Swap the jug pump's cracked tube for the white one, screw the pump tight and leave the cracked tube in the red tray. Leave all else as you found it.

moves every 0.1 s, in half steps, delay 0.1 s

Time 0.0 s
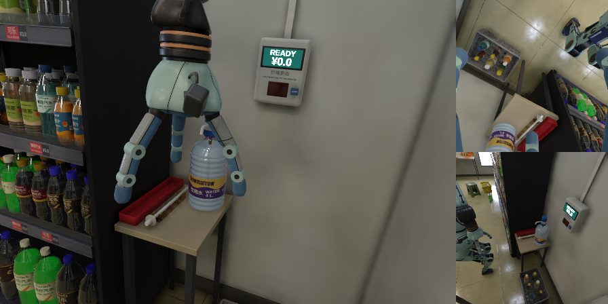C519 R490538330500600500403500525142t500418647i571541647m429541647e411438328

hold
B501498500
B504494500
B507489500
B511484500
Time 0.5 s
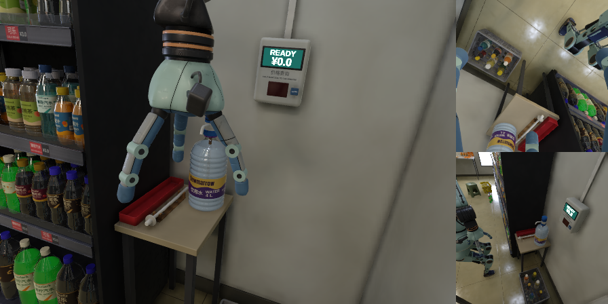C519 R491538330501600500403501525142t500418647i571541647m429541647e412438328

B515478500
B518473500
B520470500
B521468500
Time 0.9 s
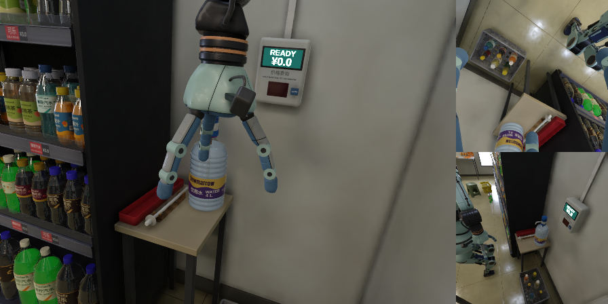C519 R503538335501600500403501525142t500418647i571541647m429541647e422438332

B522466500
B524464500
B524464500
B524464500
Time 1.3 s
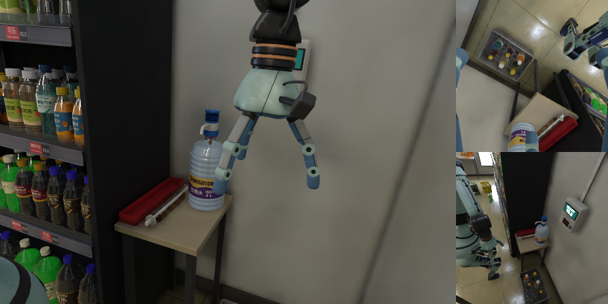C519 R520538341500600500403500525142t500418647i571541647m429541647e439438338

B523465499
B521468499
B519471500
B517475500
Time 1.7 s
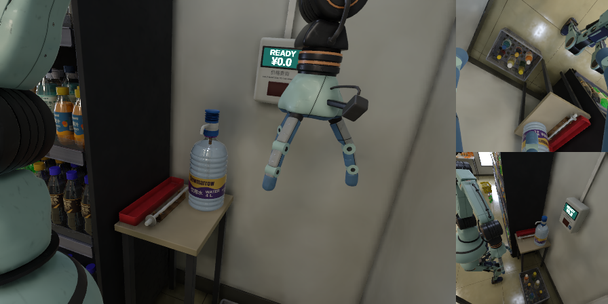C519 R537538346500600500403500525142t500418647i571541647m429541647e456438344

B514480500
B510485500
B506490500
B503495500
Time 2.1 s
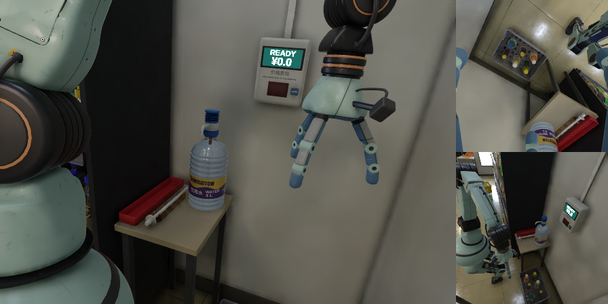C519 R546538350500600500403500525142t500418647i571541647m429541647e467438347

hold
hold
hold
hold
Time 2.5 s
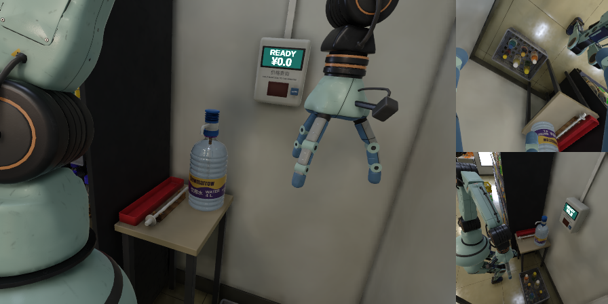C519 R546538350500600500403501525142t500418647i571541647m429541647e468438348

hold
hold
R495498518500516500500t500503500i497498500m503498500
R489496537500534500500t500512500i490494500m510494500
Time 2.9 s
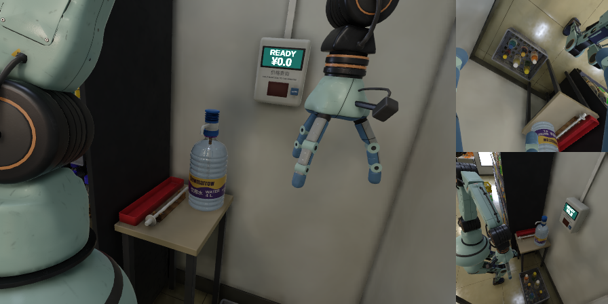C519 R546538350500600500403500526142t500418647i571541647m429541647e468438348

R483492559499554502500i490494500m510494500
R476490576499570502500t500510499i491495499m509495499
R471490586499580502500t500507499i491495499m509495499
R468488592499586502500t500505500i490495500m510495500
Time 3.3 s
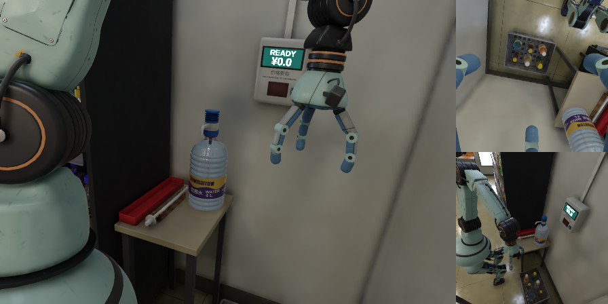C519 R542536364500600499424500565120t500432646i559534647m441534647e465438350

R467488593499590502500t500505500i489494500m511494500
R466488595499590502500t500506500i489494500m511494500
R465488597497590501500t500508500i490494500m510494500
R467490593497588501500t500509500i491494500m509494500
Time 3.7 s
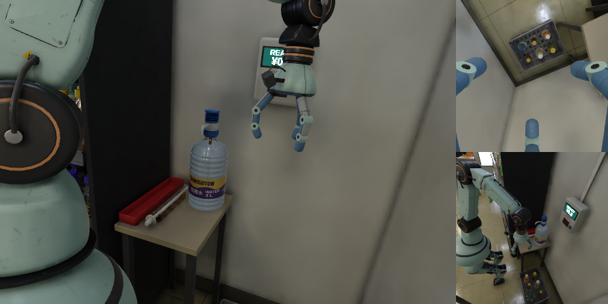C519 R536534382499600498472501596099t500438646i547528647m453528647e462438354

R467490593500590500500t500509500i496497500m504497500
R466490595500590500500t500509500i496498500m504498500
R463490596500590500500t500509500
R464490594498592499500t500502500i496498500m504498500
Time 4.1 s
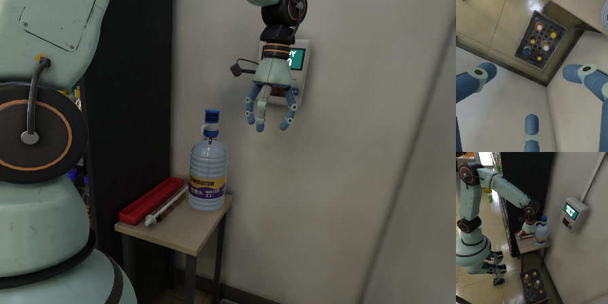C519 R529532402498600498537503593080t500449646i540523647m460523647e462440358

R464490590498590499500t500511498i483490496m517490496
R463492591498592499500t500504499i495497499m505497499
R462492591500590500500t500502501i504502501m496502501
R462492591500590500500i509505502m491505502
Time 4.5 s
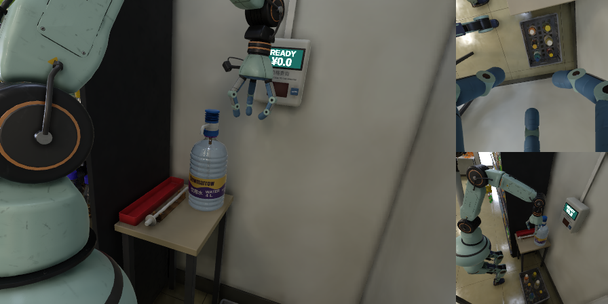C519 R520529425498600497591503542058t500458645i530517645m470517645e464443365

R462490591498590499500
R460492590498590499500
R460494590501590498500
R458494589499592497500
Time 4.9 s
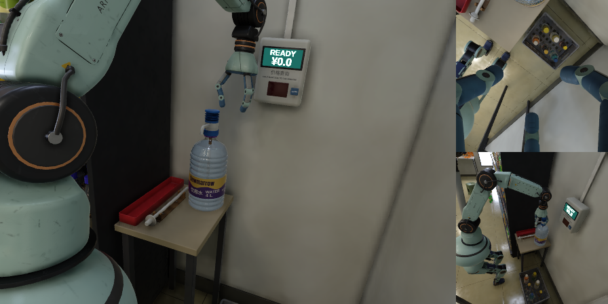C519 R511527445497600498597502476071t500456647i537522647m463522647e465447374

R459496587499590497500
R458500589501590498500
R460504585501590498500
R460506581499588497500
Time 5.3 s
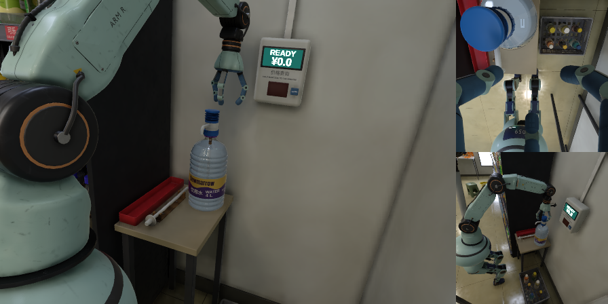C519 R502527464498600499562501421071t500456647i538522647m462522647e465455386

R461510574499584497500
R466512566501572498500
R472510549501556498500
R481508533501540498500
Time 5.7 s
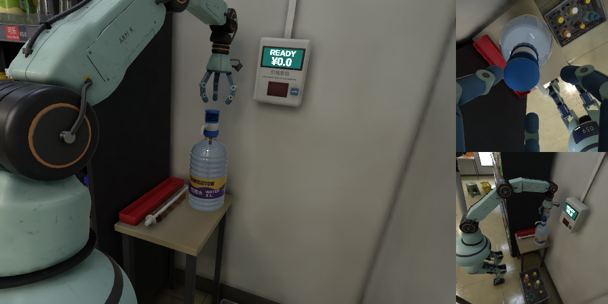C519 R494529479500600500508500400071t500456647i538522647m462522647e465465397

R491504513501520498500
R498500504
hold
hold
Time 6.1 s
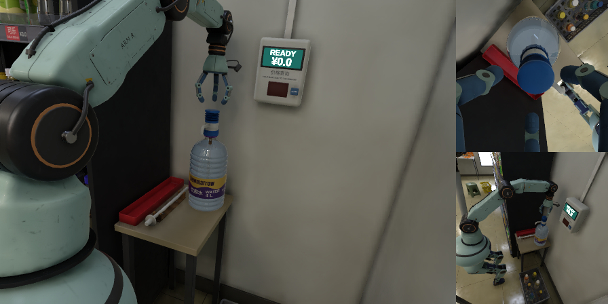C519 R493529482500600500495500400071t500456647i538522647m462522647e464469400

R500518496
R498538490t500501500i499500500m501500500
R498548490t500508498i491495498m509495498
R498552495502500501500t500504500i497498500m503498500
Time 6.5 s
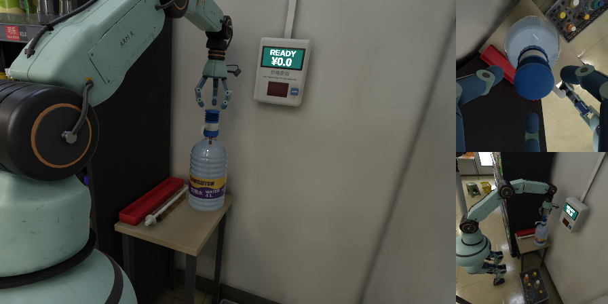C519 R493533481500600500495500400071t500456647i538522647m462522647e464468400

R499544497t500510498i489493498m511493498
R500532500t500499501i502501501m498501501
R500516500
hold
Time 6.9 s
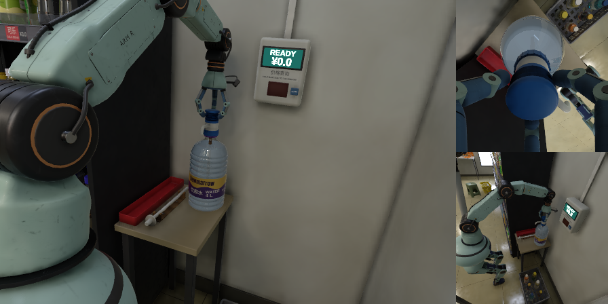C519 R492543480500600500495500400056t500463646i531518646m469518646e464467399

Rt500498500
R500500500t500507500i494497500m506497500
Rt500513500i489494500m511494500
hold
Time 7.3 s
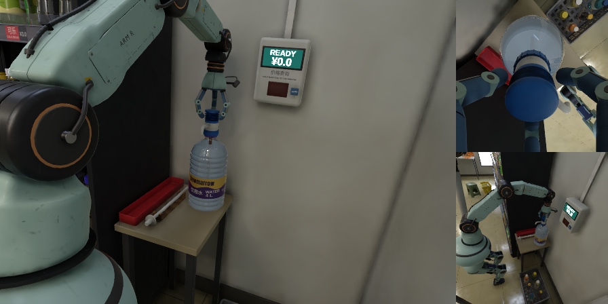C519 R492543480500600501495501400056t500464647i532518647m468518647e464467399

Rt500504498i495497498m505497498
Rt500514493i482489491m518490491
Rt500525488i469482482m530482482
Rt500530485i465480478m535480478
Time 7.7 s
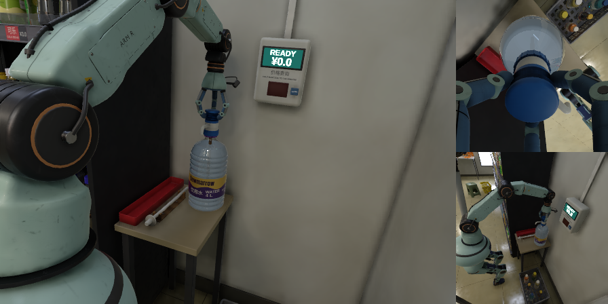C519 R492543480500600500495500400046t500469646i527515646m473515646e464467399

Ri465480478
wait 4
R498494499
hold
R499494497500500500500
hold
hold
R498506499
R498514499500498500500
R499514497500484500500
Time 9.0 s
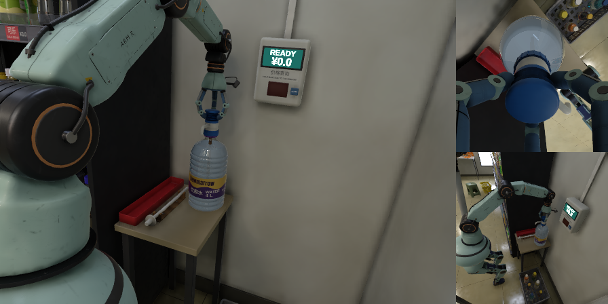C519 R492544480500600500495500400045t500470645i526515646m474515646e464468399

R498514499499464502500
R498514499499442502500
R496514498500424500500t500528487i469476480m537484479
R495512497498406499500i475473481m541488478
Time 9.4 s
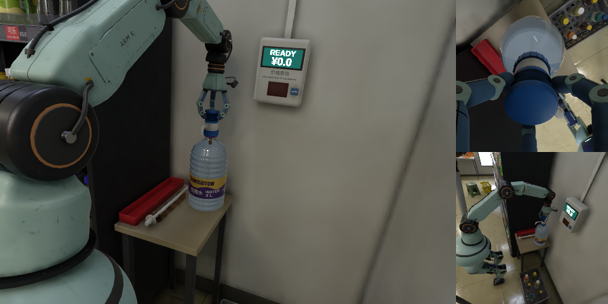C519 R493544481500600501518501402045t500470645i521519644m469510645e464468400

R497512496498392499500i479471482m544491478
R502510496500386500500
R504510497500386500500i479472482m544492478
R506508501501388498500
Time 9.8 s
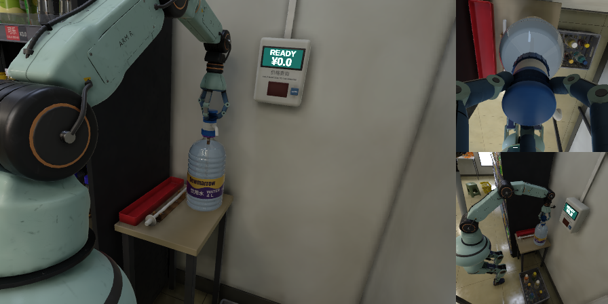C519 R491544480499600501579501439045t500468645i522516645m470511645e464468399

R508506502501388498500i470478481m537486480
R508506502501390498500i467480480m534484481
R505504503501390498500i464481479m531483482
R505504503500388500500
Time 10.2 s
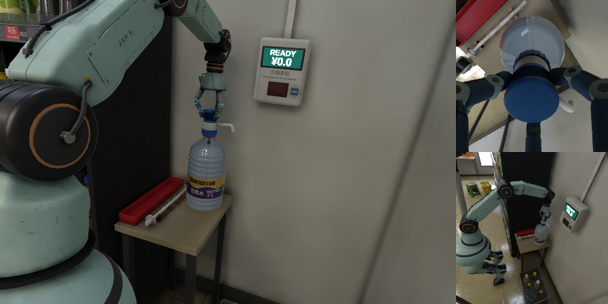C519 R492543480499600501599501516045t500468645i529511645m477516644e464467399

R505502503500388500500
R505500503501390498500i464482478m531482481
R506498501501390498500
R506498501501388498500
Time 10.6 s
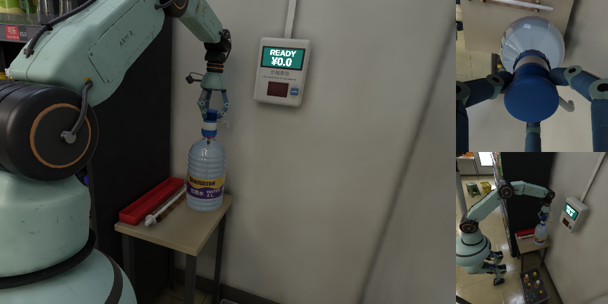C519 R491543480499600500556500583045t500468646i529512645m477515645e464467399

R506496501501390498500
R506494501502390501500t500530486i463482478m530481481
R506494501502388501500
R505494498501388498500
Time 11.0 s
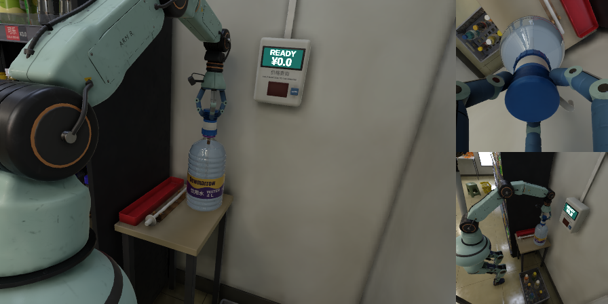C519 R492543480499600500478500597045t500469645i529513645m477516645e464468399

R504494500501390498500i463482478m530479481
R504494500502388501500
R505494498502390501500
R505494498503390499500t500528487m532478479
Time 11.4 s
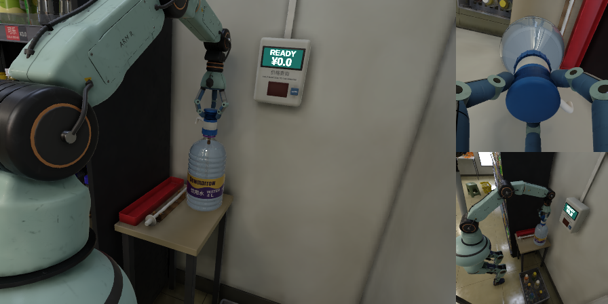C519 R492543480500600500419500559045t500470645i528514646m476516645e464468400

R504494500501388498500
R504494500501390498500
R504494500500388500500
R505494498500390500500
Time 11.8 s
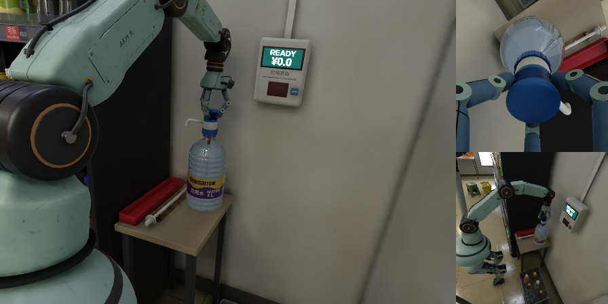C519 R492543480500600500404500471045t500470645i527516646m474515646e464467399

R505494498503398499500i466477477m534479478
R504494500503436499500
R504494500501476498500
hold
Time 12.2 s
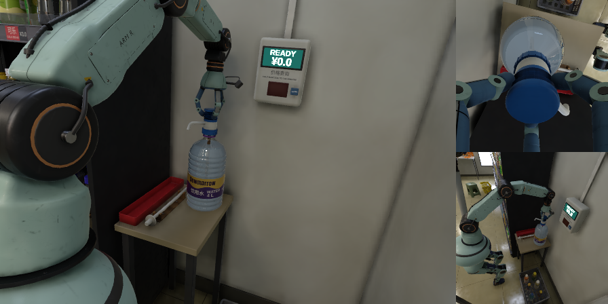C519 R492542480499600500441500419045t500470645i526517646m473515646e464467399

hold
Rt500515495i482487492m520489492
Rt500501500i499500500m501500500
Rt500498500i502501500m499501500
Rt500496500i504501500m498501500
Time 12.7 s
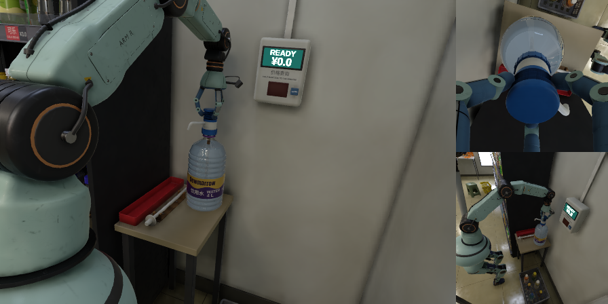C519 R491542480500600500445500417048t500470646i526518646m470517647e463467399

Rt500492500i506501500m497501499
Ri506502500m498501499
Rm498501499
Rt500498501
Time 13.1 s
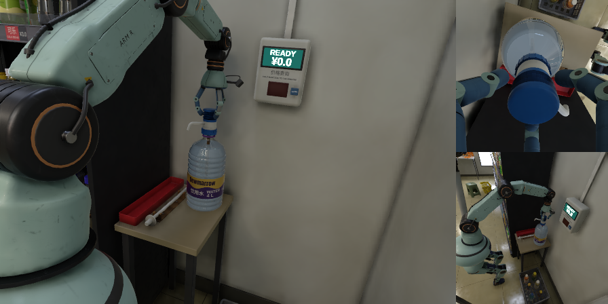C519 R492542480500600500445500417060t500462646i532519646m466519646e464467399

R500502500499524502500i501500501
R498502499499568502500m501500501
R496500498498600499500
R496498500498608499500m501500500
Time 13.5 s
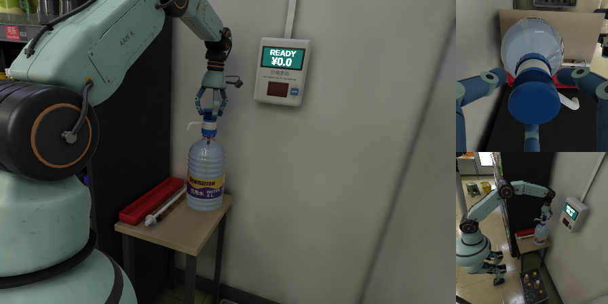C519 R492542480499600500427500431063t500461647i534520647m465520646e464467399

R496500500500610500500
R498502499500612500500
R500500500498610499500
R500498500498608499500
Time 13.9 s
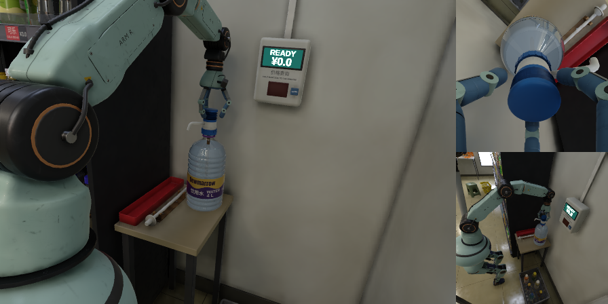C519 R491542480500600500401500516062t500461647i533520647m466520646e463467399

R500500500500612500500
R500500500500612500500
R500500500500612500500
R500500500500612500500
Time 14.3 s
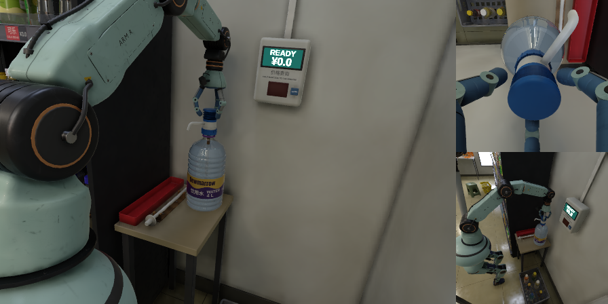C519 R491542480500600500444500583062t500461647i533520647m466520646e463467399

R500500500499612502500
R500500500499612502500
R500500500498608499500
R500500500498610499500
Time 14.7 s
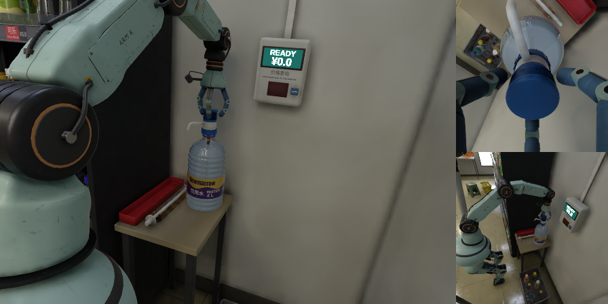C519 R491542480500600500523500597062t500461647i533520647m466520646e463467399

R500500500500612500500
R500500500500610500500
R500500500500610500500
R500500500500610500500
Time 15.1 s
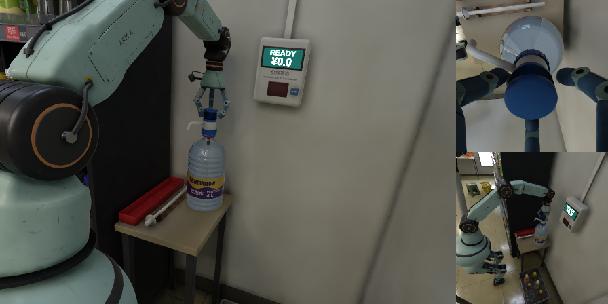C519 R491542480500600500587500549062t500461647i533520647m466520646e463467399

R500500500500610500500
R500500500498610499500
R500500500498610499500
R500500500500612500500
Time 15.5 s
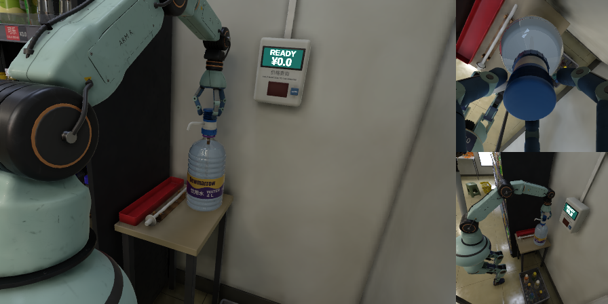C519 R491542480500600500598500480062t500461647i533520647m466520646e463467399

R500500500500610500500
R501500498500610500500
R500500500500608500500
R500500500500610500500
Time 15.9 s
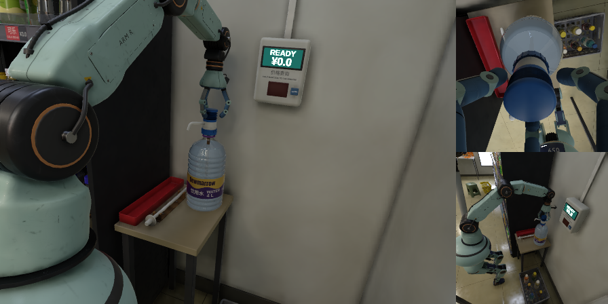C519 R491542480500600500542500409062t500461647i533520647m466520646e463467399

R500500500500586500500
R500500500500542500500
hold
hold
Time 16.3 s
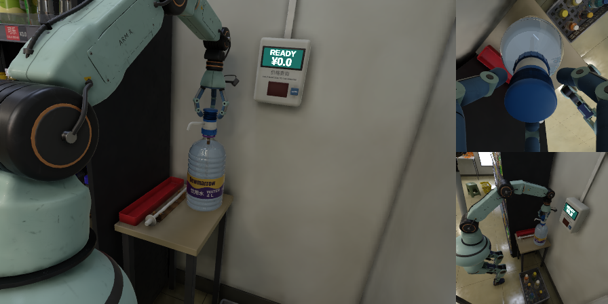C519 R491542480500600501494501400062t500461647i533520647m466520646e463466399

Rt500512500i489493500m510494500
hold
Rt500510500i494496500m509494501
Rt500506497i492495496m509494496
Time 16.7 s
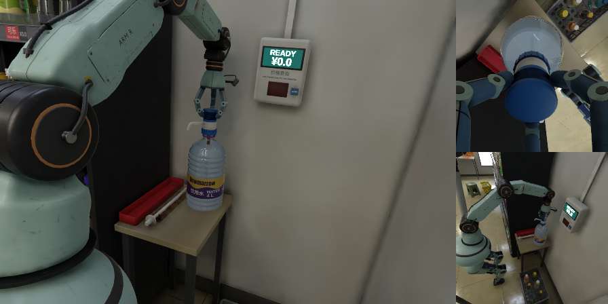C519 R491542480500600501494501400048t500469647i527515648m471517647e463467399

Rt500518492i478487488m524486488
Rt500527486i467481479m534480478
R502498501500476500500t500528486i467482479m535480478
R500498500500432500500i467482479m535479478
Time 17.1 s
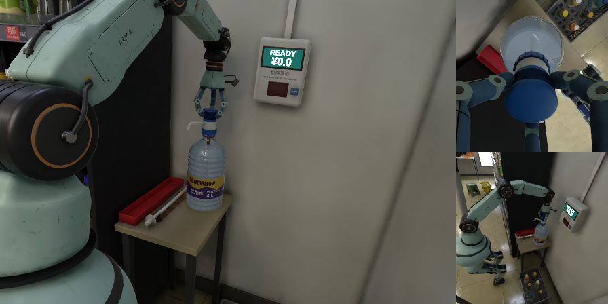C519 R491542480500600500497500400045t500470646i525514646m472516646e463467399

R500496500500402500500i467481479
R501496498500392500500
R501496498500390500500
R501496498502388501500
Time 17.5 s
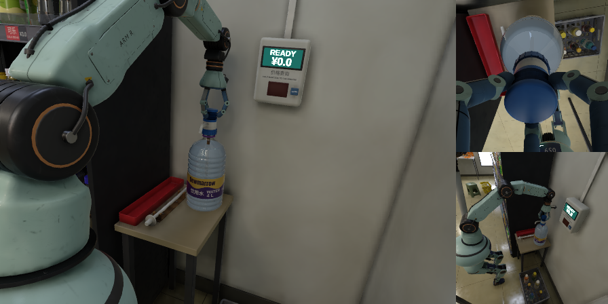C519 R491542480500600500563500422045t500470646i525514646m472516646e463467399

R501496498502390501500
R502496496503390499500
R502496496503388499500
R504496497500390500500
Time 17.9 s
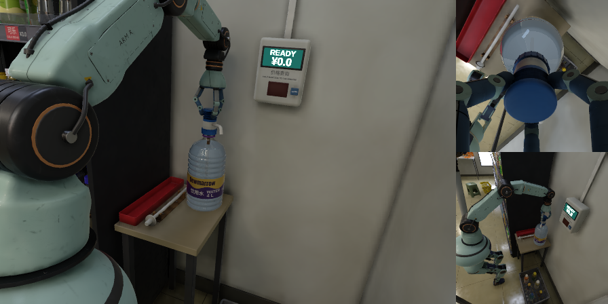C519 R491542480500600500600500493045t500469646i525514646m472515646e463467399

R504496497500390500500
R504496497500388500500
R504496497502390501500
R505496498502390501500
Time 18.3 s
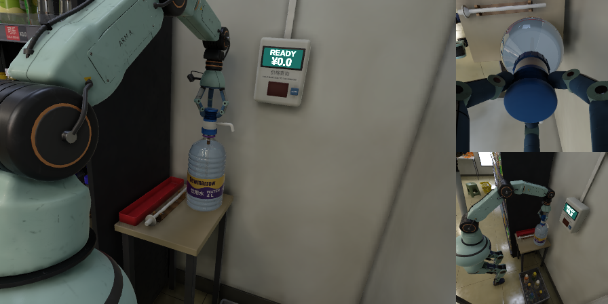C519 R491542480500600500580500561045t500469646i525513646m473516646e463467399

R505496498500392500500
R505496498500390500500i466483479
R503496499502388501500
R504496500502390501500
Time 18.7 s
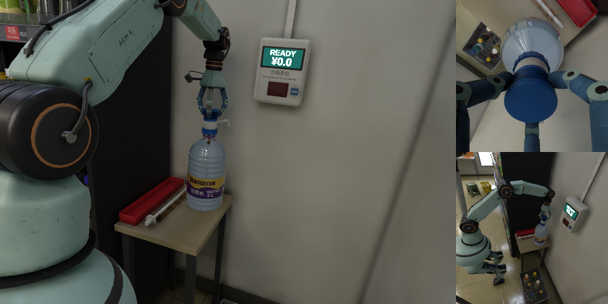C519 R491542480500600500499500600045t500470646i525514646m473516646e463467399

R504496500503392499500
R504496500503390499500
R504496500500390500500
R504496502500388500500
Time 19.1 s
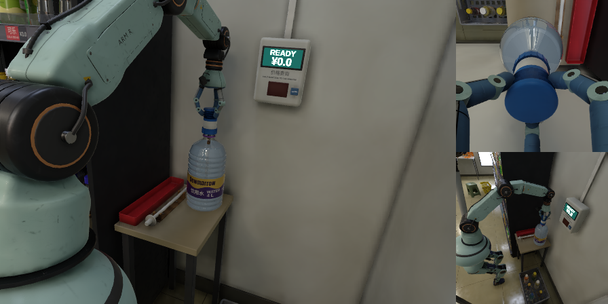C519 R491541480500600500426500567044t500470645i525514646m473516646e463466399

R504496502502390501500
R504496502502390501500i466483479m534478478
R504496502503392499500
R504496502503390499500
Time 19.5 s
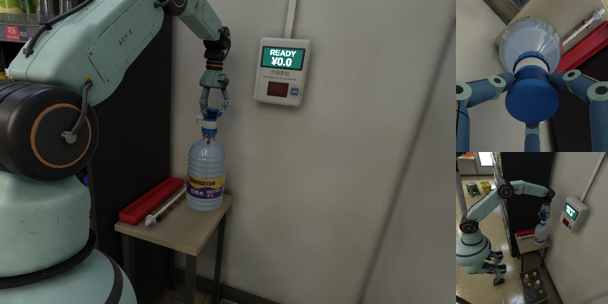C519 R491541480499600500400499492044t500470645i525515646m473516646e463467399

R502496501500390500500
R503496504500390500500
R501496503502414501500
R501496503503458499500
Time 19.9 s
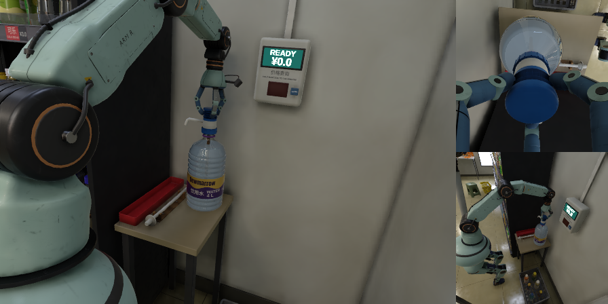C519 R491541480499600499437499423044t500471645i524515646m472516646e463467399

hold
hold
R499496502500500500500t500520491i474485486m528483485
Rt500507498i491495497m510494497
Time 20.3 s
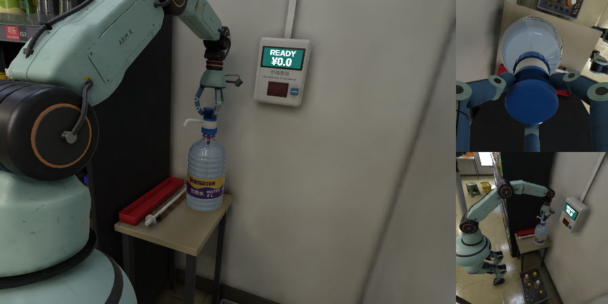C519 R491541480500600500445500416045t500471645i524516646m472516646e463467399

Rt500499500i501501500m499500500
Rt500497500i502502500m498501500
R500498500t500495500i504502500m496502500
Rt500493500i507503500m495503500
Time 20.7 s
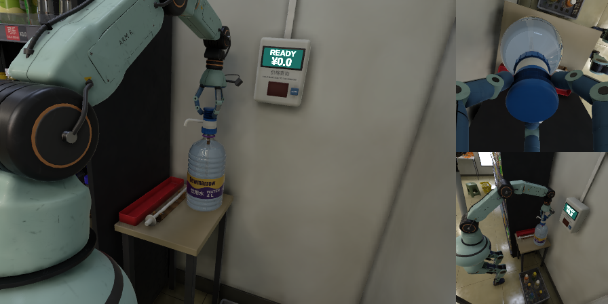C519 R491541480500600500445500416050t500468646i527517646m470517646e463467399

Rt500494501i507503500m496502500
Ri504501500m499501500
R500500500500508500500
R498500499500546500500
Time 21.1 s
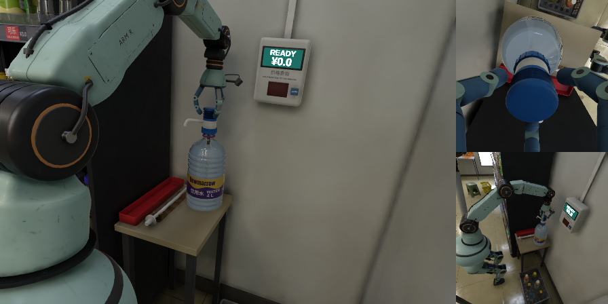C519 R491541480500600500445500417062t500461646i534520646m466520646e463467399

R498500499500586500500
R498500499500604500500
R498500499500610500500
R498500499498612499500
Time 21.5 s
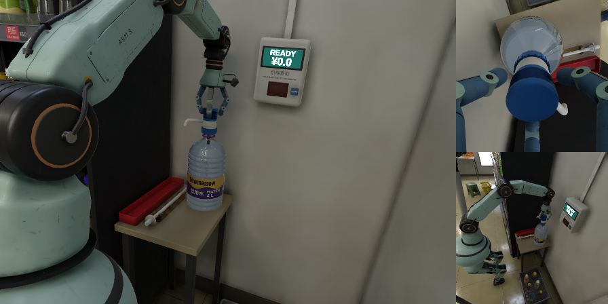C519 R491541480500600501406500465062t500461646i534519646m466520646e463466398

R500500500497612501500
R500500500499610502500
R500500500500602500500
R500500500500564500500
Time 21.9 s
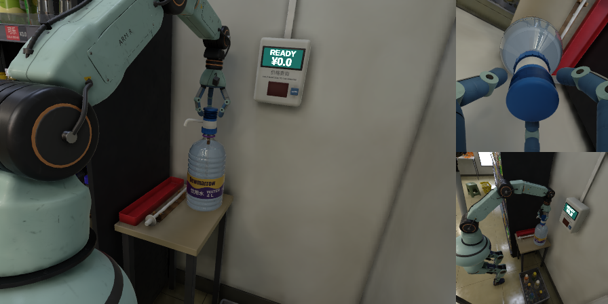C519 R491541480500600500411499545062t500461646i534519646m466520646e463466399

R500500500500522500500
hold
Rt500506500i495497500m505497500
Rt500512500i490494500m510494500
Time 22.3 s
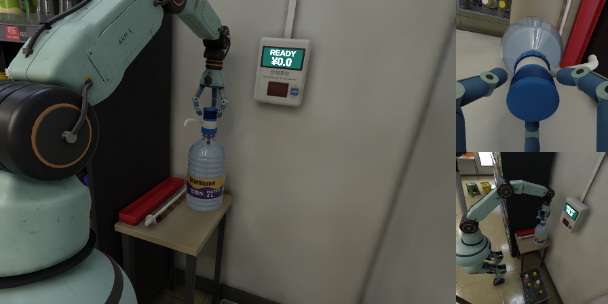C519 R491541480500600500421500561062t500461646i534519646m466520646e463466398

Rt500512500i490494500m510494500
Rt500503499i496498499m504498499
Rt500512495i483490492m517490492
Rt500523489i470482483m531482483
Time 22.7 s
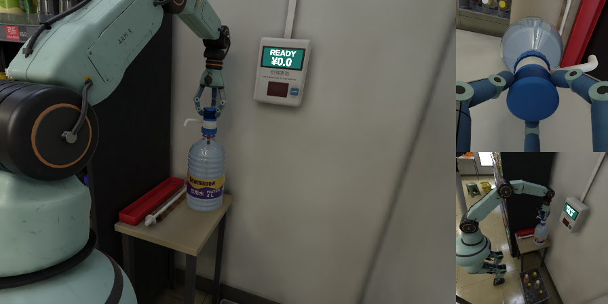C519 R491541480500600500421500561048t500469647i528516647m471517647e463466398

R500500500500492500500t500529486i464480477m536479477
R500498500500454500500t500528486m535480478
R500498500500414500500
R500498500500394500500i466480478
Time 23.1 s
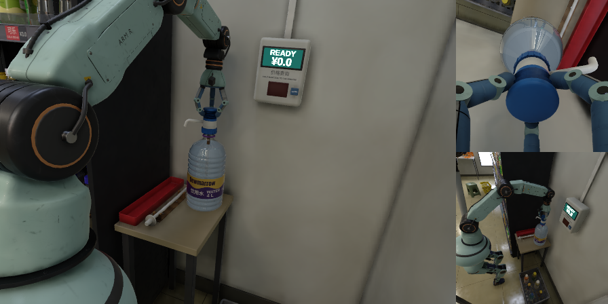C519 R491541480500600500413500549045t500471646i526515646m472515646e463466399

R500496500502390501500t500527487
R500496500502388501500
R500494500500388500500
R498492499501390498500
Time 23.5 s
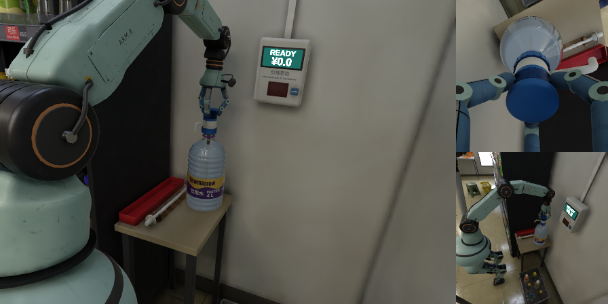C519 R491541480499600500408499461045t500471645i526515646m472515646e463466399

R498492499502398501500
R498492499502434501500
R500498500500478500500
R500500500
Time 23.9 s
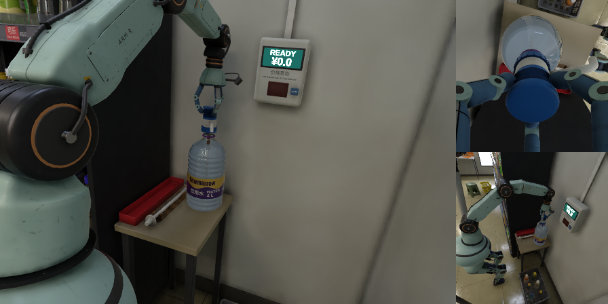C519 R491540480500600500444500417045t500471645i526515646m472516646e463466398

R500500500500500500500
hold
R500496500
R500478500
R500456496
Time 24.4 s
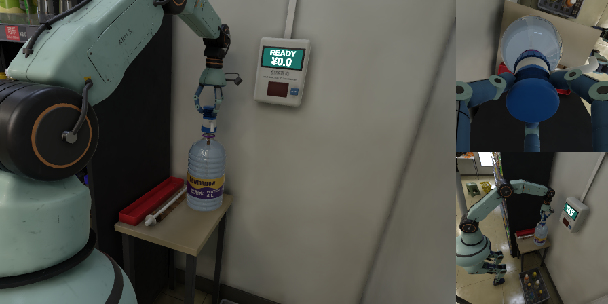C519 R491540480500600500445500416045t500471645i526515646m472516646e463466398

R497440480500502500500
R494438461500506500500
R488468433500510500500
R485508413498512499500
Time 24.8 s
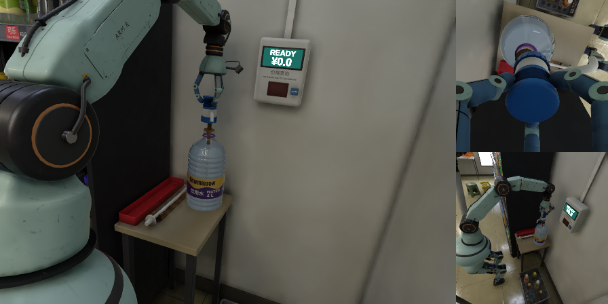C519 R490529476500600500443500418045t500471645i526515646m472516646e462461394

R485544416497514501500
R488568428499514502500
R489582443500512500500
R489590447498512499500
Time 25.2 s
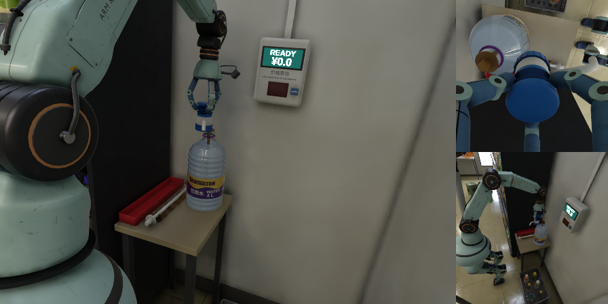C519 R487534460500600500436500423045t500471645i526515646m472516646e458449381

R488590453498512499500
R490592459500512500500
R491596466500512500500
R493598469500512500500
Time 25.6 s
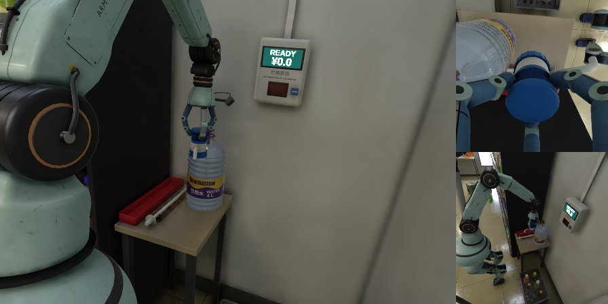C519 R485557448500600500429500430045t500471645i526515646m472516646e458448379

R492600473500512500500
R492600476500512500500
R493602478500510500500
R492602480500510500500
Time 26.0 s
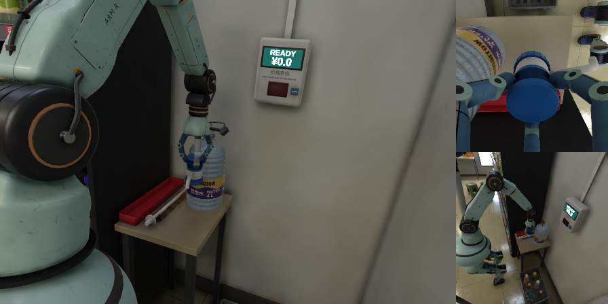C519 R483578442500600500423500436045t500471645i526515646m472516646e460454386

R493602478500512500500
R493600478500512500500
R495590484500508500500
R496578491501504498500
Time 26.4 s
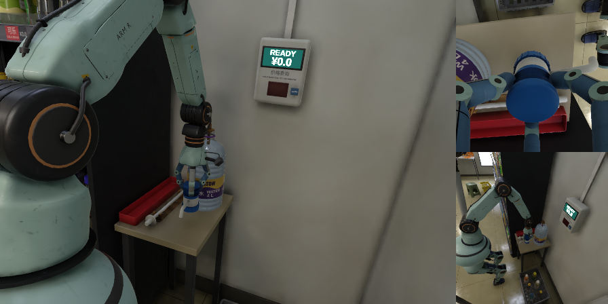C519 R482601438499600500418499443045t500471645i526515646m472516646e464464396

R497560496
R499542497
R500528500
R500522500
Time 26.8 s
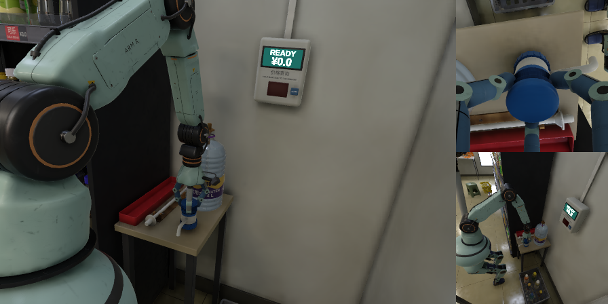C519 R481614437500600500417500444045t500471645i526515646m472516646e467473403

R500512500i466481479m536481478
hold
hold
R500502500t500520491i473485486m528485485
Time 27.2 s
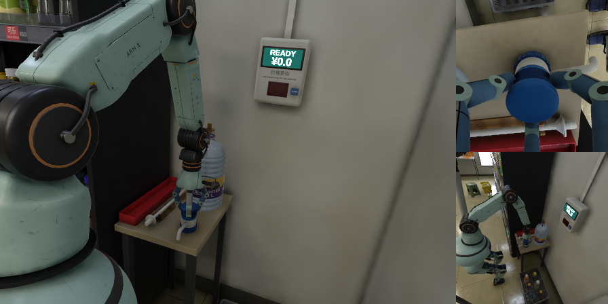C519 R481617437500600500417500445045t500471645i526515646m473516646e467475404

Rt500507498i490494497m510494497
Rt500499500i501500500m499500500
Rt500497500i502502500m498502500
Rt500496500i504502500m496503500
Rt500493500i506503500m495503500
Rt500494501i505503501
Rm498501501
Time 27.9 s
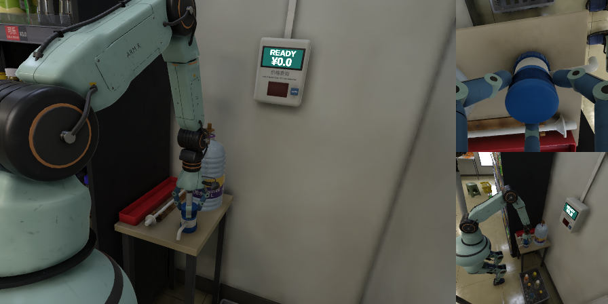C519 R481618437500600500417500444055t500465646i531517646m468518646e467476404

R500496500
R500476500
R500454500499504502500
R504436502501520507500
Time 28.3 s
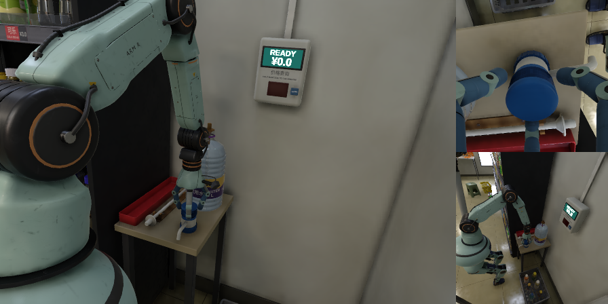C519 R481615437500600500417500444062t500461647i534519647m466520647e467474403

R511428506502538514500
R518432509504552522500
R520438513506562528500t500506500i495497500m506497500
R523444512506564532500t500512500i489494500m511494500
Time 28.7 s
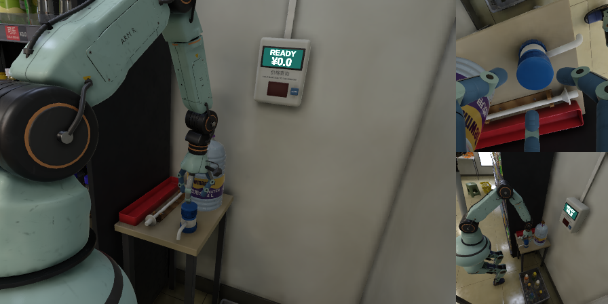C519 R483601438491600503406492467062t500461647i534519647m466520647e468465395

R524448510505562534500t500512500i489494500m511494500
R527448509503560538500t500508500m507496500
R527452509503556538500t500508497i490494496m511493496
R525454508504554540500t500504500i497498500m503498500
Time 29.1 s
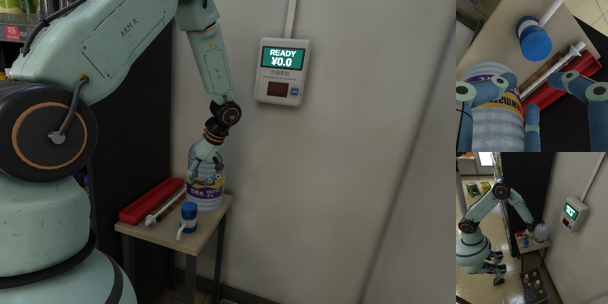C519 R487589440470594516406468512038t500473647i523514647m477514647e474461389

R523456508504552540500t500509497i489493495m511493495
R521458511503548542500t500499502i501500502m498501502
R519458515502546544500t500506498i492495497m509495497
R520460517501544546500t500496502i505503503m495503503
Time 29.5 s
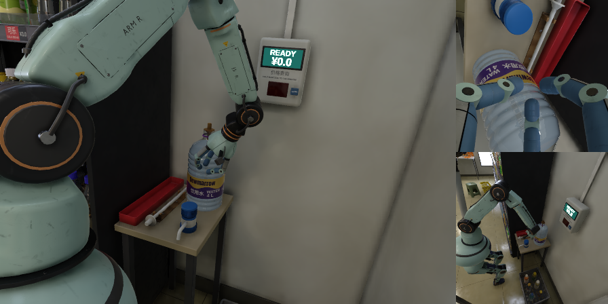C519 R492579443453582533431442544020t500481645i515509644m485509644e481461384

R519462519503542547500
R520464522502540548500
R522464523501538550500m497502500
R522466523503534551500
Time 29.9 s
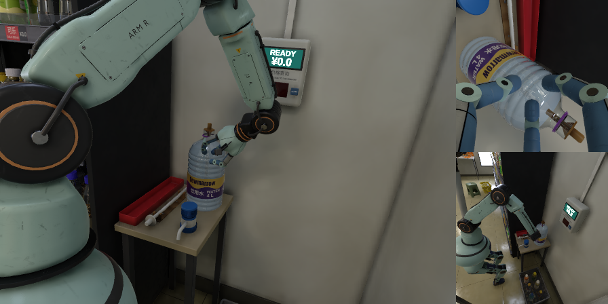C519 R496569447441563551472425560028t500477647i519511647m481511647e488464382

R521468525503532551500
R519470528502530553500
R514470534501528555500
R505470543503524556500
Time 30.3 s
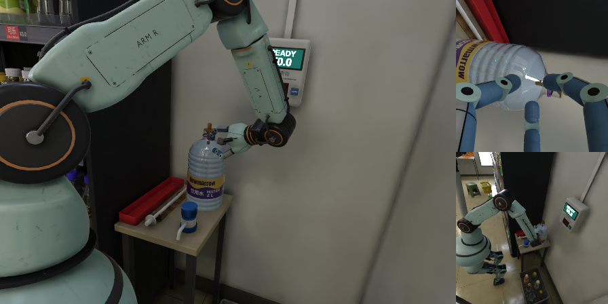C519 R500561453436538567517422561030t500477647i520511647m480512646e494470383

R497472548502522557500
R489476551501520555500
R487478547500516547500
R487484538499510536500
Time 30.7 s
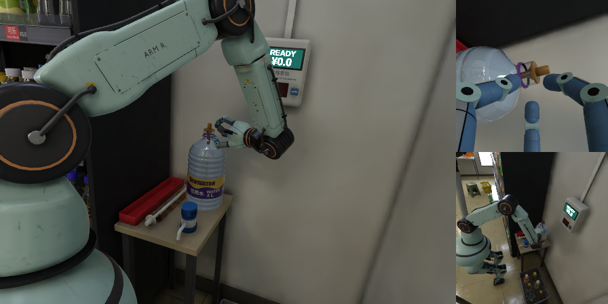C519 R500555464438512577556437554030t500477647i520511647m480512646e497477387

R492490525500506525500
R495494513
R498500504501502503500
hold
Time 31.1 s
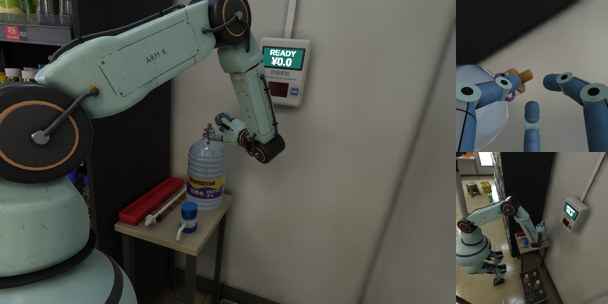C519 R498552470441500580570450551030t500477647i520511647m480512646e496480390

hold
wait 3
R502502501
hold
hold
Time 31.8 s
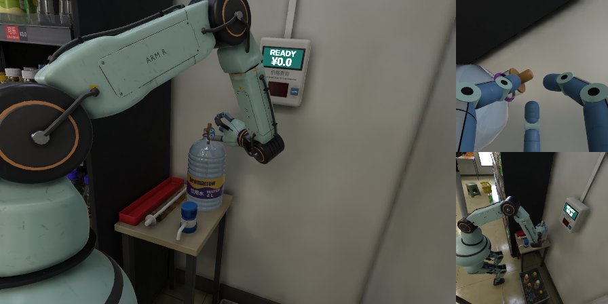C519 R498552470441500581570450551030t500477647i520511647m480512646e496480390

hold
R485500515
R475502530
R473502534
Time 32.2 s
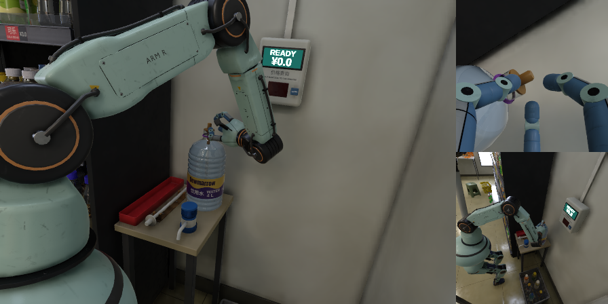C519 R496552472441500581570450551030t500477647i520511647m480512646e495481391

R476500528
R480500526
R484500521
R492500511
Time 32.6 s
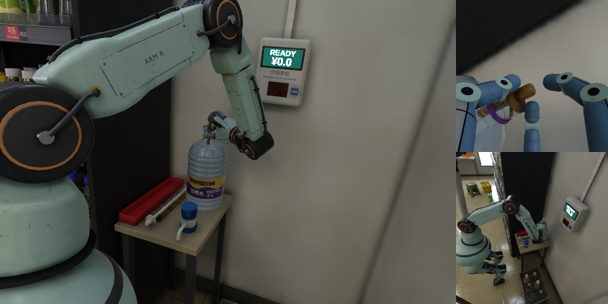C519 R492552478441500581570450551030t500477647i520511647m480512646e492481394

hold
hold
Rt500506500i495497500m504497501
Rt500511500m509495501
Rt500506500i495497500m509495500
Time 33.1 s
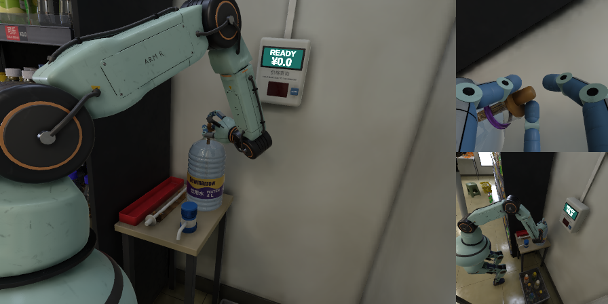C519 R491552479441500581570450551026t500480647i518510647m481511647e491481395

Rt500505499i495497499m506497499
Rt500504498i496498498m505497497
Rt500510495i490494494m511493493
Rt500515493i485491491m517488489
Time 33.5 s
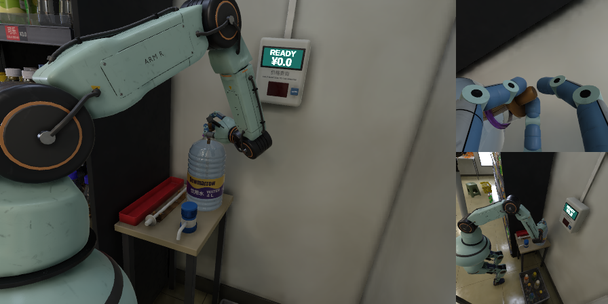C519 R491552479441500581570450551015t500485647i512507646m487509647e491481395

Rt500516492i485491491m518486488
Rt500513494i491495495m514487491
Rt500510495i495497497m511488493
hold
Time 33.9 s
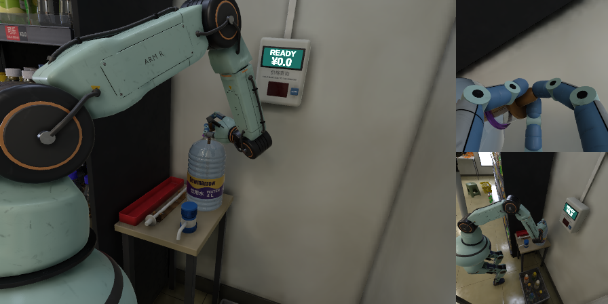C519 R491552479441500581570450551009t500487646i508505643m488509646e491481395

hold
R500480500i494497497m511487492
R500458500
R500444500
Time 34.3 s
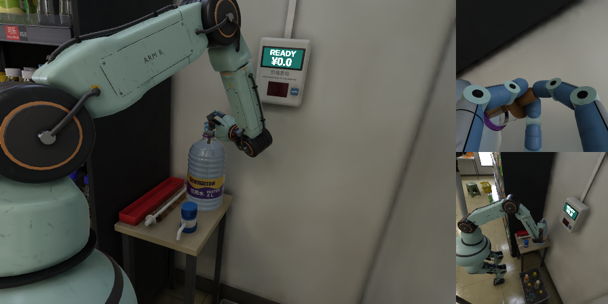C519 R491551479441500581570450551010t500486646i508505644m488509647e491480394

R500434500
R500416500
R500400500
R500394500
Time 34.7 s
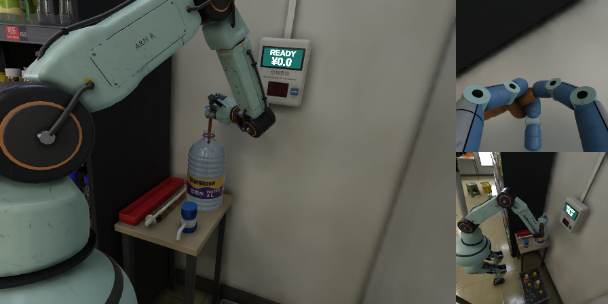C519 R491533479441500581570450551010t500486646i508505644m487509647e487470390

R500390500m510486492
R500386500
R502388501
R502392501
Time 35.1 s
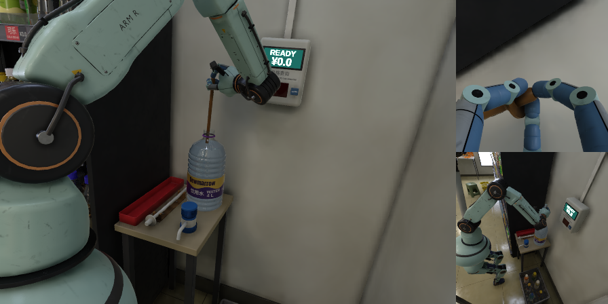C519 R491509479441500581570450551010t500486646i508505643m487508647e479458381

R500392500
R500392500
R500404500
R500426500
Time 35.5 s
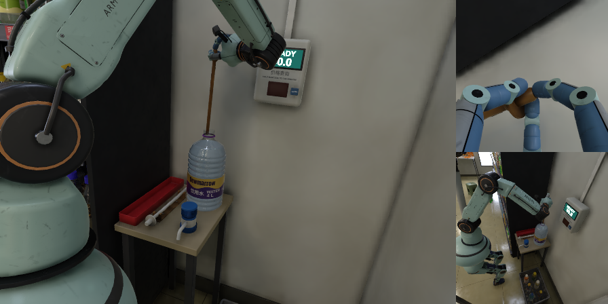C519 R491489479441500581570450551010t500486646i508505643m487508647e473450374

R500452500
R502476501t500512494i496497497
R500492500
hold
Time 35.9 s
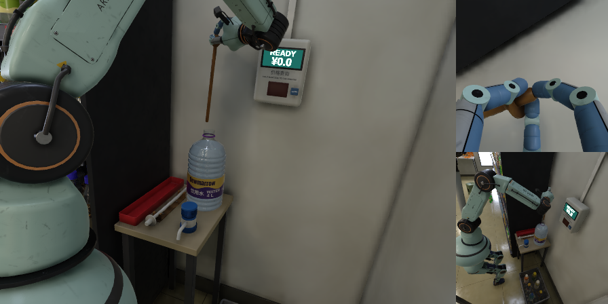C519 R491477479441500581570450551010t500486646i508505643m487508647e470447371

R500500500
R497500501
R484502505506496497500
R463506510511490492500
R442512515515482485500i497497498m511486492
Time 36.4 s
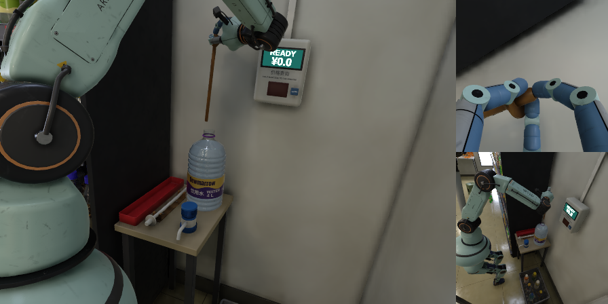C519 R490477479440499580569448551010t500486646i508505643m487508647e470448372

R428516517519478481500
R421524513520478479500
R425534510519478476500
R428548503517478473500
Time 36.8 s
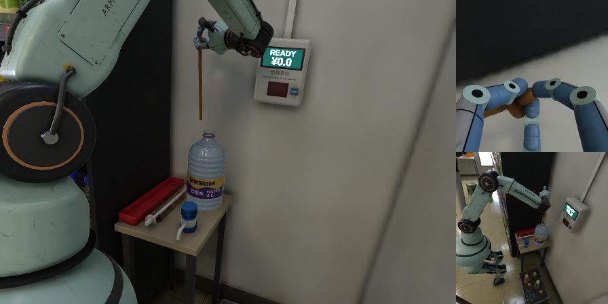C519 R475481482429498571554434552010t500486646i508504643m487508647e469449376

R435560500515478472500
R443574493510480472500
R452582488508480468500t499513494
R459586483506480467500t499514493i495496497m513485491
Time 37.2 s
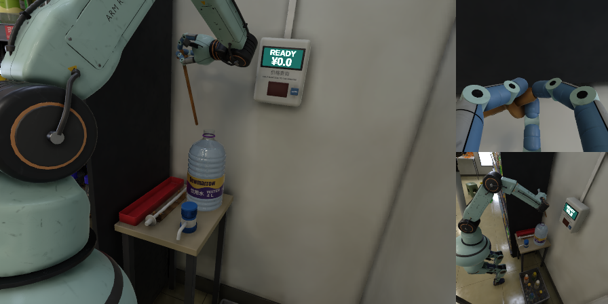C519 R460494482420506559531419550010t500486646i508504643m487508647e467452380

R463588481504480466500t499515492i494495496m514484489
R466588475505478469500t499517491i492494495m516483488
R466582471509476471500t499517491
R467574467509476473500t499516491
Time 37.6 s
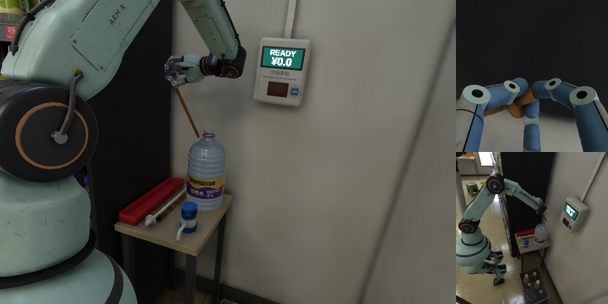C519 R452513477415524547503413549009t500486646i507504643m487507646e467454384

R467570465511474474500t499516492
R466572466509474473500
R466580471506474471500
R468588479503480468500
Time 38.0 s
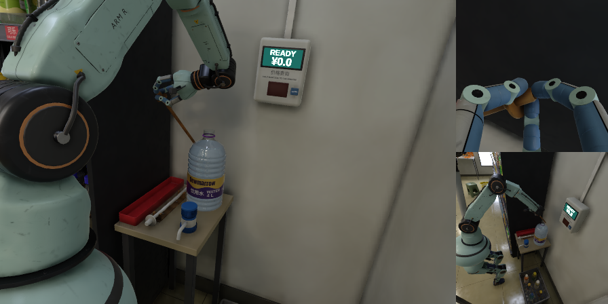C519 R445529470413537533477411540009t500486646i507504643m486507646e466456387

R473594486500484466500
R476592485498486465500t499516492i494495496
R479586484501484464500
R483578477502482465500
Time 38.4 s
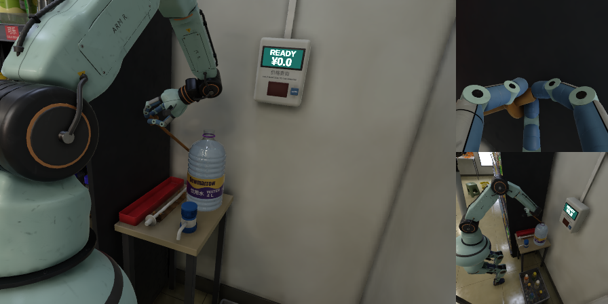C519 R439550466421557522451420534009t500486646i507504643m486507646e463458391

R486574475504480466500
R488570471503480468500
R487570468503478468500
R489570469505478469500t499516491i495495496m517483487
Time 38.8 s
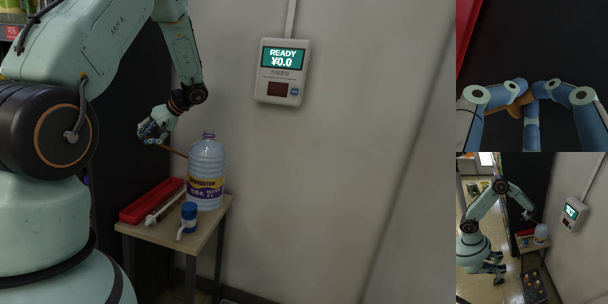C519 R436567460435575513429434523009t500486646i507504643m486507646e459459393

R491574470505478469500
R489578469505478469500
R487582473505478469500t499516491i495495497m516483488
R484586474507478470500
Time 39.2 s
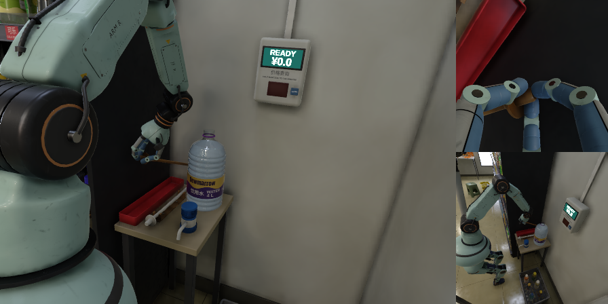C519 R434584453452587507413451508009t500486646i507504643m486507646e454461396

R482588475510478469500
R481584476510480472500t499516491i496495497
R481578481509482473500t499516491
R483560484508486480500t499516491
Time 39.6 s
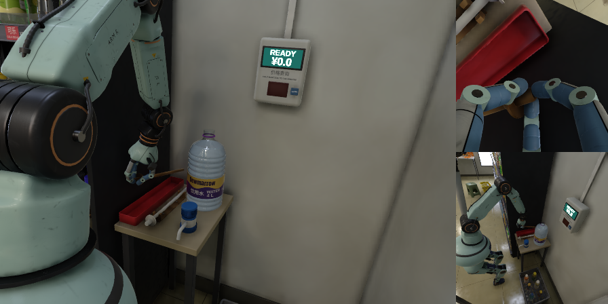C519 R431602448470595506405471490009t500486646i507504643m486507646e448467402

R489536490506490488500t499516491
R497516494504494493500t499514493i499497499m514485490
R498504499t499513494i500498500m512488492
Rt499514493i498497498m514487490
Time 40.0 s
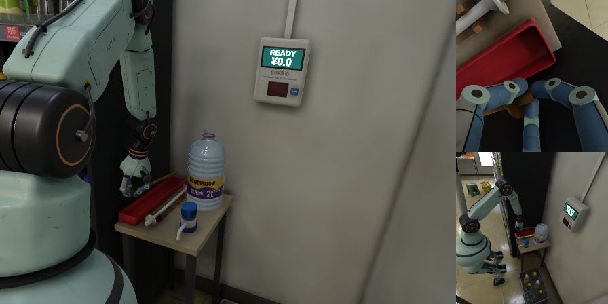C519 R429612446480598509403482481009t500486646i508504643m486507646e444471406

Rt499516492i495495497m516485489
R498504499t499518490i494495496m516485488
R501518498498502499500t499517491
R506534497t499517491i495495497
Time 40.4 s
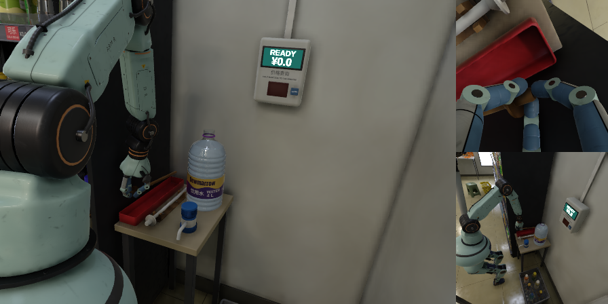C519 R429612446480598509403482481009t500485646i508503643m487507646e444471406

R508542497t499514493i498497499m514486491
R506542497498502499500t499512494i501499500m511488492
R504536497t499512494m512487492
R503530499t499514493
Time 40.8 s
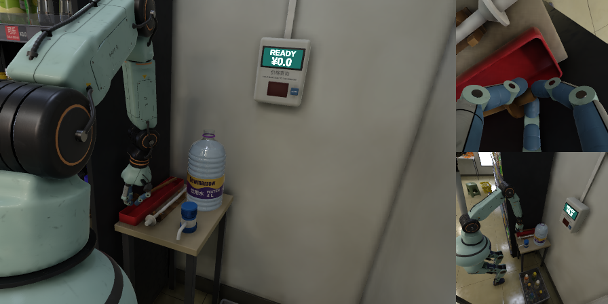C519 R430620445481598508403482483010t500485646i508504644m487507647e444478410

R503526499t499514493
R500522500
R500514500
hold
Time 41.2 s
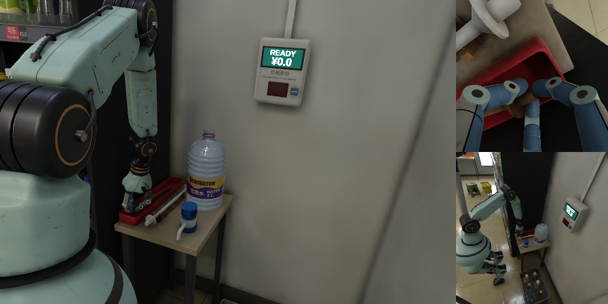C519 R430626445481598508403482483010t500486646i509504644m487508647e445483413

hold
hold
Rt499507497i499499500m506493496
Rt500500499i499500500m501500500
Rt500498500i502501500m498501500
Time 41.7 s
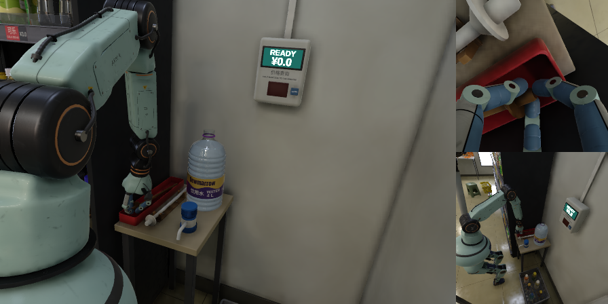C519 R430627445481598508403482483011t500486646i509504644m487508647e445483413

Rt500496500i504502500m497501500
Rt500496500i505503500m496501499
Ri503502500
Rt500498500i503502501m498501500
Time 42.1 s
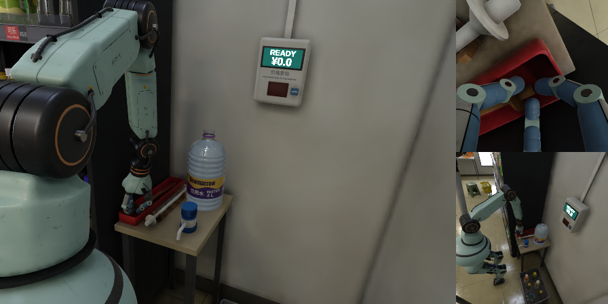C519 R430627445481598508403482483019t500481646i513506644m483510647e445483413

Ri503502502
R501488498t500499500i504503502
R506466497499502502500
R515448492495518504500i502502501
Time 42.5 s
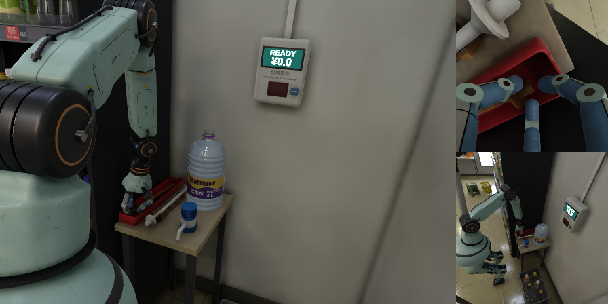C519 R431625445481598508403482483024t500480646i516508646m482510647e445482413

R525444486491546513500
R529456479486568518500
R530474477484580518500
R527490474480586517500t500498500i502502500m498501500
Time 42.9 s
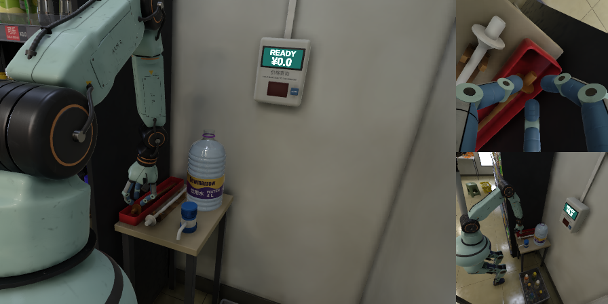C519 R436614442475596509406473522025t500479646i518510646m482510647e449473407

R526504471480588512500
R526510468480590512500t500498500
R526510468480590512500
R525508470480588512500i501500500
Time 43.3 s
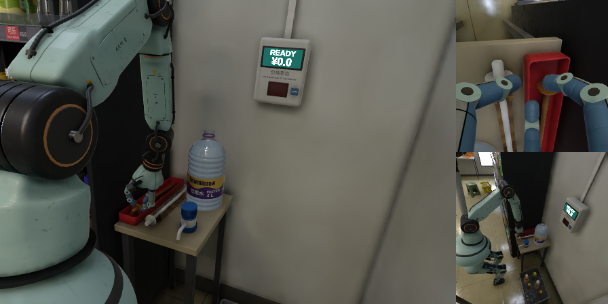C519 R441615436472595514444472578029t500477646i519511646m480511647e455472405

R525510470480590512500
R521512473482584509500
R517512477482576504500
R513510484484562501500
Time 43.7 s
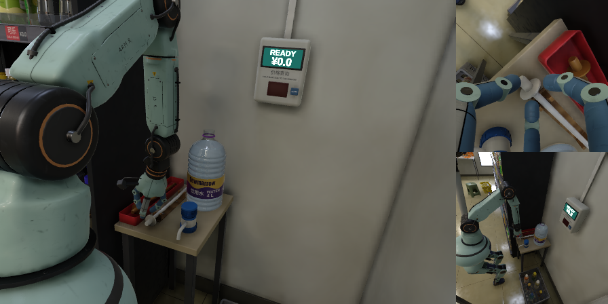C519 R446617430475595518505483598030t500477646i520511646m480511647e459472404

R507508490488544498500
R503504495494526499500
R502502496
hold
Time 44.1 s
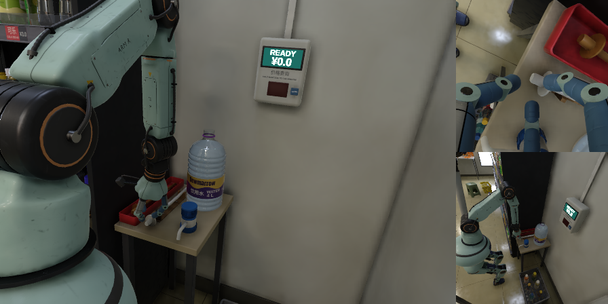C519 R448618427480596517533490594030t500477646i520511646m480511647e458472405

R500500500498500499500
hold
hold
hold
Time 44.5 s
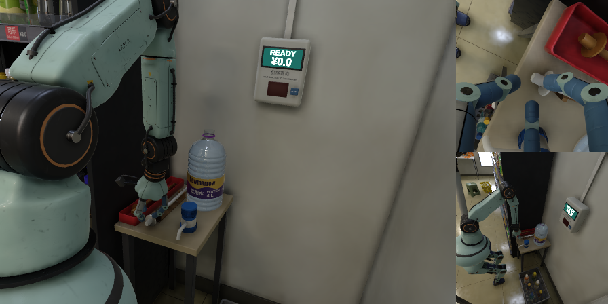C519 R448618427480597517534491594030t500477646i520511646m480511647e458472405

R499518506503500499500
R499534511
R498538512
R495534509500502500500
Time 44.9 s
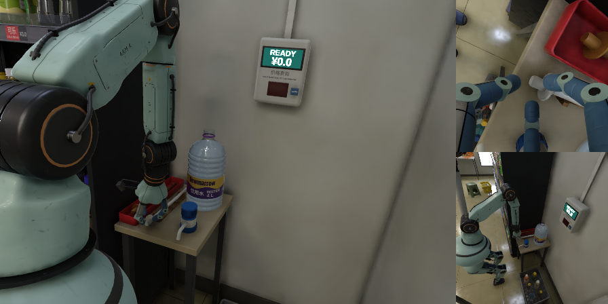C519 R448623429481597518534490594030t500477646i520511646m480511647e458476407

R495530506
R495524504
R498514504
hold
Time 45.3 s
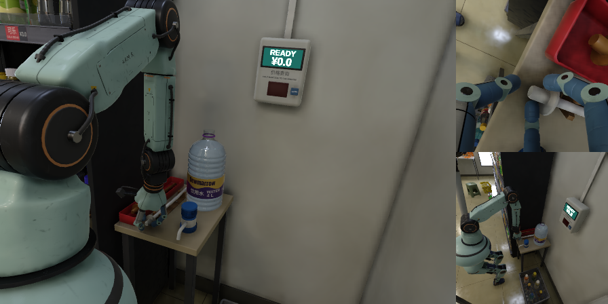C519 R447629430481597518534490593030t500477646i520511646m480511647e458482411

hold
Rt500506500i495497500m505497500
Rt500510500i491495500
Rt500505500m505497500
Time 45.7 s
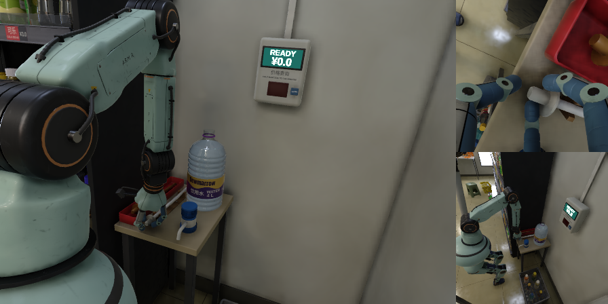C519 R447629430481597518534490593025t500480647i518510647m482510647e458482411

Rt500505500i495498500m505497500
Rt500501500i499499499m502499499
Rt500505498i494497496m507496496
Rt500509495i487493492m513493492
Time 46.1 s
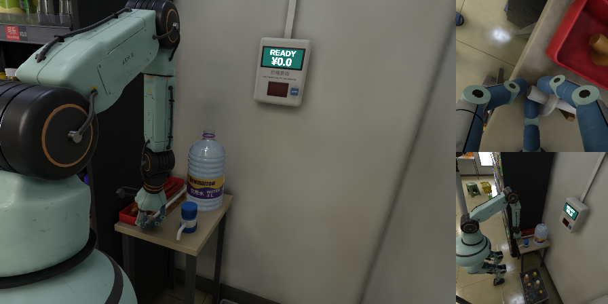C519 R447629430481597518534490593016t500486647i514507647m485508648e458482411

Rt500513493i481490489m519490489
Ri482491489m519491489
Ri482492490
hold
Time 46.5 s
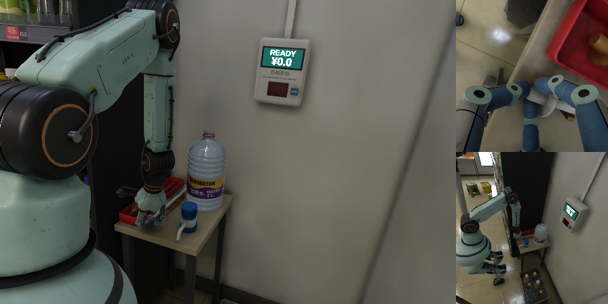C519 R447629430481597518534490593009t500490644i512505645m486506645e458482411

hold
R500480500
R500458500
R495448506503502504500
R485444512504504509500
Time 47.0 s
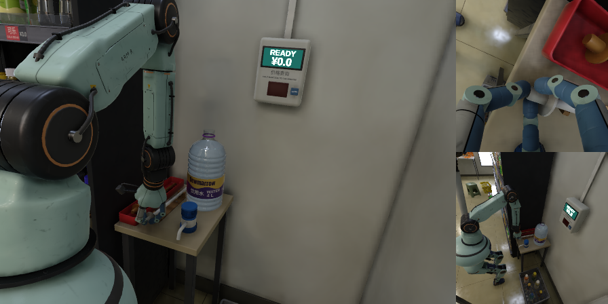C519 R447625430481597518535489593009t500490644i512505645m487506645e457478409

R472434524507508517500
R460422533510512528500
R455416535510514532500
R456408536507516535500
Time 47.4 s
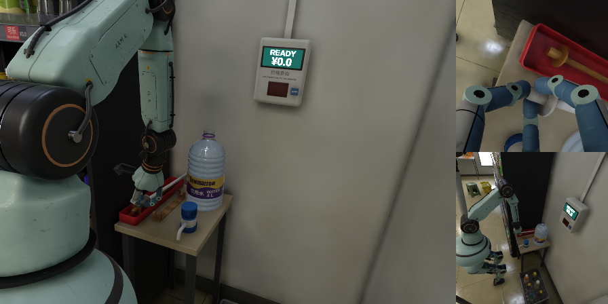C519 R442613434473594523540489591009t500490644i512505645m487506645e456468402

R464404538505516534500
R474404541505518534500
R486402544502520535500
R496402547502520535500t500509495i482493489m518493490
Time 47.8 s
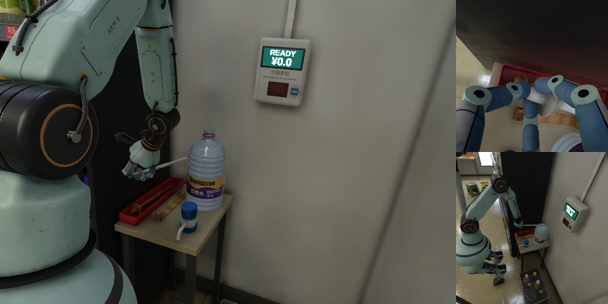C519 R432589444452581533554497584009t500490644i512505645m487506645e455458392

R505402547501520532500
R511402544500520534500
R515404537500518534500
R517402532498518535500
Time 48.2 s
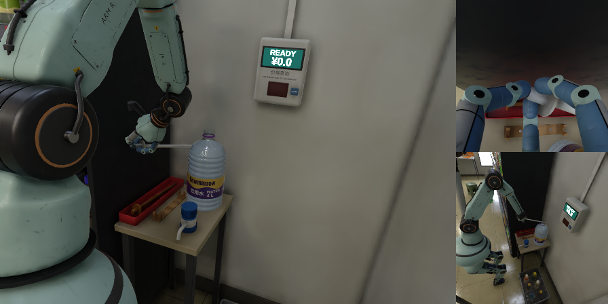C519 R432567454440568542565512575009t500490644i512505645m486506645e456451384

R519400524497516537500
R518402516495512536500
R523402512492512537500
R529402513492514537500
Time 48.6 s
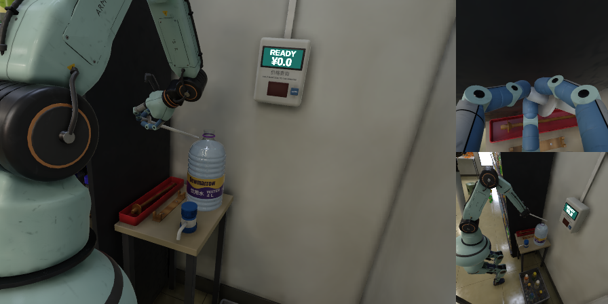C519 R436545459429552547568531567009t500490644i512505645m486506645e458447377

R543406522492518532500
R554414535492524525500
R560414540491528522500
R557416537491526522500
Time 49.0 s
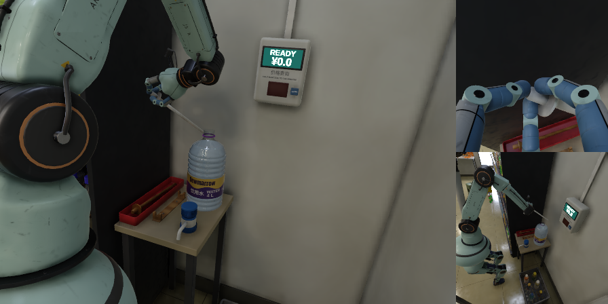C519 R445525464426539555567551554009t500490644i512505645m486506645e459445372

R555410533492524525500
R553408528492524525500
R550404521491522527500
R548402516491520529500
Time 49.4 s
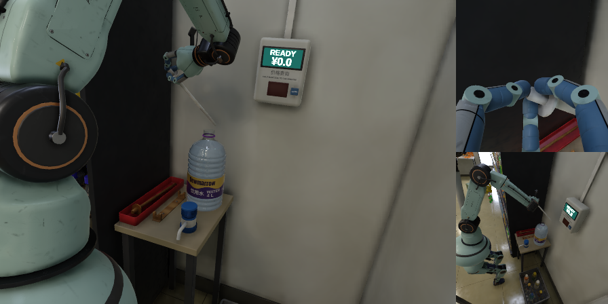C519 R457505471431531565565566538009t500490644i512505645m486506645e459443368

R545408512490518531500i482493489m519494490
R545414512490516533500
R546428511490516533500
R545442508487516534500
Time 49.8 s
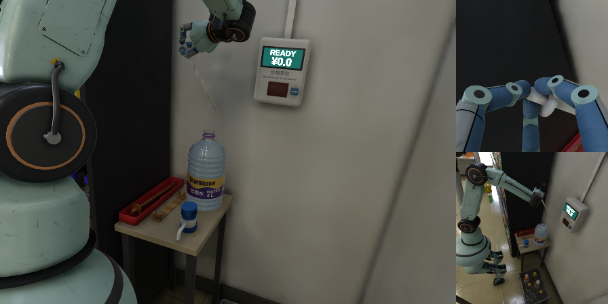C519 R467485474434521572552582524009t500490644i512505645m487506645e459441365

R545460508485516533500
R546474511484516530500
R548488512484518530500
R546498511484518530500
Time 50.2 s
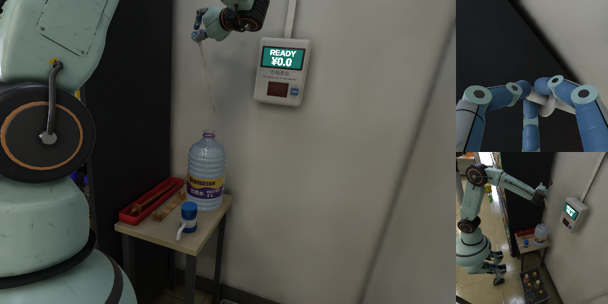C519 R476476476438515577535593511009t500490644i512505645m487506645e461442365

R546504511485516528500
R545510510486516527500
R535510507489514521500
R523506503493510514500
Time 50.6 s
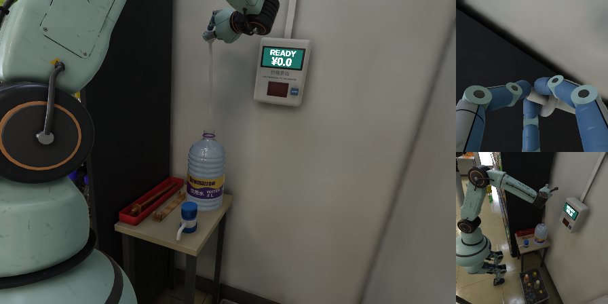C519 R487475479446511583513599495009t500490644i512505645m487506645e464443367

R511502501496504507500
hold
hold
hold
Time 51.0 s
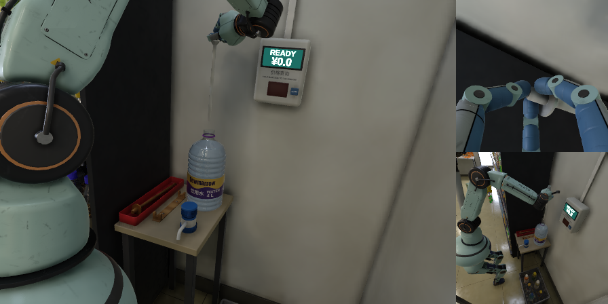C519 R491476479449510585505599491009t500490644i512505645m487506645e465444367

R500512500498500499500
R502526501496500500500t500508496i481493489
R504532502496500500500
R502532501
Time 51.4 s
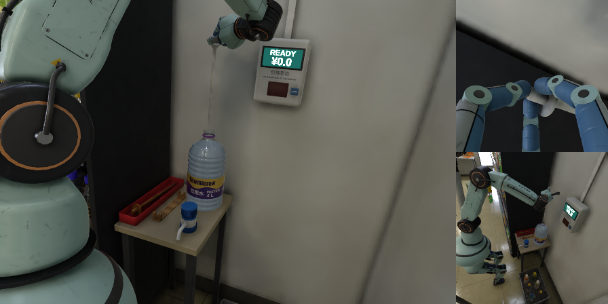C519 R491480479449512585505599489009t500490644i512505645m487506645e466444367

R500528500498500499500
R500522500
R500514500
hold
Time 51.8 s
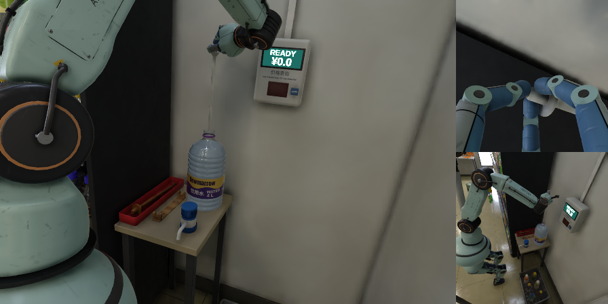C519 R491485480449513585506599488009t500490644i512505645m487506645e467445369

hold
hold
R500522500
R500548500
R499574502
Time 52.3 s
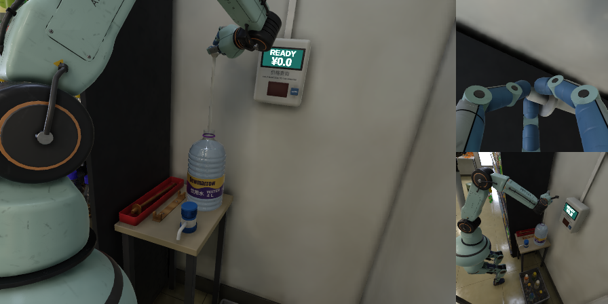C519 R491486480449513585506599488009t500490644i512505645m487506645e467446369

R499590502
R500600500i480494488
R500604500
R500604500
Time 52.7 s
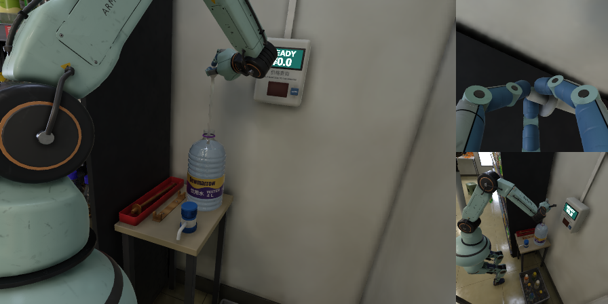C519 R491506480449513585506599488009t500490644i512505645m487506645e472450375

R500606500
R500602500
R500600500
R500588500
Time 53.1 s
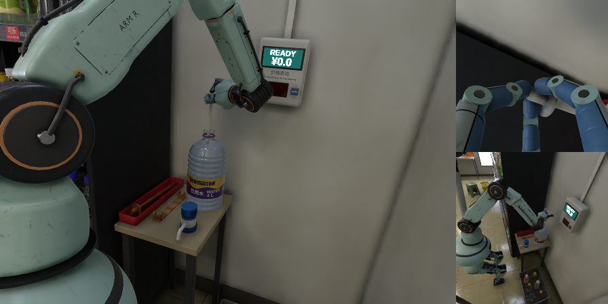C519 R491528480449513585506599488009t500490644i512505645m487506646e479460383

R500574500
R498554499
R500536500
R501530498
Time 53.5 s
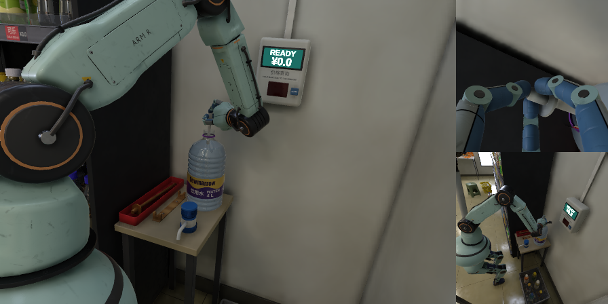C519 R491544480449513585506599488009t500490644i512505645m486506646e485468389

R501530498
R500528500
R499524502t500507496m520494489
R500514500
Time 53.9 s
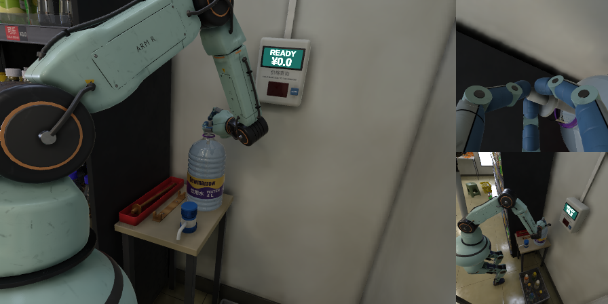C519 R491551480449513585506599488009t500490644i512505645m487506646e487472392

hold
hold
hold
Rt500505497i485495491m515495492
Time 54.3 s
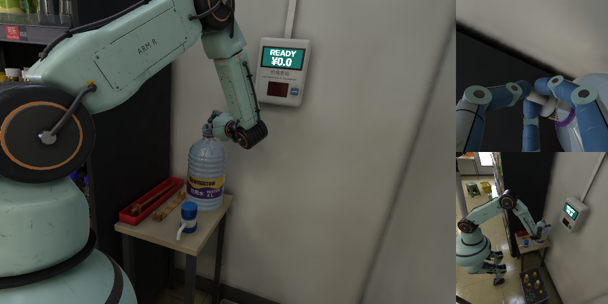C519 R491553480449513585506599488009t500490644i512505645m487506645e487474392

Rt500502499i495498498m505498498
Rt500499500i501501500m499501500
Rt500497500i502502500m497502500
Rt500495500i503502500m497502500
hold
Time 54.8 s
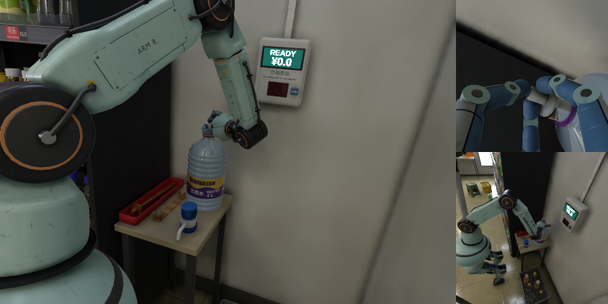C519 R491552480449513585506599488014t500488644i514506646m484508646e487474392

Rt500498500
Rt500497501i502502500
R502500496t500496501m500501500
R512498481t500496502i502502501m499502501
R522494462499500497500
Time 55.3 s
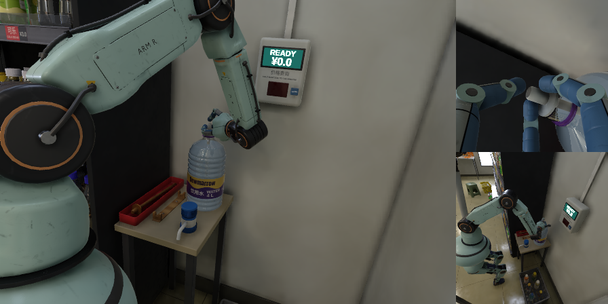C519 R491553479449513585506599488021t500483645i517509646m483509646e487474392

R525494448504492479500t500498501i501501501
R522498441511484458500
R516504443515476445500i500501500
R508510446517470437500t500494500i505503500m495503500
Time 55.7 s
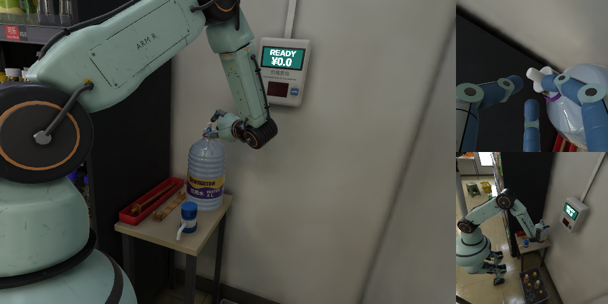C519 R496552469447518583522597492025t500480647i518510647m482510647e490470387

R504514450518466435500t500483500i515509500m485509500
R499518454518466435500t500478500i519511500m481511500
R495520461517464437500
R491524470516460439500
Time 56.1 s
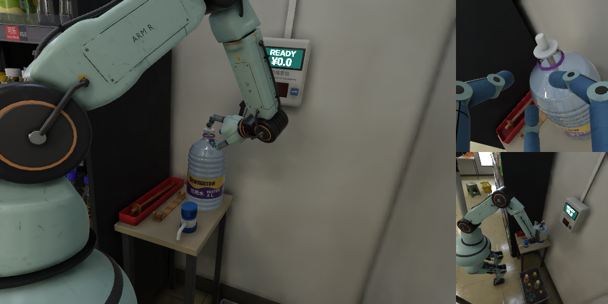C519 R497555458441535573564576515053t500464647i529517647m470517647e489465382

R488528476517458441500
R484530478516456443500
R483532480515454445500
R485534481514452447500
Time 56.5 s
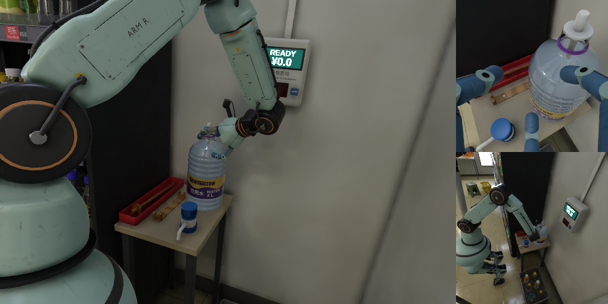C519 R494562451440553560580539545071t500456647i537521647m462522647e486462381

R485536481513448448500
R484534483514448451500
R485534481513446453500
R488534480512444455500
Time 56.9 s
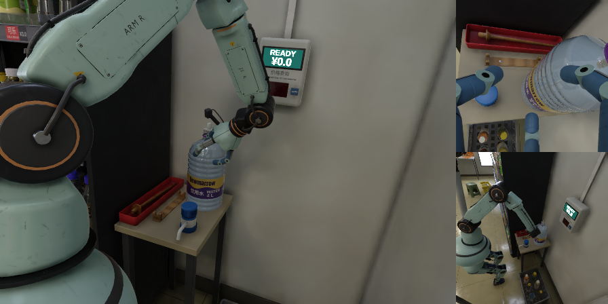C519 R491569447444568547569507572071t500456647i538521647m462522647e483461382

R488534480513440457500
R488534480513438457500
R487536482511436458500
R484536483509436462500
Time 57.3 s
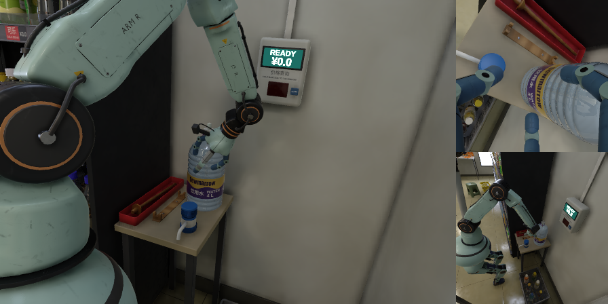C519 R489578442453583531524478595071t500456647i538521647m462522647e479459384

R483536484507436465500
R485536485507434465500
R484536487506430467500
R483536489505430469500
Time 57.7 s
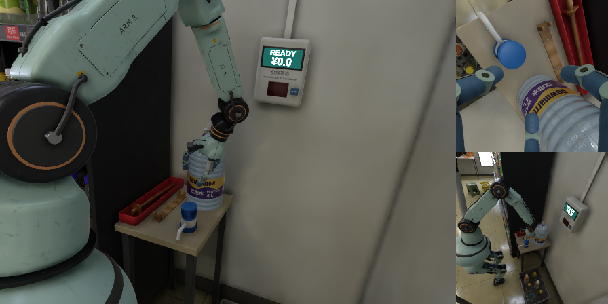C519 R486586438466593516469473591071t500456647i538521647m462522647e474460387

R486538493504428471500
R488538494503426472500
R488536496502428474500
R489536499503426477500
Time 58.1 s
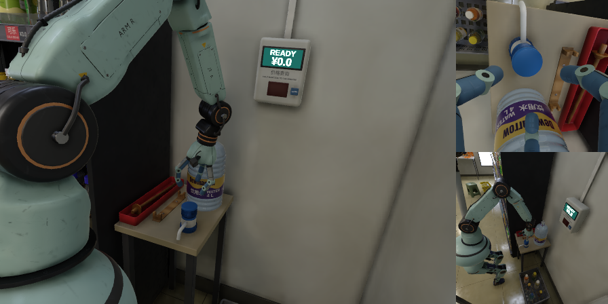C519 R483594436482598505422482560071t500456647i538521647m462522647e469461391

R490534502501430480500
R489532503500436482500
R493522505500452487500
R495514504500468491500
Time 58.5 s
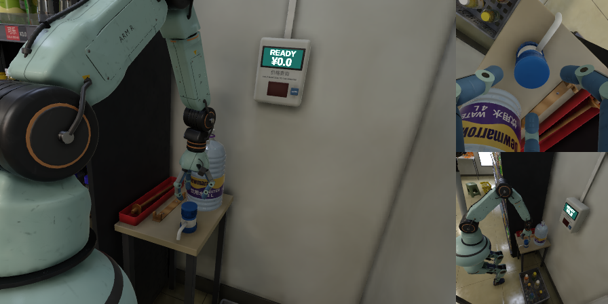C519 R481602436496600500401496511071t500456647i538521647m462522647e466465396

R497508501500484496500
hold
hold
R500518500
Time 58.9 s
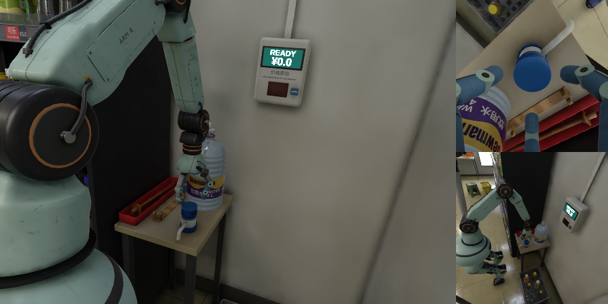C519 R481604437500600500400500496071t500456647i538521647m462522647e464466398

R500536500t500501500i499500500m501500500
R500548500t500508499i490495498m510495498
R500550500t500504500i497498500m503498500
R501544498t500511498i487493497m513492497
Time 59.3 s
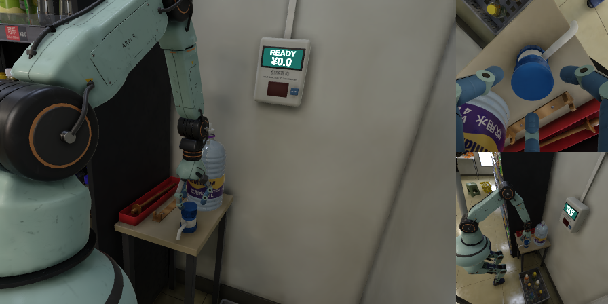C519 R481610437500600500400500497067t500458647i536521646m464521647e466470401

R501534498t500499501i502501501m498501501
R500518500
Rt500495501i507504501m494504501
Ri503502500m497502500
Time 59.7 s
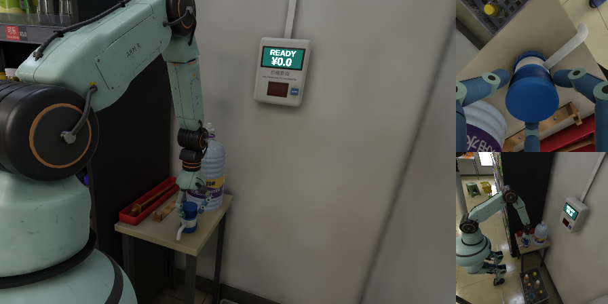C519 R481617437500600500400500497058t500462647i532518646m468518647e467476405

Rt500507500i494497500m506497500
Rt500513500i490494500m510494500
Rt500512500i490494500m510494500
Rt500504499i496497499m505497499
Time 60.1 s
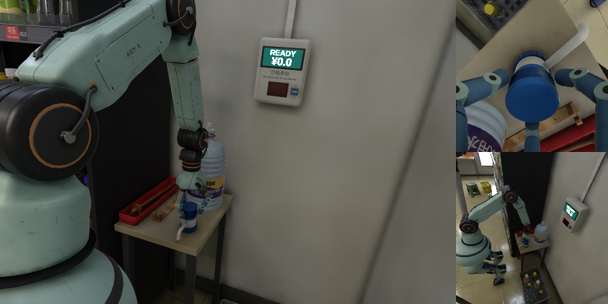C519 R481617437500600500400500497052t500467647i530517647m470517647e467476404

Rt500514494i482490492m517490492
Rt500525488i470482482m530482482
Rt500530485i464479477m535479477
hold
hold
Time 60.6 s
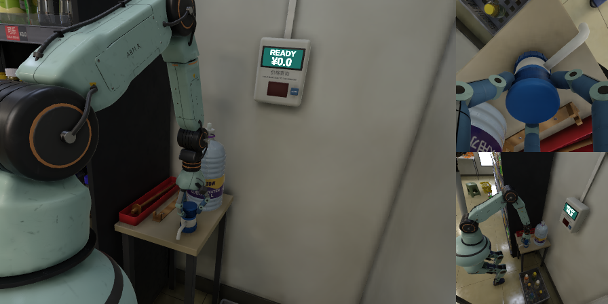C519 R481617437500600500400500497045t500471646i527516646m473515646e467476405

R500478500m535480477
R502454501500498500500
R503434506500492500500
R504418513500484500500
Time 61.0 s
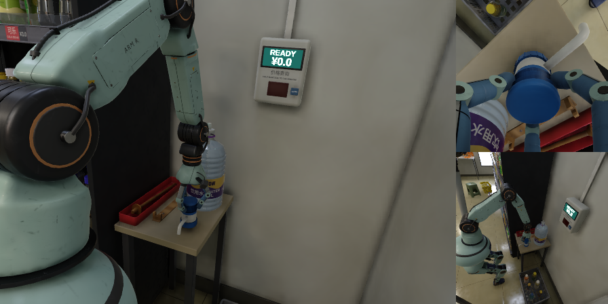C519 R481611437500600500400500495045t500471646i527516646m474516646e466472402

R504408518500478500500
R505398521500476500500
R507398522500476500500
R506396523499474502500
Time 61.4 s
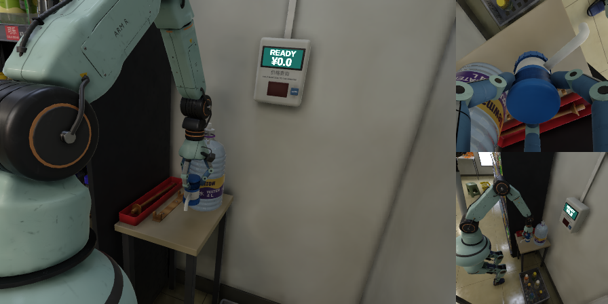C519 R482590441500600500402501479045t500471646i527516646m474516646e463460393

R506396523499474502500
R508396524500474500500
R508398527500474500500
R508400531500474500500
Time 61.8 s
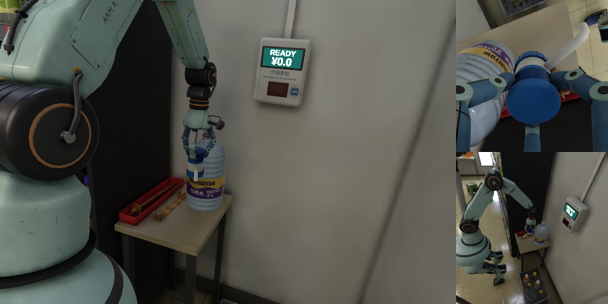C519 R484568446500600500408500461045t500471646i527516646m474516646e459452384

R508402536500472500500
R508402540500472500500
R508404545500472500500
R510404550500472500500
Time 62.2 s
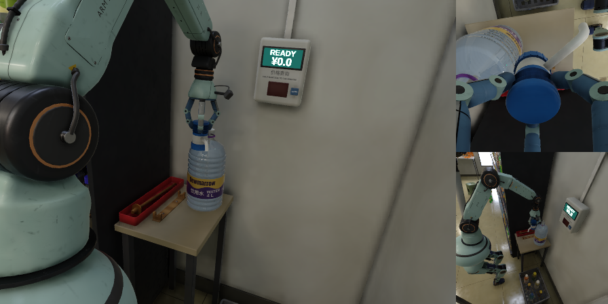C519 R485549453500600500417500445045t500471646i527516646m474516646e457449380

R512414558500472500500
R515424566500470500500
R517452576500470500500
R516478583500470500500
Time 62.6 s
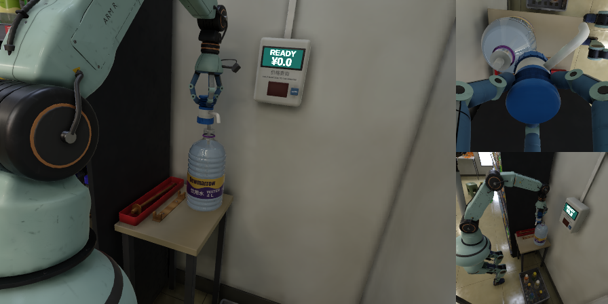C519 R488528467500600500433500426045t500471646i527516646m474516646e459452385

R513498570500476500500
R510506546502486501500
R505504521502494501500
hold
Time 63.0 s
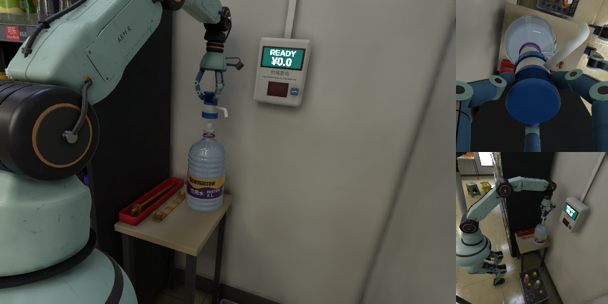C519 R491527480500600500444500417045t500471646i527516646m474516646e462465397

hold
R499514502501500498500
R499526502
R499530502
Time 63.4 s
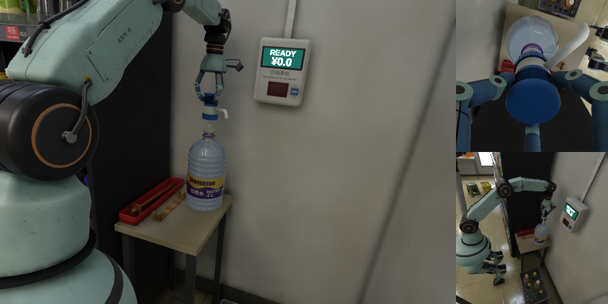C519 R491530480500600500445500417045t500471646i527516646m474516646e463465398

R500528500501500498500
R500526500
R500524500
R500526500t500528486i464480478m534478477
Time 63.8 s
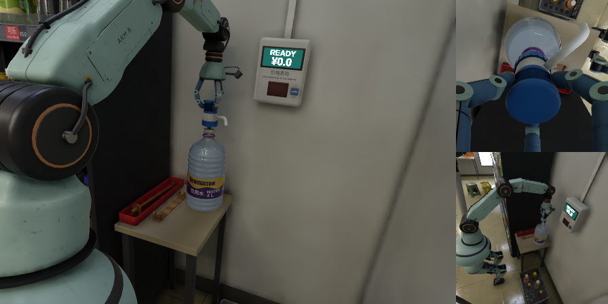C519 R491536480501600501445501417045t500471646i527516646m474516646e462465398

R500526500
R500524500
R498520499
R498512499
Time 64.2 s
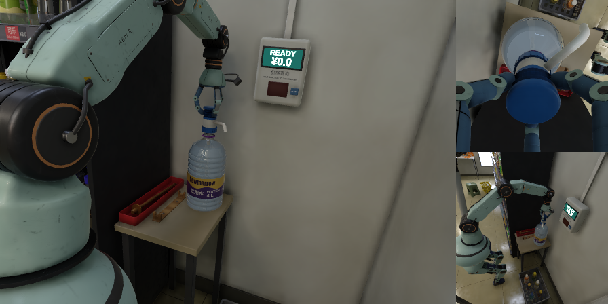C519 R491541480501600501445501417045t500471646i526516646m473515646e463466399

hold
hold
R499504502500546500500
R499504502500592500500
R499504502500608500500
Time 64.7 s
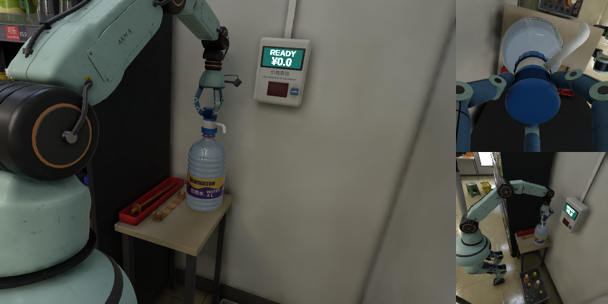C519 R491542480501600501442501419045t500471646i527516646m474515646e463466399

R499504502500610500500
R499504502500610500500
R499504502502612501500
R499504502503612499500
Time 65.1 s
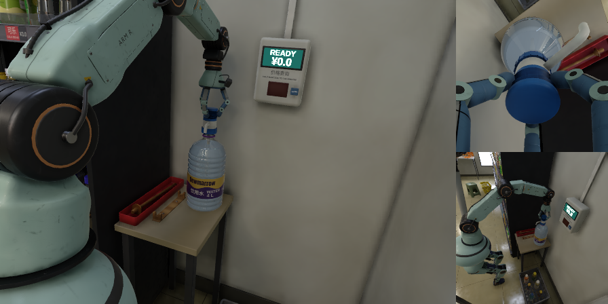C519 R491542480501600500400501495045t500470646i527515646m474515646e463467399

R499504502500612500500
R499504502500610500500
R499504502502612501500
R499504502503614499500
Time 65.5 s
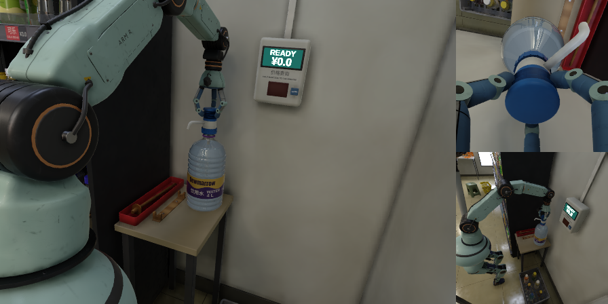C519 R491542480501600500428501570045t500470646i527515645m474515646e463467399

R499504502501612498500i465482478m534480478
R498504504500612500500
R500504504502610501500
R501504503502612501500
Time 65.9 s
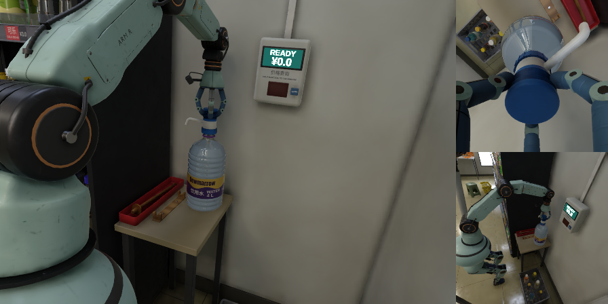C519 R491542480501600500503500600045t500470646i526515645m473515646e463467399

R501504503501612498500
R501504503501612498500
R501504503503612499500
R501504503502610501500
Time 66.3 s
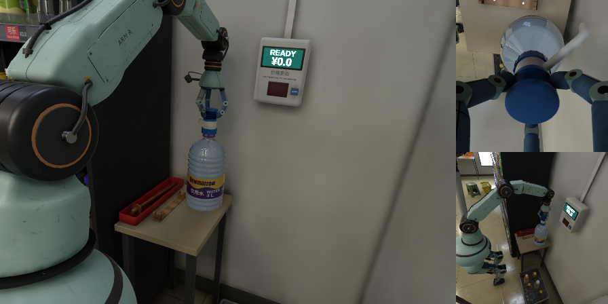C519 R491542480501600500568499573045t500470646i526515645m473515646e463467399

R501504503500612500500
R501504503501612498500
R501502503501612498500
R502502501503610499500
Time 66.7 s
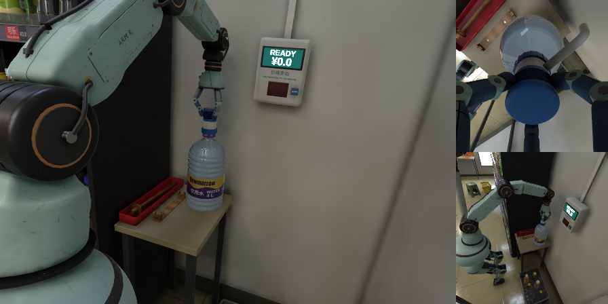C519 R491542480501600500599499489045t500470646i526516645m473515646e463467399

R502500501503612499500
R502500501500610500500
R502500501500610500500
R500500500501612498500
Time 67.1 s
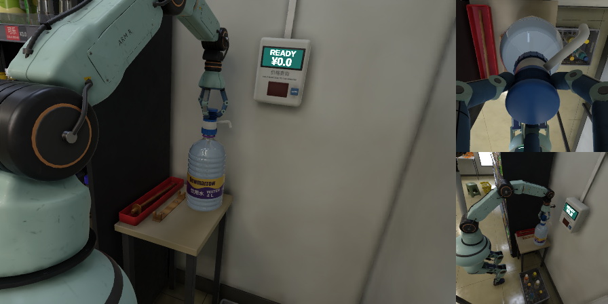C519 R491542480501600500560500420045t500471646i526516645m473515646e463467399

R500500500501604498500i466480479m536480477
R500500500500566500500
hold
hold
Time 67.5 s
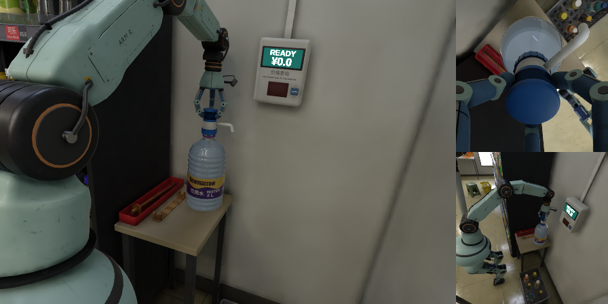C519 R491543480501600500495500400045t500471646i526516645m473516646e463467399

hold
Rt500515495i481489492m519489492
Rt500501500i499500500m501500500
Rt500498500i502501500m498501500
Rt500496500i503502500m497502500
Rt500494500i505503500m495503500
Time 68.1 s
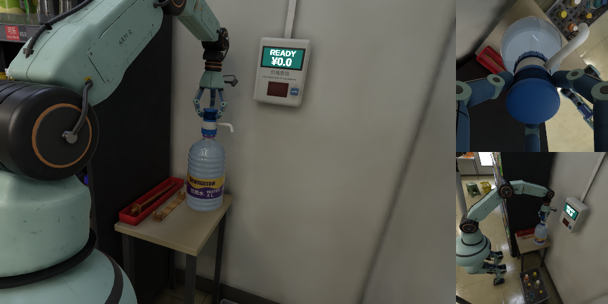C519 R491542480501600500494500400050t500468646i529517646m471517646e463467399

Rt500493500i505503500m495503500
Rt500495500
hold
R500500500500476500500i500500501
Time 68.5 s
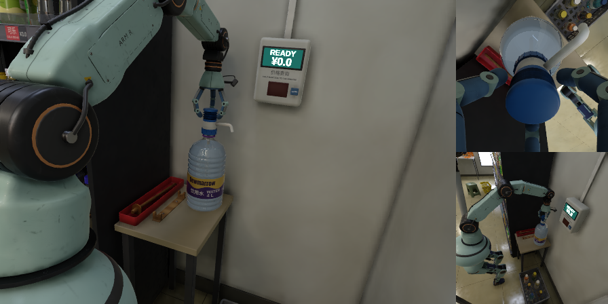C519 R491543480501600500494500400062t500461646i534520646m466520646e463467399

R500498500500432500500
R498498499500402500500
R498498499500392500500
R500498500500390500500
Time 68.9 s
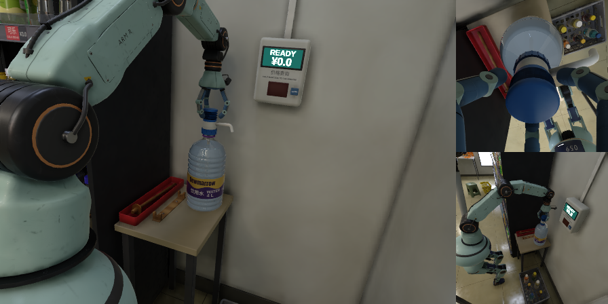C519 R491542480501600500546500411062t500461646i533520647m466520646e463466399

R500500500498392499500
R501500498498390499500
R500500500499392502500
R500500500499392502500
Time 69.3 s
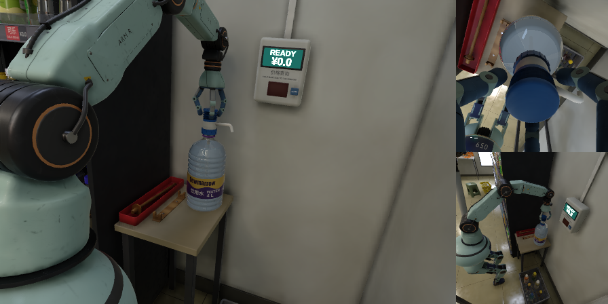C519 R491542480502600500596498473062t500461646i533520647m466520646e462466399

R500500500500388500500
R500500500500390500500
R500500500498390499500
R502500501498392499500
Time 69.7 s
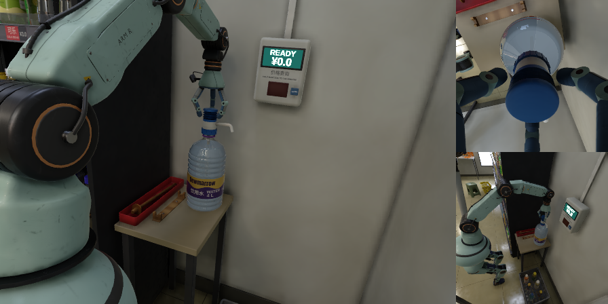C519 R491542480501600501585499552062t500461646i533520647m466520646e462466399

R500500500497390501500
R500500500499390502500
R500500500500390500500
R500500500500390500500
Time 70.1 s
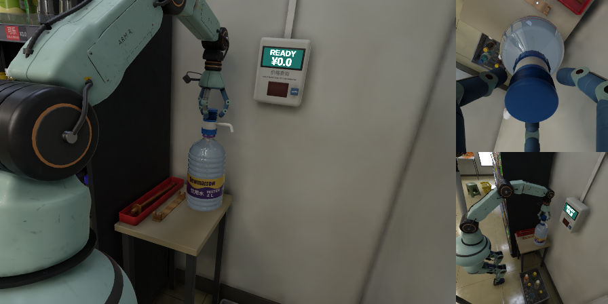C519 R491542480501600500520500598062t500461646i533520647m466520646e463466399

R500500500498390499500
R500500500498390499500
R500500500500392500500
R500500500500390500500
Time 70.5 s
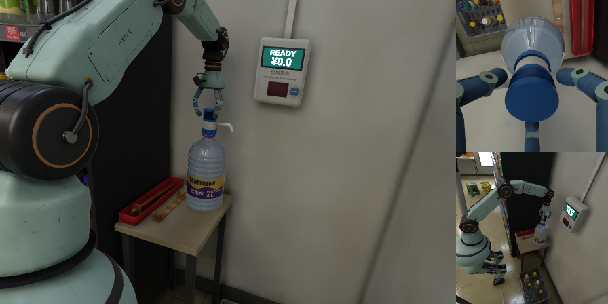C519 R491542480501600500442501582062t500461646i533520647m466520646e462466399

R500500500498388499500
R500500500498388499500
R500500500499388502500
R500500500499390502500
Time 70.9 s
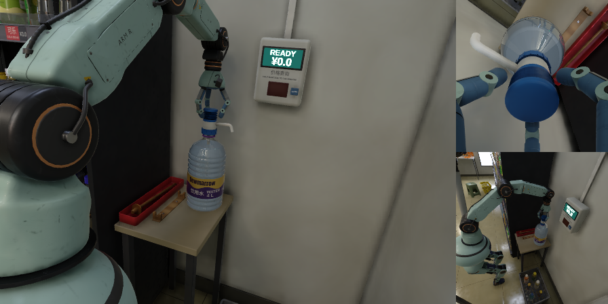C519 R491542480502600500403501522062t500461646i533520647m466520646e462466399

R500500500498390499500
R500500500498390499500
R500500500500390500500
R500500500500414500500
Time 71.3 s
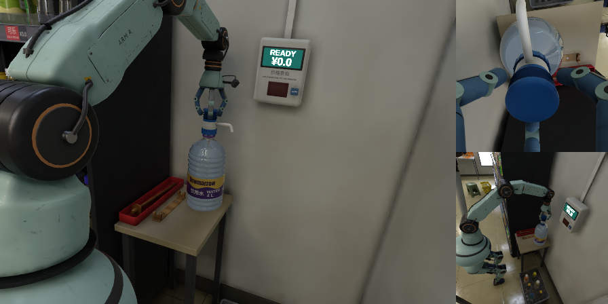C519 R491542480501600500423501436062t500461646i533520647m466520646e463467399

R500500500500458500500
hold
hold
Rt500511501i490494500m510494501
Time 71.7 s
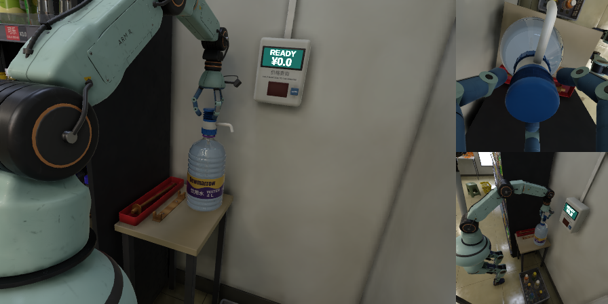C519 R491542480501600500445501417062t500461646i533520647m466520646e463466399

hold
Rt500511500i491494500m510494500
Rt500507497i489493496m509495496
Rt500519492i475485487m523486488
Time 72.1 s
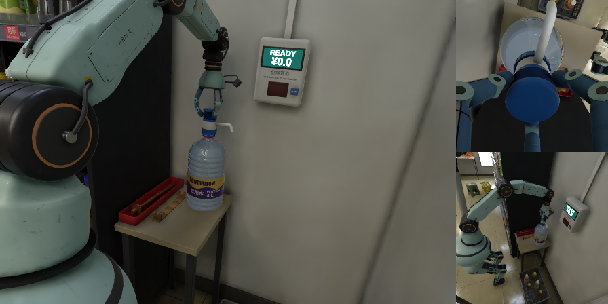C519 R491542480501600500445501417048t500468648i528516648m472516648e463466399

Rt500528486i465479477m533480479
R500500500500524500500t500529486i464479477m534481479
R500498500500568500500t500529486i464479476m535480478
R500498500502600501500t500529486
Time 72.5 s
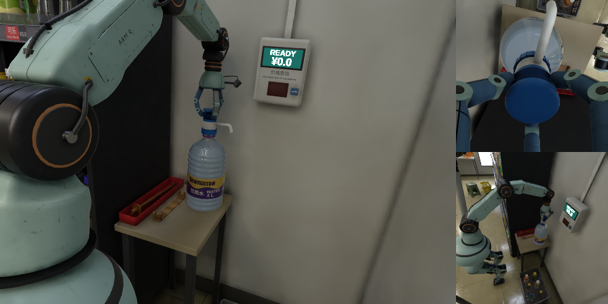C519 R491542480501600500434501425045t500470646i526515647m474515646e463467399

R500498500503610499500
R498498499501610498500
R498498499500610500500
R500498500502610501500
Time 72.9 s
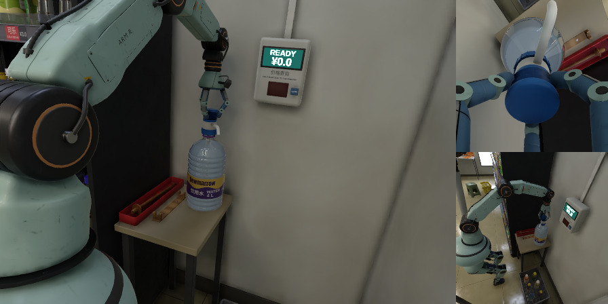C519 R491543480502600500400502496045t500470646i526515646m474515646e462466399

R500498500502610501500
R500498500501610498500
R500498500501610498500
R500498500502610501500
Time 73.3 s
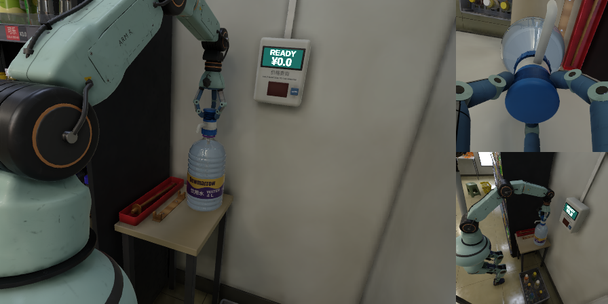C519 R491543480502600500429501571045t500470646i526515646m474515646e463467399

R500498500502610501500
R499498502501612498500
R499498502501608498500
R500498500501610498500
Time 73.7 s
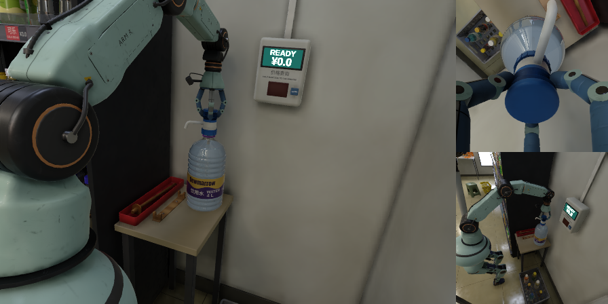C519 R491543480501600500503500600045t500470646i526515646m473515646e463467399

R500498500502612501500
R500498500503610499500
R500498500501612498500
R500498500500612500500
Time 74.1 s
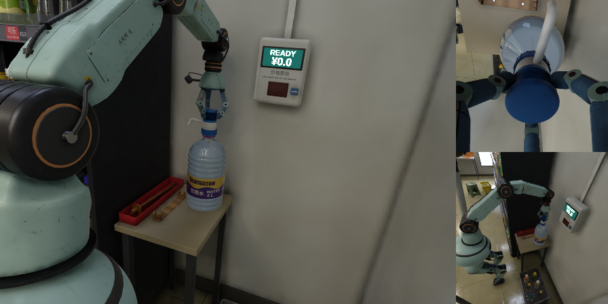C519 R491543480501600500568499573045t500470646i526515646m473515646e463466399

R500498500500612500500
R500498500501610498500
R500498500501610498500
R500498500501610498500
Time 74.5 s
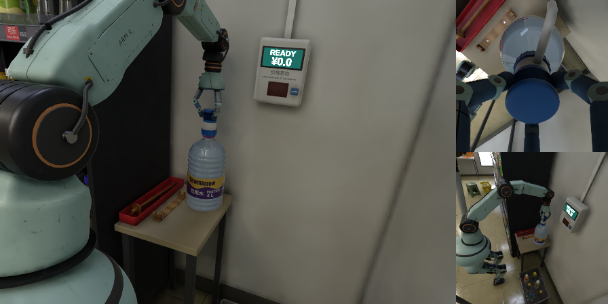C519 R491543480501600500599499488045t500470646i526516646m473515646e463466399

R500498500500610500500
R500498500500610500500
R500498500501610498500
R500498500501610498500
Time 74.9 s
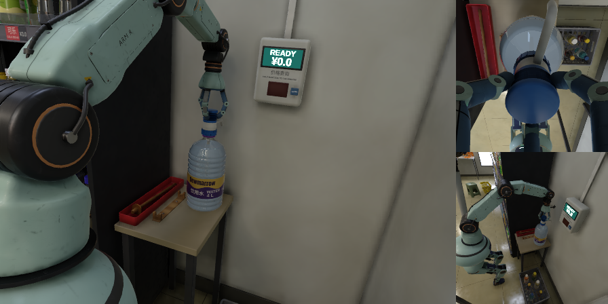C519 R491543480501600500560500420045t500470646i526516646m473515646e463467399

R500498500500612500500i464478476m536481478
R500498500500588500500
R500498500500544500500
hold
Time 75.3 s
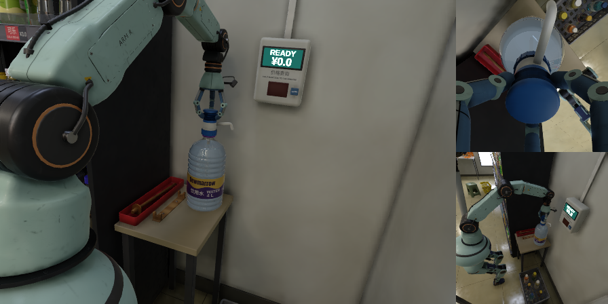C519 R491543480501600500495500400045t500470646i526515646m474516646e463467399

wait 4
R500496500
hold
hold
Rt500515495i480488491m520489492
Rt500499500i499500500m501500500
Rt500498500i502501500m498501500
Rt500496500i503502500m497502500
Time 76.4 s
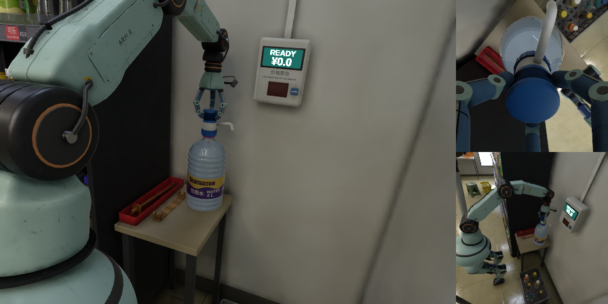C519 R491543480501600500494500400048t500469646i528517647m472516647e463467399

Rt500493500i506503500m494503500
Rt500493500
Rt500496500
hold
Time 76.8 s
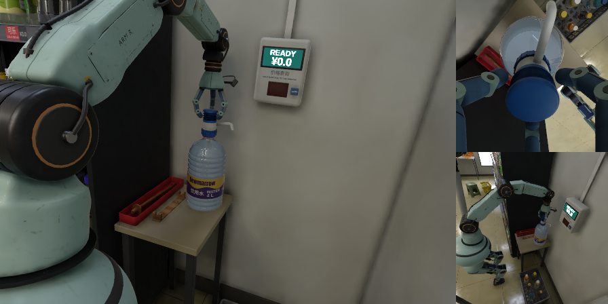C519 R491543480501600500494500400061t500461646i533519647m467519647e463467399

R500500500500476500500
R500500500500434500500
R500500500500406500500
R498500499500398500500
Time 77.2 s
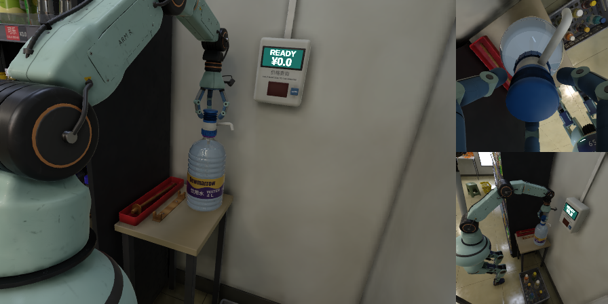C519 R491543480501600500526500403062t500461646i534520647m466520647e463467399

R498500499500396500500
R500500500498392499500
R500500500498394499500
R500500500499396502500
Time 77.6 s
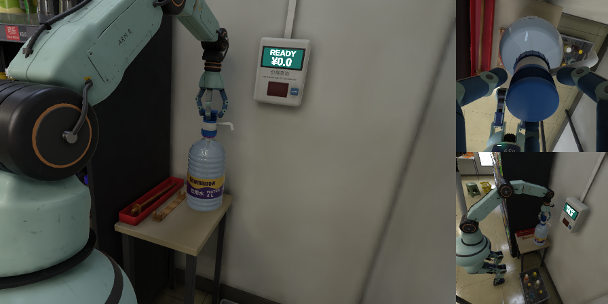C519 R491543480502600500586499449062t500461646i534520647m466520647e462466399

R500500500499392502500
R500500500500394500500
R500500500500394500500
R500500500498394499500
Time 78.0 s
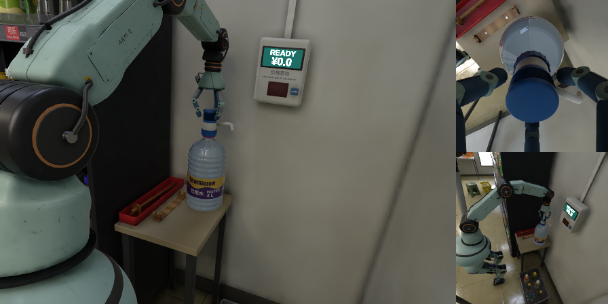C519 R491543480501600501597499526062t500461646i534520647m466520647e462466399

R500500500498396499500
R500500500500396500500
R500500500499394502500
R500500500497394501500
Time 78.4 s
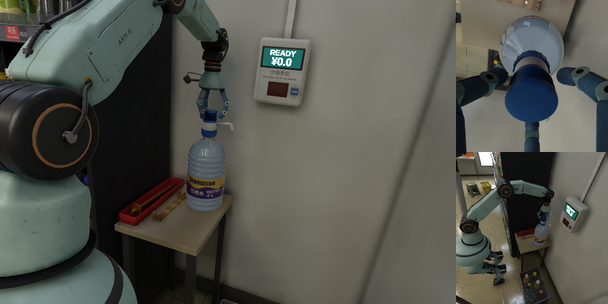C519 R491543480501600501558499581062t500461646i534520647m466520647e462466399

R500500500498418499500
R500500500500460500500
hold
hold
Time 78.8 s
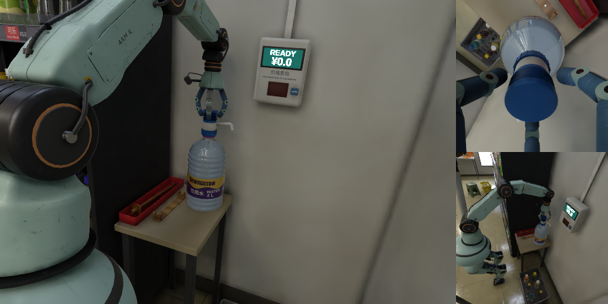C519 R491543480501600500505500600062t500461646i534520647m466520647e462466399

Rt500512500i489494500m510494500
hold
Rt500508500i493496500m507496500
Rt500507497i490494496m510494496
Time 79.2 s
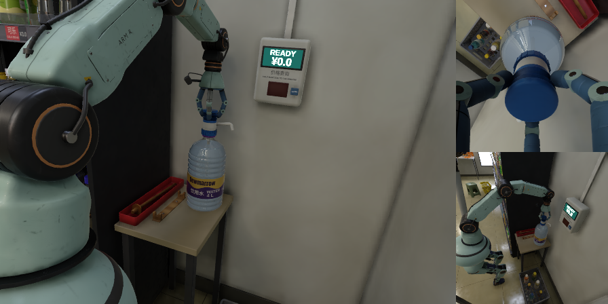C519 R491543480501600500505500600048t500468647i527516648m472517647e463467399

Rt500519492i476486487m524485487
Rt500529485i465479476m536479476
R500504500t500529485
R500514500
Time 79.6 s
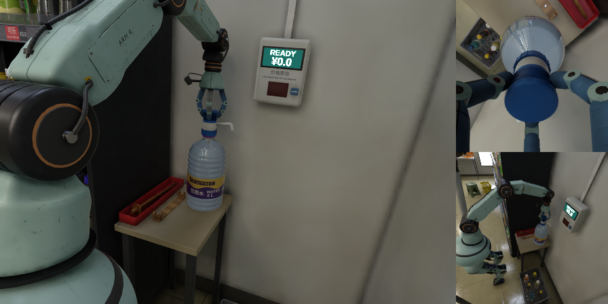C519 R491543480501600500505500600045t500469646i526515646m473515646e463467399

R500520500500524500500t500528486m535480478
R500518500500564500500t500528487i466480478m534480479
R499518502500594500500
R499518502500604500500
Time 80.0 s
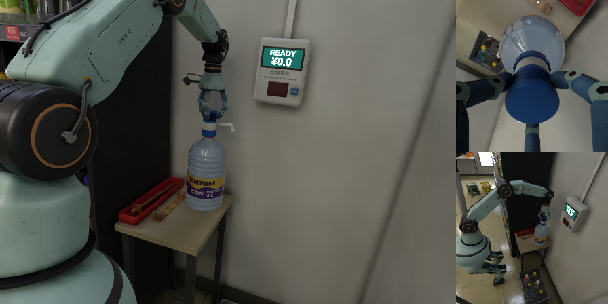C519 R491543480501600501534499594045t500470645i526515645m474516645e463467399

R499518502500608500500
R499516502500606500500
R499516502499606502500
R499516502500606500500
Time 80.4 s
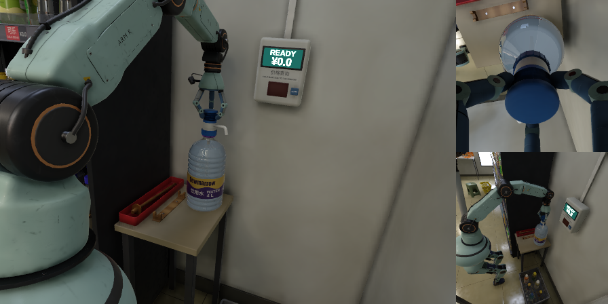C519 R491544480502600500590498543045t500470645i526515646m474516645e462467399

R499516502500608500500
R499516502502606501500
R500514500500590500500
R500510500500564500500
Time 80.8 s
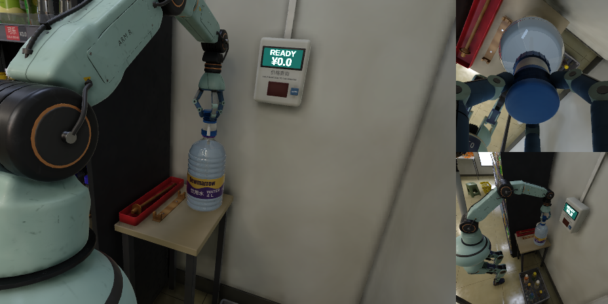C519 R491544480501600501595499468045t500470645i527515646m474516645e463467399

R499506502500546500500
R499504502500540500500
R499500502500538500500
R500496500500540500500
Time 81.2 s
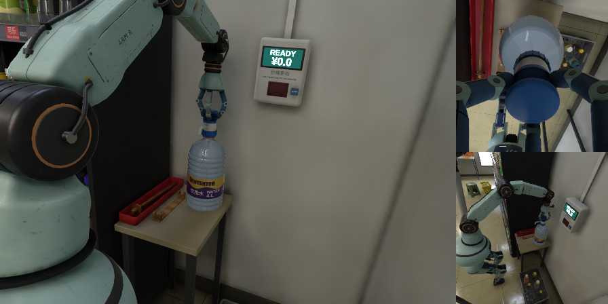C519 R491544480501600500578499437045t500470645i528513646m475517645e463467399

R500496500500532500500i463483478m531476479
R501496503i461485477m529475479
Ri459487477m527474479
hold
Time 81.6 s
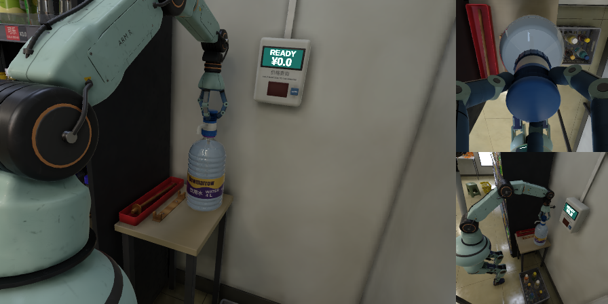C519 R490544480501600500567499426045t500470645i530511646m478519645e463467399

Ri459487477m527473479
hold
R501498498500496500500
R500496500500486500500
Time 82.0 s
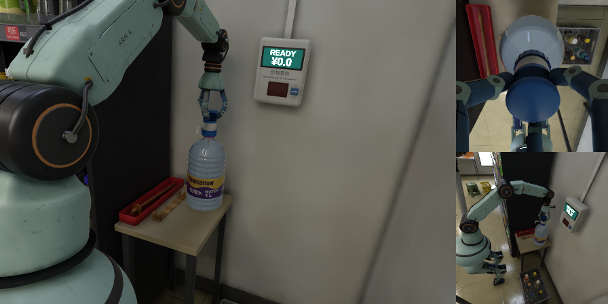C519 R490543480501600500568499426045t500470645i529512646m477518645e463467399

R500496500500484500500t500515495i478491491m516487492
R498496499500492500500t500501500i501498500m502501500
Rt500498500i503499500m501503500
Rt500496500i505500500m499504500
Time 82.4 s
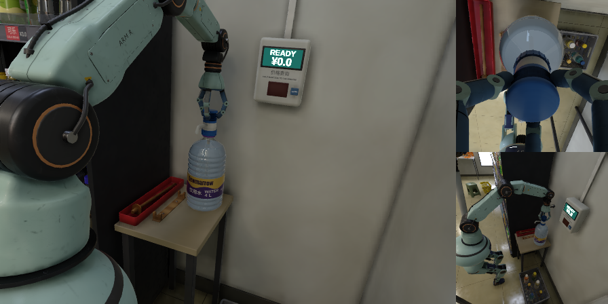C519 R491543480501600500574499433046t500469646i528515646m474517646e463467399

Rt500494500i505502500m495504500
Rt500494501i504503500m493502500
Rt500497501i502504500m494500500
Ri500503500
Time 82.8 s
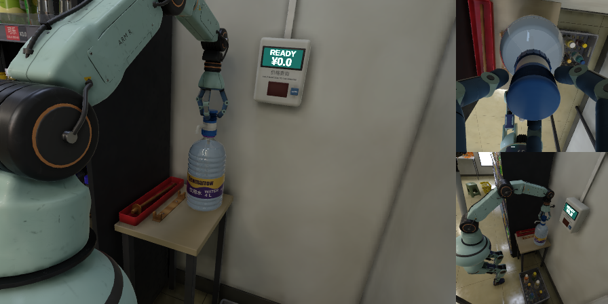C519 R490543480501600500574499432058t500463646i534516646m470521646e462467399

R500490500t500489500i509507500m489505500
R500470500t500476500i519512500m479511500
R499446493t500465500i528517500m470516500
R495426484t500467500i526516501m473515501
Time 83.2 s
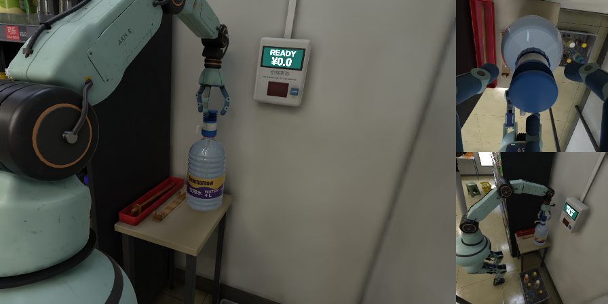C519 R490540480501600500574499432081t500451647i542524647m459525647e462466399

R487432460t500480499i520512499m480511499
R477460432
R472480411t500497499
R470488406t500499500
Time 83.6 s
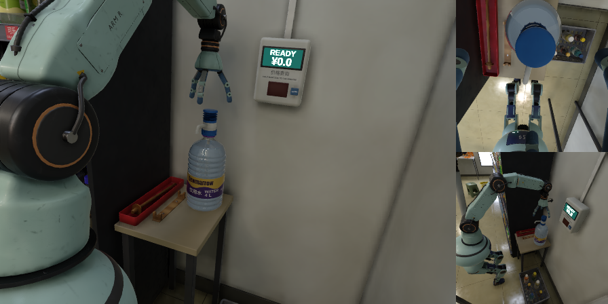C519 R487527469501600501574500432142t500419646i570541647m430541646e459456390

R471490408t500499500
R471490413
R476492429
R483494450
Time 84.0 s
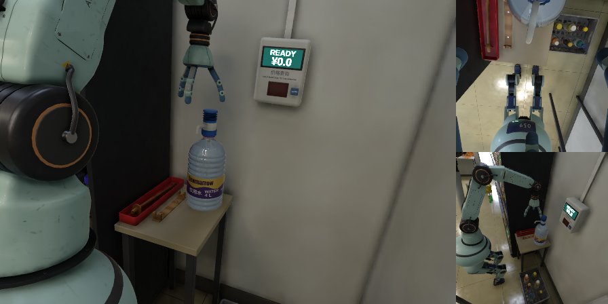C519 R480525450501600501574500433142t500418646i571541647m429541646e453443371

R492498473
R497500489
hold
hold
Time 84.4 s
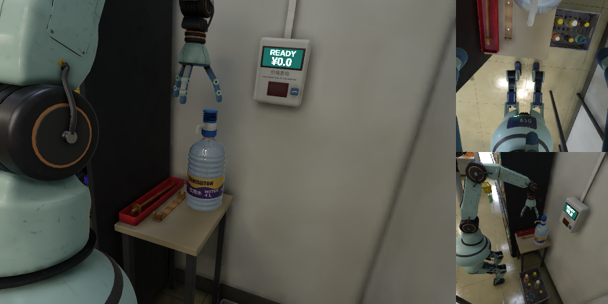C519 R479525444501600500574499433142t500418646i571541647m429541646e451440365

hold
hold
hold
R502500501
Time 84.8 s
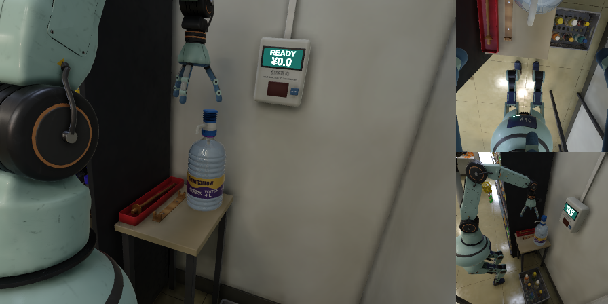C519 R479525444501600500574499433142t500418646i571541647m429541646e451440365

hold
hold
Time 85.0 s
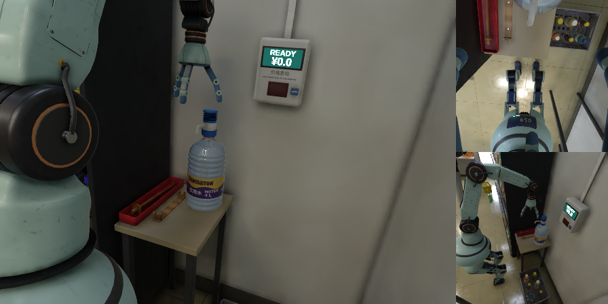C519 R479525444501600500574499433142t500418646i571541647m429541646e451440365

hold
hold
hold
hold
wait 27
done
